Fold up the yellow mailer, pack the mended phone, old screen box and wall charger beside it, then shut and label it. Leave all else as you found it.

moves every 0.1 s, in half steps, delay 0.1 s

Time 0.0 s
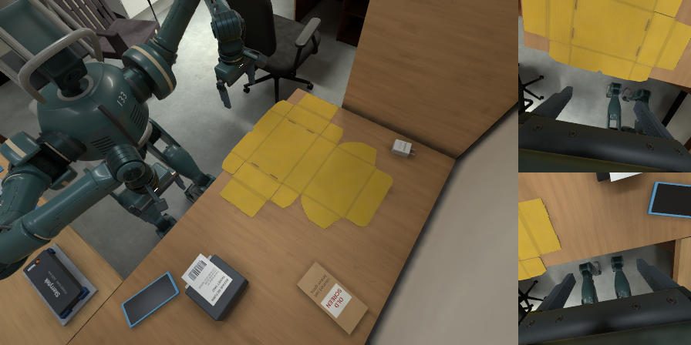C561 R426667318500600500439500420110e364624277 L476653401500600500440500420110e450603472

hold
R500496500 L500496500
R500484500e500484500 L500484500e500484500
R500466500e500466500 L500466500e500466500
R500452500e500454500 L500452500e500454500
R500444500e500450502 L500444500e498452498
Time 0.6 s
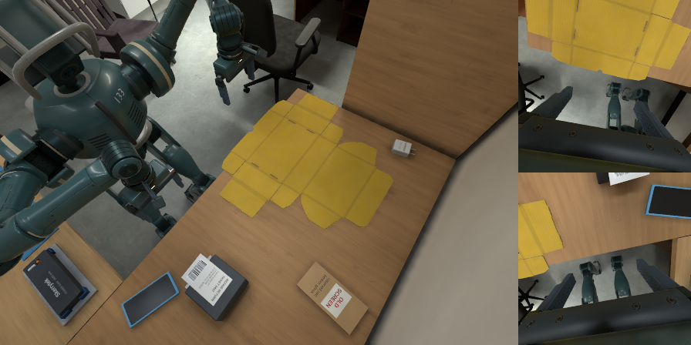C561 R426662318500600500440500420110e364621278 L476648401500600500440500420110e450599472

R500450500e500454502 L500450500e498454498
R500456500e500458500 L500456500e500458500
R500460500e500460500 L500460500e500458500
R500462500e500460500 L500462500e500460500
R500462500e500460500 L500462500e500460500
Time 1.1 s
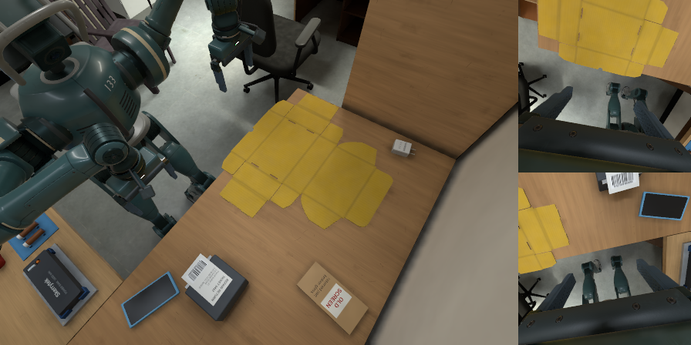C561 R426649318500600500440500420110e364609278 L476636401500600500440500420110e449587471

R500464500e500460498 L500464500e502460502
R500474500e500468498 L500476500e504466502
hold
hold
hold
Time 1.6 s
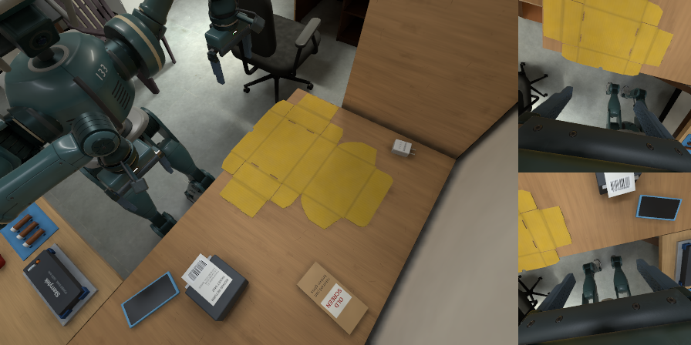C561 R426643318500600500439500420110e364600277 L476630401500600500440500420110e450578472

R500498500
hold
L500498500
L504498500500502498500
L508500500498504494500
L516500499495508490500
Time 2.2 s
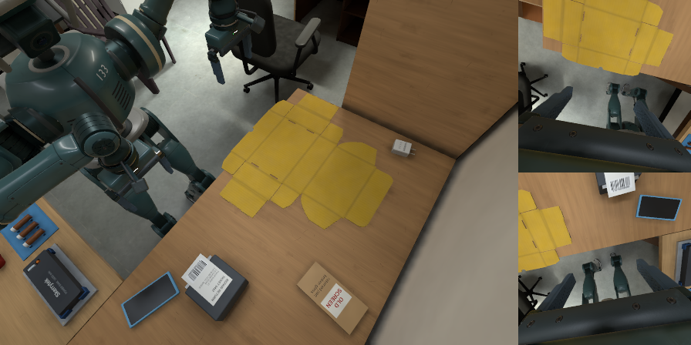C561 R426643318500600500439500420110e364601277 L476629401500600500440500420110e450579472

L524500501495512486500e493500510
L532498500493518482500e489496511
L538498500493522476500e487500515
L546494501492526470500e487504519
L552490501494532464500e485506523
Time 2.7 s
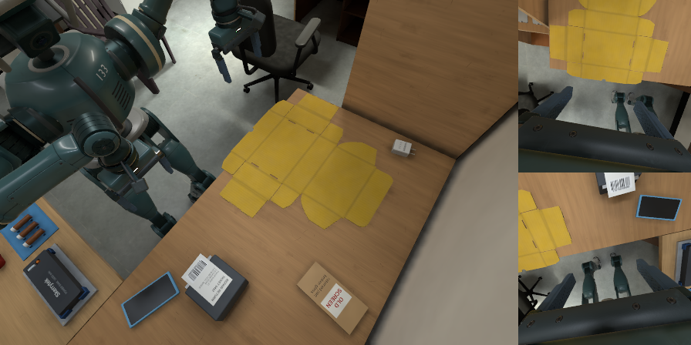C561 R426643318500600500440500420110e364600277 L483629401514599494430505429110e448579475

L556484501496536460500e485506525
L560478499498540456500e483508525
L560472497501546450500e482510527
L560464495505552444500e482514531
L554456493510556437500e480516531
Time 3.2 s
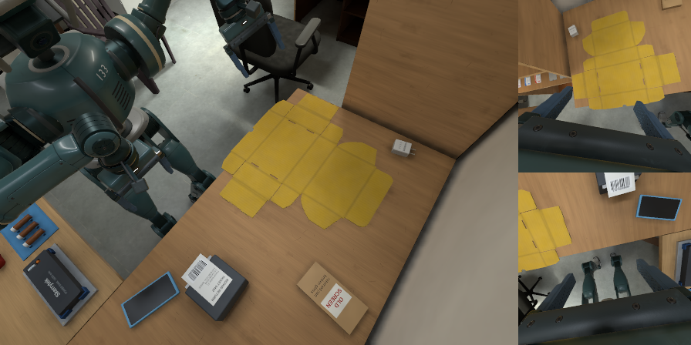C561 R426643318500600500439500420110e364600277 L500624401548585478416537460110e443582483

L547448489516558433500e480518533
L537442484520560429500e480522533
L527432480526560422500e480524533
L517422481527560414500e476526535
L507412482529558408500e476528535
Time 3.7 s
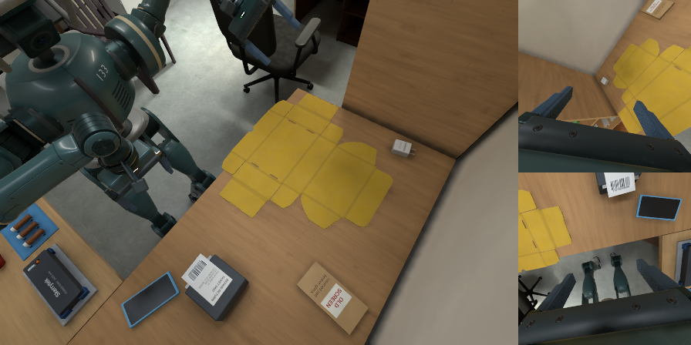C561 R426643318500600500439500420110e364601277 L510610397573553457444583506110e439586490

L497412482527552408500e482536535
L489422483519546413500e494548530
L479438479515544419500e504558528
L464452474515544419500e513564523
L448468471519544417500
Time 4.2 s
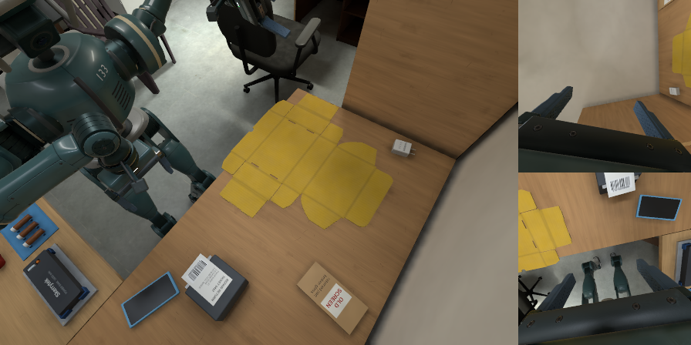C561 R426643318500600500439500420110e364601277 L508590392569504427529590533110e435597498

L432488466523546415500
L418508461525546412500
L408530459525548412500
L400550460527548412500e530556494
L398570464529550412500e533556490
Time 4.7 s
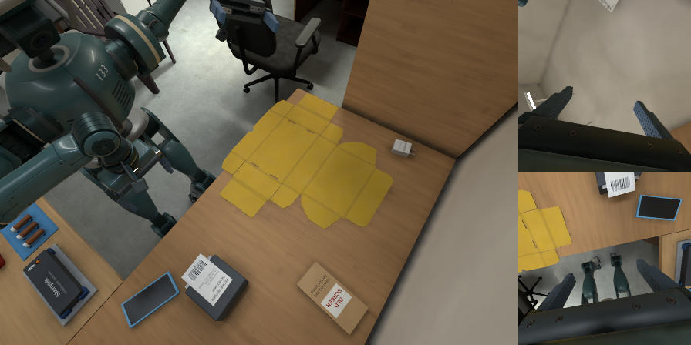C561 R426643318500600500439500420110e364600277 L489589383524483405593532518110e440612501

L398588470529552412500e535548484
L407604477529552416500e537538480
L415614487531552418500e535534476
L428622496532552420500e536530472
L442626505532552422500e536526470
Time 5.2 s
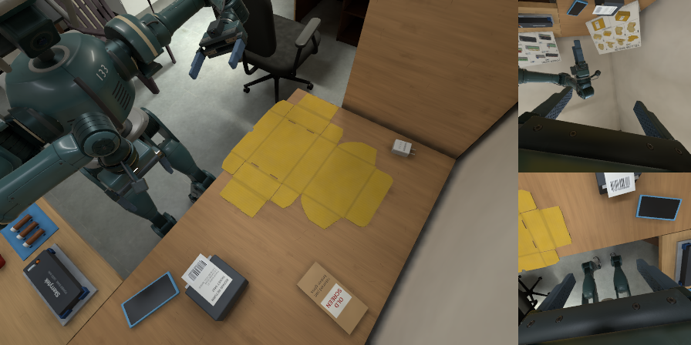C561 R426643318500600500439500420110e364601277 L463612376472510404585457471110e449624496

Re500496500 L457624514534552426500e536518468
Re500498502 L473620524534552430500e534512466
L490612531534550434500e534508468
L506602536535548440500e532504468
L518588539535544444500e530498466
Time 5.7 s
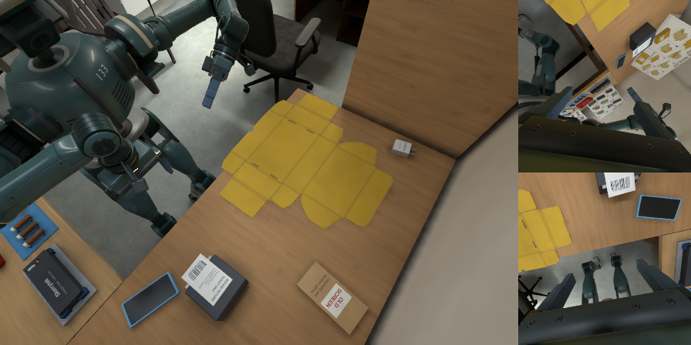C561 R426643318500600500439500420110e363600278 L453647382456565437513436425110e460629486

L528574540535540448500e526496468
L534560540533538452500e524496471
L538546540532534456500e522492473
L540536538532528462500e519494475
L538524532528524466500e519494477
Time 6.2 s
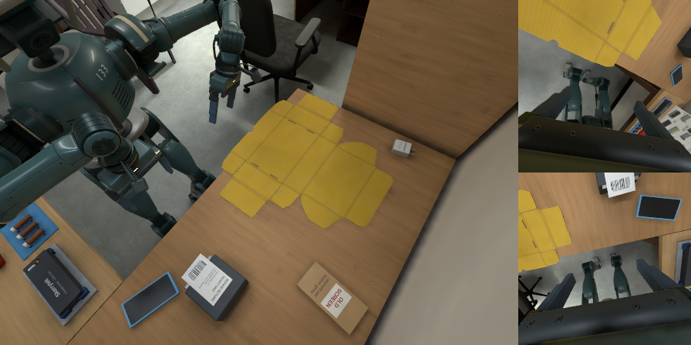C561 R426643318500600500439500420110e364600278 L462664392476594474461467414110e465627479

L536516528524520471500e511492479
Re498498500 L531510524521518477500e511490483
L527506520519514481500e509494485
L521502515515510485500e507494488
L515502509509506489500
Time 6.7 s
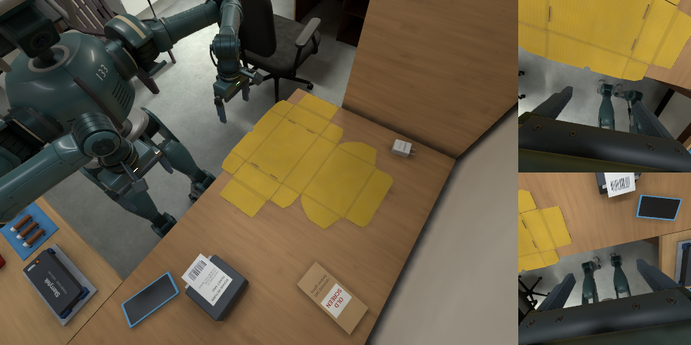C561 R426643318500600500439500420110e363600278 L470667399496600497442495419110e468625474

L508500506506502494500
hold
L500500500500500500500
hold
hold
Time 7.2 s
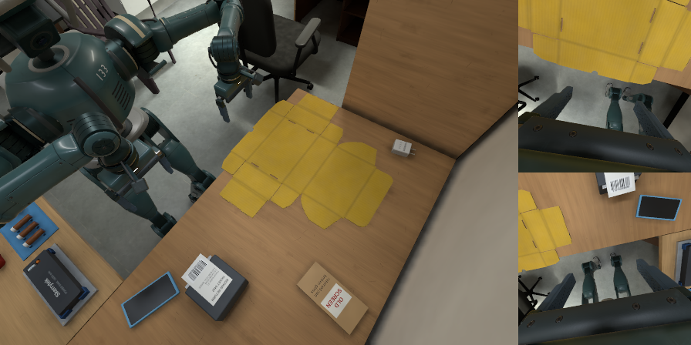C561 R426643318500600500440500420110e363600278 L472667400500600500440500420110e468625474

R483546515500500500463
R464592528500498500460
R454612535500498500460
R456602533502498500460
R473564522502500500460
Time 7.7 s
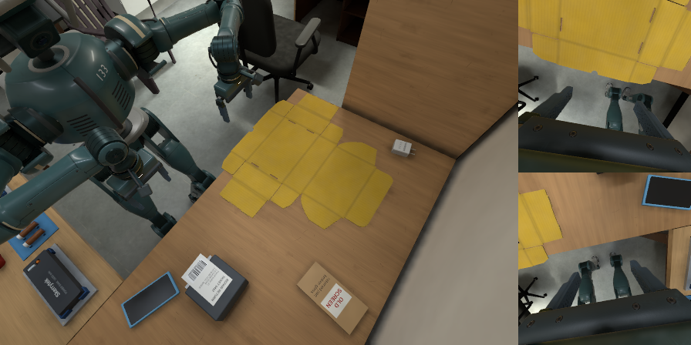C561 R418664325500600500440500420080e362609274 L472667400500600500440500420110e468625474

R490524509500500500460
R500502502500500500464
hold
hold
hold
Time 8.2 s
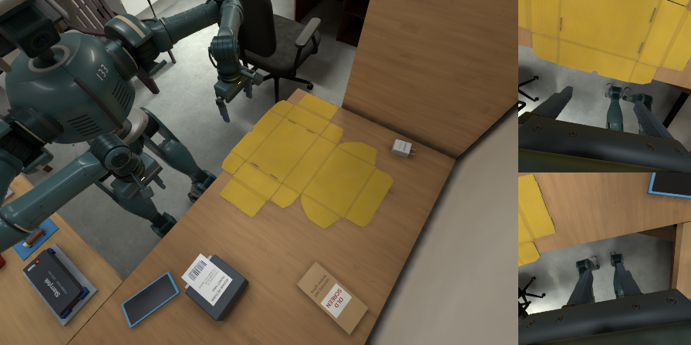C561 R417667326500600500440500420039e362610274 L472667400500600500440500420110e468625474

B500502500
B501506500
B502511499
B504516499
B505521499
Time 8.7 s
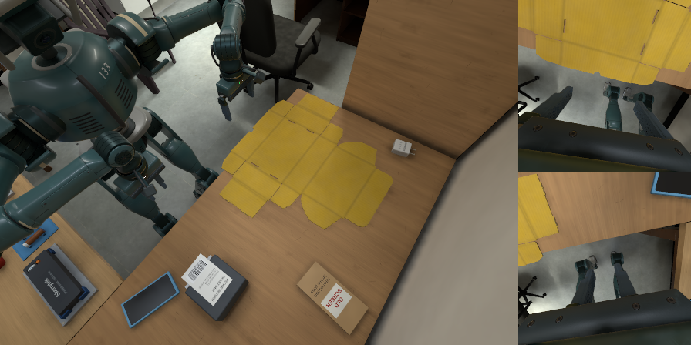C561 R419667328500600500440500420035e365610276 L475667402500600500440500420110e472625477

B505525499
B506529499
B507532499
B507535498
B507536498
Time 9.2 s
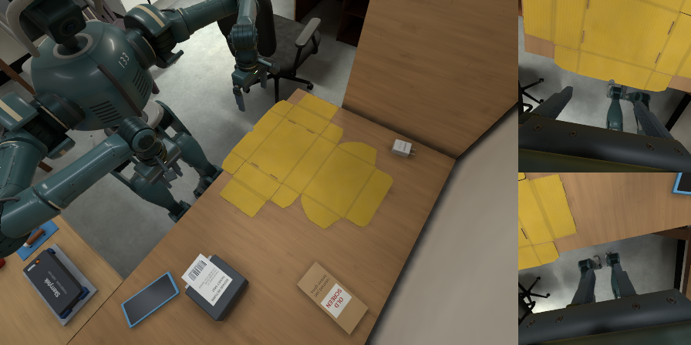C561 R430667337500600500440500420035e374610284 L486667411500600500440500420110e481625484

B508537498
B508538498
B508538498
B507536498
B507533499
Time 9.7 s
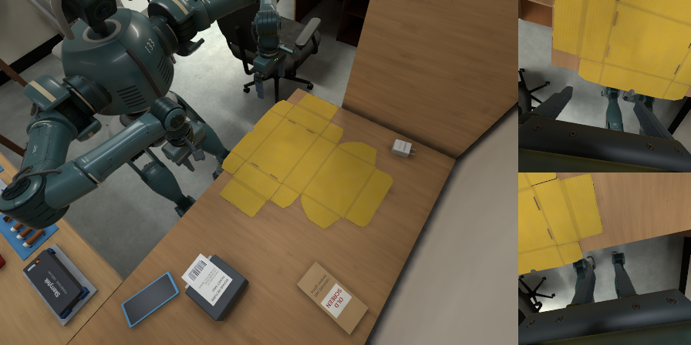C561 R445667351500600500439500421035e388610298 L501667424500600500439500420110e497625497

B506531499
B506528499
B505525498
B504520499
B503515499
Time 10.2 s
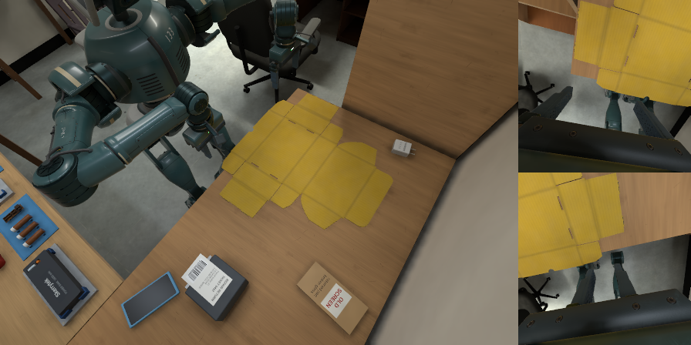C561 R457667361500600500439500421035e401610310 L514667434500600500439500421110e511625508

B502510500
hold
hold
hold
hold
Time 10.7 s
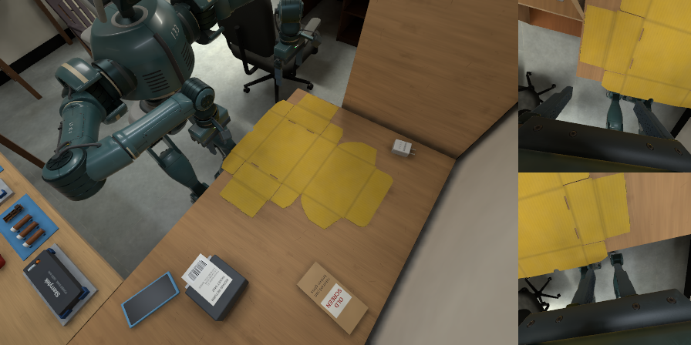C561 R459667363500600500439500421035e403610312 L515667436500600500439500421110e513625510

R500500500
hold
hold
R500550502504500498500 L500526500498500502484
R500600504508500496500 L502552502496500502468
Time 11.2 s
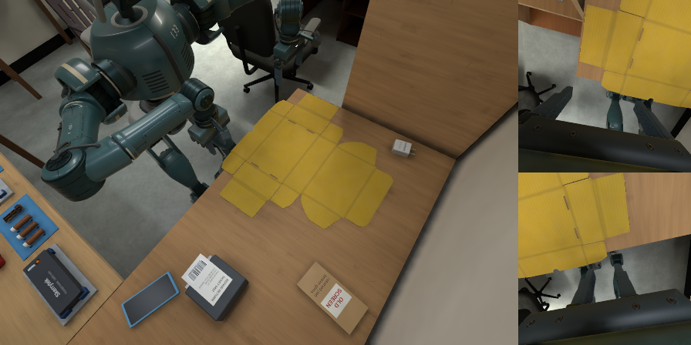C561 R459667363501600500439501421035e403610311 L515667436500600500439500421110e513625510

R498624506510500493500 L502566502496500502500
R498618506508500492500 L500564502496500502463
R498602506506500494500e496552494 L500562502494502504500
R500582504506500496500e500540500 L502562502494502504465e492510508
R502562504 L502564504496500502500e494510506
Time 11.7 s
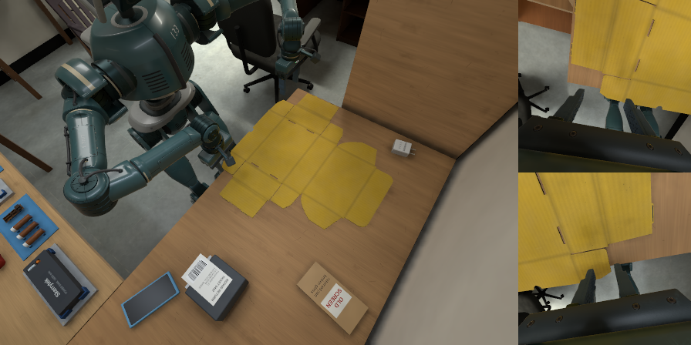C561 R459697364505600507439509421035e402626309 L516684436496600496438494421067e511629513

R500544502 L502562502496500502472
R500530502 L500560502496500502500
L502560498496500502500
L502556496
L500546494
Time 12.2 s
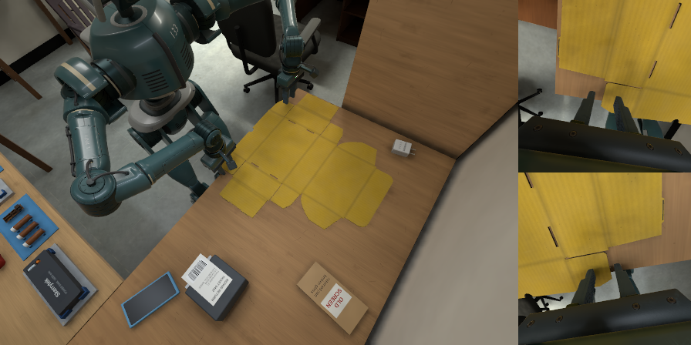C561 R459702364505600506439508421035e403629310 L515700437494600492438490422035e510633515

L500528496
hold
hold
R504516506 L495512490
R509508512 L491504484
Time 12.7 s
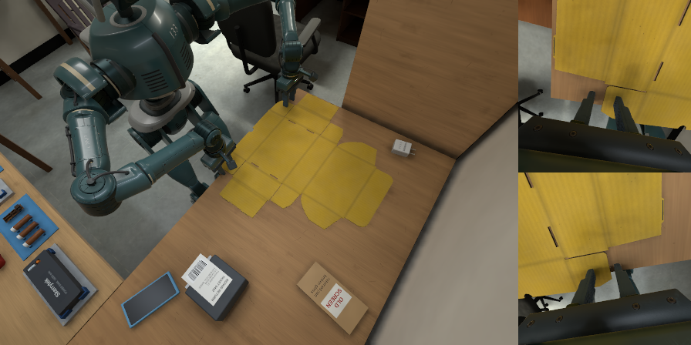C561 R459702364505600506439507421035e404629310 L515703436496600494439493421036e511634513

R515504521 L485504477
R522504529 L480502473
R517504523 L485504479
hold
hold
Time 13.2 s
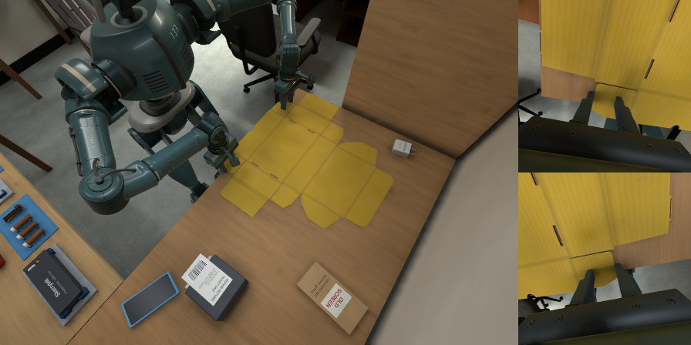C561 R461702366504600505438507422037e407630311 L513703433496600494439493421037e512635511

R504502504 L489502483
R498500494 L485500475
R491500482 L476500463
R484500473 L469500454
R478500465 L463500446
R476500459 L461500440
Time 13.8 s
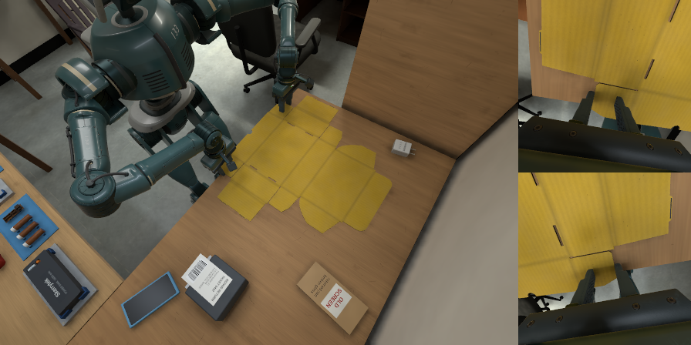C561 R458702362505600506438508422036e401630309 L511703429496600495439494421037e514636507

R476500457 L458500438
R476500459 L458500438
R478500463 L461500442
R482502469e459490492 L465500448
R487502479e470494496 L472502458e508504465
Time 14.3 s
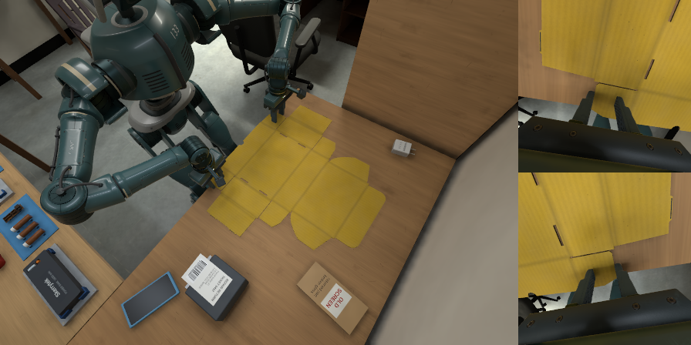C561 R450702349505600506438508422036e385628305 L503703416497600495439494421038e519640491

R491504486 L476504465492500506507
R498506494 L480504473
hold
hold
hold
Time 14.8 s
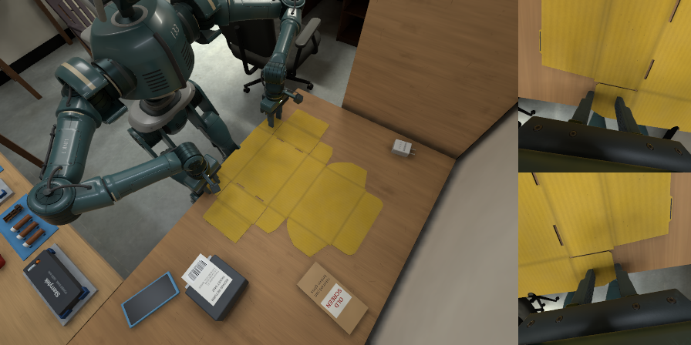C561 R448702346505600506438508422035e382628305 L501703413496600495439494421038e520639488

hold
R504506506 L483504479
R506506508 L483504477
L483504477492502506500
L483504479
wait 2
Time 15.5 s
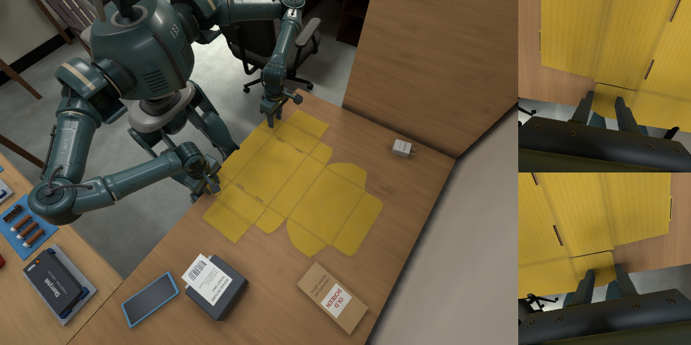C561 R448702346505600505438507422037e383628305 L501703413496600496439495421039e520640488

R509496510496500504500 L487498485498502500500
R509488510487500511500 L489490491506502496500
R511478513479498515500 L492484492515500489500
R513472515475498519500 L489478491521500485500
R517468519475498519500 L487472485523502483500
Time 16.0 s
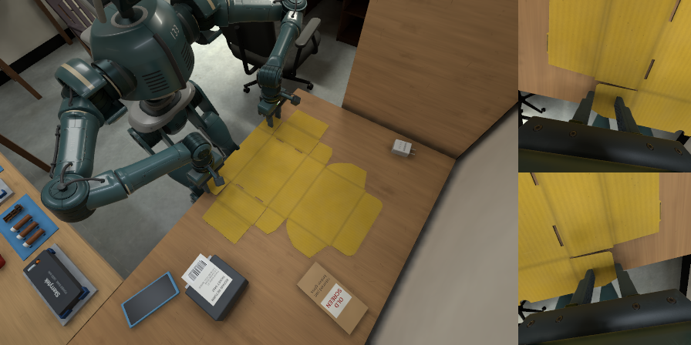C561 R448699346493599492438489422037e391626306 L500701413504600506439507421037e521639483

R521466525479498515500 L483468479523502483500
R528464532486498509500 L476464471517500485500
R532468538496498502507 L470466464510500491500e498470428
R537476544510498493500 L466472458498502502500e497462448
R539484544519498485500 L463480456489502511500e499476474
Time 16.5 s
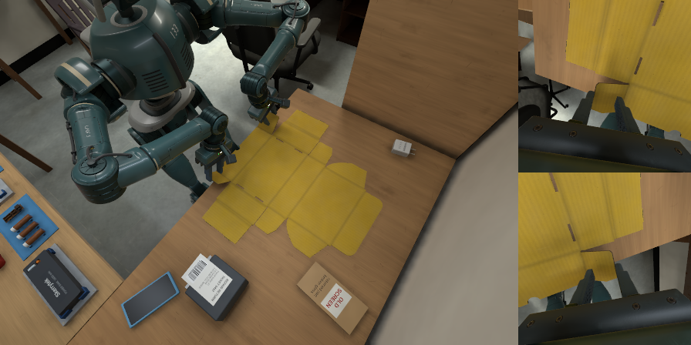C561 R452689352480595475441469426038e410619313 L497691408519595524442531425038e522633462

R539494544529498476500 L463488456477500517500
R536504542535498474500 L466498458471500524500
R532512538537498474500e465524480 L470506462468500528500
R528520532537498474500e459530478 L472514466468500530500
R522526527535498474500e451538477 L476520469468500528510e503546550
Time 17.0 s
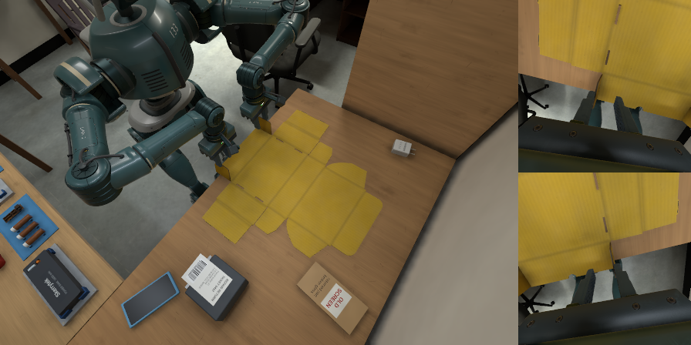C561 R461684363502600502438503421034e406620311 L488685397502600501438502421035e522631463

R517530521535500476500e447544477 L481526475467500526500
R515538515533500476500 L485534481469500526500
R517536517533500474500 L489544485471500526493
R515528519527500478500 L489542483467500524500
R509528518523500483500 L487532483469500520500
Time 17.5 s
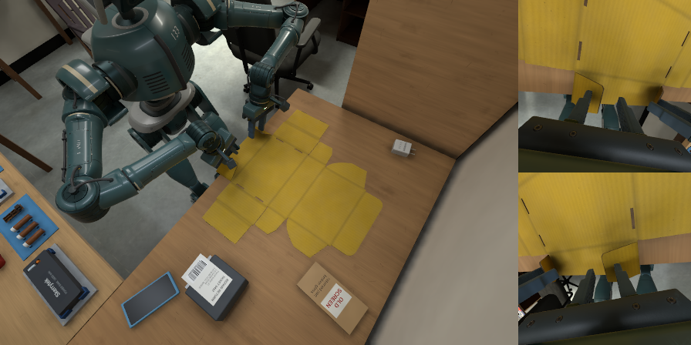C561 R465691368521594527442535426035e396630307 L484691391481595477441470425041e522641473

R507532512517500487500 L489536487479500515500
R506528506512500491500 L496536492487500511500
R502518502 L498522498
L500508500
R500506500 L500506500500500500500
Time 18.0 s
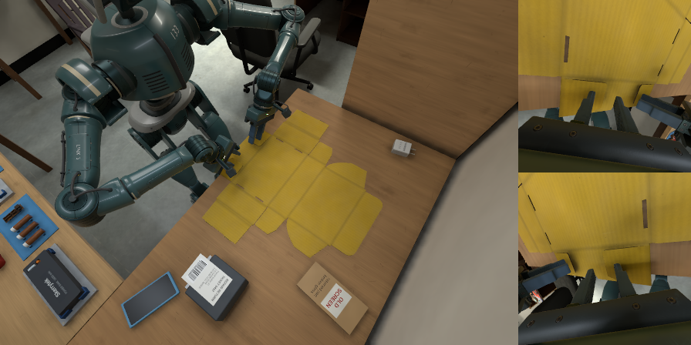C561 R466697370529588537446547431034e390637306 L482698389471588463445453431035e520648482

hold
hold
R503476488494500504500 L512474499506500498500
R510448471488500509504 L530446498512500493503
R527444444483500513500 L559442489517500487500
R540466422481500515500 L583464481519500485505
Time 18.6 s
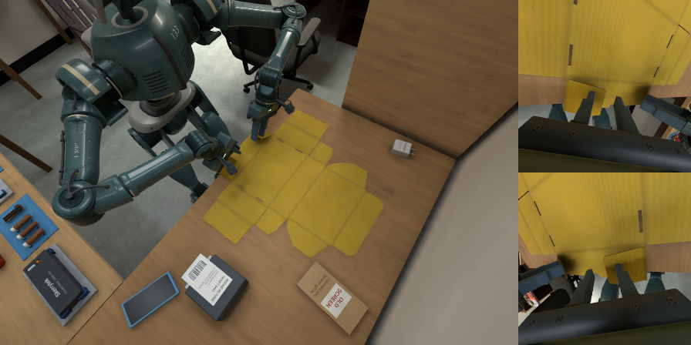C561 R469689364524592530443539428038e393632306 L488690388476592469443461427038e521643478

R549488403481500515500e535470508 L605486476519500485500
R550502391481500513500 L615500479519500485500
R544514387483500511500 L617514487515500487500
R538524386487500511497 L620524493513500489497
R533528384486500509497 L620528495512500491500
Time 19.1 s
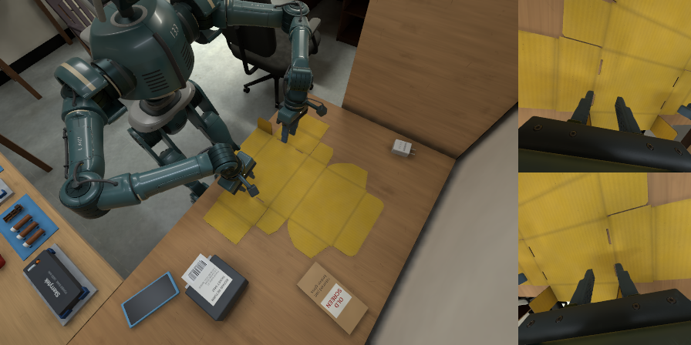C561 R479689339513598518440522423038e399628308 L515690384486598483440478423040e522638469

R533530384486500507500 L618528495510500491500
R532530390488500507500 L612530498509500489500
R529530402490500507500 L602530496507500490500
R520530437492500504500 L568530496506500494500
R510530471 L532530498502500496497
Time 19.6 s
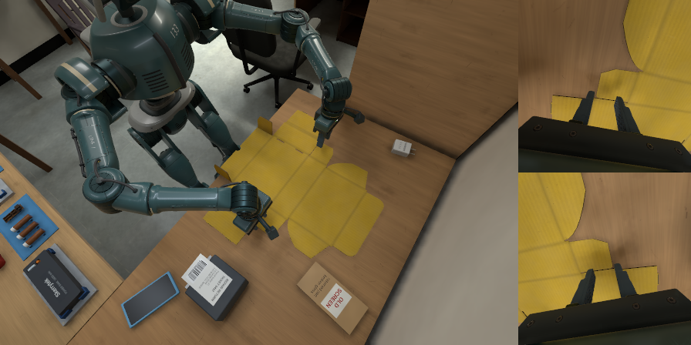C561 R488697311506599509439511422035e410631313 L544698383493599492438489422037e520638457

R504532492 L508532498500500498497
R504530502 L500530496
R509518510 L493518488
R513510517 L489506485
R517510523 L485506479
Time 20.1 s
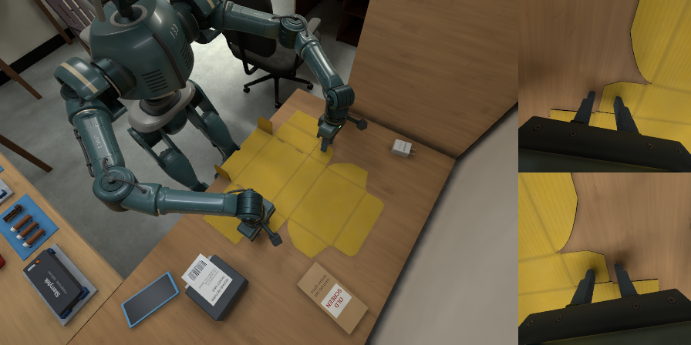C561 R489702310505600507438509422037e412634314 L544703381494600493438490422034e519640454

R519510525 L485506479
R515508519502500498500 L489506485
hold
hold
R509500512496498502500 L491498490504500496500
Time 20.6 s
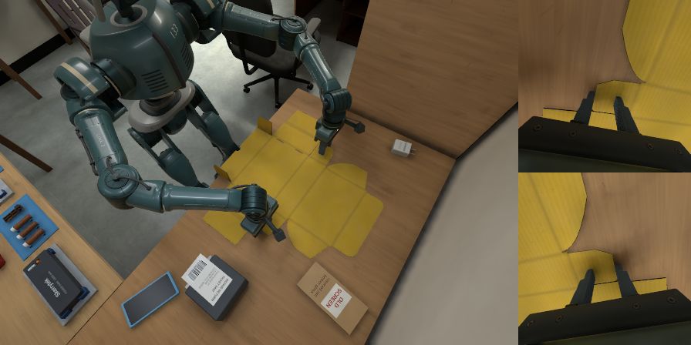C561 R490702312505600506438508422037e414634315 L543703379495600493438491422035e519640453

R509490512486498509500 L489492487512500491500
R511482513479500515500 L487482485517500487500
R511476517475500519500 L485478483523502483500
R515472523475498519500 L483472479525502481500
R522466527477498517500 L479468475523502481500
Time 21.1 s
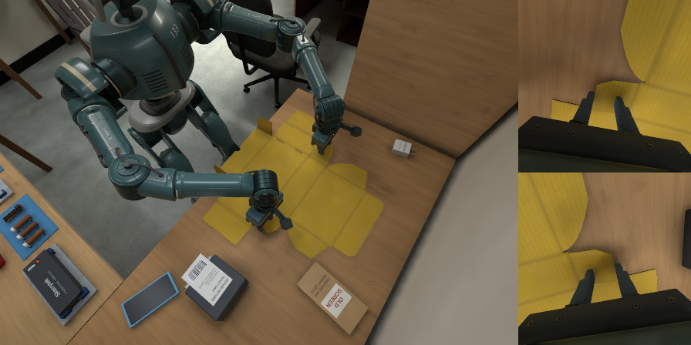C561 R491698313490599488438484423038e421630319 L543699379508599511439513422036e518637446

R528466534485498511500 L474466467517502487500
R532470540494498504500 L468470462510502493500
R535476544506498496500 L466474458498502502500
R537484546517498487500 L463482454489502511500
R535494544525498481500 L463492456479500519500
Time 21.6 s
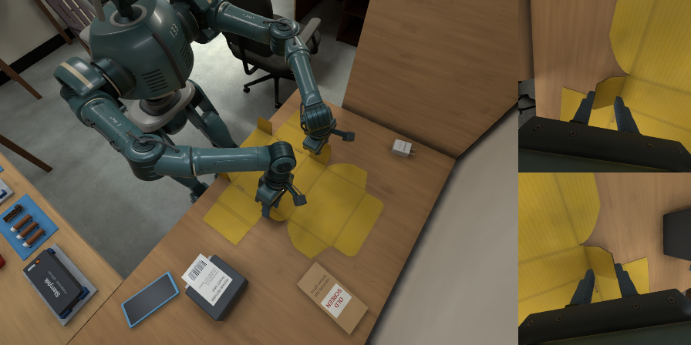C561 R497687321484597480440475424037e431624328 L537688371517596521441527424036e512630433

R535502544533498476500 L463500456471500524500
R530512540535500474500 L468508462467500526500
R528518534535500474500 L472514466468500528500
R522526529535500476500 L476522471468500528500
R519532525535500476500 L479526475468500528500
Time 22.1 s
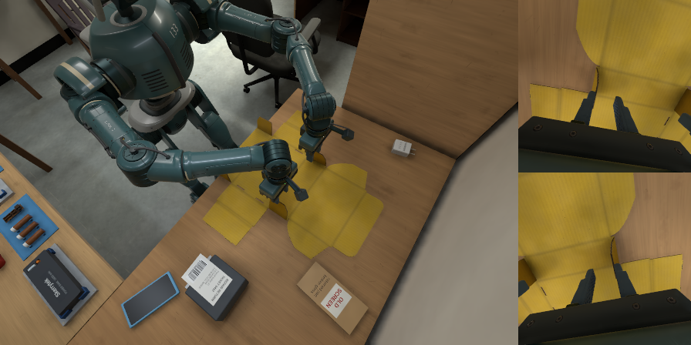C561 R504684330504600504438506422035e428625325 L530685362499600497438497422034e514631436

R515540519533500476500e466538474 L485534481470500528500
R511546515531500476500 L487542485471500526503
R515530519529500476500 L487532481469500524500
R511530517525500481500 L487530485473500522500
R509534512517500487500 L491538488481500515500
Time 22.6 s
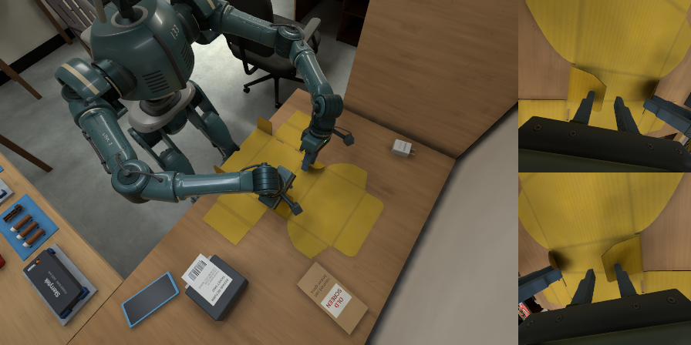C561 R508692335524592530443539428035e420635319 L525693357477593471442463427036e516641444

R504532506512500491500 L494536492487500511500
R502518502 L498522496
hold
hold
R488476499494500504500 L495474510506500496500
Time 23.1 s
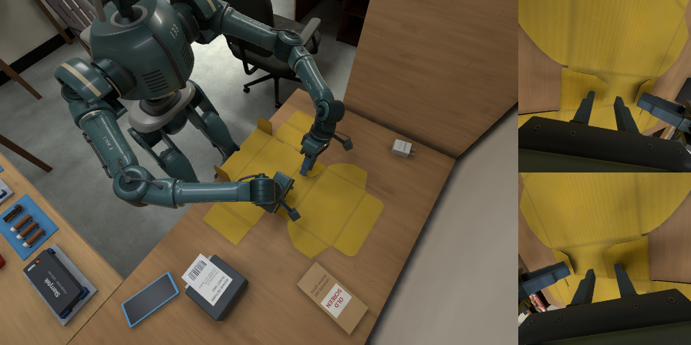C561 R509697336529588537445547431035e418641319 L524698355471588463445453431036e515647446

R470448500488500509503 L489446525512500491503
R440444507485500513500 L475442552515500487500
R415466517483500517507 L462464576519500485506
R398488508481500517500 L469488594521500485500
R395500490481500515513 L488500603519500487506
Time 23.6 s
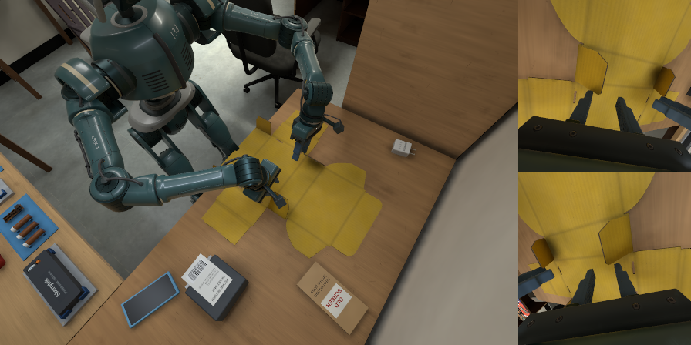C561 R495687338520595525441532426035e411632313 L518688368480595474441468426042e519641455

R400514460485500513500 L514514607517500489500
R406522437487500513514e431488476 L540524608515500489506
R410528423489500513500 L554530607515500489500e502492576
R411528421489498511506 L556528605514500491506
R414528425489500511500 L554526599512500491500
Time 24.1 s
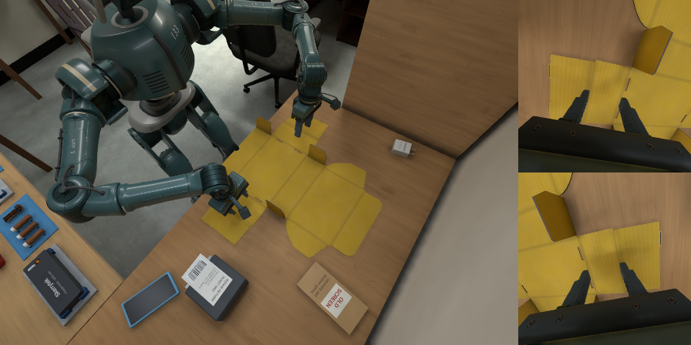C561 R469692324510599512439515423058e392628306 L526693396491599488439485422059e522639475

R424528434488500509500 L545530590512500491500
R451530455492500506500 L531530558
R477530479 L516530527504500498500
R494532494498500502500 L504530506
R502530502 L498530498
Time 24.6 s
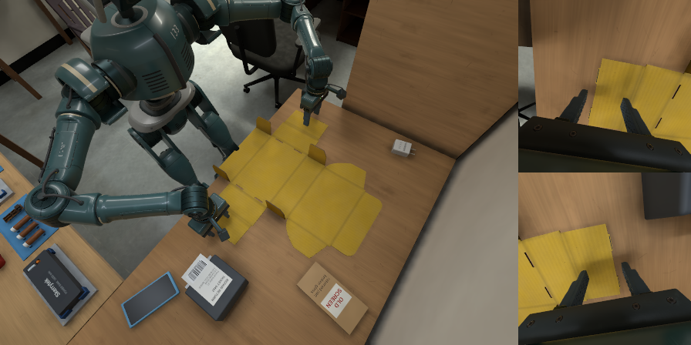C561 R456699312504600505438507422060e379630304 L535700412496600494438493422060e520639488

R509518510 L491518490
R513508517 L487506483
R517508523 L483506477
R517508525 L485506477
R515508519 L489506483498500502500
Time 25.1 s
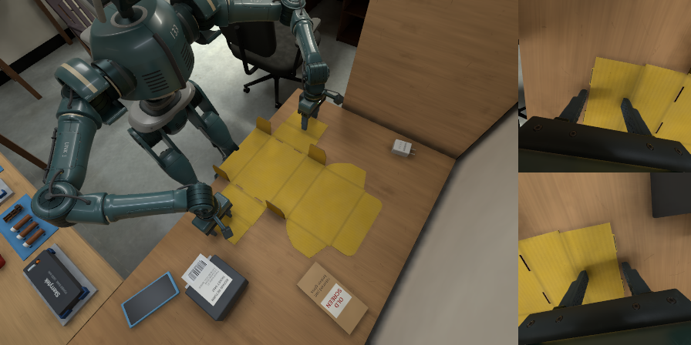C561 R457702314503600503438504422061e382631305 L532703409497600496438495421061e521640486

hold
L493506490
hold
R509506512504498498500 L491504490498502502500
R511496513494498504500 L491494488506502496500
R511484513485498511500 L489482487515502489500
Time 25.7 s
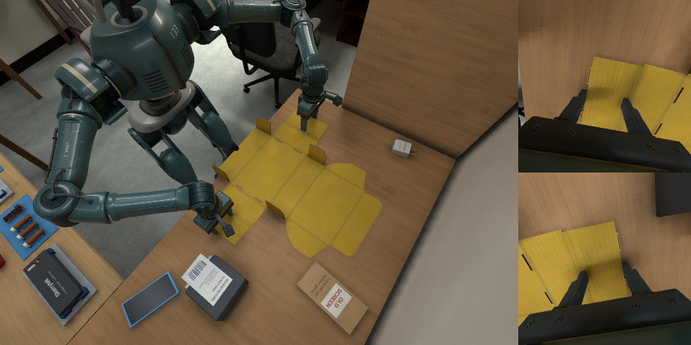C561 R458702314502600502438503422061e383631305 L532703409498600498439497421062e521640484

R513476515479498515500 L487476483521502485500
R513472517479498517500 L483472481521500483500
R515474521481498515500 L481474479519500485500
R519476523485498511500 L479474475513502489500
R522476527492498504500e539480512 L476476471506502496500
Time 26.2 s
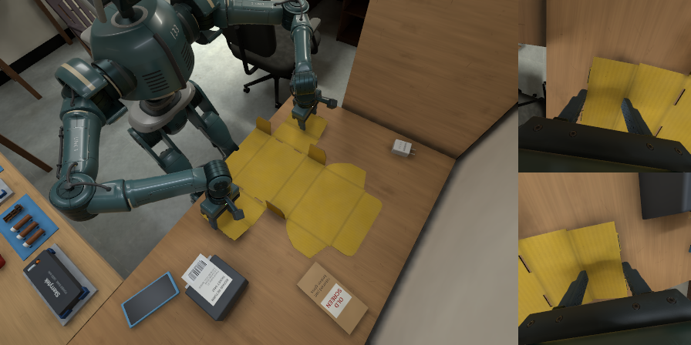C561 R459695316485597481440476424062e395627307 L531696407515597519441524423063e522637473

R521476525502498498500 L478478473498502502500
R502490504517498487500 L498492498485502513500
R483506477529500478500 L519508525473502522500
R476522467531500476500 L526524533469500524500
R481530475529500478500 L519530525471500522500
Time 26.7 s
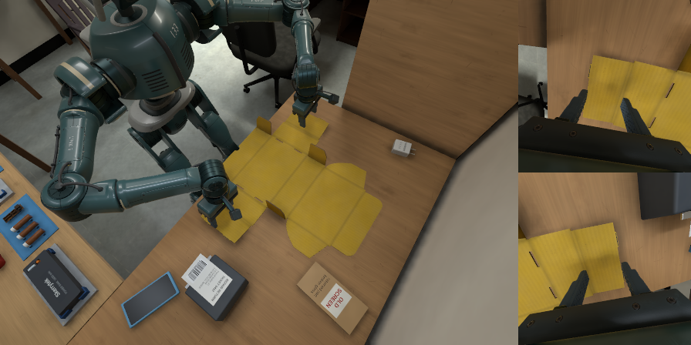C561 R458693315492599490438488422060e392625306 L532693408508599510438513422060e522635475

R491534490527500478500 L509534512473500522500
R502530502525500481500 L500528498475500519500
R511512515515500487500 L489512485483500511500
R519494525506500496496 L483494477494500504495
R519476525496500502500 L481478475504500498500
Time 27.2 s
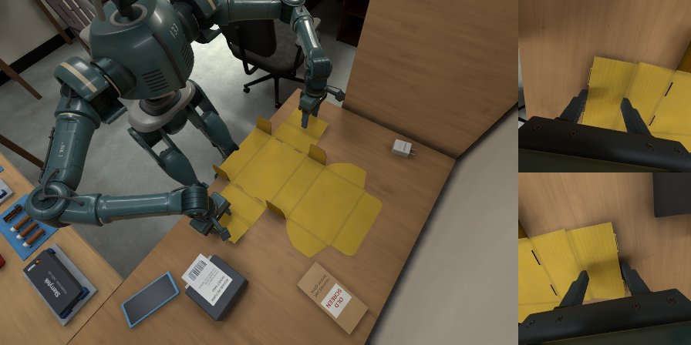C561 R458699314507599509438512422061e379631304 L532700409493599491438488422061e520639487

R524466531490498507484 L474468469508500494485
R528468536486498509500 L470468462512502491500
R537478546487498511479 L461478454514504491480
R532492536483498515500 L470494462519500487500
R524488529477500517485 L476490471523500483485
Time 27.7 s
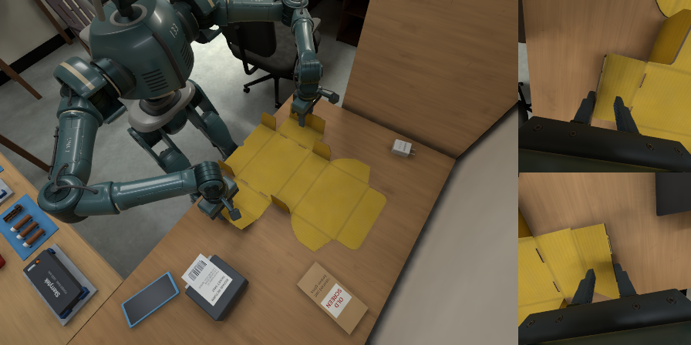C561 R463691320497600496438495422031e390626306 L527692402502600504438505422032e522636477

R517490525475500519500 L481488477525500481500
R513494517477500519500e565482524 L489490485525500481500
R509500512485500511500e543488518 L493496488515500487500
Re514492507
Le500496498
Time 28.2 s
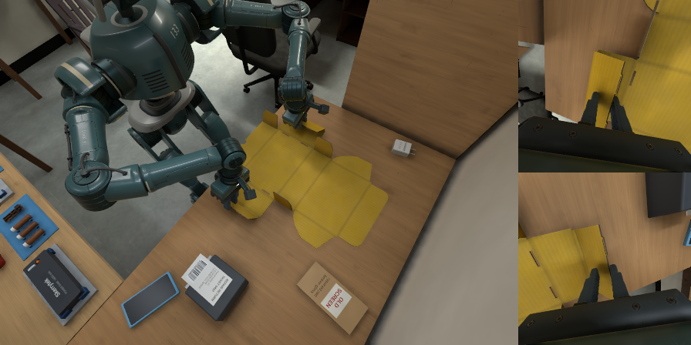C561 R466689324483596478440472425021e405622311 L524690399517596522441528425021e522634462

R502504504502498500479 L498498496498500500490
L498498496498500500490
L500502498498500500486
hold
hold
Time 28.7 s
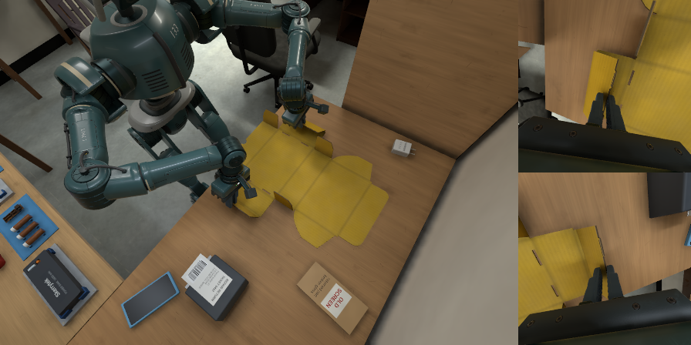C561 R466688325484596479440474424009e406621311 L524690399517596522441528424006e522633462

R496512496
R496508496 L498496494
R498490500502500500500 L496478492496500504500
R500470504504500498500 L493458490492500506500
R504458508504500498500 L491450488490500507500
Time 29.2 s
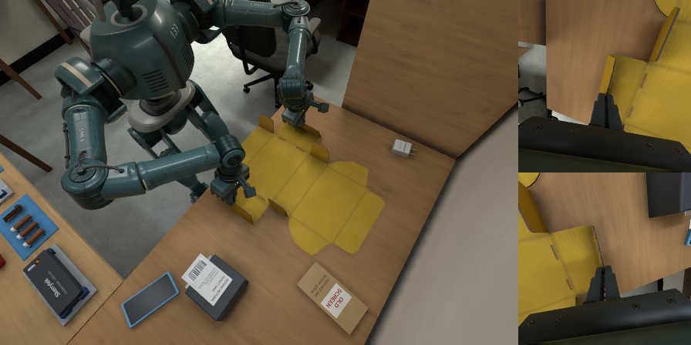C561 R466686325485597481440476424002e405620311 L524687398516596521440526424002e522632461

R513448515506500496500 L487448485492500506500e502466498
R517454523506500496500e500490502 L483454477492500506500e499458488
R519462525506500496500e512490507 L480462473494500504500e499468484
R521474525506498496500 L481472475494500504500
R519482523 L483480477494500504500
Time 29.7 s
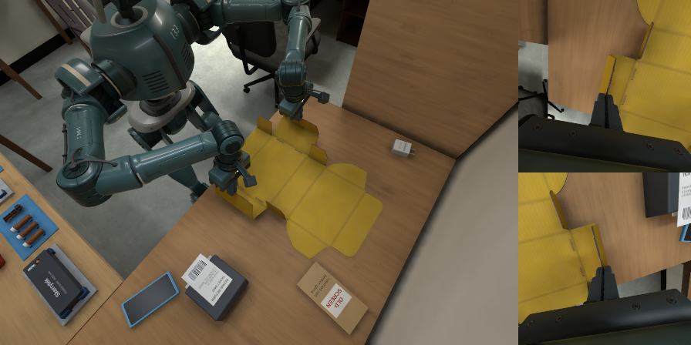C561 R470674330488598484439480423002e406616312 L520675393512598516439520423003e522624459

R513490515
L496498492496500502500
R504502506504500498500
hold
R504504504504500498528 L498502498498500502527
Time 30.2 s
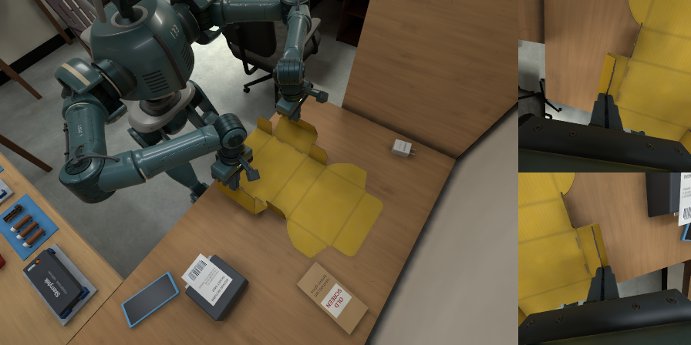C561 R471672331488598485439481423002e407615312 L519673392511598515439518423003e521624458

R504502504
R502496502504500498500 L500496498
R500472502504502496500 L502472500496500502500e500482508
R498454504506506494522 L496454496492500504520e498460508
R491462515510528491500 L474464473488500507500e495466490
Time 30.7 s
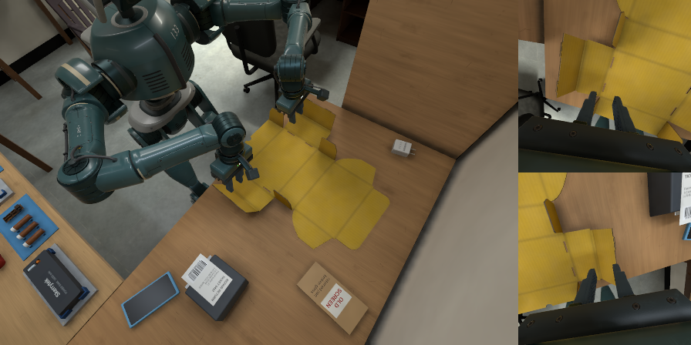C561 R471669332490599488438484423034e407615312 L518670391509599513439516422034e522622459

R483484527512552491521 L453490449487500511524
R480500537513572489500 L442518431487500511500
R476510543515582487525 L442540433487500511526
R473516546515588487500 L451562445490500507500
R471518546515590487525e453506485 L466578460496500504524
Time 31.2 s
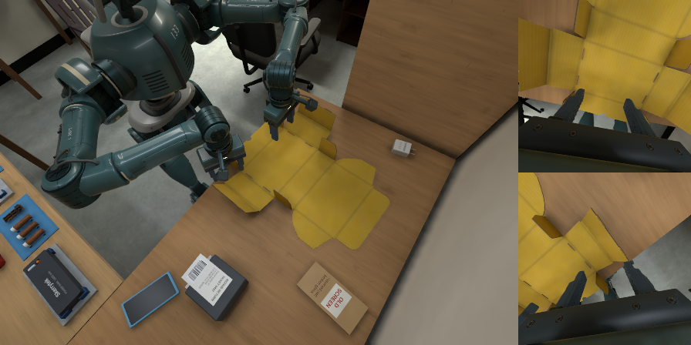C561 R466667342500600503403501476077e398615308 L505674376500600501438501421079e519623449

R469522546513590489500 L476588469
R462528542512592491525 L481588475498500500512
R458536540510592493500 L485580481
R458536536508586496500 L491568488
R473524524506556498500 L496554494
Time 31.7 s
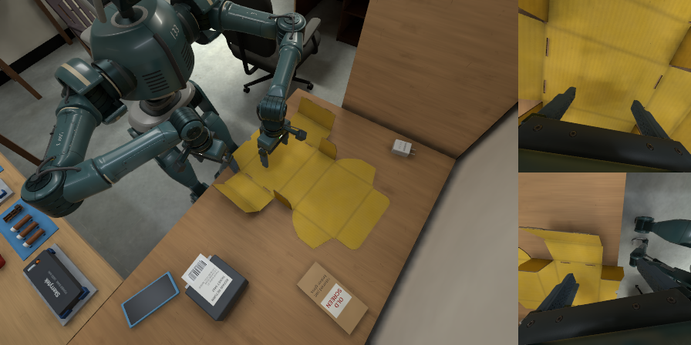C561 R456675353514599507416508554110e387618306 L500696370500600500438500421100e517634443

L500546498
L500542500
R500500500 L500538502
L500526502
L500526502
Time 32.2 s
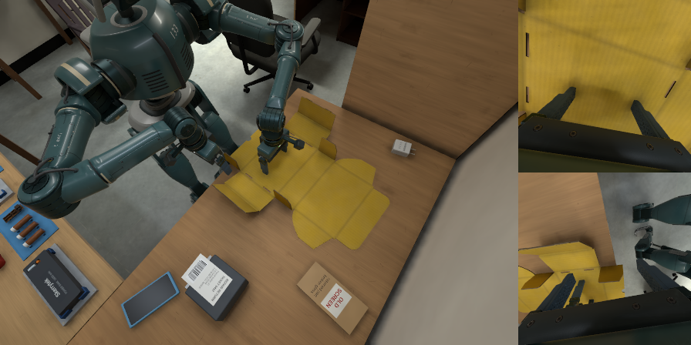C561 R455676354515599506422508562110e386619305 L499703370501600500438500421100e516637442

L500526502500500502500
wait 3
R504500498
R506500496
hold
hold
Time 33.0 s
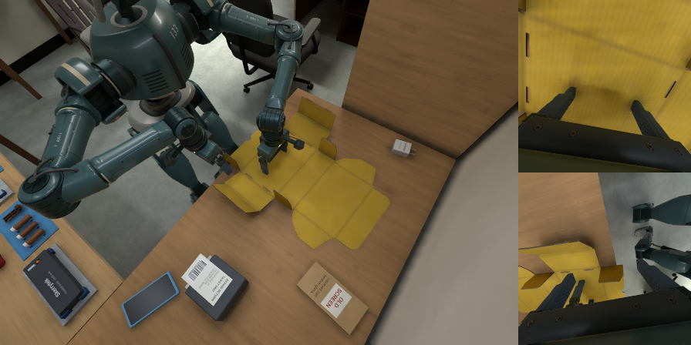C561 R455676354515599506422508562110e387619306 L499703370501600500438501421100e516637442

hold
L502508502
L508490506500502502500
L531486516500508502500
L552486525498512500500
L564494530498516500500
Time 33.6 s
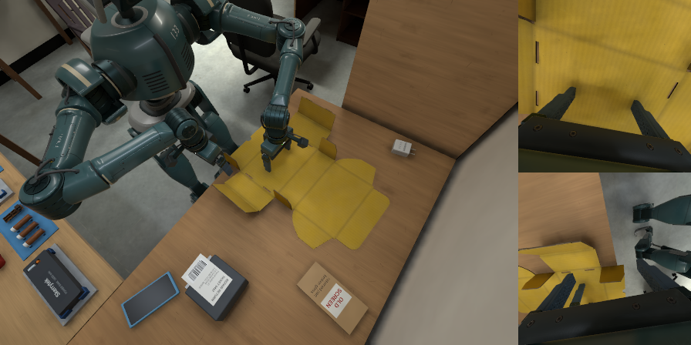C561 R455676353514599507422507562110e387619305 L504701372500600501435500424100e517637444

L564498530500516500500
L549504523500512500500
L529508516500508500500
L513512509
L506514506
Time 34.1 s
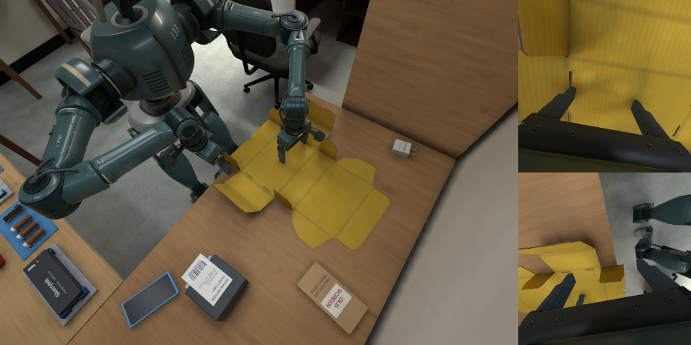C561 R455676353514599507422507562110e387619306 L516702378499600500427500431100e520636452

hold
L500504500
L492504494500498500500
L481504489500494500500
L465504482498492500500
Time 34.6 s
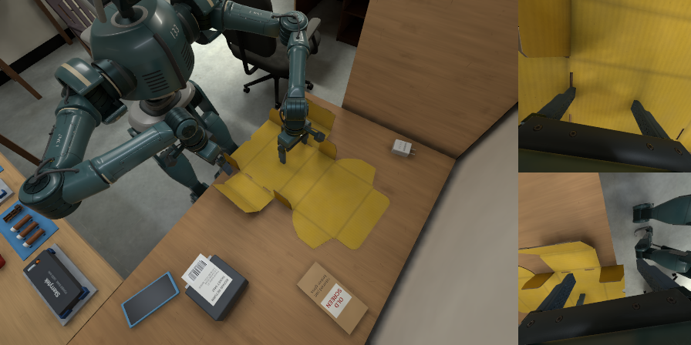C561 R455676353514599507422507562110e387619306 L516703378500600501428501431100e520636452

L455504477498490500500
L448504473500488502500
L450504473500488502500
L457504478500490502500
L465504482498492502500
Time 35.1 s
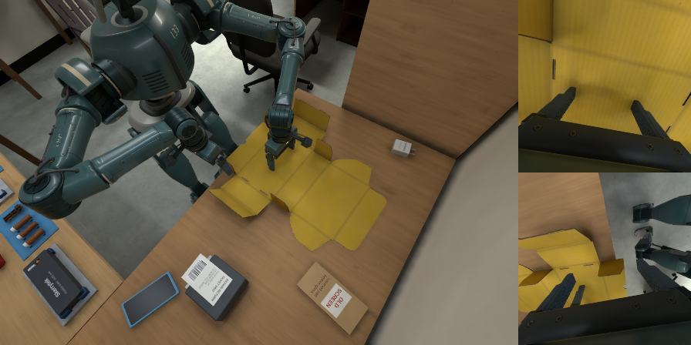C561 R455676353514599507422507562110e387619306 L503703371500600501436501423100e517637444

L473504487498494500500
L479506489500494500500
L488516495
L496524498
L498526500
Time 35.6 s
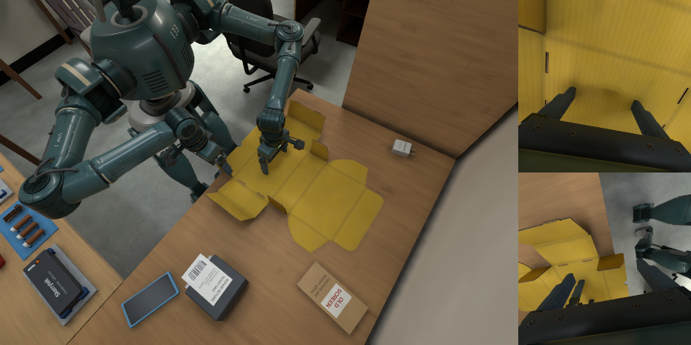C561 R455676354515599506422508562110e387619306 L499703369501600500439501421100e516638442

L498526500500500502500
hold
R502502498
R504506500
R511526511
R519552521e536514506
R515576517
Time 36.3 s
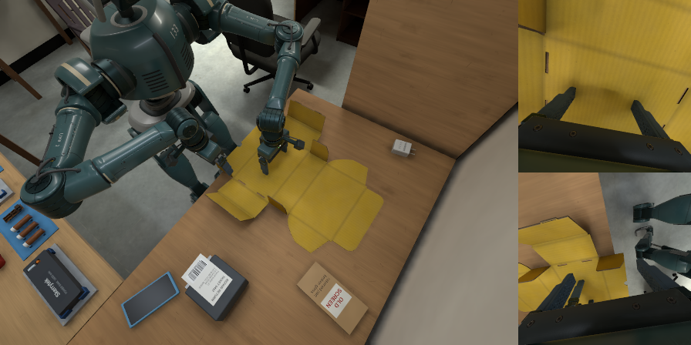C561 R456678355515599506422508562110e388620306 L499703369501600500439501421100e516638442

R508582504
R510558491
R517524485
R523488483
R525464481500502500500
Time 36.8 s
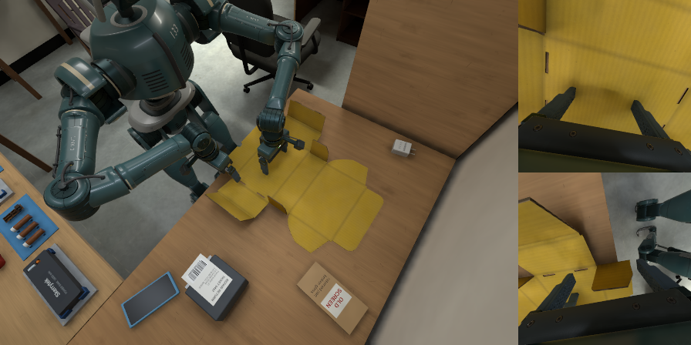C561 R459693356514599506422507562110e393626306 L499703369501600500439501421100e516638442

R529456478
R532458472498502496500
R540464468496500494500
R544472461494502494500
R550484459494502494500
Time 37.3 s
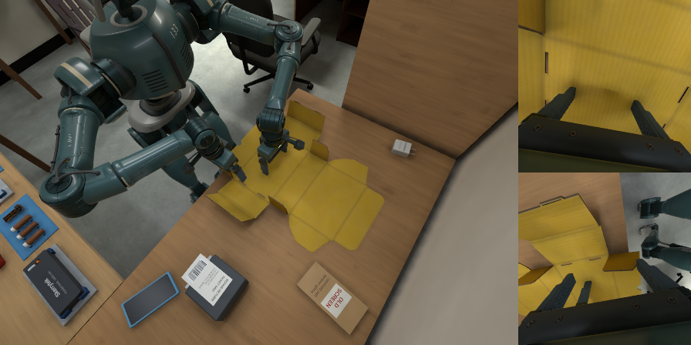C561 R467682350515599506422508562110e395621307 L499703369501600500439501421100e516638442

R550492459494502494500e516492505
R550500457494502494500e516496505
R550508459494502492500e516500505
R546518461e516506505
R538526468496500494500
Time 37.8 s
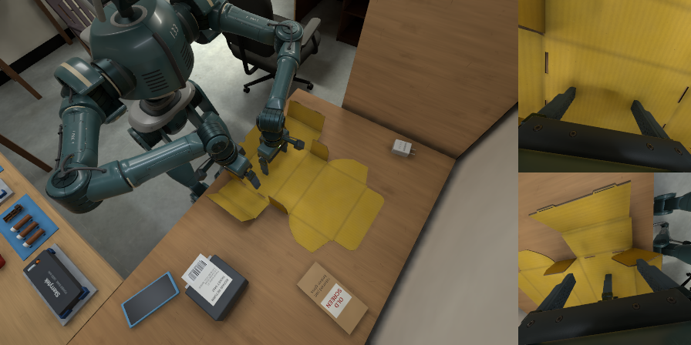C561 R477679342518598503423512563110e399620308 L499703369501600500439501421100e516638442

R529528474
R519524483
R509506489500498502500
R508486492502498508500
R525474477507498514500
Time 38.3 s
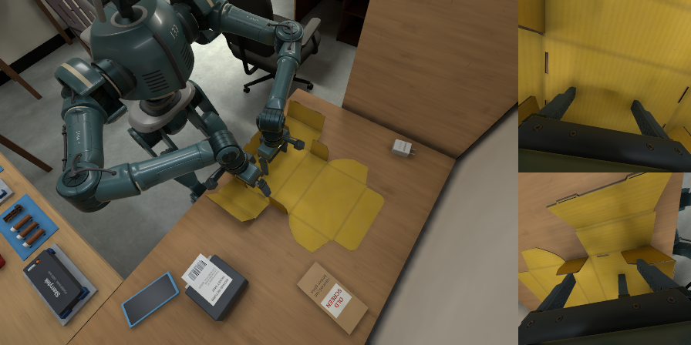C561 R483681337519598503423513563110e403622309 L499703369501600500439501421100e516638442

R544472463513498519500
R554480457515496519500
R554490457513496515500
R554498457511498515500
R548500461509498514500
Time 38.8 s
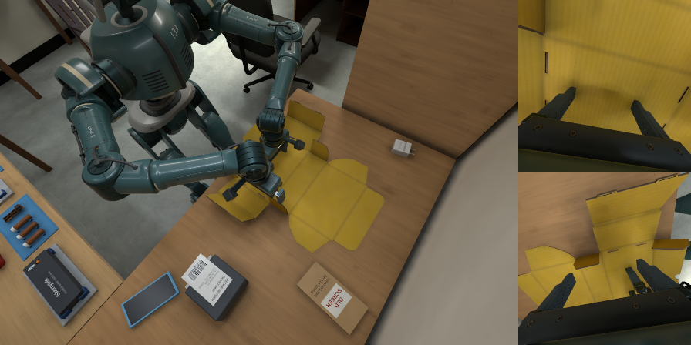C561 R493675329504599515421494561110e416621316 L499703369501600500439501421100e516638442

R529500478
hold
hold
hold
hold
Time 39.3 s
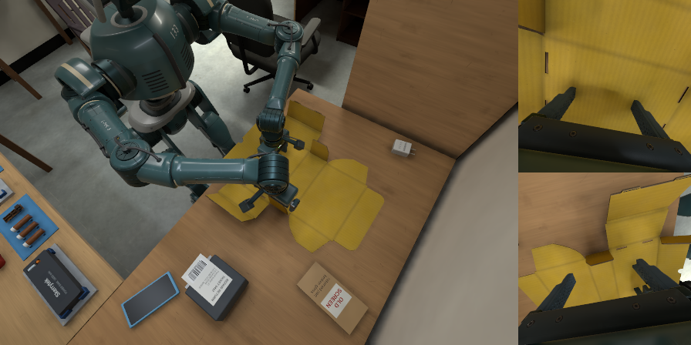C561 R499675325498598519421486560110e426622323 L499703369501600500439501421100e516638442

hold
R500504496
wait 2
R502504498
hold
R502504498
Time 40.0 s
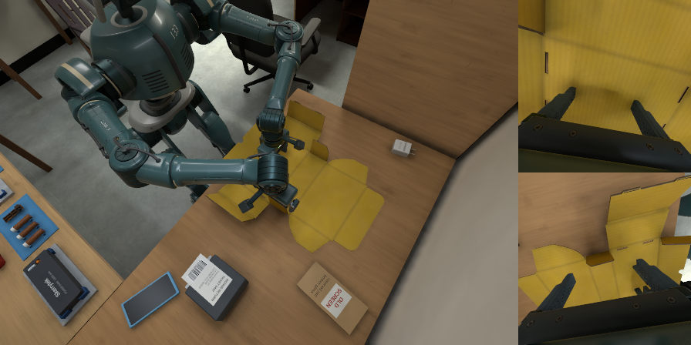C561 R499675324498598519421487560110e426622323 L499703369501600500439501421100e516638442

R502530500
R502568504
R500592504
R498590506
R493554510
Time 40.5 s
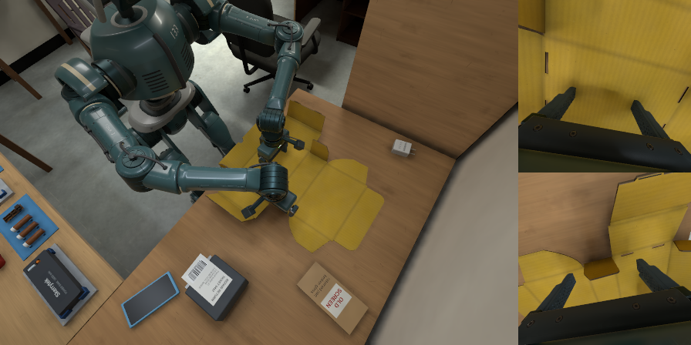C561 R499691325498598519421487560110e426630323 L499703369501600500439501421100e516638442

R485506513
R479470515
R477458517502500500500
R473460524
R468466528504500504500
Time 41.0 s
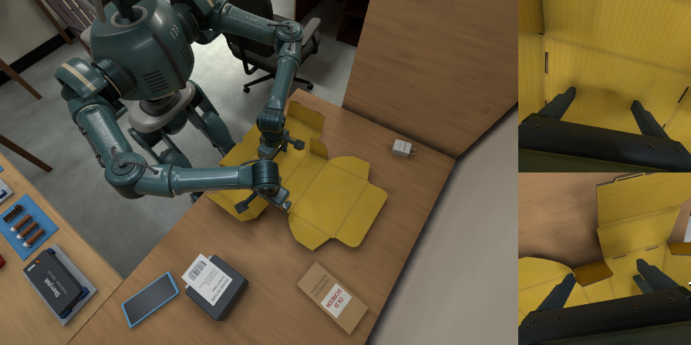C561 R494685330499598518421488560110e419627318 L499703369501600500439501421100e516638442

R462472530506498508500
R458476532509498512500
R456484537509498512500e481484489
R454492537509498512500e481486489
R454500537509498512500e481500489
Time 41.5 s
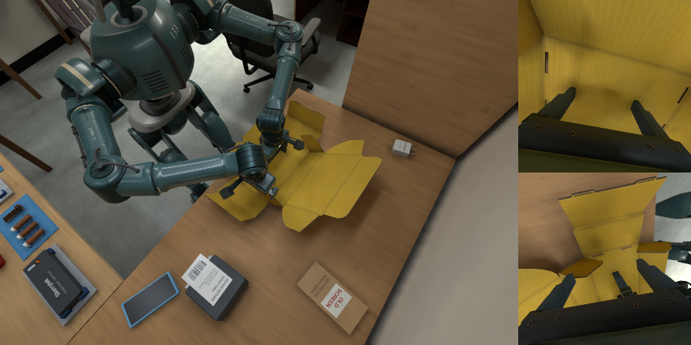C561 R483678338494597523421482559110e413622314 L499703369501600500438501421100e516638442

R456508535509498512500e485508491
R460516530509498512500
R466522528509498514500
R467526526509498514500
R469528524509498514500
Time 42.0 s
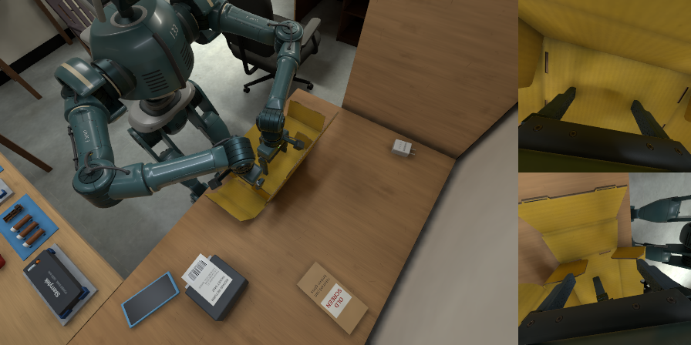C561 R475679345488596527422474557110e409623312 L499703369501600500438501421100e516638442

R477522515
R490516505504500508500
hold
hold
R492522504492502494500
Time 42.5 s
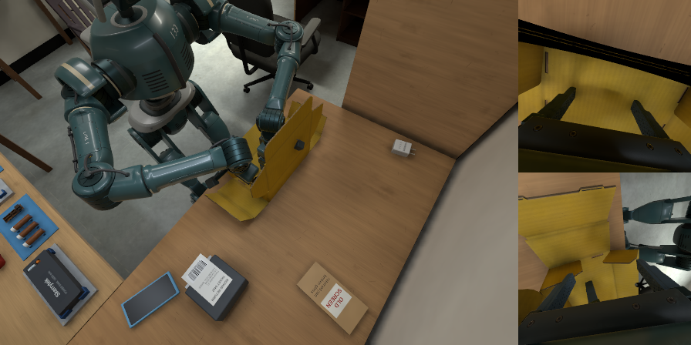C561 R472681347485595529422471556110e408625311 L499703369501600500438501421100e516638441

R492530506483504485500
R498528502488502493500
R504520496498500508488
R509518489503500514500
R509518489503500514483
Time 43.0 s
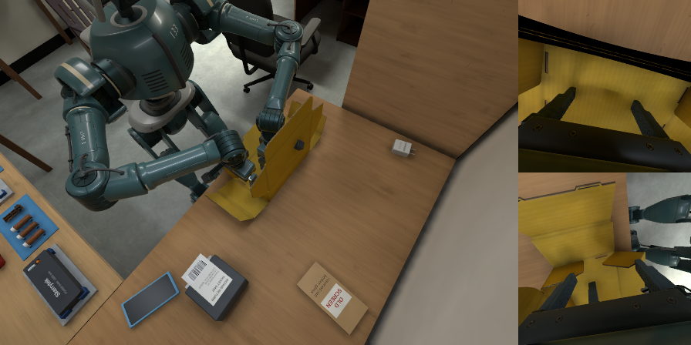C561 R472683347492598520422482559100e405624311 L499703369501600500438501421100e516638441

R511520489501500512500
R509522489501500510486
R513522489498500508500
R511522489496498506487
R511524487494500502500
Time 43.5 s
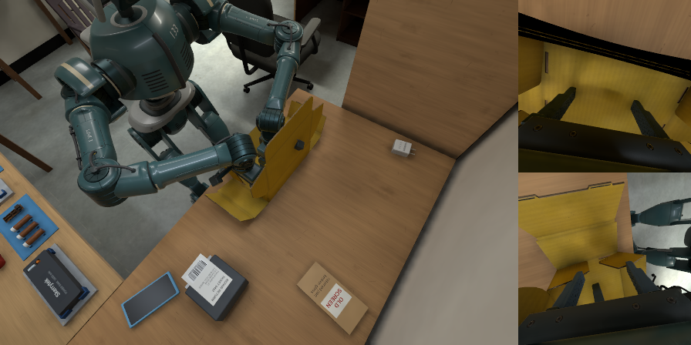C561 R475683345485597519423476559066e412624313 L499703369501600500438501421100e516638441

R509524489494500500487
R511526487492500498500
R510524491488500497488
R510526491483500489500
R508526494483500485489
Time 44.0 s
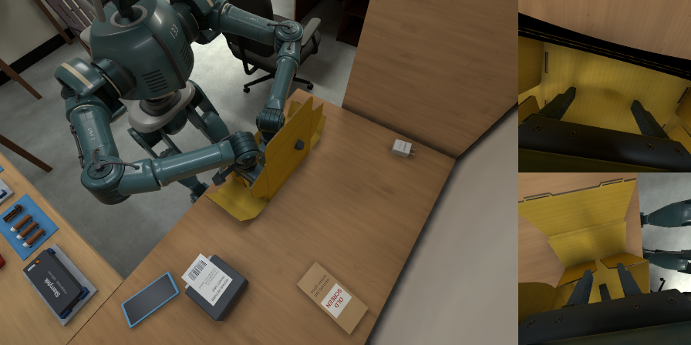C561 R477684343488599511422484561043e413623314 L499703369501600500438501421100e516638441

R506528494487500489500
R502526496
hold
hold
R498524498
L507510512500500502460
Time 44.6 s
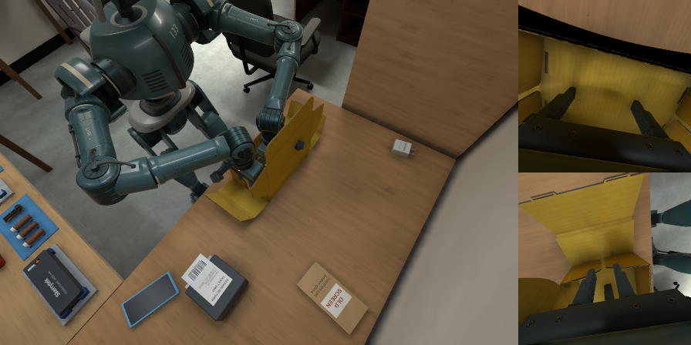C561 R478685343496600504422494562032e411622313 L499703369501600500438501421100e516638441

L520480529500500502460
L531446544500498502460
L534416538498498500460
L534412534498500500460
L538414536494500500460
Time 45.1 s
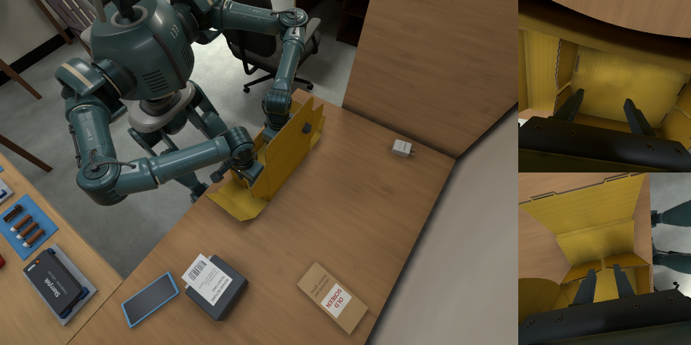C561 R478685342496600504422494562032e411622313 L506688378500600499439500421063e520630452

L547422547486500501460
L556434563478500499460
L562446575472500500460
L565456580470498502464e494496643
L567472582472498506500e482500637
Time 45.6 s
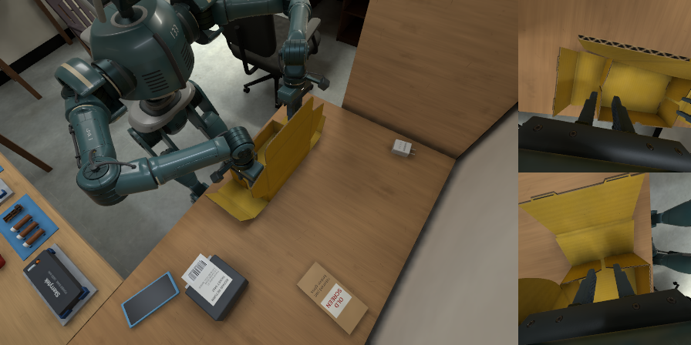C561 R478685342496600504422494562032e411622313 L518672393500598481439486422022e523626474

L571488586474500509500
L571508584479500511500
L567522578483500513500
L549546559485500513500
L528576532487500511500
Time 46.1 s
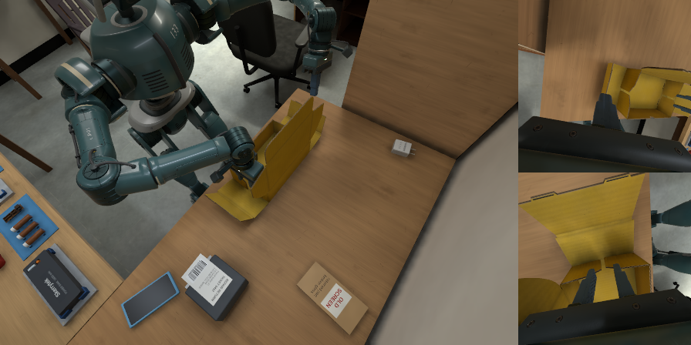C561 R478685342496600504422494562032e411622313 L536672415491592461442464427000e516628505

L508594508489500511500
L497592490489500511500
L489574479486498509500
L476550467486498509500
L472516464487500511500
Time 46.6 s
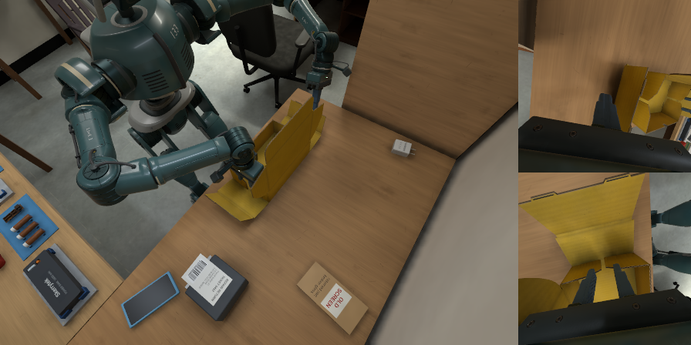C561 R478685342496600504422494562032e411622313 L536692414483585450447449432000e513636509

L474482465485502513500
L478462467485500513517
L478456467485500513500
L474460463487500511529e506492492
L470468460490500509500
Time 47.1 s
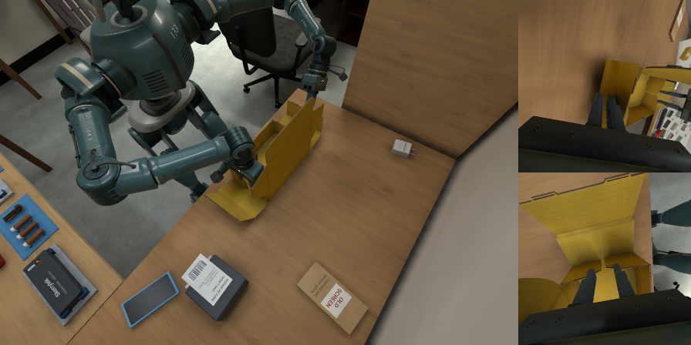C561 R478685342496600504422495562032e411622313 L529686406474575439453435440013e513637508

L467476454492500506519
L465486450
L465494452498500502506
L467498456498500500500
L474502463500498498500
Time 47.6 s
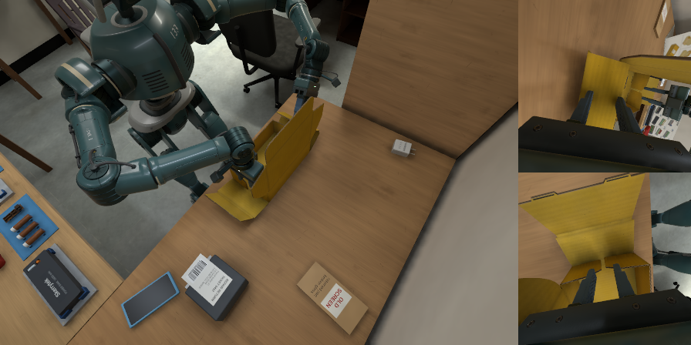C561 R478685342496600504422494562032e411622313 L519681394471571436455431443042e516637503

L478506469500498496500
L483510475502496494503
L487518479505496490500
L489526481513494483503
L493534482517494477500
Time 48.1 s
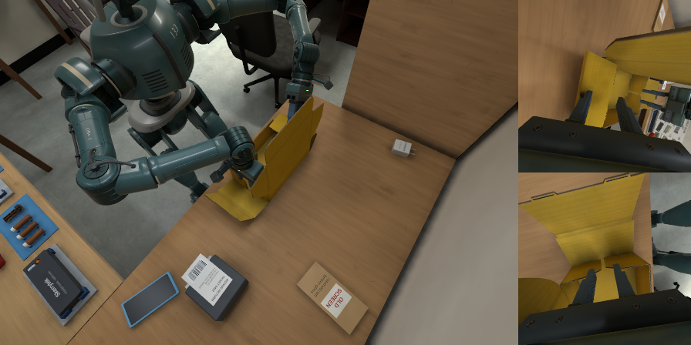C561 R478685342496600504422495562032e411622313 L515680389480575437452436440046e518637498

L497542484518492473496
L501548484518492471500
L503552486518494469491
L501558490520494471500
L504562492518494471491e509502453
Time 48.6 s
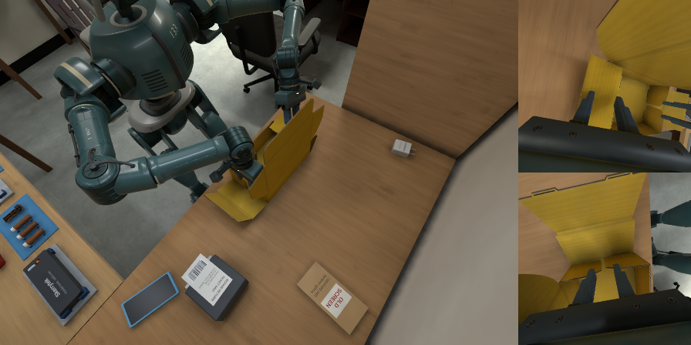C561 R478685343496600504422495562032e411622313 L516682387508586450441463428036e521633490

L510568493518494473500e507508452
L510572491517498475492
L514578493517498477500
R508508494500500502500 L506506496500500504506
hold
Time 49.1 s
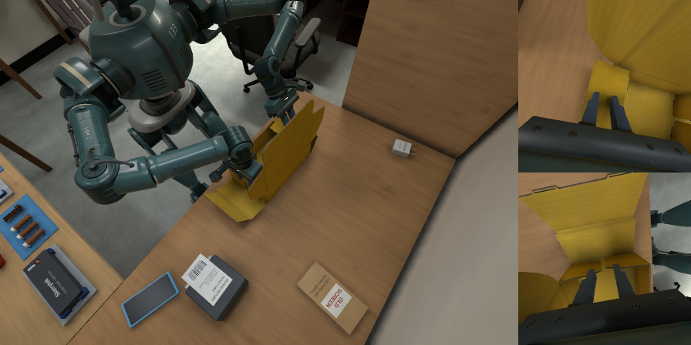C561 R478685343497600503422495562032e411622313 L517683388536585462438492422021e522630479

R506508496500500500500 L508506494
hold
hold
hold
R498514498 L504506504510502495500
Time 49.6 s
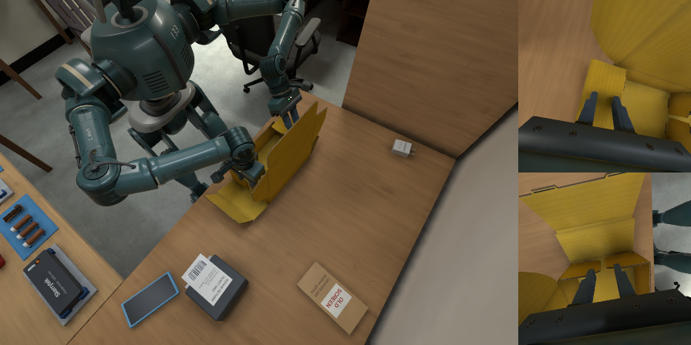C561 R479685342496600504421495562033e411622313 L518683387529587460438485423027e522630481

R498516498 L506506508519506489510
R498518500 L506504508517506489500
R498522500 L507504510512502495517
L511506511506500502500
L509508510502500506514
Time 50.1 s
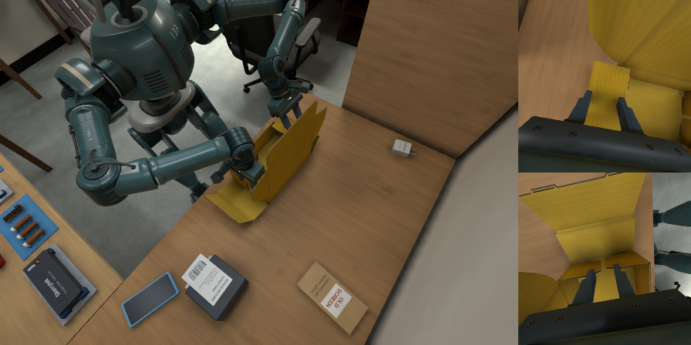C561 R479685342497600504421495562032e411622313 L519683389534589468436497424048e523628478

L511508509498500508500
L508510508495500510512
L506512508489500515500
L504514504481500519505
L502516502477500523500
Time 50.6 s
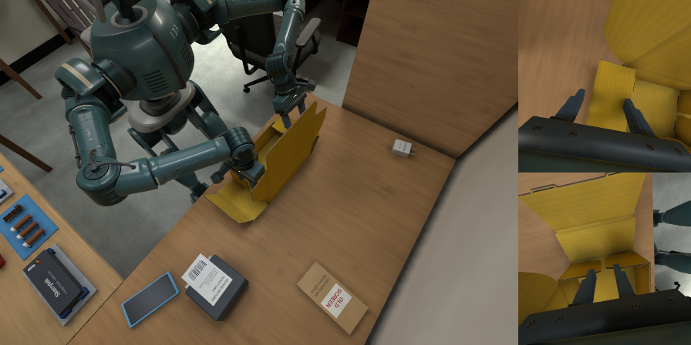C561 R479685342497600504421495562032e411622313 L521685391523589460437483425073e521630487

L500516498477502523500
L500514498477502523500
L500514498479500523500
L502510498487500515500
L502506498
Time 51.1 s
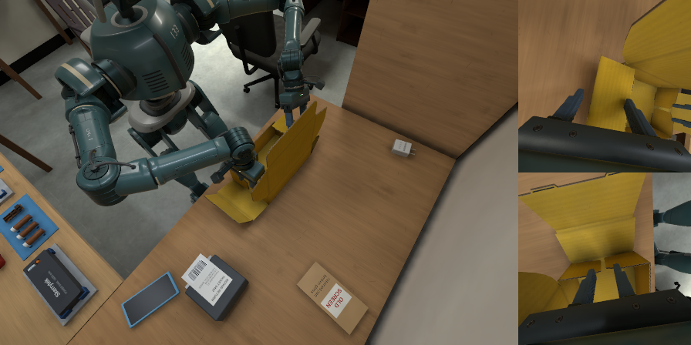C561 R479685342497600504421495562032e411622313 L520687390506583444442457431073e519634495

hold
hold
L497502490491502513482
L493500482483504523475
L491498480481502521500
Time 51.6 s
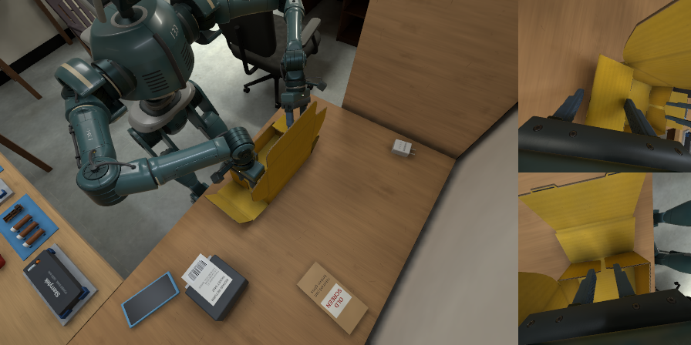C561 R479685342497600504421495562032e411622313 L519688389500580440444450434068e519635497

L489496481487500513481
L489500481496500504500
L489502479506500496495
L491508482515500485500e514484459
L497512486525500479493e515484451
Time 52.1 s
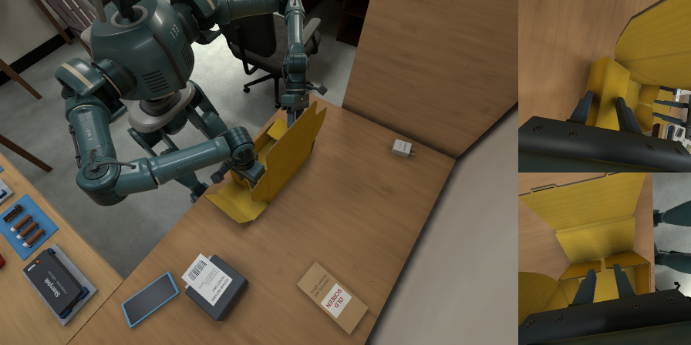C561 R479685342497600504421495562032e411622313 L516687385497578438445447435042e520636493

L502516492528498472500e513488447
L506518496526496470490e511488449
L508522500522496469490
L510524499520498469490
L512526501518498469495
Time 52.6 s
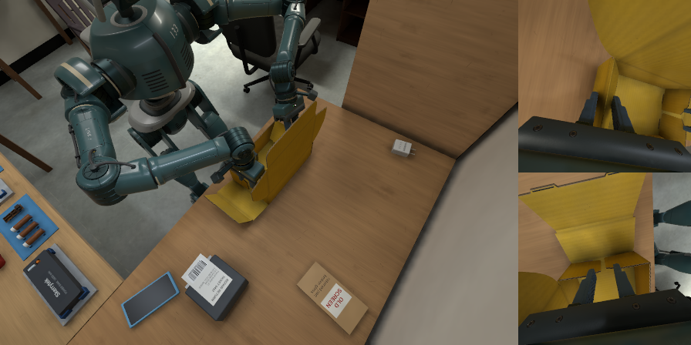C561 R479685342497600504421495562032e411622313 L517690384518587455437475426022e522633483

L514528501516496469495
L516530503513496473494
L516528505511498477500
L516530507507498486500
L517522511506498494483
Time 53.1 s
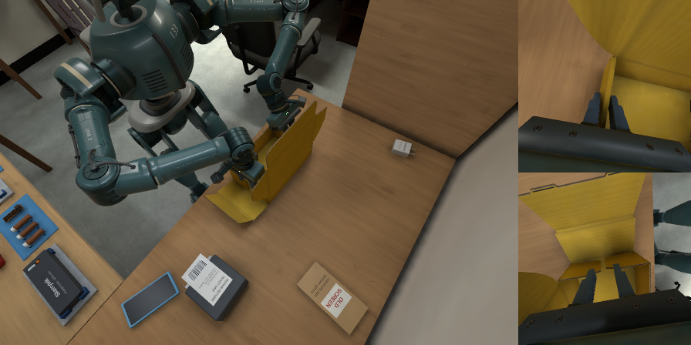C561 R479685342497600504421495562032e411622313 L518695383538585463434497425017e523634474

L515516511
hold
hold
hold
hold
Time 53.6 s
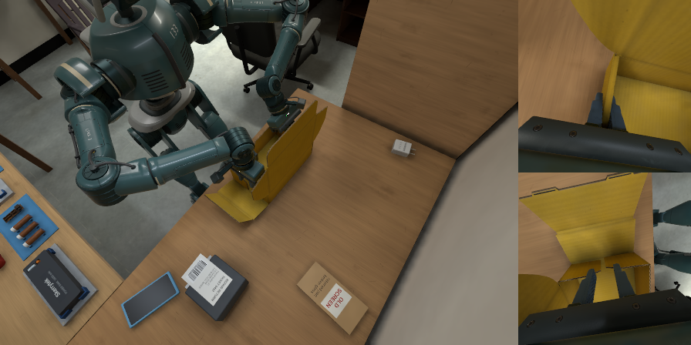C561 R479685342497600504421495562032e411622313 L519696384540585465435499424009e522634473

hold
hold
hold
L508516506498500502507
L508524506
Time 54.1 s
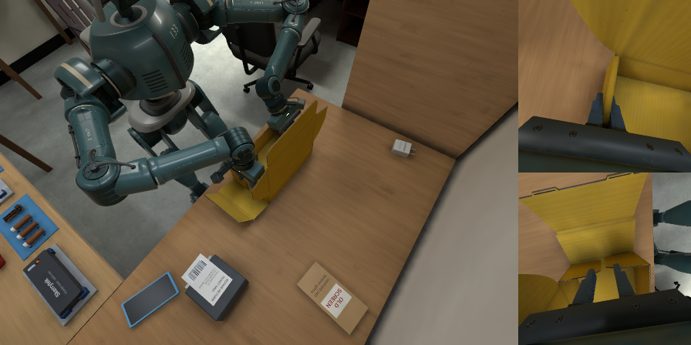C561 R479685342497600504421495562032e411622313 L519696384540585466435500424009e522634473

L508532506
L508538508502500502507
L508536508
L508530508
L508532506
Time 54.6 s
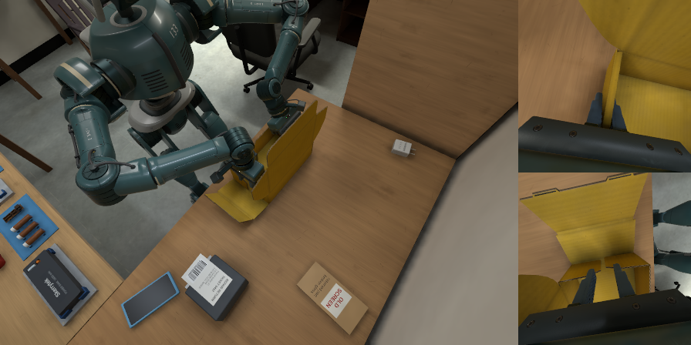C561 R479685342497600504421495562032e411622313 L519699384540585465435499424010e522636473

L510534505
L510536505
L510538505
hold
L510536505
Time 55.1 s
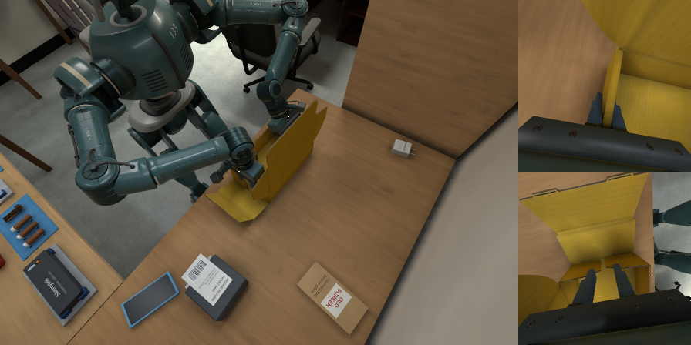C561 R479685342497600504421496562032e411622313 L519700385540585466436500424010e522636472

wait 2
R498488496500494500500
R493458490498484496486
R487442477497460484500
R476448465495436474470 L510534505
R469456456492422466500
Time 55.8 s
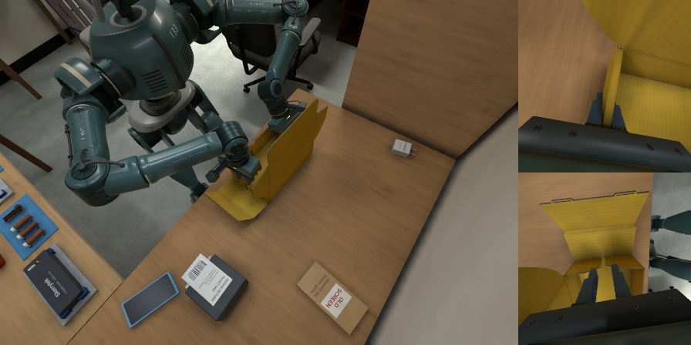C561 R477678340502600502413501550021e406619311 L519700385538586465435498424010e522636473

R469462454492418466500
R465474448492418468500
R459488444490416472500
R454500438487414477500
R454510436487416479500
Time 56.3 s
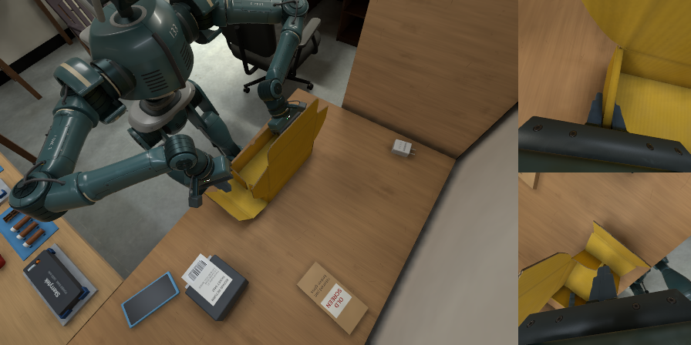C561 R466669327529595506407530479000e378621304 L519700385538586465435498424009e522636473

R459530446489428481500
R470550458493444480500
R487576477501466484500e464524506
R500594494507486490500e484522503
R513590511512496491500
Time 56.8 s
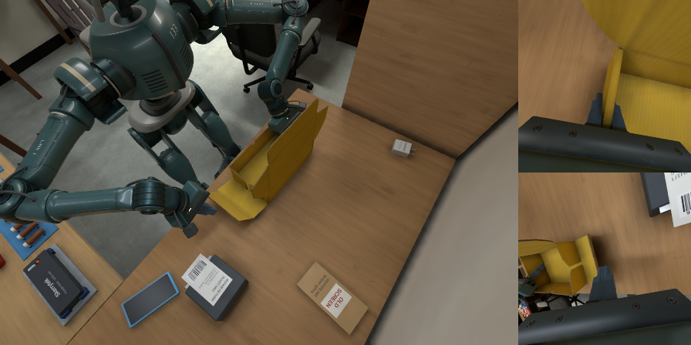C561 R456681315541589521442543431000e359629306 L519700385538586465435498424009e522637473

R521570521514500491500
R528542530513500489500
R532516534513502489500
R530486530515500487500
R525468525515500487517
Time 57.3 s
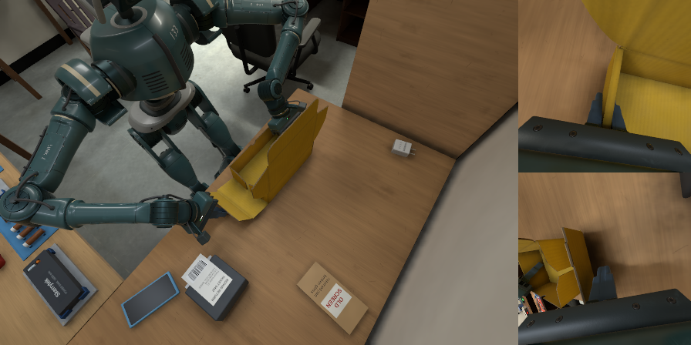C561 R462693322549582531446556437000e362634306 L519700385538586465435498424009e522637473

R521468517513500489500
R517478515512500491529
R517486515510500493500
R519488517508500494525
R521490521508500496500
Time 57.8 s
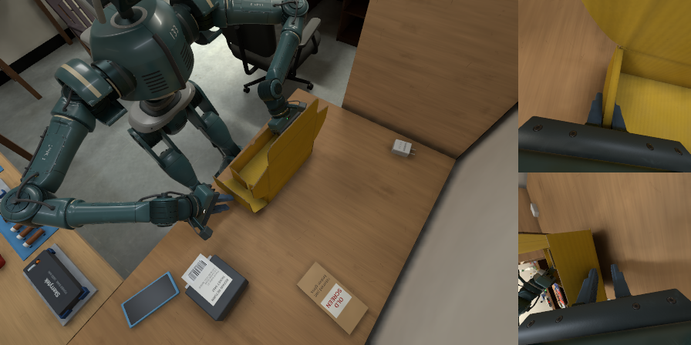C561 R466686326556573539452567443034e361635306 L519700385538586465435498424009e522637473

R521492523508500496520
R523496525506500496500
R526500527506500496506
R526500527
R528498526504500498495
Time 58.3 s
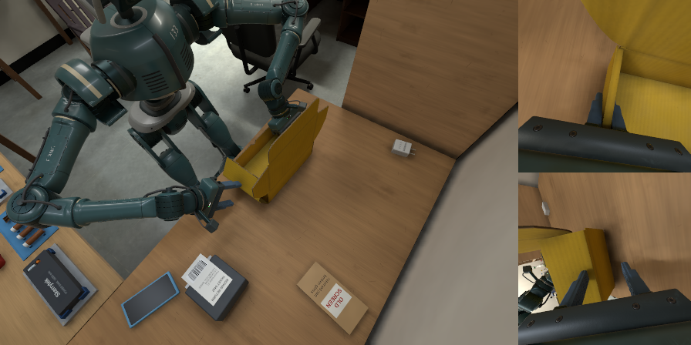C561 R471684332559568543455572447059e364636305 L519700385538586465435498424009e522637474

R530496530
R530498530498502500491
R530500530492502502500
R528502528486504505500e536478496
R523506521478506509500
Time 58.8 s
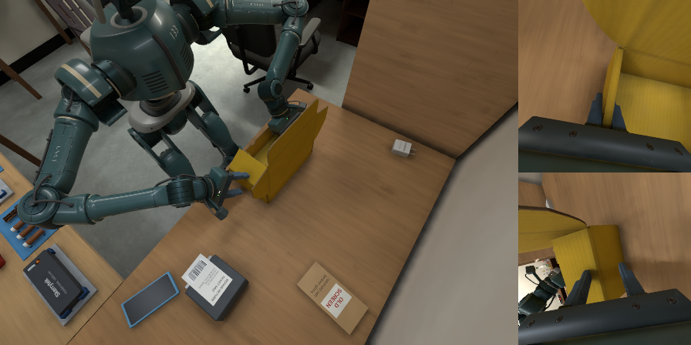C561 R477683340560568541455572447050e371636305 L519700385538586466435499424010e522637473

R519512515471506514496
R515516509467506516500
R512518503465508516495
R510522497465508514500
R508524494465506512493
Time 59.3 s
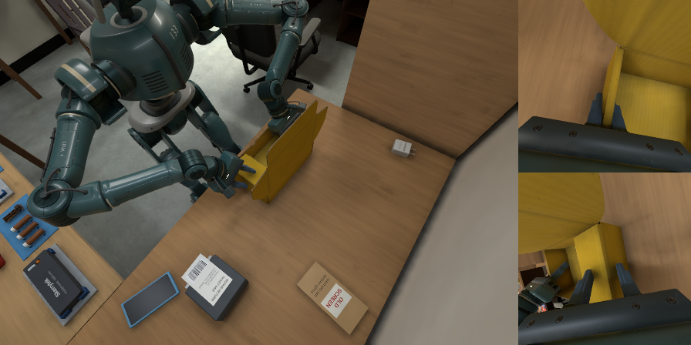C561 R481685344554582518445551434041e383629305 L519700385539586467435500424010e522637473

R505526490463506512500
R507528490463506512490
R505528488463506512490
R503528488465504510490
R503526488470502508500
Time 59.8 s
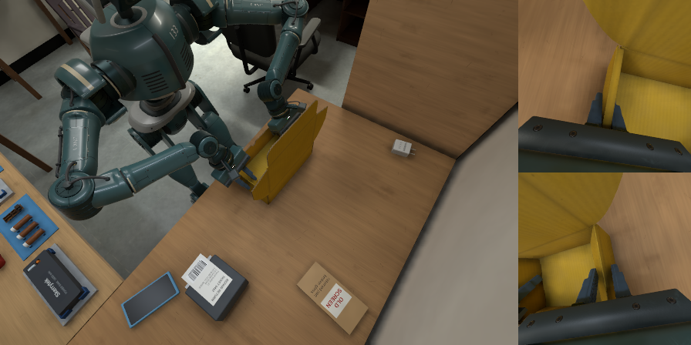C561 R482690342546588486437521425025e397626307 L519700385539586467435500424010e522637473

R503530488476502507493
R503532486482502507500
R503532486486500507500
R501530486492500504500
R497524486496502504500
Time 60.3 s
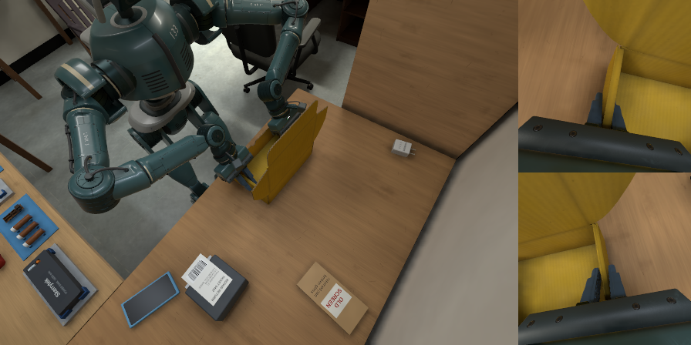C561 R482693341542585467436502423015e405626310 L519700385539586467436500424010e522637472

hold
hold
R504502498500500500500 L504504498500500500500
hold
hold
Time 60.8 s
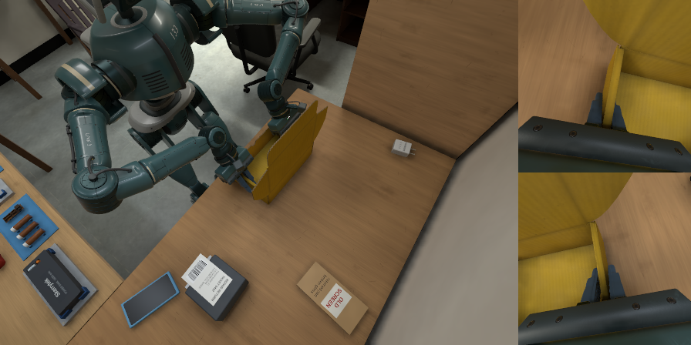C561 R483694340543584466436501423015e405627310 L519700385538587468436500424010e522636472

R498502500
L502504500
R500504498500500502493
R498504498500500502493
R498504498500500502494
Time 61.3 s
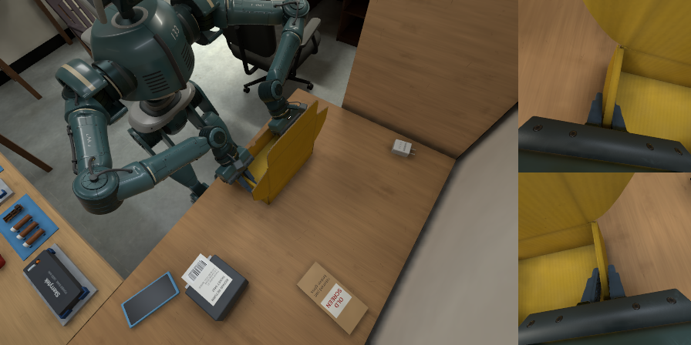C561 R483695340542584466436501423012e406627310 L520700385538587468435500424010e522636472

R498506496500500504495
R498506496500500504495
R496506496500500504495
hold
hold
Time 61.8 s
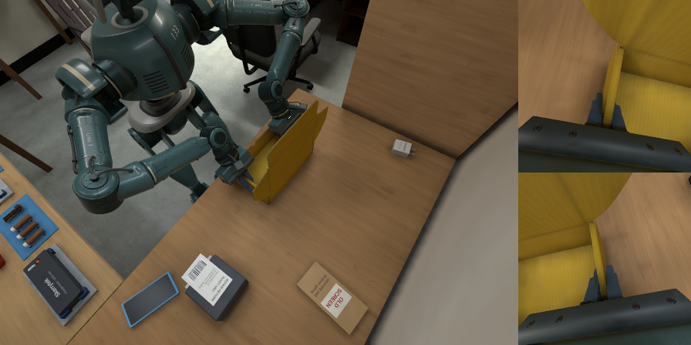C561 R482695339541584465435500424008e406627311 L520700385538587468436500423010e522636472

hold
R496514496502498502507
R496522496
R494530494
R494536494502500504507
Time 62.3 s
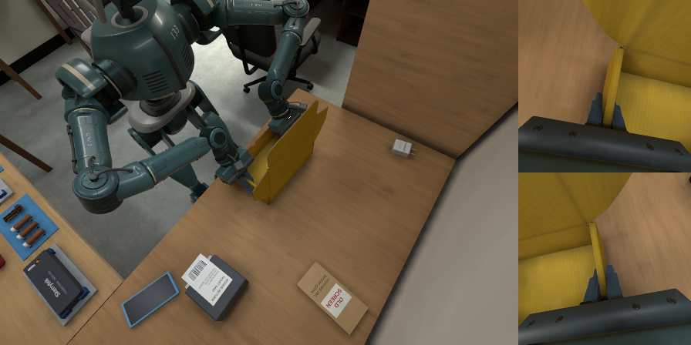C561 R482695339541584465436500424009e406627310 L519700385538587468436500423009e522636472

R494534494
R496530494
R496528492
R496532492
R496534492
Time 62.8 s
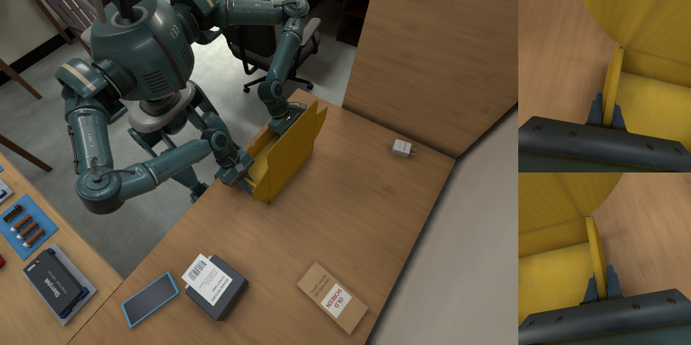C561 R482698339540585466435500424009e406628311 L519700385538587468436500423010e522636472

R496536492
hold
hold
hold
R497526490498498498527 L504498500498500498527
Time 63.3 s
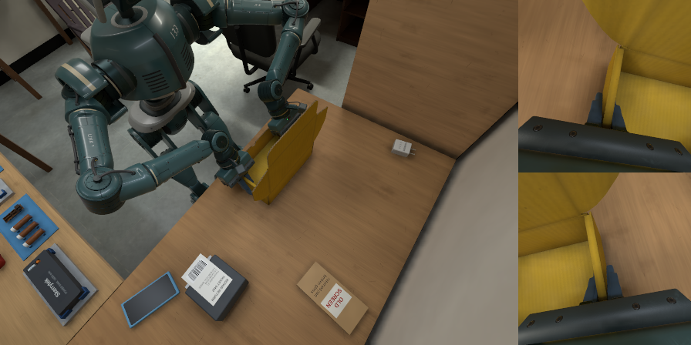C561 R482699339539586467435500424009e406629311 L519700385538587468436500423009e522636472

R497520490 L504494500
R497516490 L504490500
R498506492 L502484498
R498482492 L500464498
R498456496 L498444500
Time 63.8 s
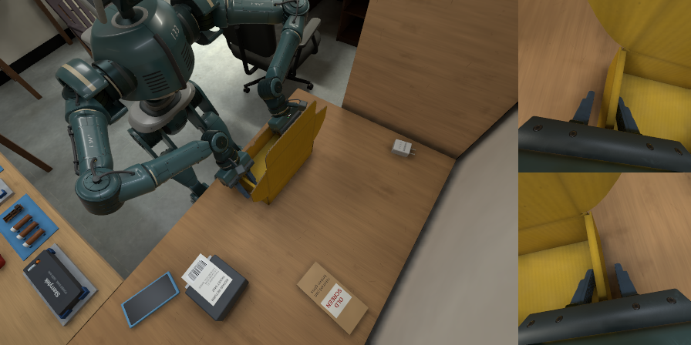C561 R481699339538586467435500424036e405629310 L520697385538587468436500423036e522635472

R500428500 L496426504
R496420500498500498500 L497422510500500502500
R489424491500510500500 L510432533509500512500
R475438475506522504512 L522448563517500521500
R451462445512542505500 L533462592526500531500
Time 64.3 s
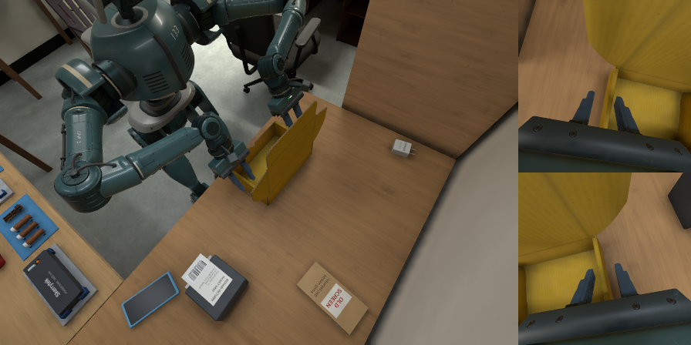C561 R478679336536586465430501429042e400619309 L521678392532591473436499423036e522625480

R427482418516562507517 L540470610532500538500
R414494405521574511500e431498484 L543474616534500540500
R412496403523576511512e425498486 L540478610532500538500
R412496403521574509500e425502490 L526486571521500525500
R414496403520572507510e428504494 L509496526
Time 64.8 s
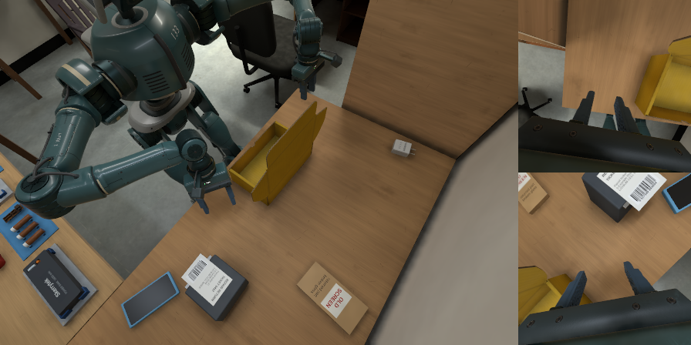C561 R459676315510594467403503478069e385618306 L531671417502600497436499423036e520622493

R414496403520572501500
R414496403520570497509 L500502500502500500500
R414496405520568493500
R417496407518566491510
R416496405518566491500
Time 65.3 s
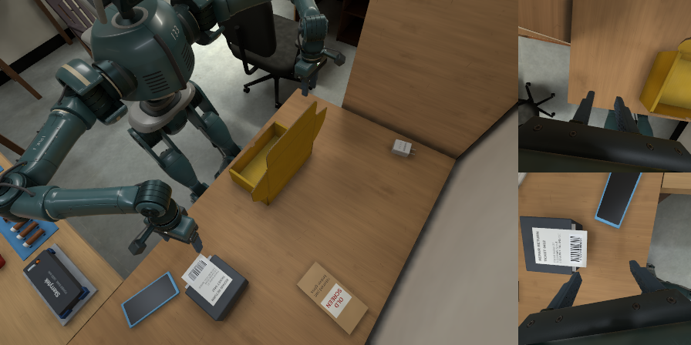C561 R436675290496599485409503541091e365621305 L531671418501600499436500423036e520622493

R416496405518564491507
R419502410516558493500
R425510418512546493500
R436526428506528496500
R449534441e492502502
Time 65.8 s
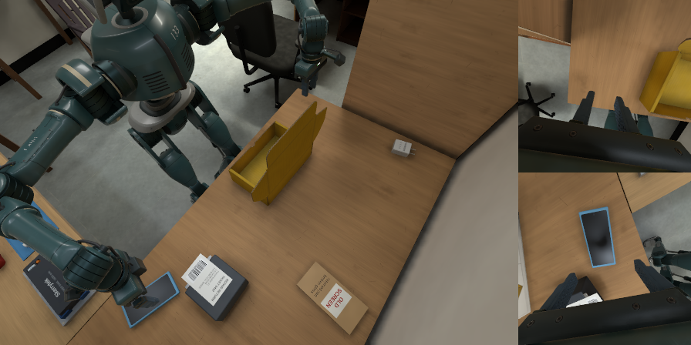C561 R413677265501600501442500582102e351624308 L531671418501600499436500423036e520622493

R470524466
R491508488498500500500
R500502500
hold
hold
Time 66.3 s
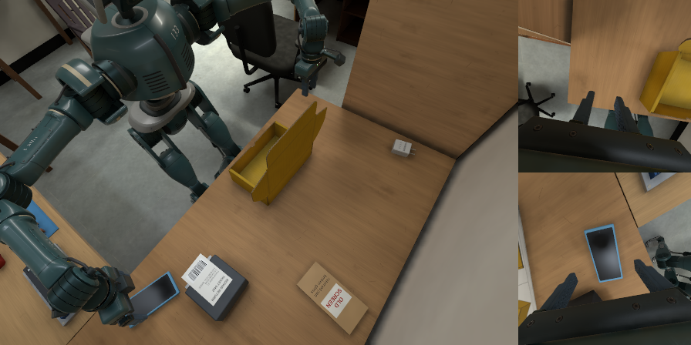C561 R409680261501600501443500582102e351624308 L531671418501600499436500423036e520622493

hold
R500500502
R500498504
hold
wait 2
R502536506500500500497
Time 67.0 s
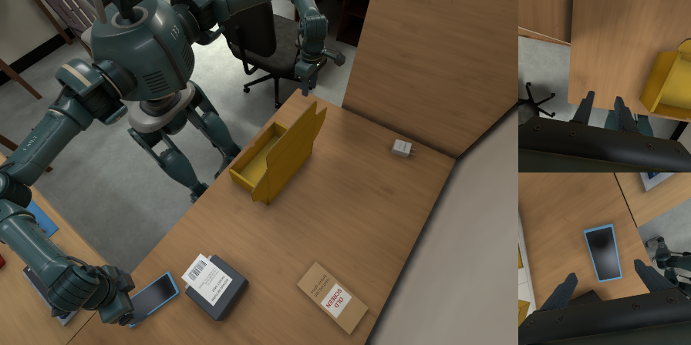C561 R409680261501600500443500582102e350624308 L531671418501600499436500423036e520622493

R503572510
R500586508
R500578502
R500560500
R500542500
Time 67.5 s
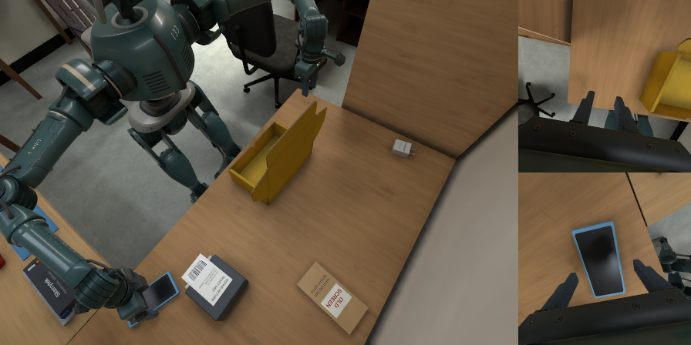C561 R409697262500600500443500582099e351628308 L531671418501600499436500423036e520622493

R500522500
R500510500
hold
hold
R500500500500500500466
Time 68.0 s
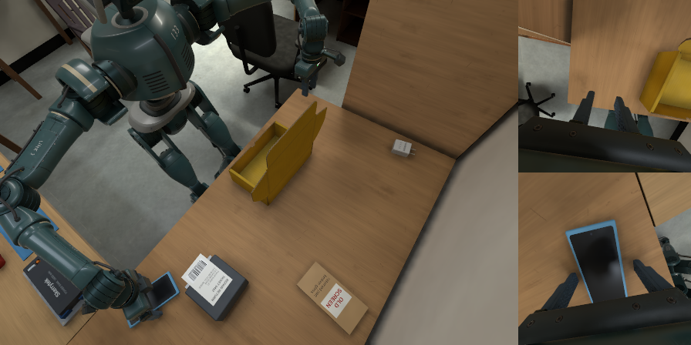C561 R409701262501600500443500582099e352629308 L531671418501600499436500423036e520622493

hold
hold
hold
hold
hold
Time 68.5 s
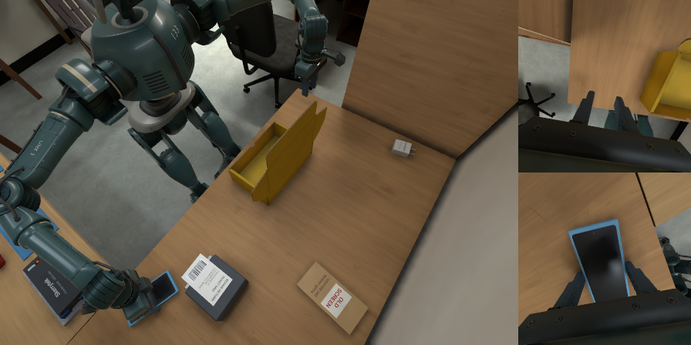C561 R409701262501600500443500582072e352629308 L531671418501600499436500423036e520622493

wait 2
R500472502500500500490
R502442504
R509418510500498500500
R517410519500496500500
R526410531500494500500
R535418544500494500500
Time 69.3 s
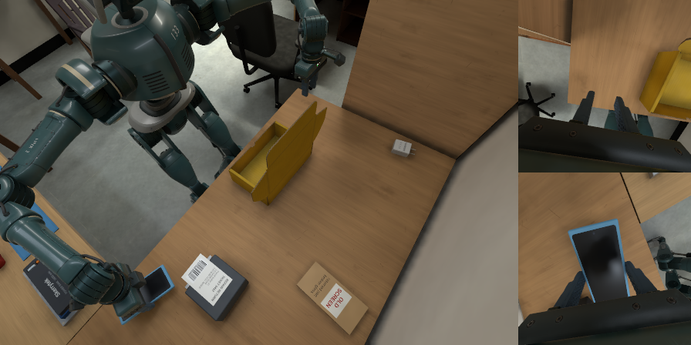C561 R411687264501600500442500581071e350626308 L531671418501600499436500423036e520622493

R550442561502494500500e514478497
R560470577502494502500
R569488588500492502500
R571498592500492500500
R573500594502492498500
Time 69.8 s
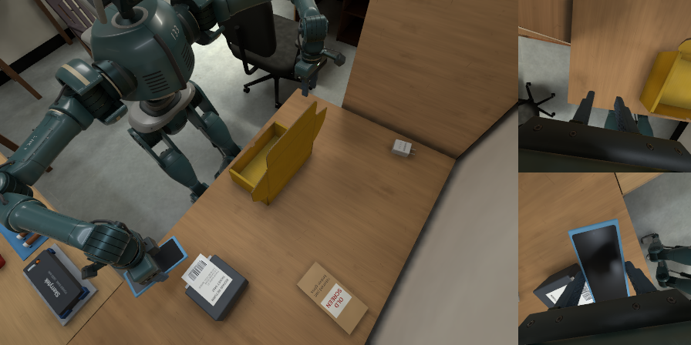C561 R425674281500600500437500578071e354622307 L531671418501600499436500423036e520622493

R571500592502494498500
R573502594502494500500
R571502592500494500500e566488492
R571500592500492500500e572486496
R571500592500492500500e578488500
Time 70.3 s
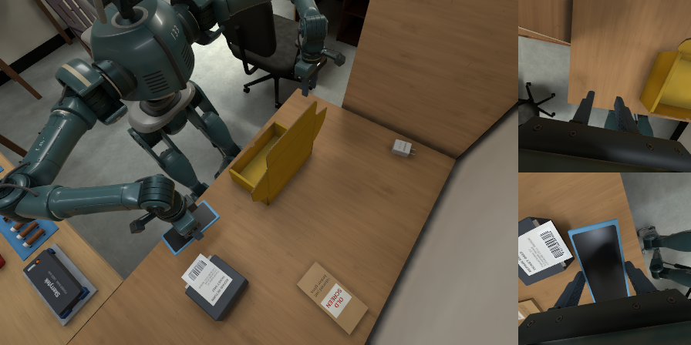C561 R444674306500600500432500574071e369621305 L531671418501600499436500423036e520622493

R571500592502494500500e586490505
R573500592502494498500e591492511
R573500592500492500500e593492517
R571500592500492500500e598492525
R571500590500494500500e594492531
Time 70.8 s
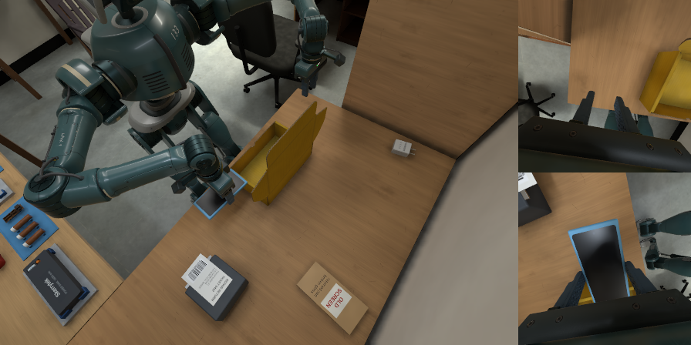C561 R463675331500600501427499569071e392618307 L531671418501600499436500423036e520622493

R571502592500494498500e592496537
R575500592500494498500e593498545
R575500594500494498500e591498553
R578500598e594500565
R573500592e586500569
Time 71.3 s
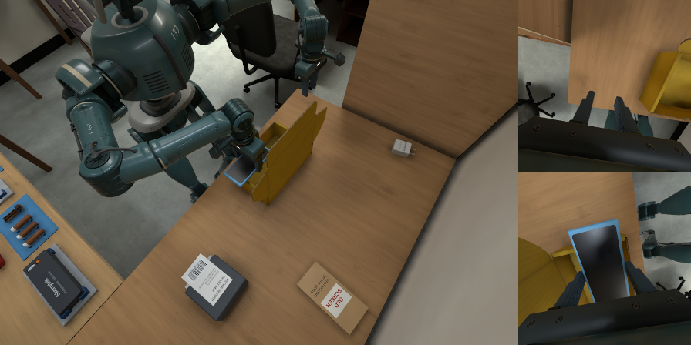C561 R483675355500600501424500565071e418617318 L531671418501600499436500423036e520622493

R547500559
hold
R500498498
hold
hold
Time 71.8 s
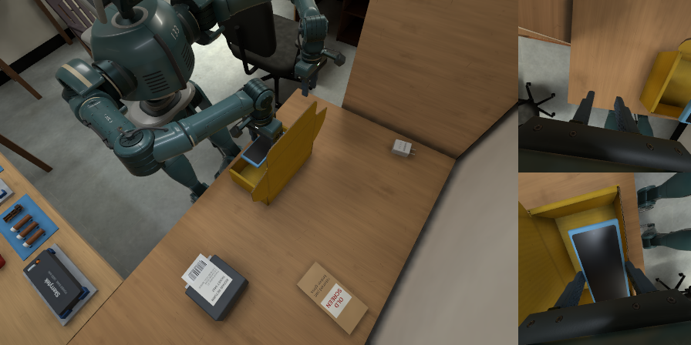C561 R493675368500600501423500564071e429617328 L531671418501600499436500423036e520622493

hold
R513518485
R527540474
R523560479
R511566489
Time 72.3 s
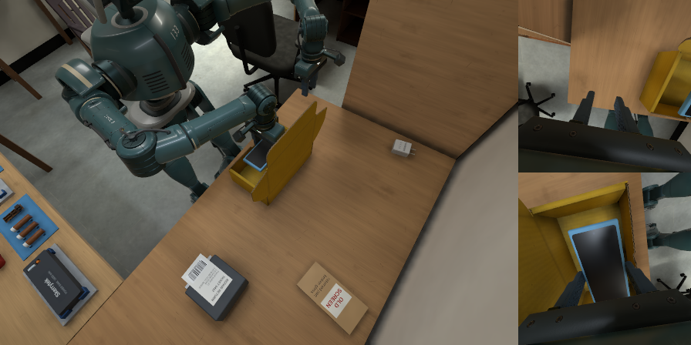C561 R496679366500600501423500564071e430619328 L531671418501600499436500423036e520622493

R502570496
R500568500 L500500500
R500560502
R500548502500500500512
R498526500
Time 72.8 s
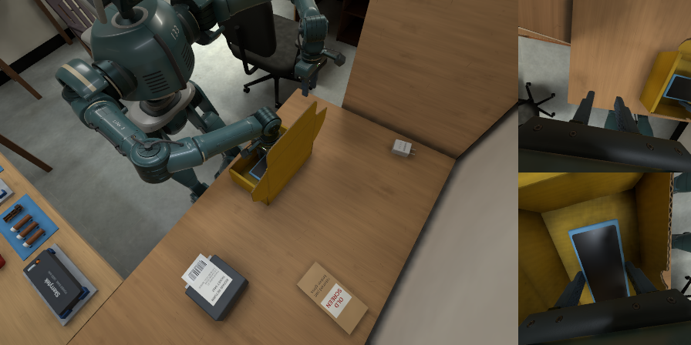C561 R497698364500600501424500564071e432630329 L531671418501600499436500423036e520622493

hold
hold
R500500500
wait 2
R500462500 L481490553
R500424500 L462480606
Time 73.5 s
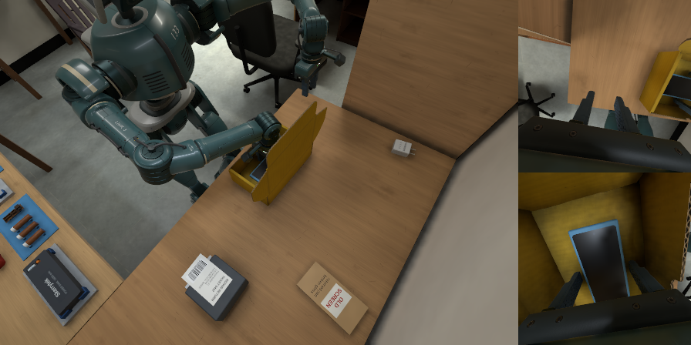C561 R497700364500600501424500564083e432631329 L531671418501600499436500423036e520622493

R498402502 L453476633
R488408499 L455478621
R463422484 L472488576
R434438468 L490494529
R419460443
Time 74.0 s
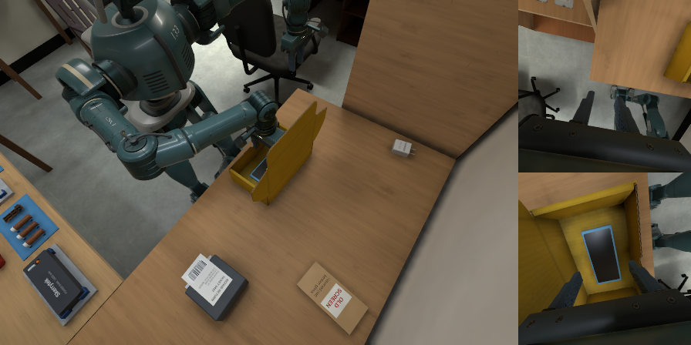C561 R494679363500600501423500564083e428619326 L522666446501600499436500423036e507624519

R411480421
R409490411e394492440
R409490411
R411490411
R411490409
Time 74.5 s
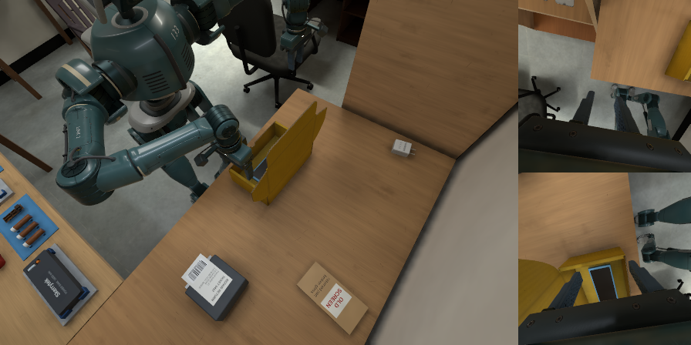C561 R469672341501600500423500564083e397616308 L522666446501600499436500423036e507624519

R411492409
R417492417
R447494447500500502500
R481498481
hold
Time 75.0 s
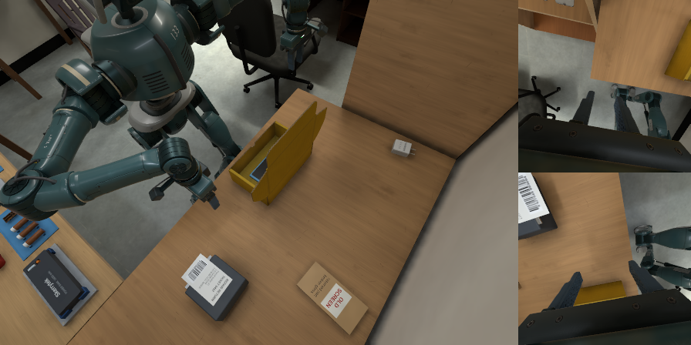C561 R450670322501600501423500564083e376618305 L521666446501600499436500423036e507624519

hold
L498500500
B504496502
B511490504
B519483507
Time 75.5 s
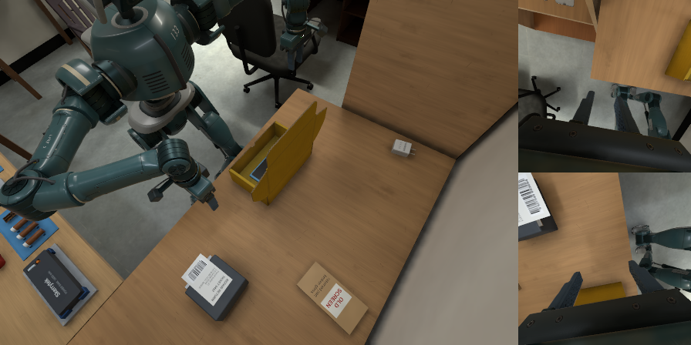C561 R450669322500600500423500564083e377618304 L521666446501600499436500423036e507624519

B525477510
B531472513
B535468514
B537466514
B536466514
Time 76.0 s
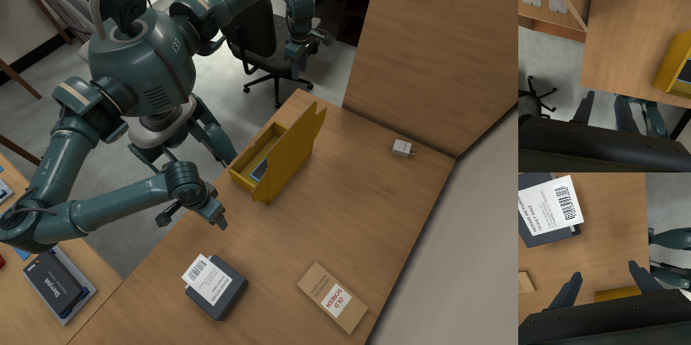C561 R458670306500600500421500561083e385618285 L524666432501600499439500421036e507624505

B534468514
B531471513
B527476511
B520482508
B513489505
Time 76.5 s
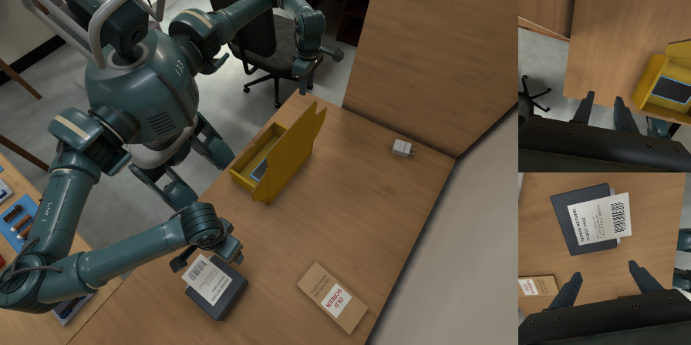C561 R469670283500600501418500557083e398618258 L529666413501600499443500418036e508624484

B505495502
hold
hold
hold
hold
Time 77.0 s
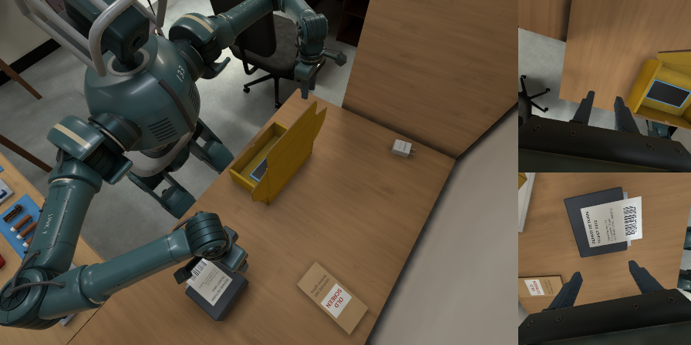C561 R470670281500600501417500557083e399618257 L529666411501600499444500417036e508624483

hold
hold
R539502488504536494504 L552508503496498492513
R581506473507572488509 L606516504489494483525
R600508468509588483500 L628520489487494481500
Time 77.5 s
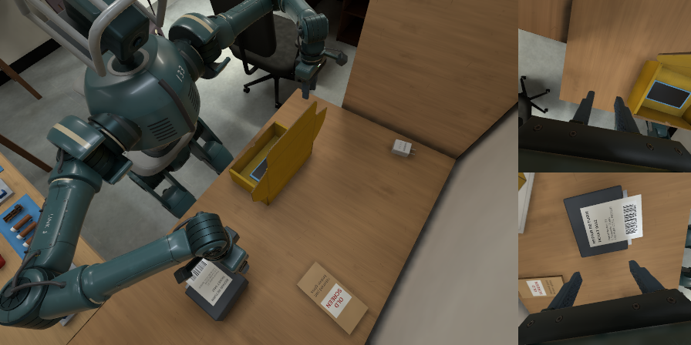C561 R473670280502600501423501564087e400618257 L533667411503600498444500417037e508624483

R598506468509588481505 L620518469489494479528
R596506467507588482500 L613512444489494479500
R598506466505588482505e555496517 L608510428489494479522e545498439
R600506466499590480500 L606510418489494479500e546498429
R598504466495590480505 L606510418489494477517e542500428
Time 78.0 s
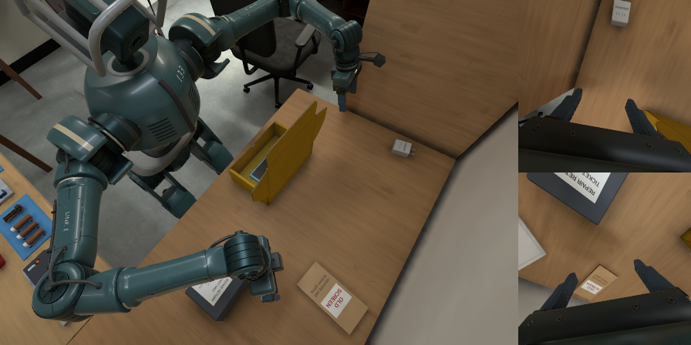C561 R498672272518598500493501600102e414620260 L564671401520597488449500414082e516625473

R598504468495588480500 L606512418487494477500
R598506468493584480500 L602512420487494479511
R598520466493564486500 L588514429491496482500
R598532466495542490500 L575514440493496486500
R577532474496526492500 L565518448495498490500
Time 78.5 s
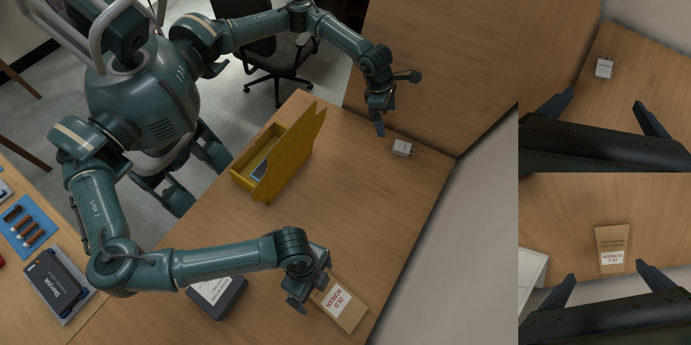C561 R527675262525594478565501576107e440622274 L592675379539590480453500411106e526627449

R537516488 L557526453
R510502495 L542522464
L519512481
R500500500500500500500
R500500502
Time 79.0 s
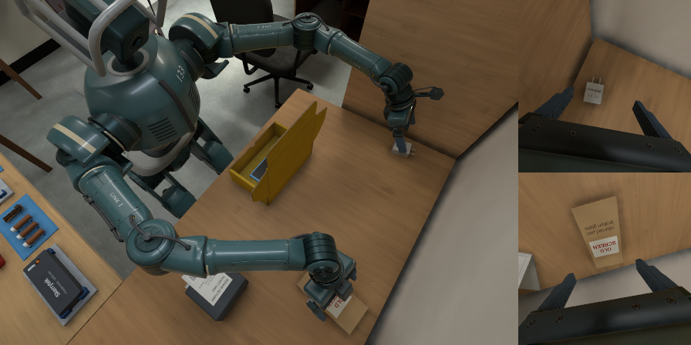C561 R534679260525593475571500571107e445623278 L602679371541589479454500411106e528630437

L500500498
hold
hold
R498500500
hold
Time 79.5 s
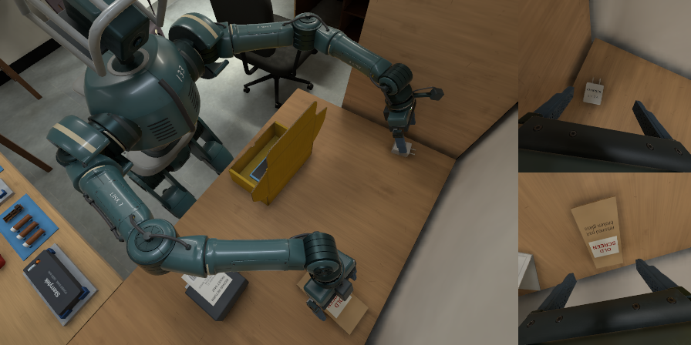C561 R534679260525593475571500570107e445624278 L602680370542588479454500411106e528630437

hold
hold
R500520504 L514530501500500500497
R500542508 L526562503
R500556508 L522580503
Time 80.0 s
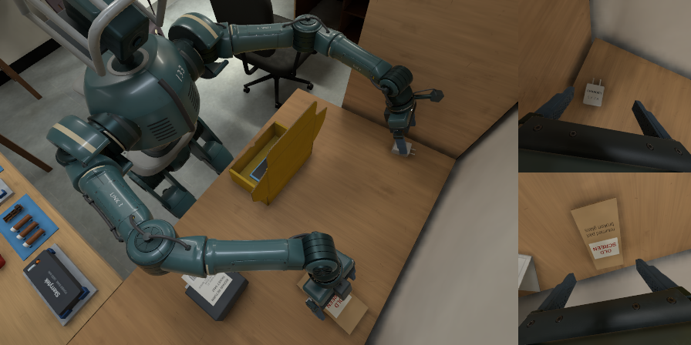C561 R534683261525593475571500570107e445625278 L605686371541589479454500411103e528632435

R500556504 L508574502
R500554502 L500564502
R500550500 L500552500
R500538500 L500532500
R500528500 L500512502500498500460
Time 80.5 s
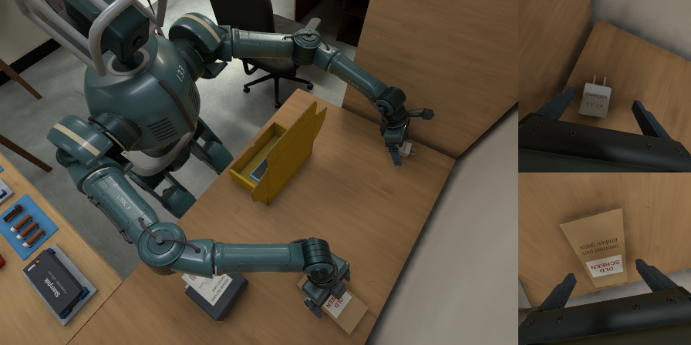C561 R534695261525593474571500570107e446631279 L606701371541588479454500411103e528639432

R500522500 L500500502500498500460
R500522500 L500500500500500500460
R500514498 L500500498500500500460
L500500500500500500460
R500500500 L500500500500500500467
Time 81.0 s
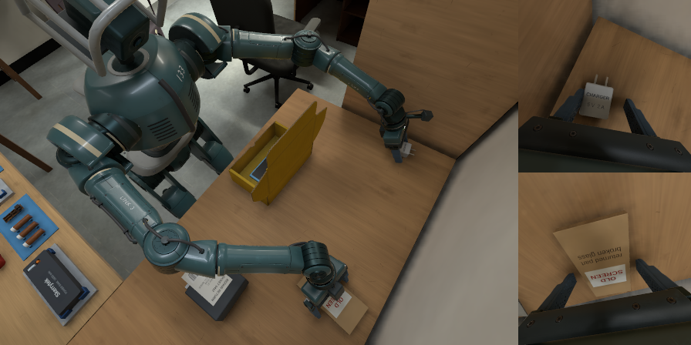C561 R534700261525593474571500570107e446634280 L606701371542588479455500411063e528639432

hold
hold
hold
R500500500500500500497
R500500500500500500496
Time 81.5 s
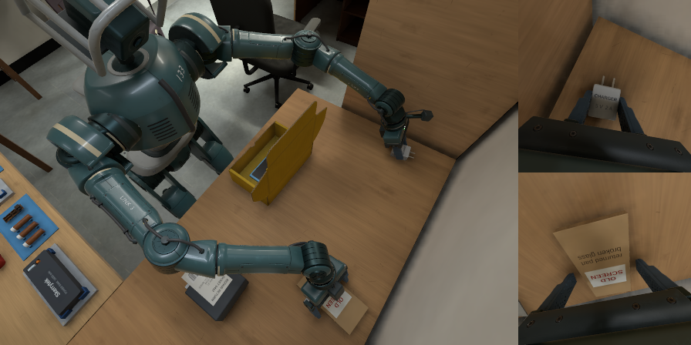C561 R534700261525593474571500570107e446634280 L606701371542588479455500411045e528639432

R500500500500500500497 L500500500500500500490
hold
R500500500500500500497
hold
R500500500500500500497
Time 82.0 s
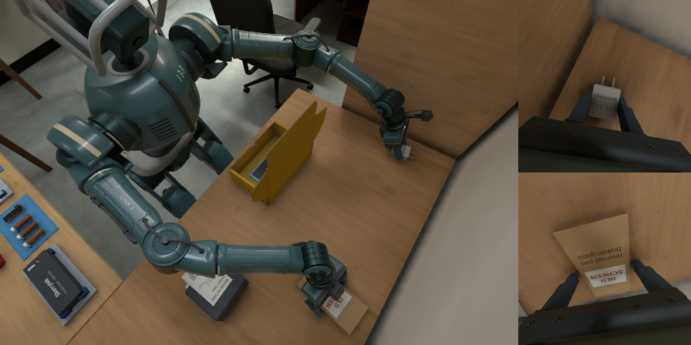C561 R534700261525593474571500570098e446634280 L606701371542588479455500411045e528639432

hold
R500500500500500500497
hold
R500500500500500500497
hold
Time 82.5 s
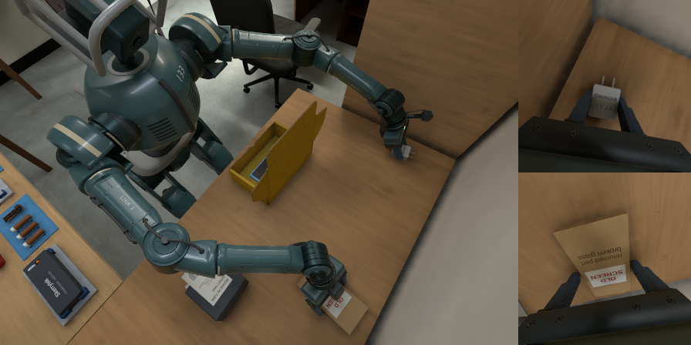C561 R534700261525593474571500570090e446634280 L606701371542588479455500411045e528639432

R500500500500500500497
hold
R500500500500500500497
hold
R500500500500500500497
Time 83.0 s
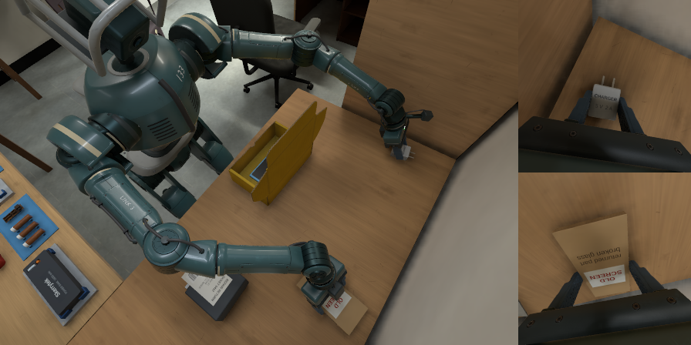C561 R534700261525593474571500570083e446634280 L606701371542588479455500411045e528639432

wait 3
R498472500500498500500 L498472500
R496440502500492500500 L494440498
R484410503500474500500 L482410497
R466402508500452500500 L466398494
R445406513500436500500 L448398493500502500500
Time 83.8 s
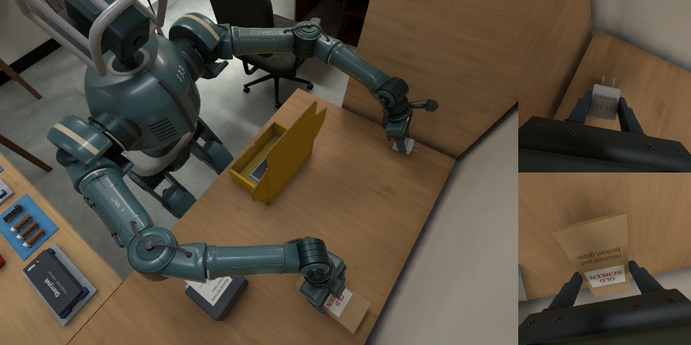C561 R532687262528593478561500579083e443629276 L604688370542588479455500411045e528635435

R427420520500426502500 L431410490
R403448526500424502500 L415430487
R388470530502422502500 L409450483
R382486531502426502500 L437474490
R384490531502430502500 L476492495
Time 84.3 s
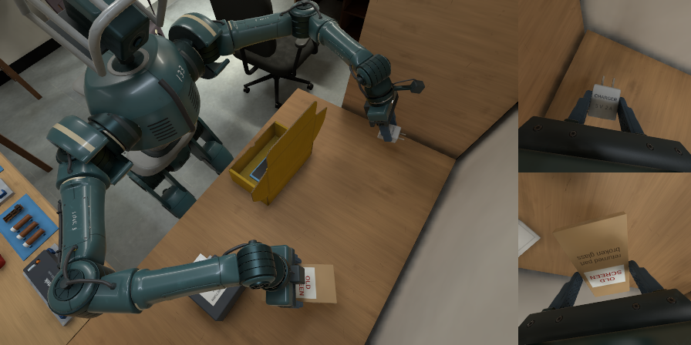C561 R508671268536593500499500600083e417622260 L584668367542588479454501411045e527625446

R390492530502432502500e399504480
R394490530502434500500e411500489
R395490528500436500500 Le500492498
R393492528500436502500
R395490528502434502500
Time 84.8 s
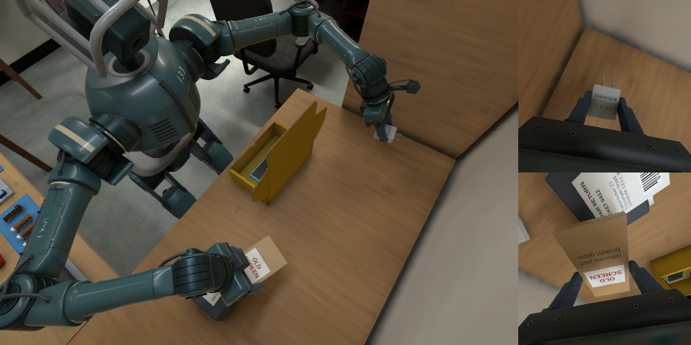C561 R480668275530593520442501582083e391623256 L583668367542588479454500411045e527625447

R403492526502440502500
R437494516502462502500
R476498505500484502500
hold
hold
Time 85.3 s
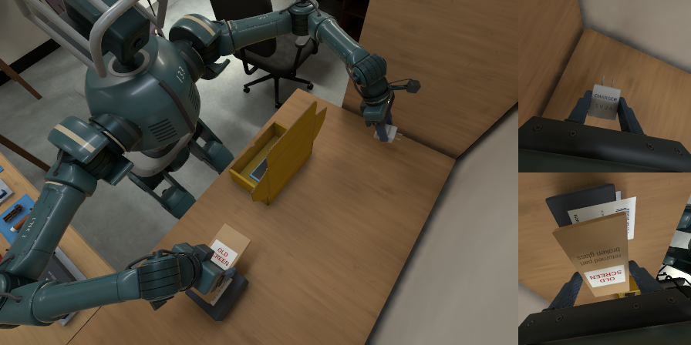C561 R464667279520593529417500556083e378625256 L583668367542588479454500411045e527624447

B499501500
B496504498
R500500502 B489510496
B481517493
B474524490
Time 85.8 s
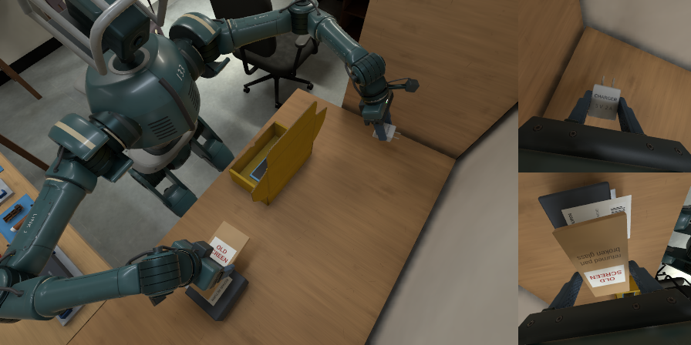C561 R462667282520593529418500557083e377625259 L582668369541588479453501412045e526624449

B468529488
B464533487
B463535486
B463535486
B465533486
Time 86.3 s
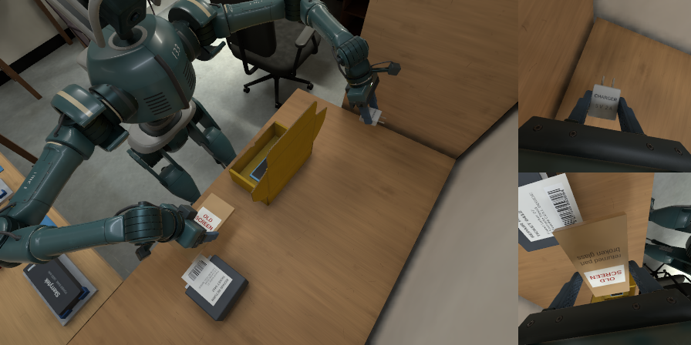C561 R451667304522593528421500561083e366625283 L574668385541588476449500414045e523624466

B468529488
B474524490
B480519492
B488512495
hold
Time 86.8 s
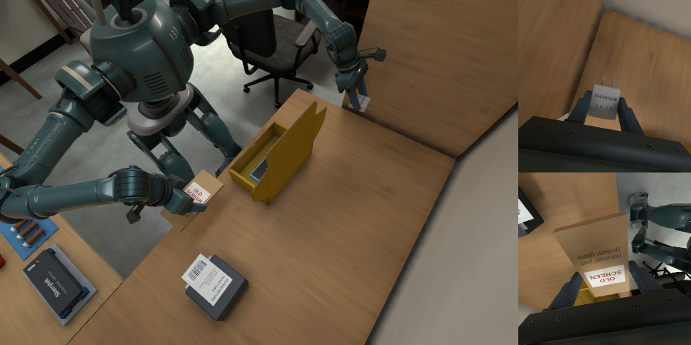C561 R443667322523594527423500564083e355625307 L569668399540588475446500416045e521624483

hold
R506502502 L496500500 B500500500
R536504532 L473500520
R568508564 L448500541
R585512577 L437500548
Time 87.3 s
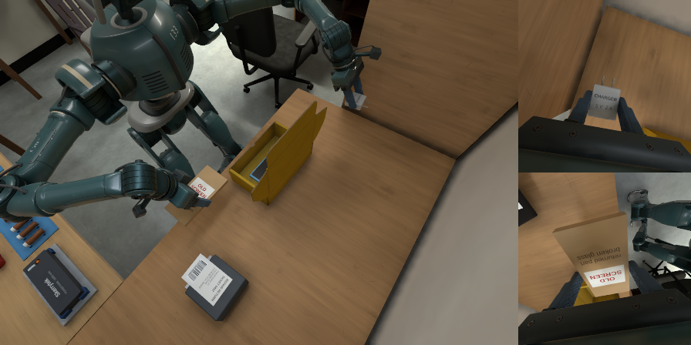C561 R448668327523593527423500564083e358625307 L565668401540588475446500416045e521624485

R587514577 L432500546
R587512577e604490502 L432500546
R587512579 L434502546
R587510577 L438504538
R586512575 L439504527
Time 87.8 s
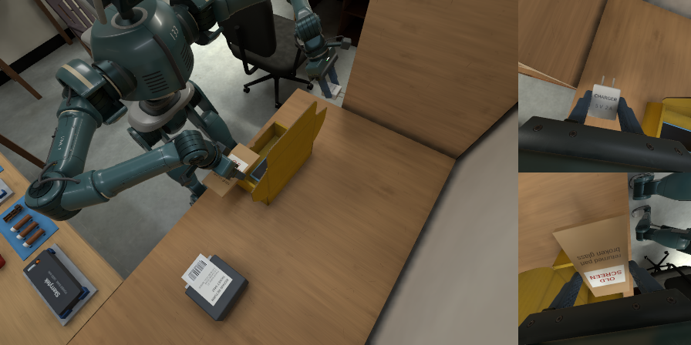C561 R471671348522594527423500564083e385623306 L548668414540588475446500416045e517625501

R582512571 L443506519
R576510568 L447508513
R565508556 L446510509
R553508545 L450508507
R530504526 L468506504
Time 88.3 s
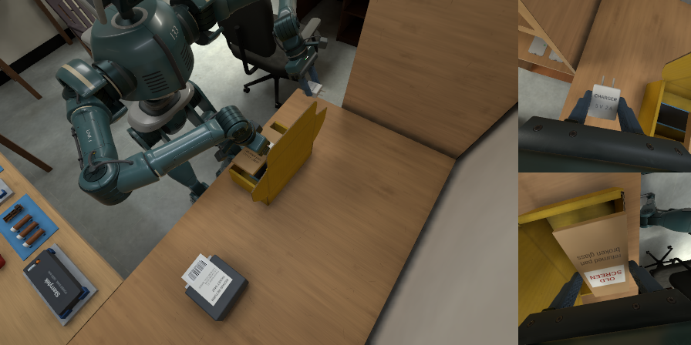C561 R491674365522594527423499564083e410624314 L533670418540588475446500416045e514625507

Re508492506
hold
hold
hold
hold
R515520485
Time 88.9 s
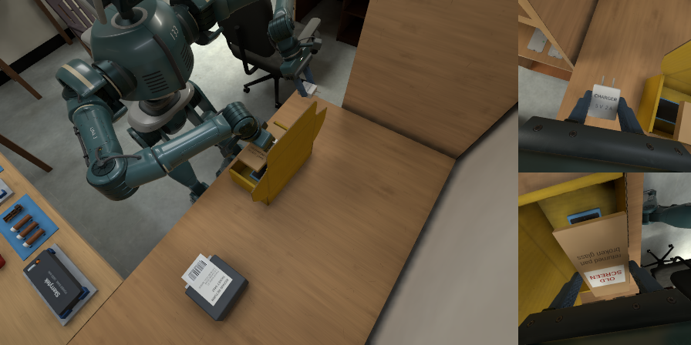C561 R493674367523593527423500564083e414623317 L531671418540588475446500416045e514626507

R529542474
R523560479
R512564491
R502566500
R500562500
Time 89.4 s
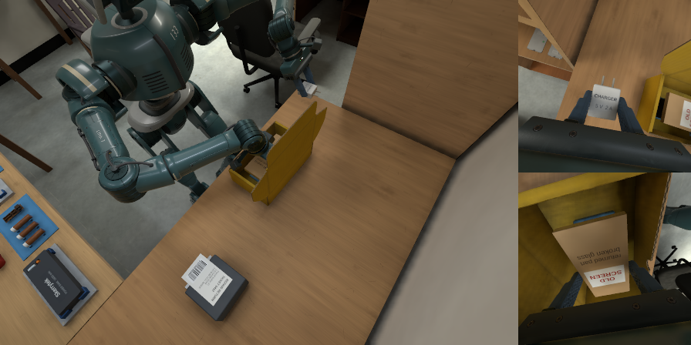C561 R498687364522593528423499564083e416629318 L531671418540588475446500416045e514626507

R498550500
R500534500500500498512
R500516500
R500504500500500500500
hold
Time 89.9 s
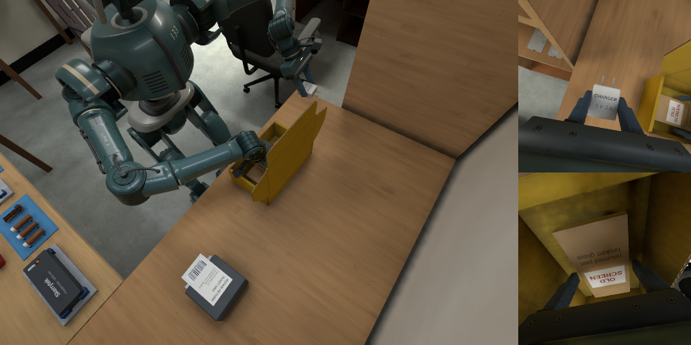C561 R498697364523593528423500564095e417635318 L531671418540588475446500416045e514626507

R500500500
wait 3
R500462500
R498424498
R488404499
R472412496
R447434475496500504500
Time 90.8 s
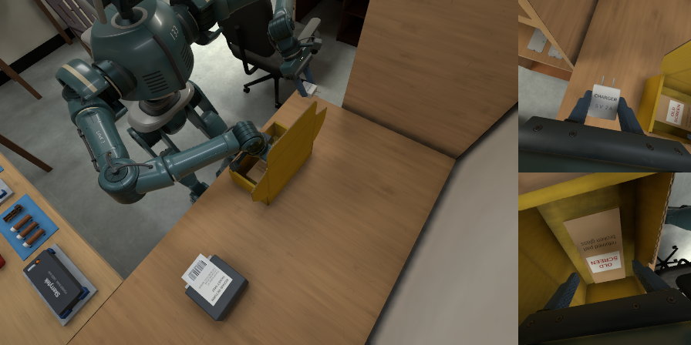C561 R497684363523593528423500564095e415629317 L531671418540588475446500416045e514626507

R427458450490500509500e442464471
R418478433487500513500e434466472
R417486421485500515500e432478474 L496500494
R417492417485500515500e433486478 L472502460
R419492414483500515500e433488482 L446506423e535486412
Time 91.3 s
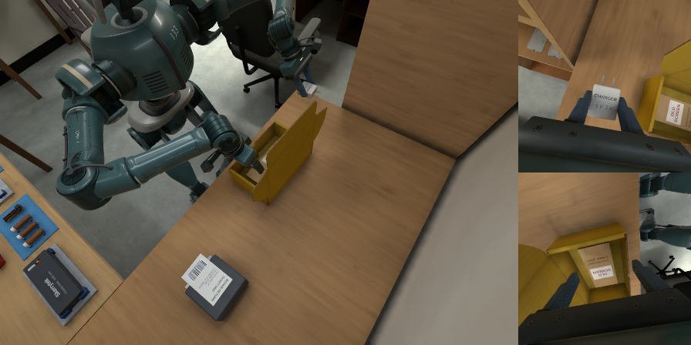C561 R478673350516597519423500564095e400621310 L531671418540588475446500416045e514626507

R417492415483500515500e429488484 L431508406
R417490415483500515500e431488488 L428506404
R417490417485500515500e431488492 L429508406
R423492422485500513500 L431508406
R451496453490500509500 L431508406
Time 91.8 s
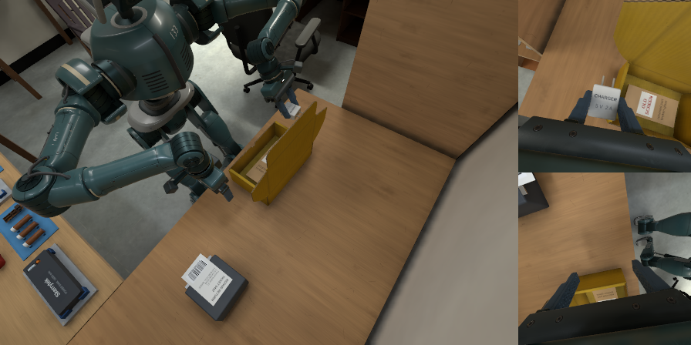C561 R454670326502600503424500564095e378617306 L512673393540588475446501416045e522623472

R483498483 L430508404
L430508404
L435508410500502502500
L457504442
L483502479
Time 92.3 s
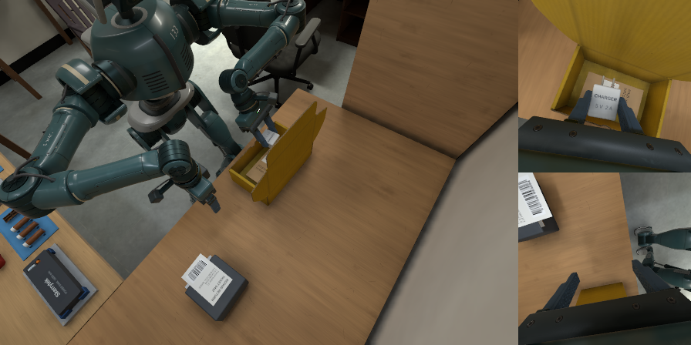C561 R450670322500600500423500564095e376617306 L496675370540588475446501416045e517624446

L500500500498500500500
hold
L502502498
L513518485
L525540475
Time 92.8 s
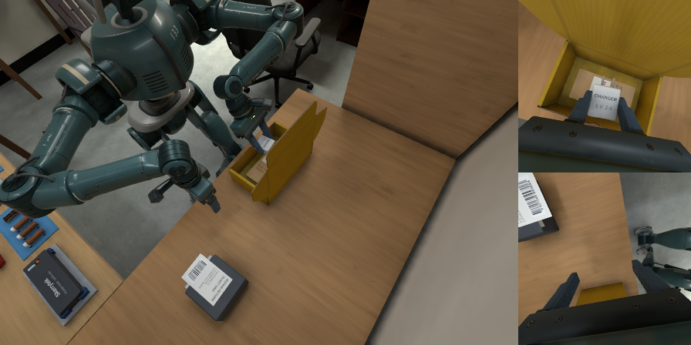C561 R450670322500600500423500564095e377617306 L494675367539588475446500416045e515624443

L523558479
L511564489
L502558498
L500548500
L500534500
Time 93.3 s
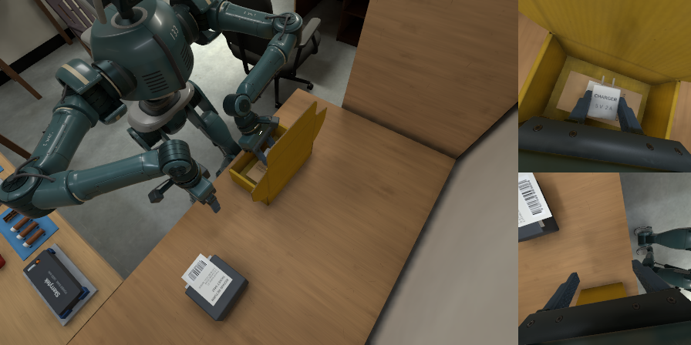C561 R450670322500600500423500564095e377617306 L497689363539588475446500416045e515631441

L500524500500500500512
L500512500
hold
hold
hold
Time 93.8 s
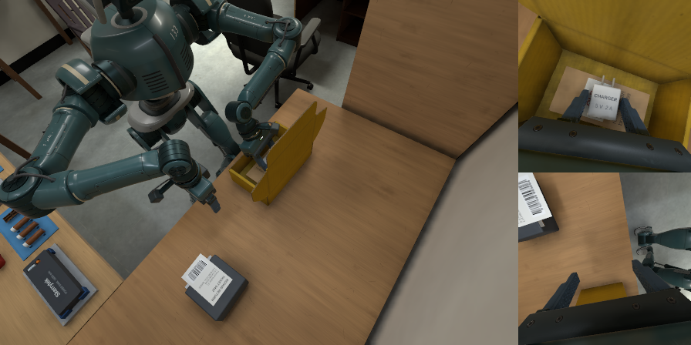C561 R450670322500600500423500564095e377617306 L498695363539588475446500416057e514634441

hold
R539468516510500491460 L500462500
R576438530521504485460 L498424504
R582426527529516482460 L499408524500496502500
R561434515535532486460 L505416550502488508497
R538442498542552492460 L528434569503464522500
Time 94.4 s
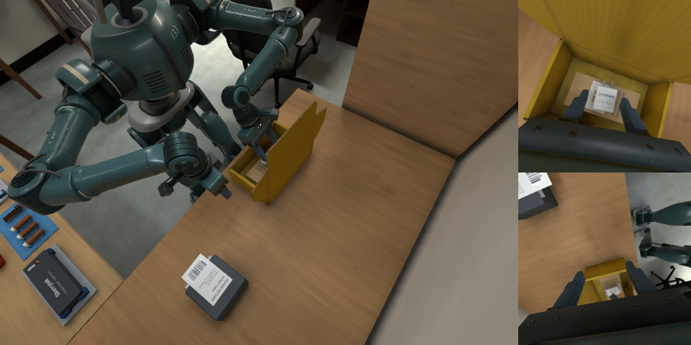C561 R464658326510598516429496570069e383615307 L498680367539589476447500415057e515627443

R523450487548566495466 L553454579506440536496
R517454479552572497500 L569464584508428544500
R515456479554572499500 L573464584509424546497
R515460481554570507500e472504498 L577462578503422548500
R517468485555566515500 L580460570497424546500
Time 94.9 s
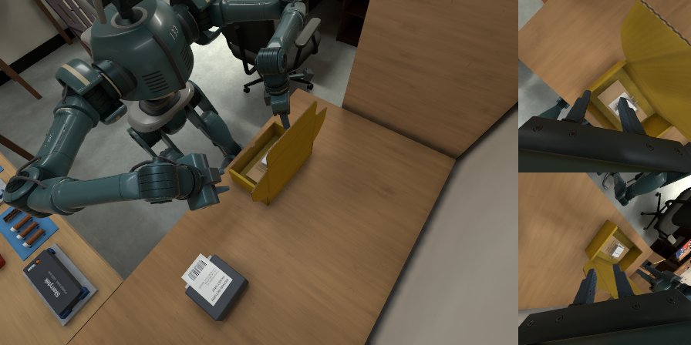C561 R469645323533583546479459589030e379617306 L513668388514599497503496400049e521624461

R519476489557562523500 L587458557488424543500
R519484489560560529500 L591454545482424541496
R520488491562558531500 L588452529480430537500
R522488493562556531500 L579452516482440531500
R522488495562552533500 L553454485487460519500
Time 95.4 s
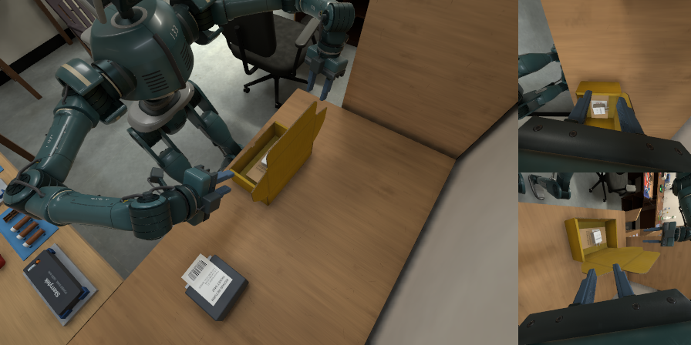C561 R474639320547562563536421550030e378619306 L536656400481596481566498425045e522624477

R522490497560548535500 L529456454495480510500
R522492501558540537500 L514458431498492504500
R522494505554532537500 L506462428
R525494511554526539500 L501476454
R527494513554524539500e520500503 L499492484
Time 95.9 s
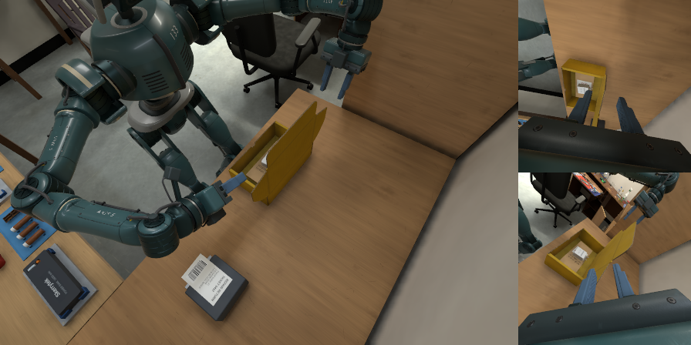C561 R480637320555543572570429489030e379622306 L542645386477594474577501436045e521619465

R527496515554524539500
R527494513554524539500
R525494511554524539500
R525496511552524537500
R525498517546520531500
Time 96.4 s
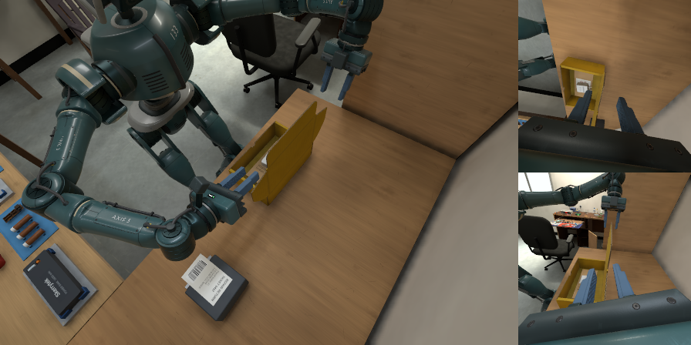C561 R488635323560523577580480444030e384624306 L542644386478594474577500436045e520618462

R527500520538516526500
R530504528521510515500
R530508534
R530508538
R528508536500500500470
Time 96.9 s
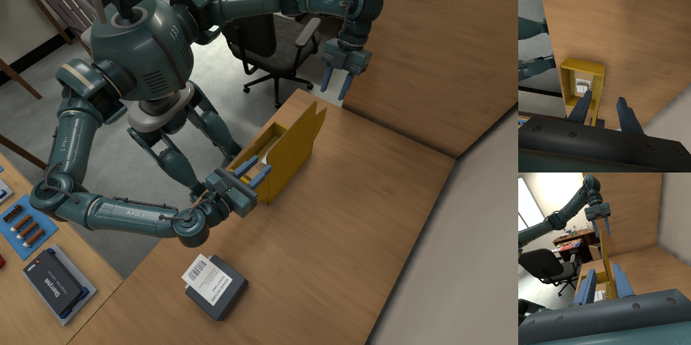C561 R496636331563518575577500436030e387625306 L542644386478594474577500436045e520618462

R517504523
hold
R500500500
hold
hold
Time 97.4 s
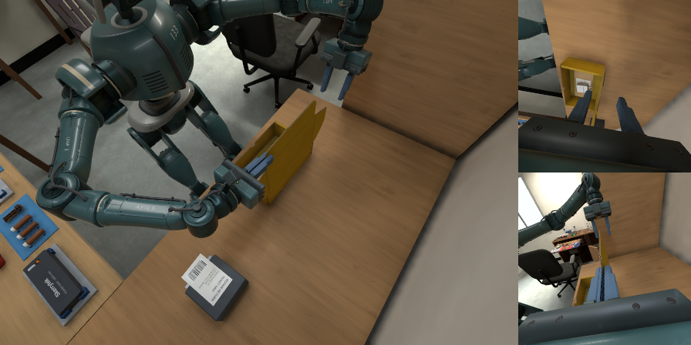C561 R498637334563517576577500436002e389625307 L542644386478594474577500436045e520618462

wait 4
R500504500
R500508500498502496500
R494510504481502477500
R487512511466500458500
R483514515457500448500e459516492
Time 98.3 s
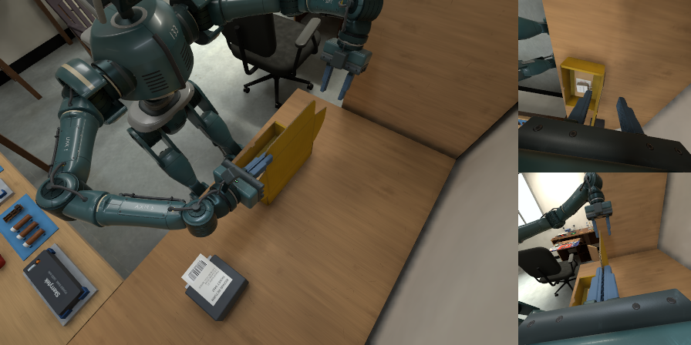C561 R497637335565517574576486437002e386627306 L542644386478594474577500436045e520618462

R485518513455500444500e460522496
R487520511453500445500e464536498
R487522511453500443500e470542500 L502500498
R489526511453500445500
R491528511453500445500
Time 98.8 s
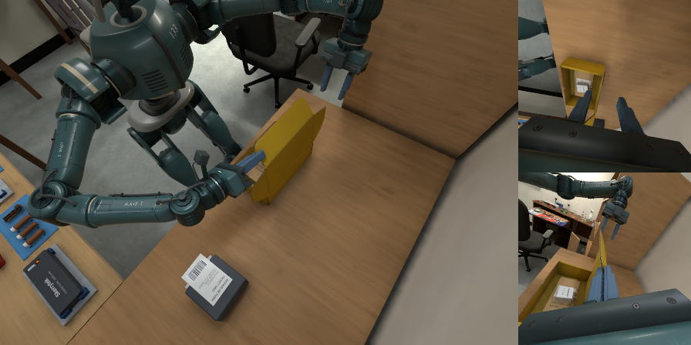C561 R493639338572513568558434452002e378633305 L542644386478594474577500436045e520618463

R492530508453500445500
R494530506453500447500
R498532504453500447500
R500532502455498446500
R502532502455498446500
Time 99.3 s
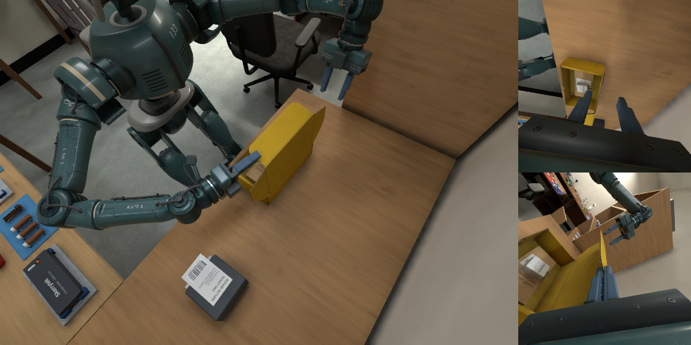C561 R491644340576503564514402488002e374645307 L542644386478594474577500436045e520618463

R504532500453500447500
R506532500453500447500e511548513
R510530497453500447500
R514530495451500443500
R514528493453500449500
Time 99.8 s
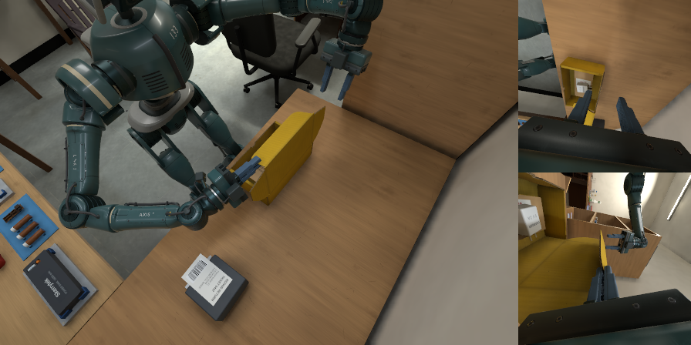C561 R491650339575491566464411529002e375658311 L542644386478594474577500436045e520619462

R506514498485500487500
R498498504522502531500
R492490508541502552500
R492486508547500557538
R494480506552500561500
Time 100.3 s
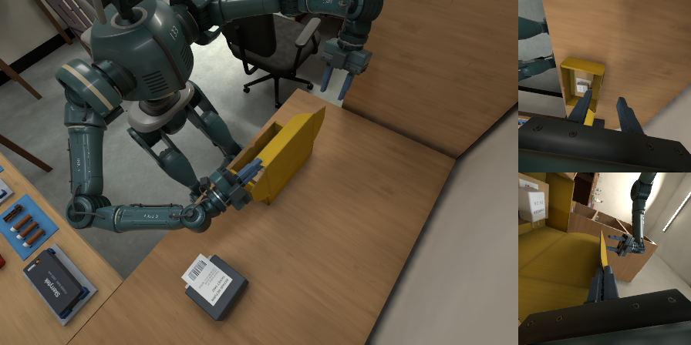C561 R492651339575491566462413531002e376659312 L542644386478594474577500436045e520619462

R492474500552500561500
R475478481535500544500
R456488462519500523500 L500500500
R447494453511500513500
R449496457509500510500
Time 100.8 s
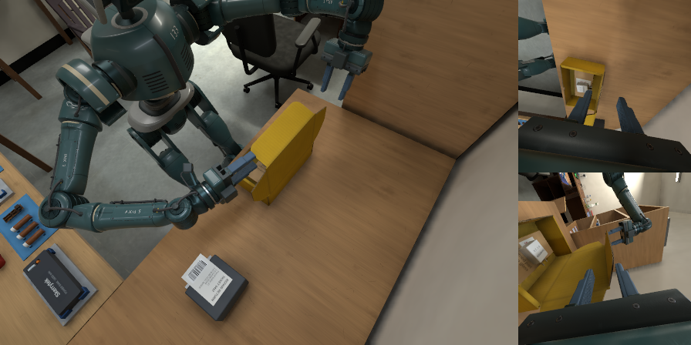C561 R486646336576500564503400497040e369647308 L542644386478594474577500436045e520619462

R468496474504500506500
hold
hold
hold
R496494492478484495500 L500504498
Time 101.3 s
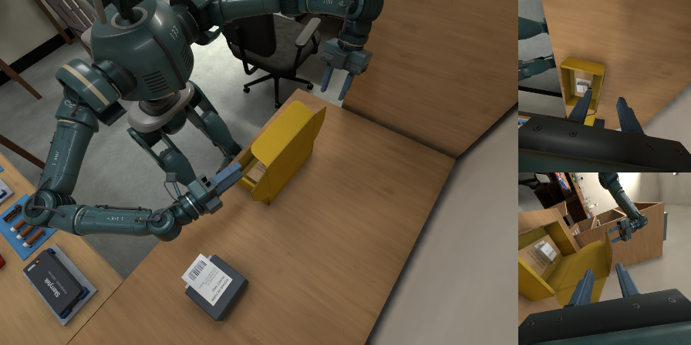C561 R479645330576502565508401493040e363645308 L542644386478594474577500436045e520619462

R489490485453468489500e541470490 L498510498
R489488483441460485500e553462489 L498514496
R489488483441460487503e556468493 L498512496
R487488483443460487500e558468495 L498512496
R487488483443460487500 L498512496
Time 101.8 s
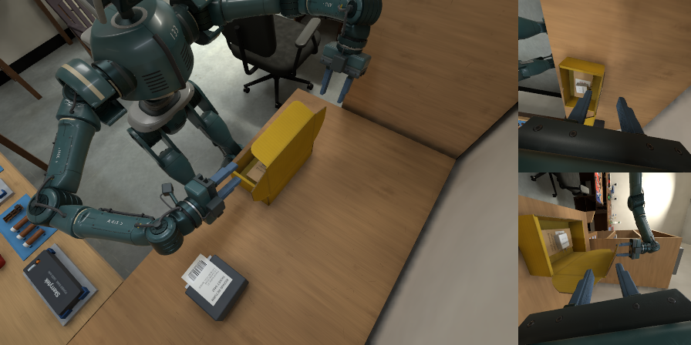C561 R477643327559523577496405531040e373639306 L541646385478594474577500436045e520619462

R487488485441460487500 L498514498
R487486485441460487500 L496512498
R487488483443460487500 L496512498
R487488483443460487500 L498512496
R487488483443460487500 L498512496
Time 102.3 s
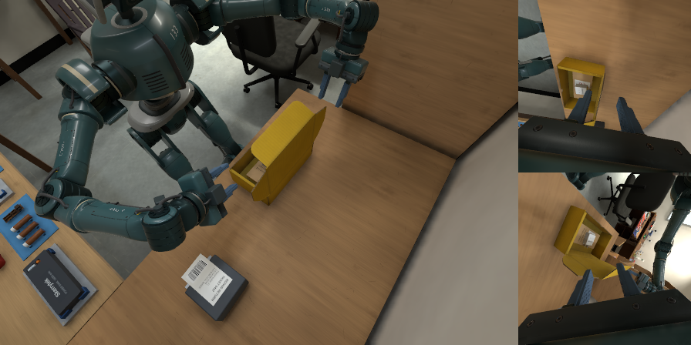C561 R473639323535558573467435568043e386628306 L540650384478594474577500436045e521621463

R487488483443460487500 L498512496
R487488483443462487500 L498512496
R489490485443462487500 L498512496
R499494486447464487500 L496512498
R513504487455468491500 L498512498
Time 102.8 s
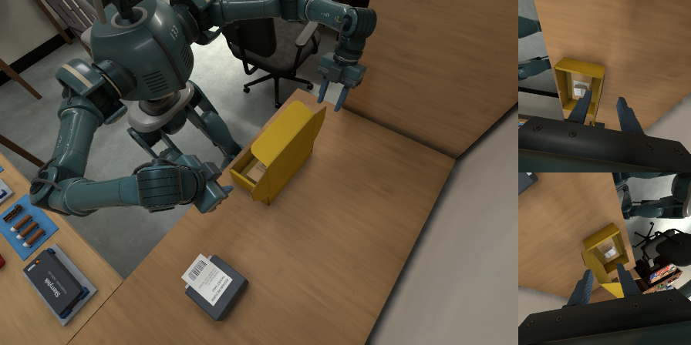C561 R470636318522589541433484572043e390618308 L540653383478594474577500436045e521623463

R546524491472480494500 L498512496
R572544498486490497500 L498512496
R570560506 L498512496
R551568513 L500512498
R531572518 L498512496
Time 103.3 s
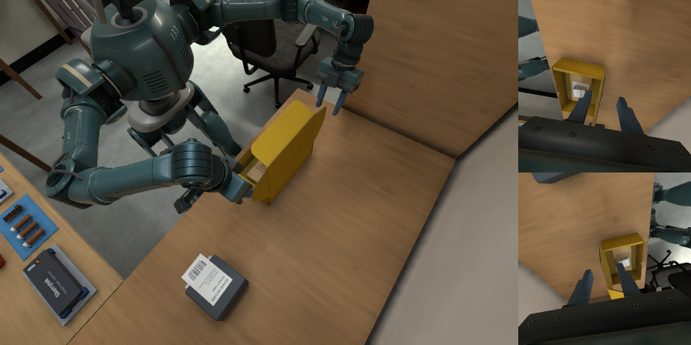C561 R482644317521594527423499564043e400618310 L539656382478594474577500436045e521624463

R519570519500500498460e502524498 L496512496500500500460
R511544513500500498460e498514498 L498508498500500500460
R502516504500500500462 L500502500500500500460
hold
R500498500
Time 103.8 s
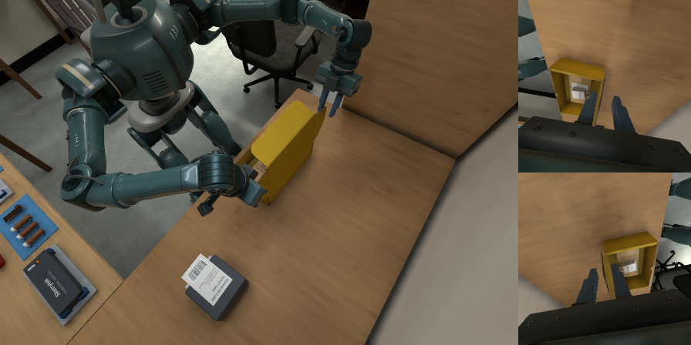C561 R487658320521594526423500564021e402623311 L539659382478594474577501436023e521626463

hold
hold
hold
hold
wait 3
R495500510500524498500 L490500505498476498500
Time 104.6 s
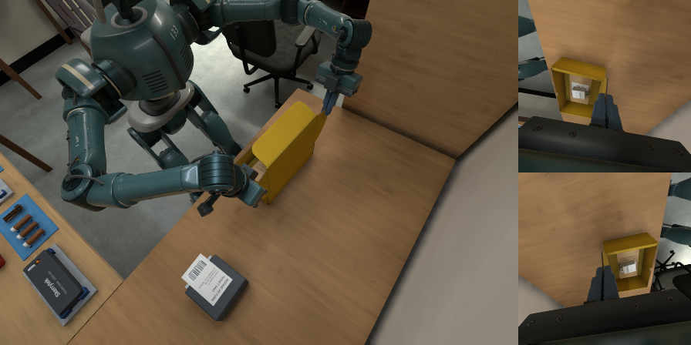C561 R487658320521594527423499564002e402623311 L539658382478594474577500436002e521625463

R487502519500546496500 L481502511498454498500
R483502525500556496500 L475502511498444500500
R485504525500558498500 L474504509498442502500
R489504525502558498500 L474504505498442502500
R491504527502558498500 L474504501500442502500
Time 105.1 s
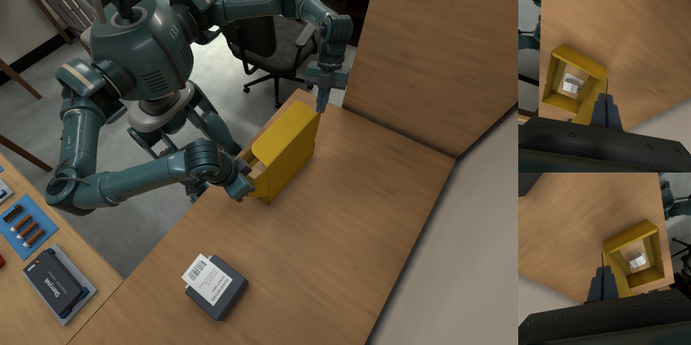C561 R484658324531594516452501587002e394623308 L534659384490594466595498468002e522626473

R495504526502556500500 L474502499500444504500
R497504526502556500500 L474502497500444504500e499484510
R499504526502556498500e508486504 L474504495498444502500e500486498
R501504526502558498500e514480505 L474504493498444502500e499490490
R503504526502558498500e525482509 L475504491498444502500
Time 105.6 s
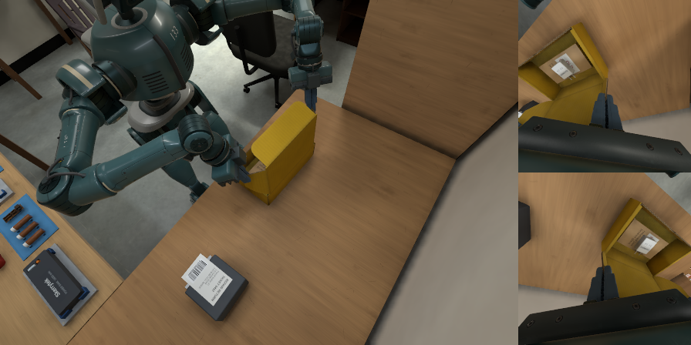C561 R482658330536593498502501600002e392621308 L528659385509593465598498520002e521624478

R505504526500558498500 L475504489498442502500
R505506526500556496500 L475504489496442500500
R505508526500556492500 L475506489494444500500
R503510526497552488500 L475510491490450497500
R497516524491544482500 L474514497485458491500
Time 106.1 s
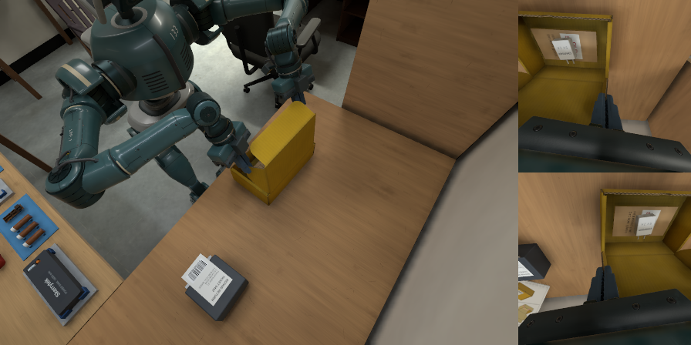C561 R483658337534592479551501586002e400617311 L521659383528591471575499566002e521622471

R483526525482526473500 L472526510475474477500
R471536526472510464500 L471536522468490466500
R467540526470502464500 L471540524468498464500
R473538522474500467500 L477538521472500468500
R481532515483500475500 L483532515479500475500
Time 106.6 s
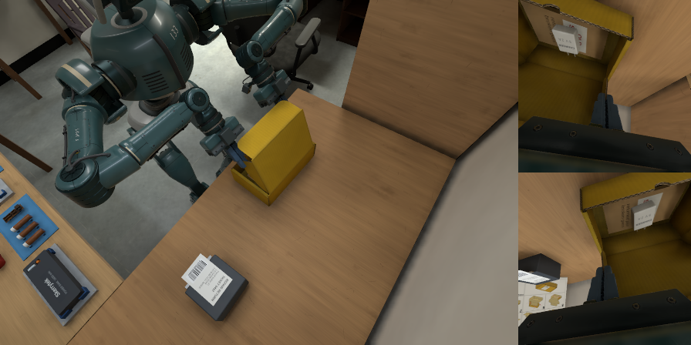C561 R479664344551573454568499573002e403620311 L514665385554572457561502579002e522627474

R487522511489500483500e508518502 L489524511487498485500
R492512506496500492500e504506502 L494512506494498492500e498508498
L498506502
hold
hold
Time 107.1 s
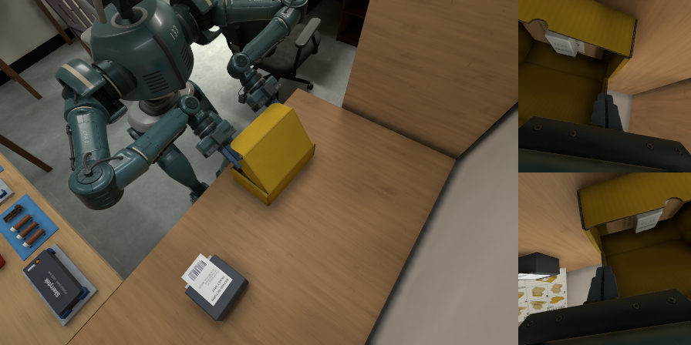C561 R476669346561558446568498574002e406624312 L511670388564558449561503579002e522632476

L502502500502500502523
hold
L500500500
hold
L498498502502502502500
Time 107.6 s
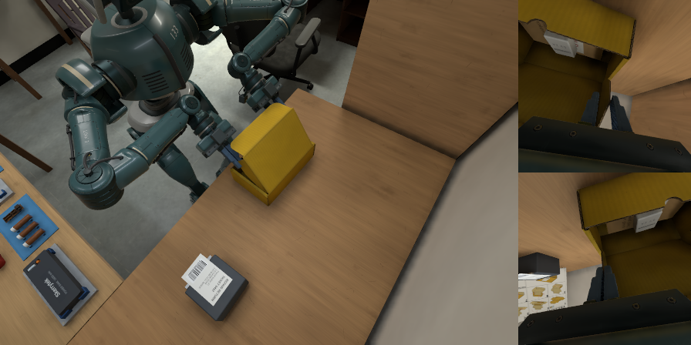C561 R476669346561558446568498574002e406624312 L511670388563559449561503579025e522632476

L493486514509508510500
L490474531517518515500
L502468540527524517500
L518468543535528514505
L526466539541532512500
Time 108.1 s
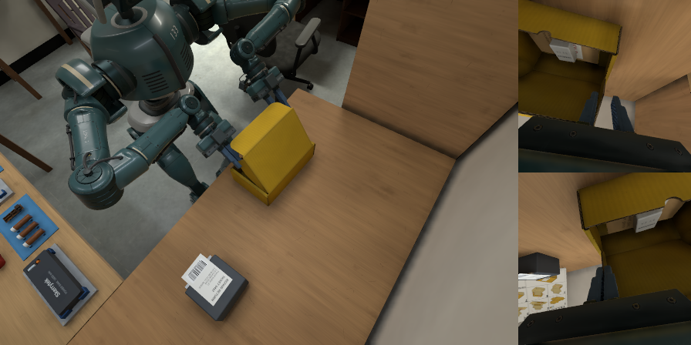C561 R476669346561558446568498574002e406624312 L511665395550572452571498570025e520624488

L528466530541536510518
L521464517542544508500
L512462505542552504525
L508460498542558502500
L508462494542558502522
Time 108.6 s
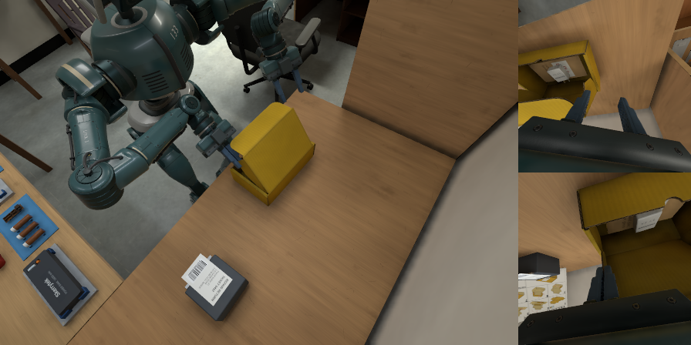C561 R476669346561558446568498574002e406624312 L516657400531589466591483539055e519618491

L503464484538560504500e503468444
L492470472536562506500e500466432
L477482453531564508500
L466490436527564511500
L460496426523564511500
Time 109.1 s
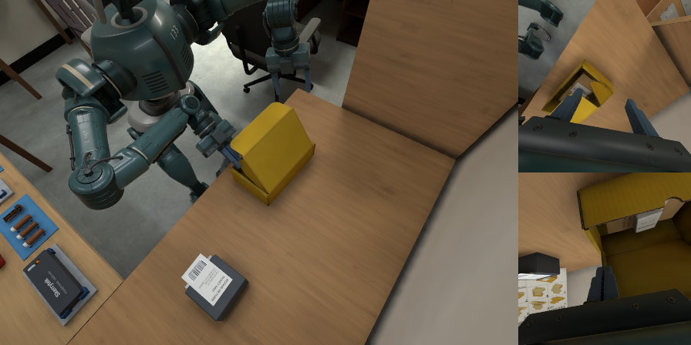C561 R476669346561558446568498574002e406624312 L515648394513598486597485479077e519610474

L458500426521562511500
L463514440515546509500
L471526456508526506497
L480538469502512502500
L483540477500504500500
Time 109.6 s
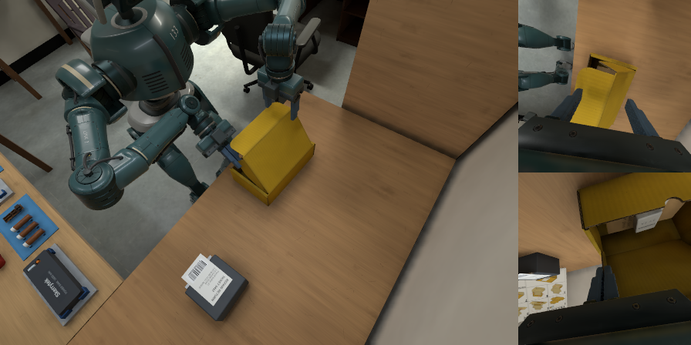C561 R476669346561558446568498574002e406624312 L505651377500600500577500436074e516611449

L489526489
L496510496
hold
hold
hold
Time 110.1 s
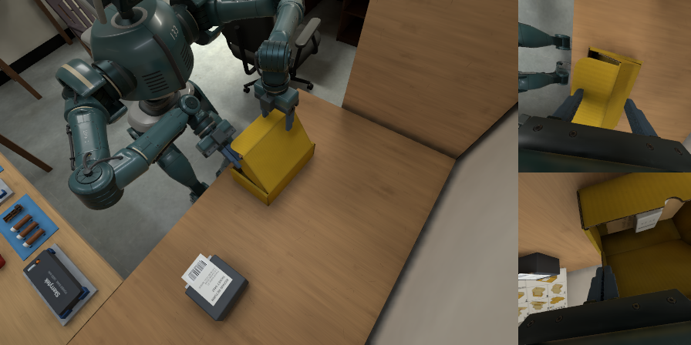C561 R476669346561558446568498574002e406624312 L503656374500600500577500436074e516612448

hold
R498502500502500500523
hold
R500502500
hold
hold
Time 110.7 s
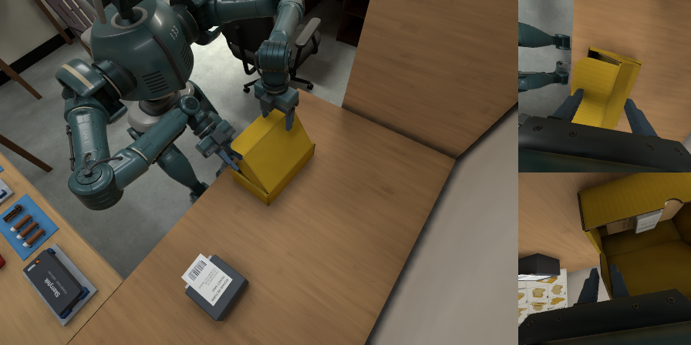C561 R476669346561559446568497574025e405624312 L503656374500600500577500436074e516612448

hold
R490492503504494506500
R474480505511486515500
R464470498513480525500
R459470484510476533500
R460470466504472536500 L498506502
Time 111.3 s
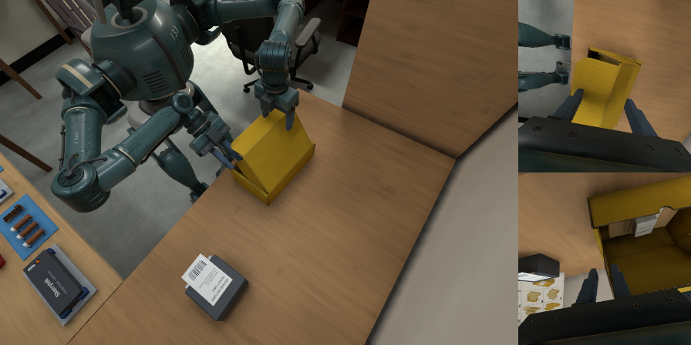C561 R471665346557570457559500581025e393618308 L503656374500600500577500436074e516612448

R461474450496468536500 L494514504
R460482430484462531503 L492520506
R457490410471452522500e386504494 L490520507
R452496395461446514500e370516503 L490522507500500500497
R452498391457442510500 L490522507
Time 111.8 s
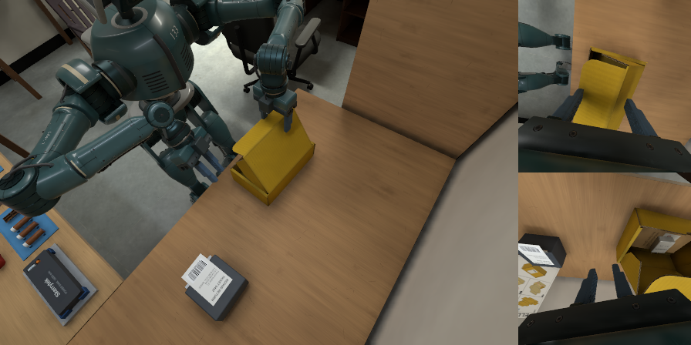C561 R459660328550580465525525594028e365617307 L501659376500600500577500436074e516614449

R452502391455442511503 L492522506
R452508391455442511500 L494524506498502498500
R450516395455442511500 L494526504498502498497
R448524399457442510500 L494526504498500498500
R448532401457444510503 L494524504496498494496
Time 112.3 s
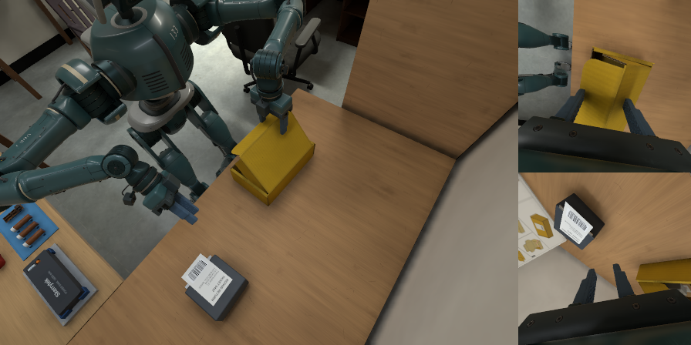C561 R447662302560572464479557579031e340625313 L500664377501600498576498435069e517616451

R453536407458448508500 L496522502493500490500
R470546428466458508500 L500520500489500487493
R493562454478474505500 L502520500485500483500
R507556478488486503500 L502518498483500479496
R506528494 L504518498481498479500
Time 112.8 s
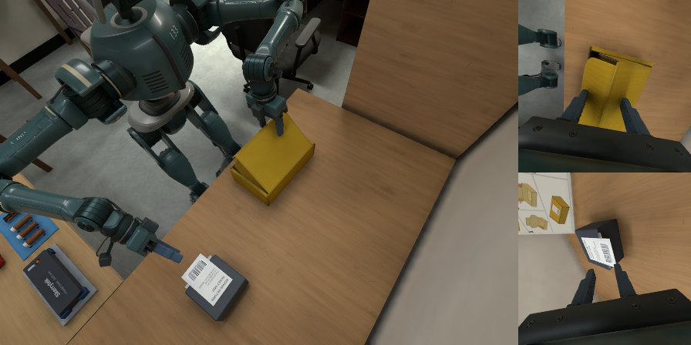C561 R438673281568566469448574544034e328629320 L499669378512599490575484436059e518617454

L506516498481498477495
L506516498483500477500
L504518498483500479496
L504518498481500479500
L502518500483500479500e502504506
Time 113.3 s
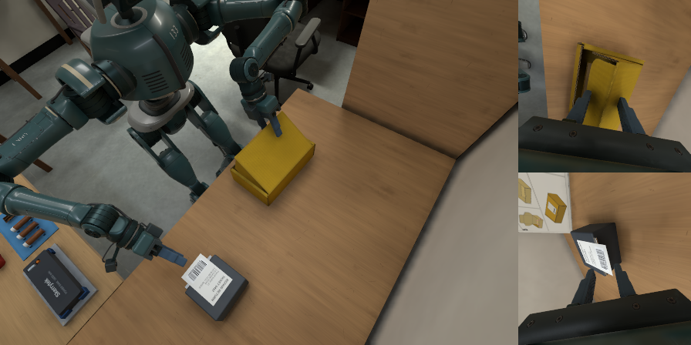C561 R438677281569566469447574541034e329629319 L499673377531591474569459441048e519618457

L502518500485500481500e500504500
L500520502487498485500
L498522502491498488500
L498518502496500494503
L500510502498500498500
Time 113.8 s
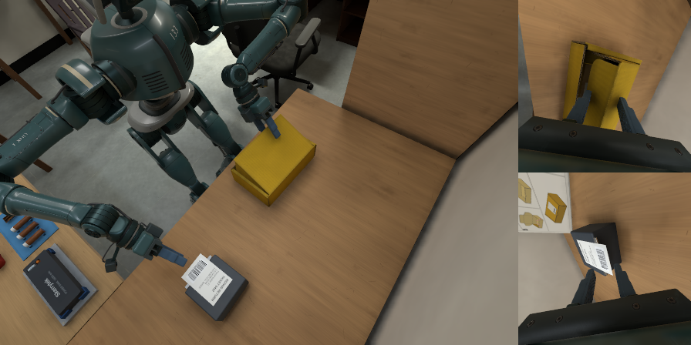C561 R438677281569566469447574541034e329629319 L499678378545581462561441447048e520621457

L502504500
L502502500500498500497
hold
hold
hold
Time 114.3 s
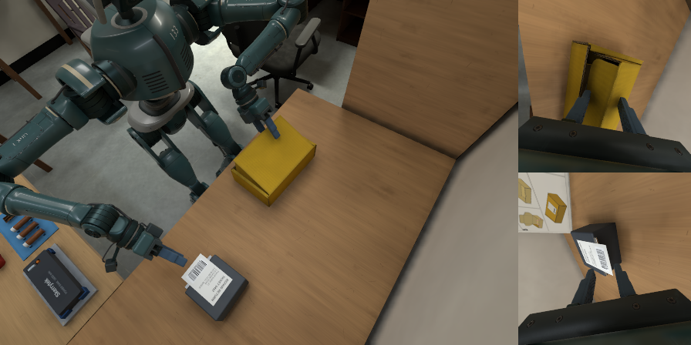C561 R438677281569566469447574541034e329629319 L498678378545580461561440448049e520621457

hold
L498504502511500513507
L494504506521502525514
L492504508526502531500
L492504506526502531506
L490510509526500531500
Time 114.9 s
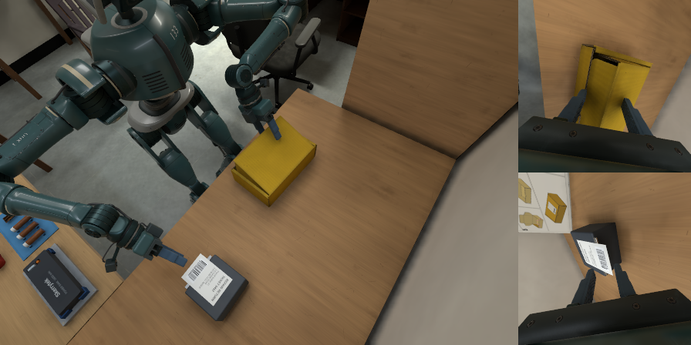C561 R438677281569566469447574541034e329629319 L497679379531591474569460440067e520621458

L490514509526500531500
L490518509524500529500
L492522506522500527500
L494526504519500523500
L496528504517500519503
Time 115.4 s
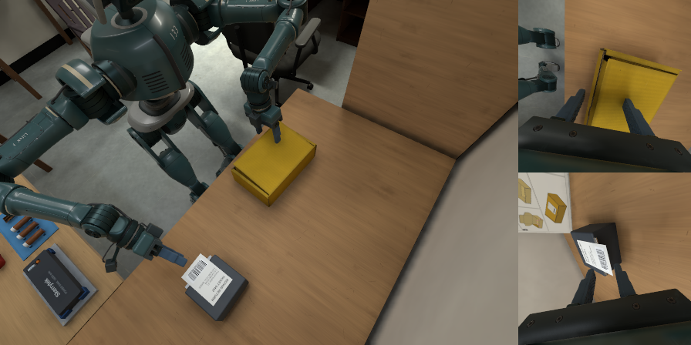C561 R438677281569566469447574541034e329629319 L495682381509599492575488435068e519623455

L496520502511500511500
hold
L500504500
hold
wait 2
R511510483500496500500
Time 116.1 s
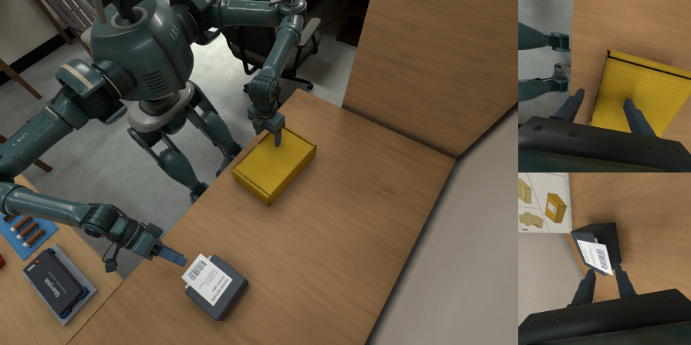C561 R438677281569566469447574541034e329629319 L495685381500600500576500435071e519625453

R520520469500494500496
R524526471
R523524483500498500500
R520520491500498500496
R521524489
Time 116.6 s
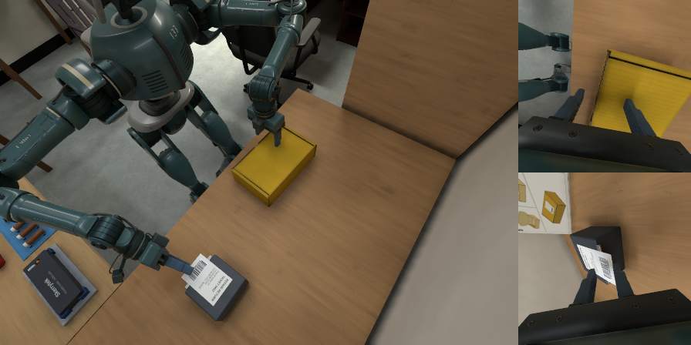C561 R442681276569566471446574540027e334629316 L494685382500600499576499434071e519625453

R523520487500500500496
R523520487
R525516487498498498496
hold
R527512484498498496496
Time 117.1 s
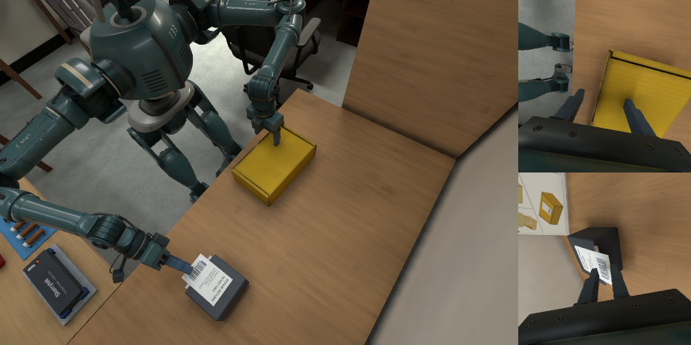C561 R442681276568568472444573540021e335629315 L494685382500600500576499434071e519626453

hold
R527510486498498494496
R525508487
R525506489498498494496
hold
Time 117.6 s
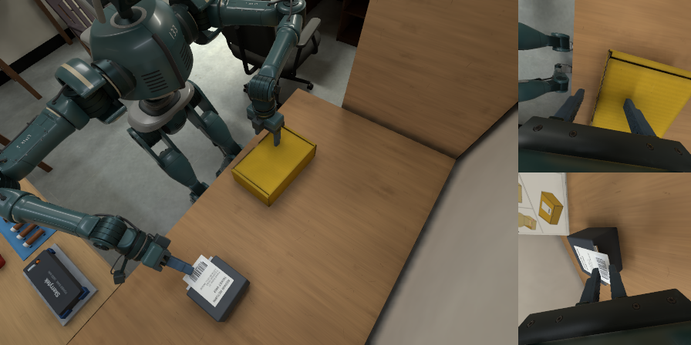C561 R443681275568567472444573540014e337629315 L494685382500600500576500435071e519626453

R520504491498498496496
hold
R512500493500500496497
hold
R512498495498498498497
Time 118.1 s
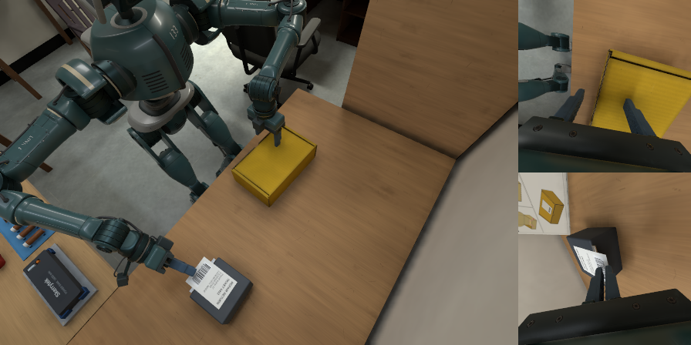C561 R445682274569567472445573540005e338629314 L495685381500600500576500435071e519626453

hold
hold
hold
hold
hold
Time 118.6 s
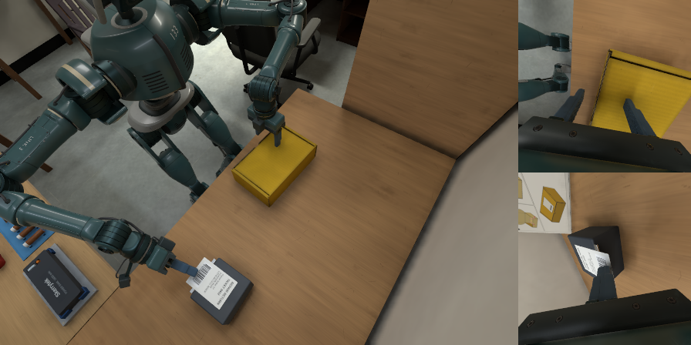C561 R446681274569566472445574539000e339629314 L495685381500600500576500435071e519625453

R502488498 L504478502
R506476496 L510454507
R510464493e506490498 L541450522
R512462491e510486495 L576466534500502500503e503488526
R515458489 L601476542e509488560
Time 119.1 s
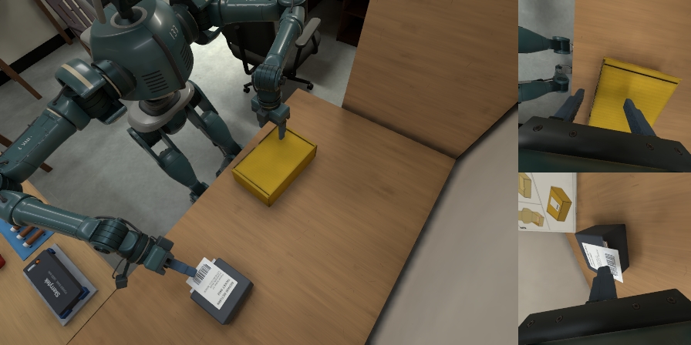C561 R447675273569566472445574539000e339627313 L503677385500600500575500434074e520622459

R517456487 L609480548
R515450489 L613478548
R514442493 L607480544
R510438505500502500500 L566488526
R507440522 L523496511500500500503
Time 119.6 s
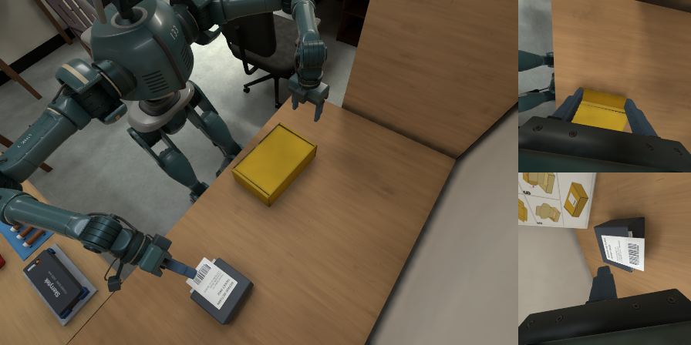C561 R451662271569566472445574539000e342625312 L529672396499600500575500434074e521620470

R509462558
R513486591500502500500
R516500609500504500500
R518502611
R524502609502502500500
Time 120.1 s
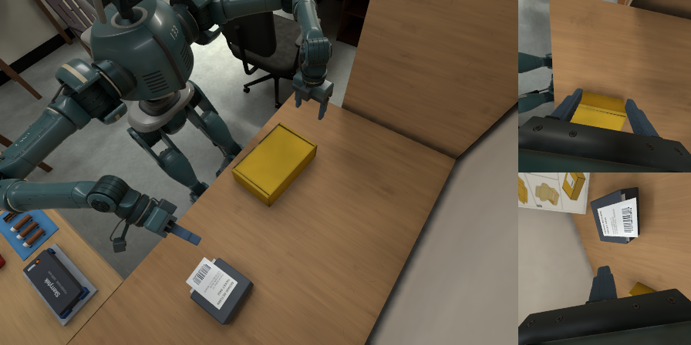C561 R454656291569566470446574540000e341624313 L529672396499600500575500434077e521620471

R532504606502504500500e545480483
R542506602e565474478
R551506595500502500500e587474477
R559508593502504502500e607472478
R563508591e619476485
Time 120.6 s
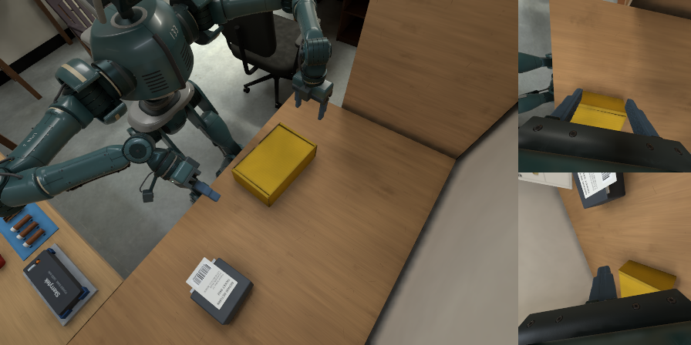C561 R465657318568566468448574542000e355619308 L529672396500600500575500434077e521620471

R563506591500504500500e628476497
R563506589e631480509
R563506587500504500500e627484517
R561508583e620486527
R554506577
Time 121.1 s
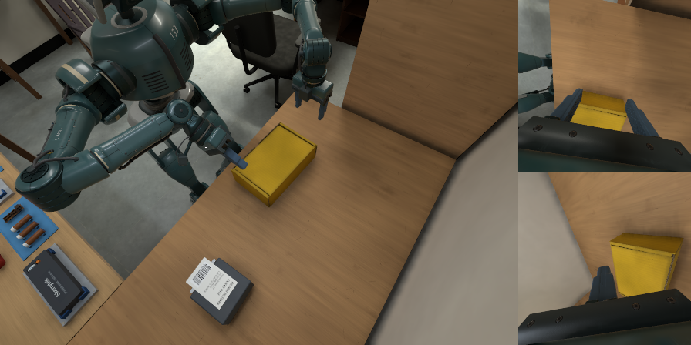C561 R482658341567566465449574544000e388614308 L529672396500600500575500434077e521620471

R548506569
R544504562
R539504556
R524502535
R509500512
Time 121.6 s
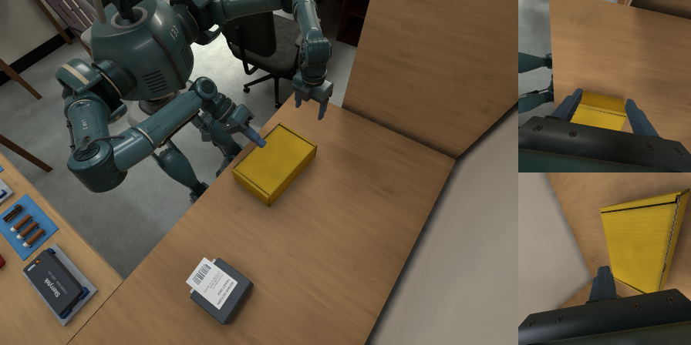C561 R494660359566566466449574544000e412612317 L529672396499600500575500434077e521620471

hold
R500500498500500500500
R494500494
R466500464
R436500430500498500500e401502450
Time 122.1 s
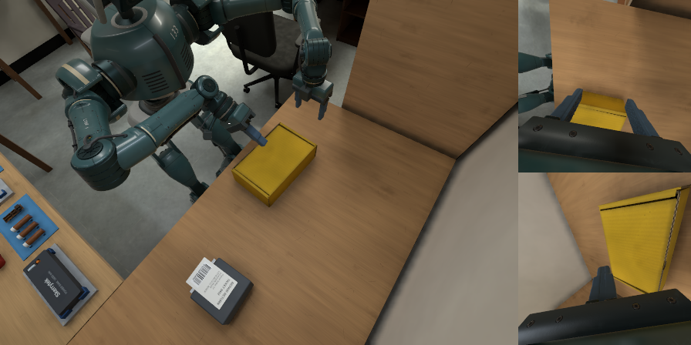C561 R494660358566566465449574544000e413612318 L529672396499600500575500434077e521620471

R421500410500496500500e371506447
R419500410500494500513e355510456
R419500412e352518470
R419500412500496500515e349524487
R419500410e346526501
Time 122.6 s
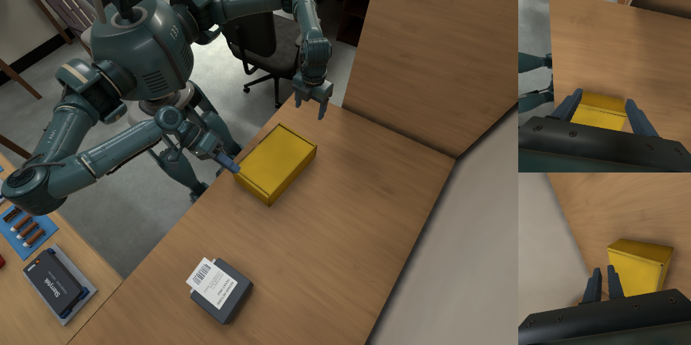C561 R473660335568566468448574542017e381615307 L529672396499600500575500434077e521620471

R421500410502496500504
R423500408
R425502408500498500504
R430506404498496498500
R440514399498496500504
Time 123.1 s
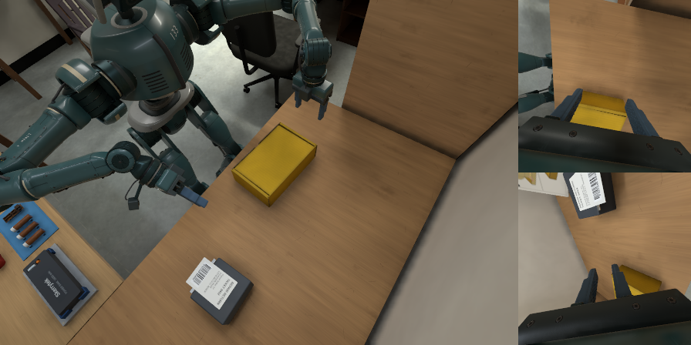C561 R452660310569566470446574541026e343624312 L529672396499600500575500434077e521620471

R450524393
R458530392500498500504
R466536398498496500500
R475540413
R491552442
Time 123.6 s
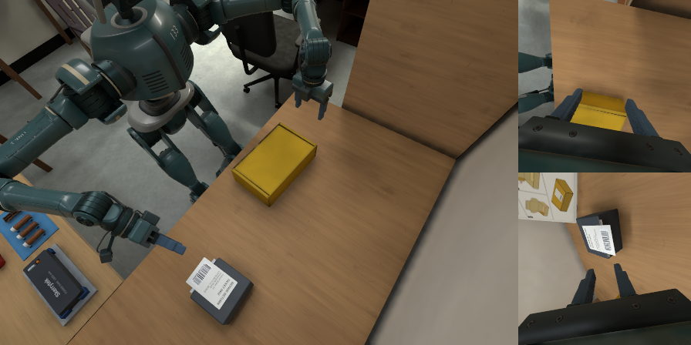C561 R439669281570566473445574538034e329629320 L529672396499600500575500434077e521620471

R506558472500500500500
R509540489
hold
L500500500
hold
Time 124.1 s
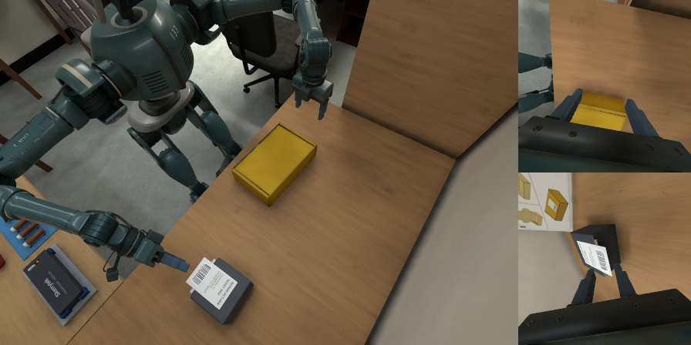C561 R440677278570566473445574538034e332629318 L529672396500600500575500434077e521620471

R500500500
hold
R508506498
R522518491500504500500
R527526486
R527524488500502500500
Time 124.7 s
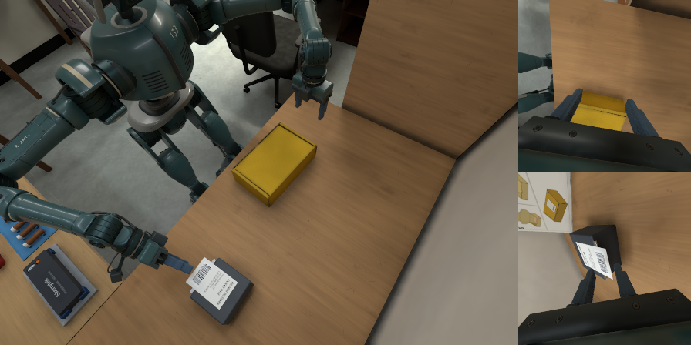C561 R443679276569566472446574539034e334629316 L529672396499600500575500434077e521620471

R520520491500502500496
R516516493e521492489 Le498500500
R512512495500500500496
R508500496
R500500498500500500496
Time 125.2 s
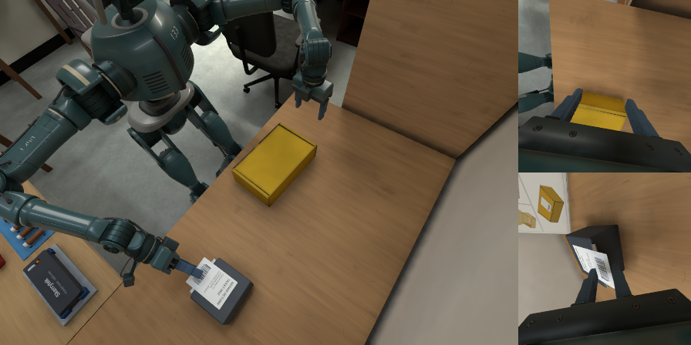C561 R448683274569566471446574540026e341627313 L529672396499600500575500434077e521620471

R500496498
R502496500500500500496
hold
R504496498500500500496
hold
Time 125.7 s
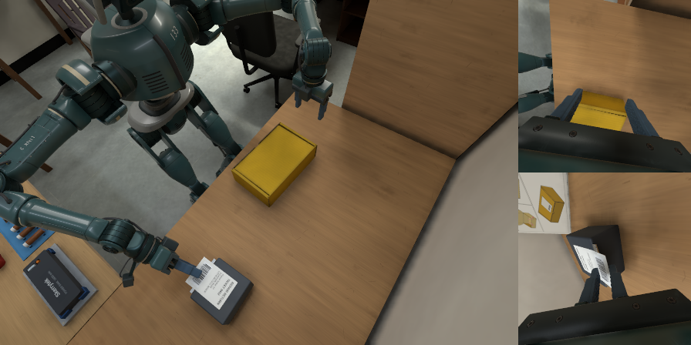C561 R447683274569566471446574540015e340627313 L529672396500600500575500434077e521620471

R502498498500500500496
R500498500
R502496500500500500497
hold
R502500500500500500497
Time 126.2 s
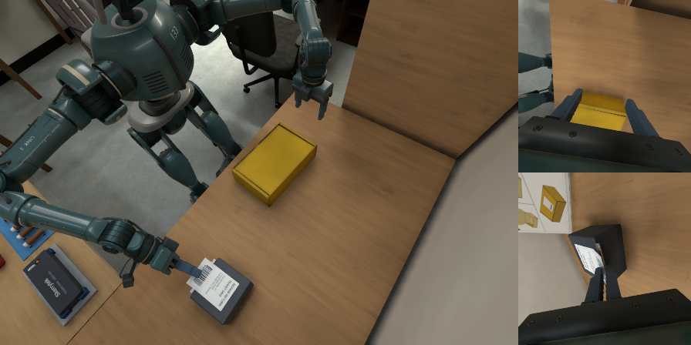C561 R448682274569566471446574540006e341627313 L529672396499600500575500434077e521620471

hold
hold
hold
R500502500e506488498
R502488498
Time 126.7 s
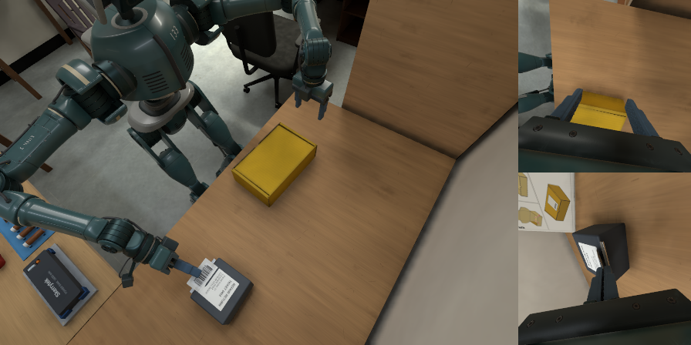C561 R449680273570564470447576538002e341627313 L529672396499600500575500434077e521620471

R506476494
R510464491
R515456487
R517456487
R515448489
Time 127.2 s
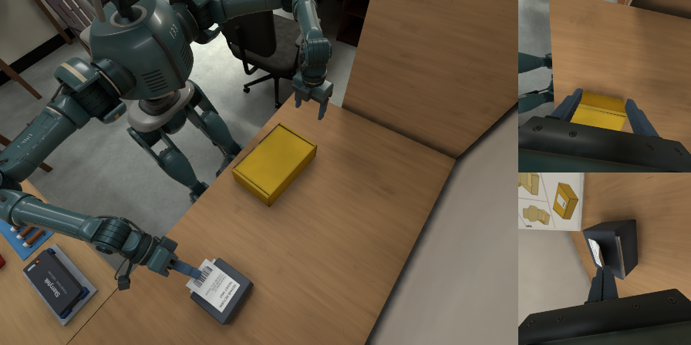C561 R451672271569566471446574540000e342624312 L529672396499600500575500434077e521620471

R514440493
R508438504
R505440522
R505462560500502500500
R509484594
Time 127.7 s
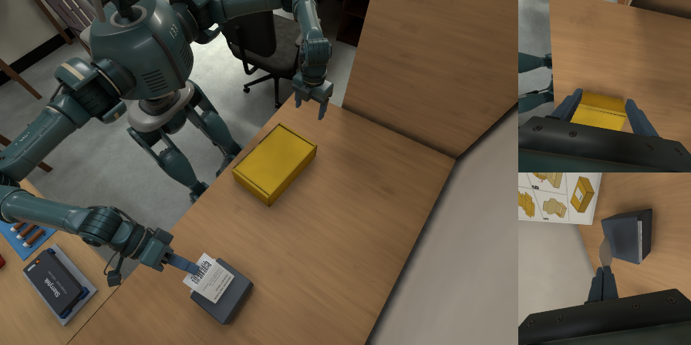C561 R454656276569566471446574540000e343622312 L529672396499600500575500434077e521620471

R510498610500502500500
R512500611500504500500e504488500
R516502609e518486493
R526502607500502500500e537484486
R538506602502502502500e567476480
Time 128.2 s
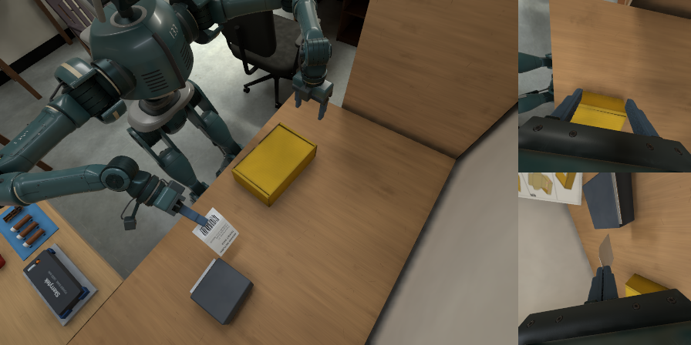C561 R458656302569566468447575541000e344620312 L529672396499600500575500434077e521620471

R551506595502504502500e589468477
R559506593e605468480
R561508593500502500500e615468487
R563508591500504500500
R563508589
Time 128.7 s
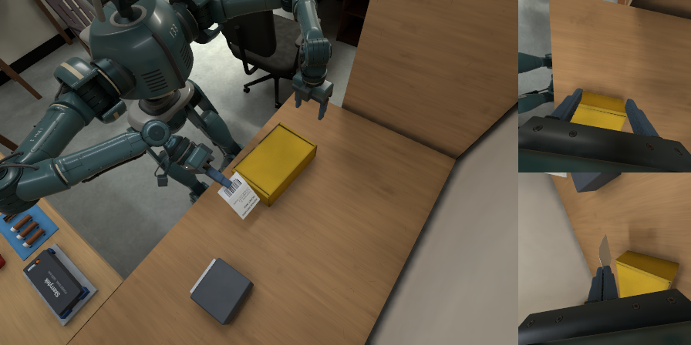C561 R472657327567566466448574542000e368613307 L529672396500600500575500434077e521619471

R563506587
R559506583500502500500e618482529
R554506577e608484536
R550504569500502500500e592490537
R546504564e580496538
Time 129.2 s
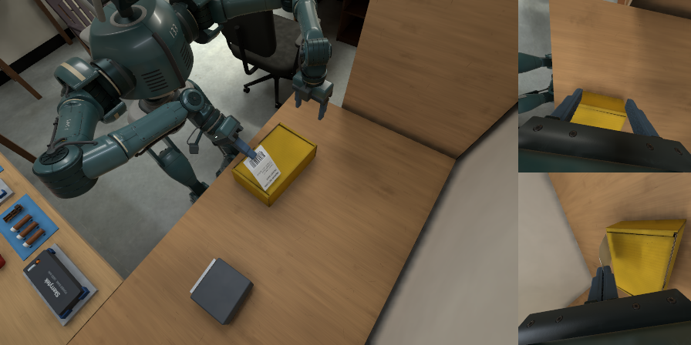C561 R489659351566566465449574544000e405608314 L529672396500600500575500434077e521619471

R539504556
R524502535
hold
hold
hold
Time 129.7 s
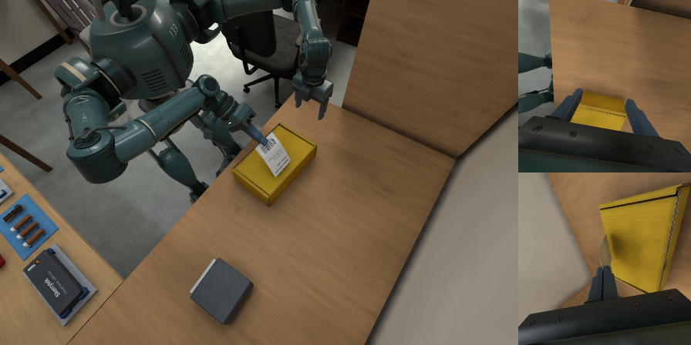C561 R495660359566566465450574544000e414608319 L529672396499600500575500434077e521619471

hold
hold
R502514500500502500500
R502526502
R496530508500502500500
R491528511
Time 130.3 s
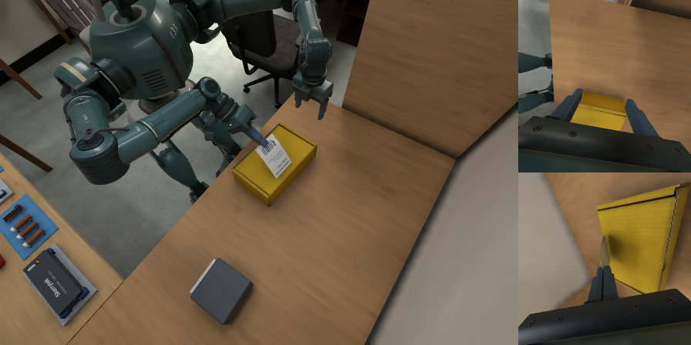C561 R495662359566566464450574545000e415609319 L529672396499600500575500434077e521619471

R487528513
R485526513
R485526513
R487528513
R489530511
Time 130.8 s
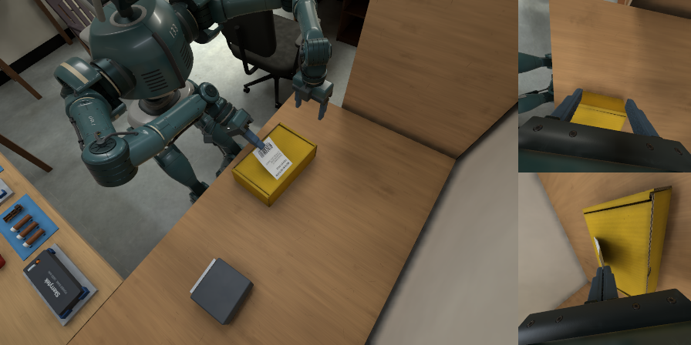C561 R492670363566566464450574545000e418614320 L529672396499600500575500434077e521619471

R488528509
R490526507e508508506
R492522506
R494518506
R496516504500500500520
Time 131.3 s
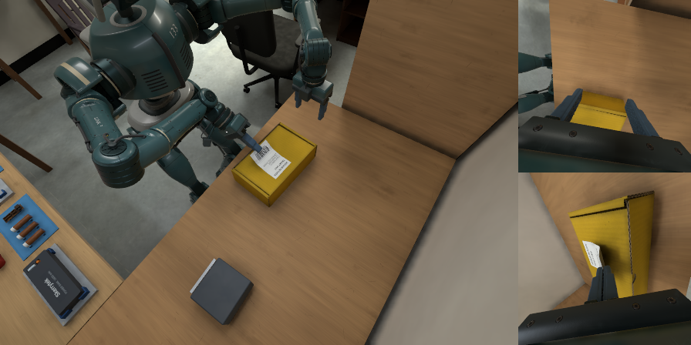C561 R489677364566566464451574545000e420617321 L529672396499600500575500434077e521620471

R498510502
hold
R500500500
hold
hold
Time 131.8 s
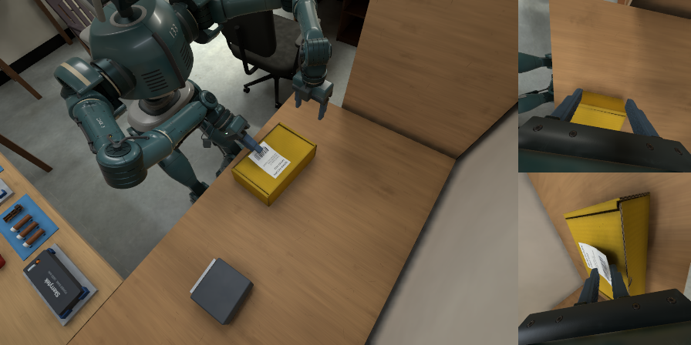C561 R489679365566566464451575545020e421618321 L529672396499600500575500434077e521619471

hold
R488494507
R475488513
R465482512
R460478502500500502500
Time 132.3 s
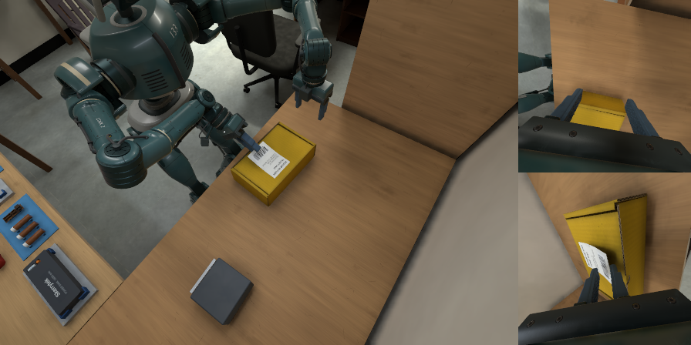C561 R486678366566566464451575545020e420618321 L529672396499600500575500434077e521619471

R453470483502498504500
R448462465502494506517 L496502494
R447458451507486518500 L468506462500500498500
R449460447512478529538 L438512425
R451458443518468539500 L421516406
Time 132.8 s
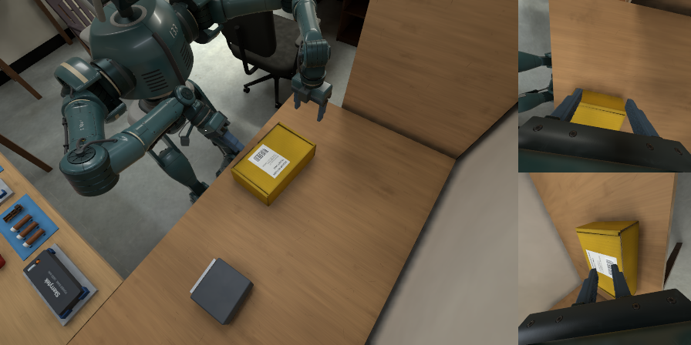C561 R474669361563571469443570544029e405611313 L527673393500600500575500434077e521620468

R455458440521462545540 L421516406500502500500
R457456442521460547533 L421516408498502498500
R459460448520462543500 L423518410
R472474468514474529500 L429520418
L440522429498502500500
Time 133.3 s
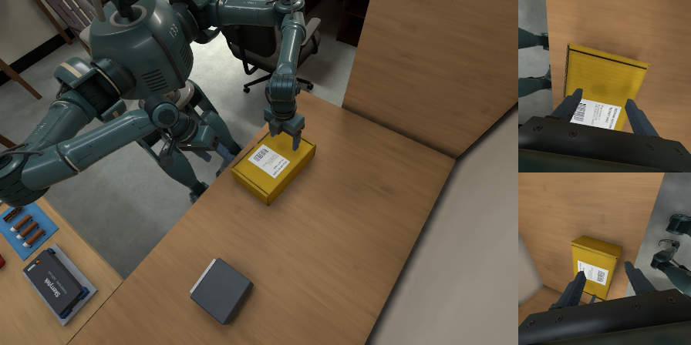C561 R461657344534594502409532528079e375607308 L504677367501600499574499433077e514622440

L463528456
L485532481
L498526494
L500520500500500500500
L500514502
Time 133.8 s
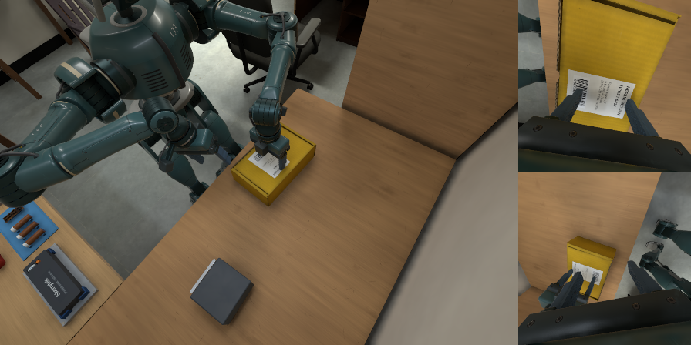C561 R460657344531595504408529525080e376607308 L497684358501600498574498433077e510625433

L500512500
hold
L500508500
L500496500
L500484500500500502460
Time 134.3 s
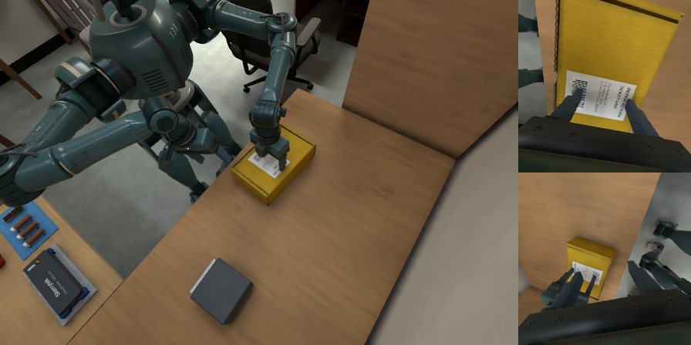C561 R460657344531595504408529525080e376606308 L497685359502600498574498433077e510625433

L500484500500500502460
L500492502500500500460
L500500502500500500460
L500500500500500500462
hold
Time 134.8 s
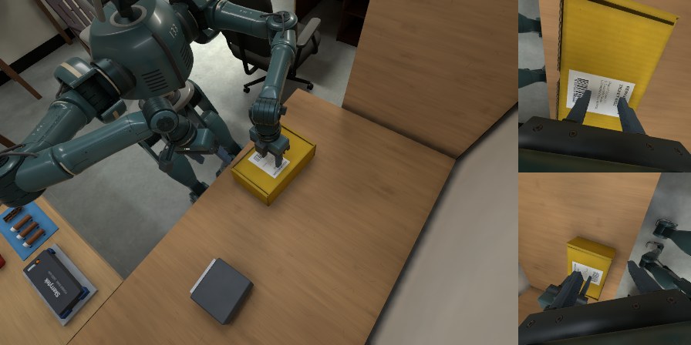C561 R460657344531595504408529525080e376607308 L497683359501600499574498433044e511624433

hold
hold
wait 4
L500502500
hold
hold
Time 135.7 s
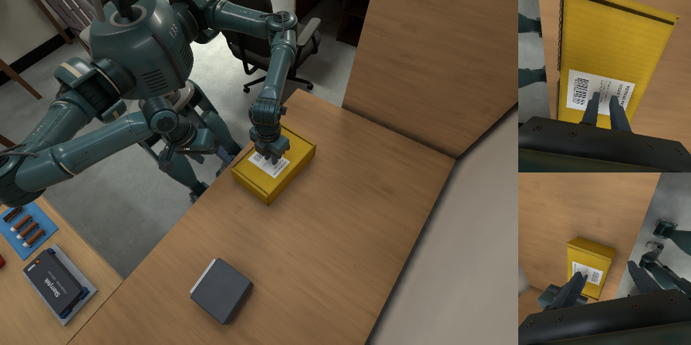C561 R460657344531595504408529525080e376606308 L497683359501600499574498433019e510625433

L500502500
L500504500
L500508500
L500510500
L502512500
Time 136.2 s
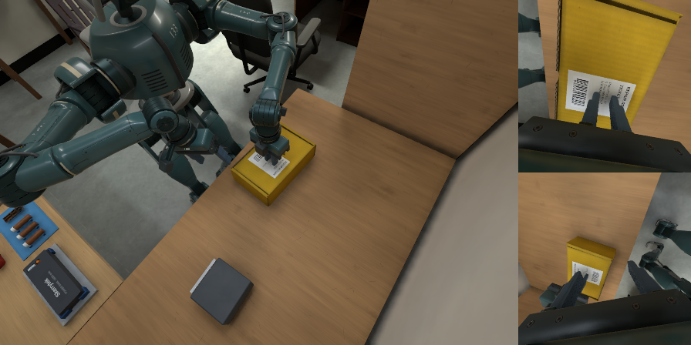C561 R460657344531595504408529525080e376606308 L497684359501600499574498433019e510625433

L502512500
hold
L500510500
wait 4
R502500498
hold
hold
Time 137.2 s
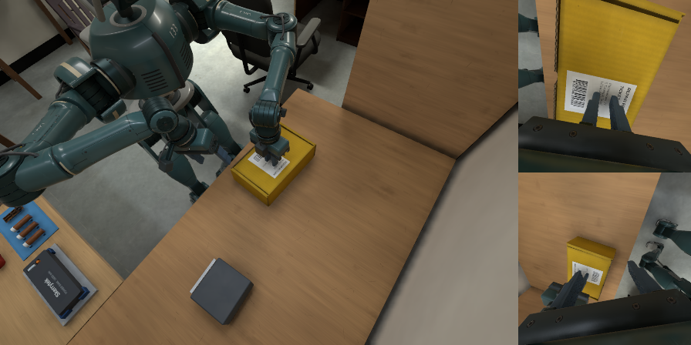C561 R460657344531595504408529525080e376607308 L497685359502600498574498433019e510626433

hold
L500478502
L502450508498504500512
L512434529494514500500
L519440557488526501524
R500500500 L529448581484536499500e542474606
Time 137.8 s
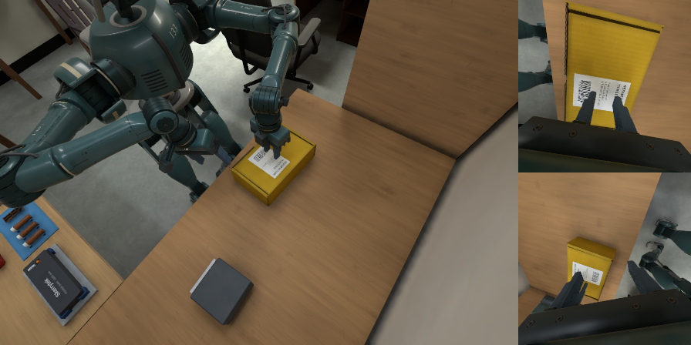C561 R460657344531595504408529525080e376607308 L499675363501600496569496428035e512622437

L533454592482542499524
L533456596482544499500
L533456596482544499524
L535456596482544499500
L531458590482540499500
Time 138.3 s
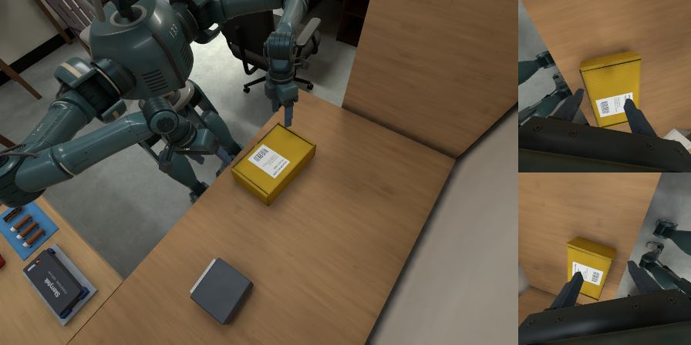C561 R460657344531595504408529525080e376607308 L508662390497597477534480408080e521619476

L519474557490526499500
L507492520
hold
hold
L500500502500500500500
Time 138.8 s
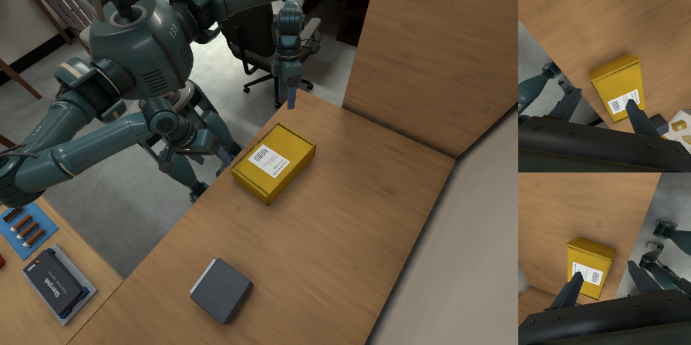C561 R460657344531595504408529526080e376607308 L511658397494596473523475406080e520620485

hold
hold
hold
hold
hold
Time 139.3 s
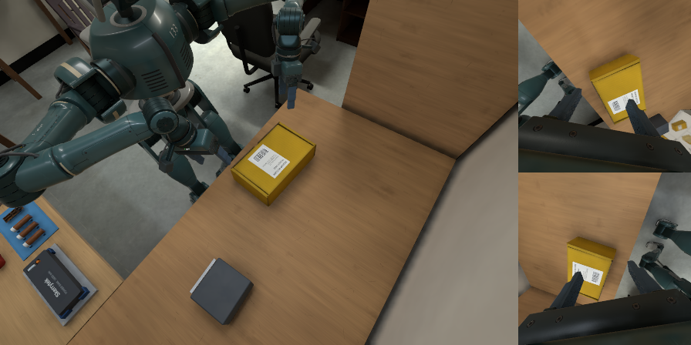C561 R460657344531595504408529525080e376607308 L511658397494596473523475406080e520620485

hold
hold
hold
hold
hold
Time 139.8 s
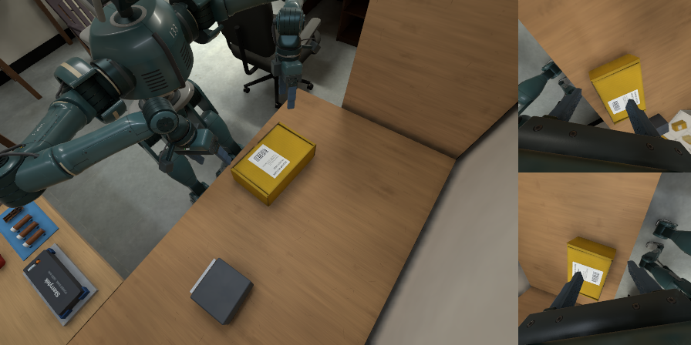C561 R460657344531595504408529525080e376607308 L511658397494596473523475406080e520620485

done
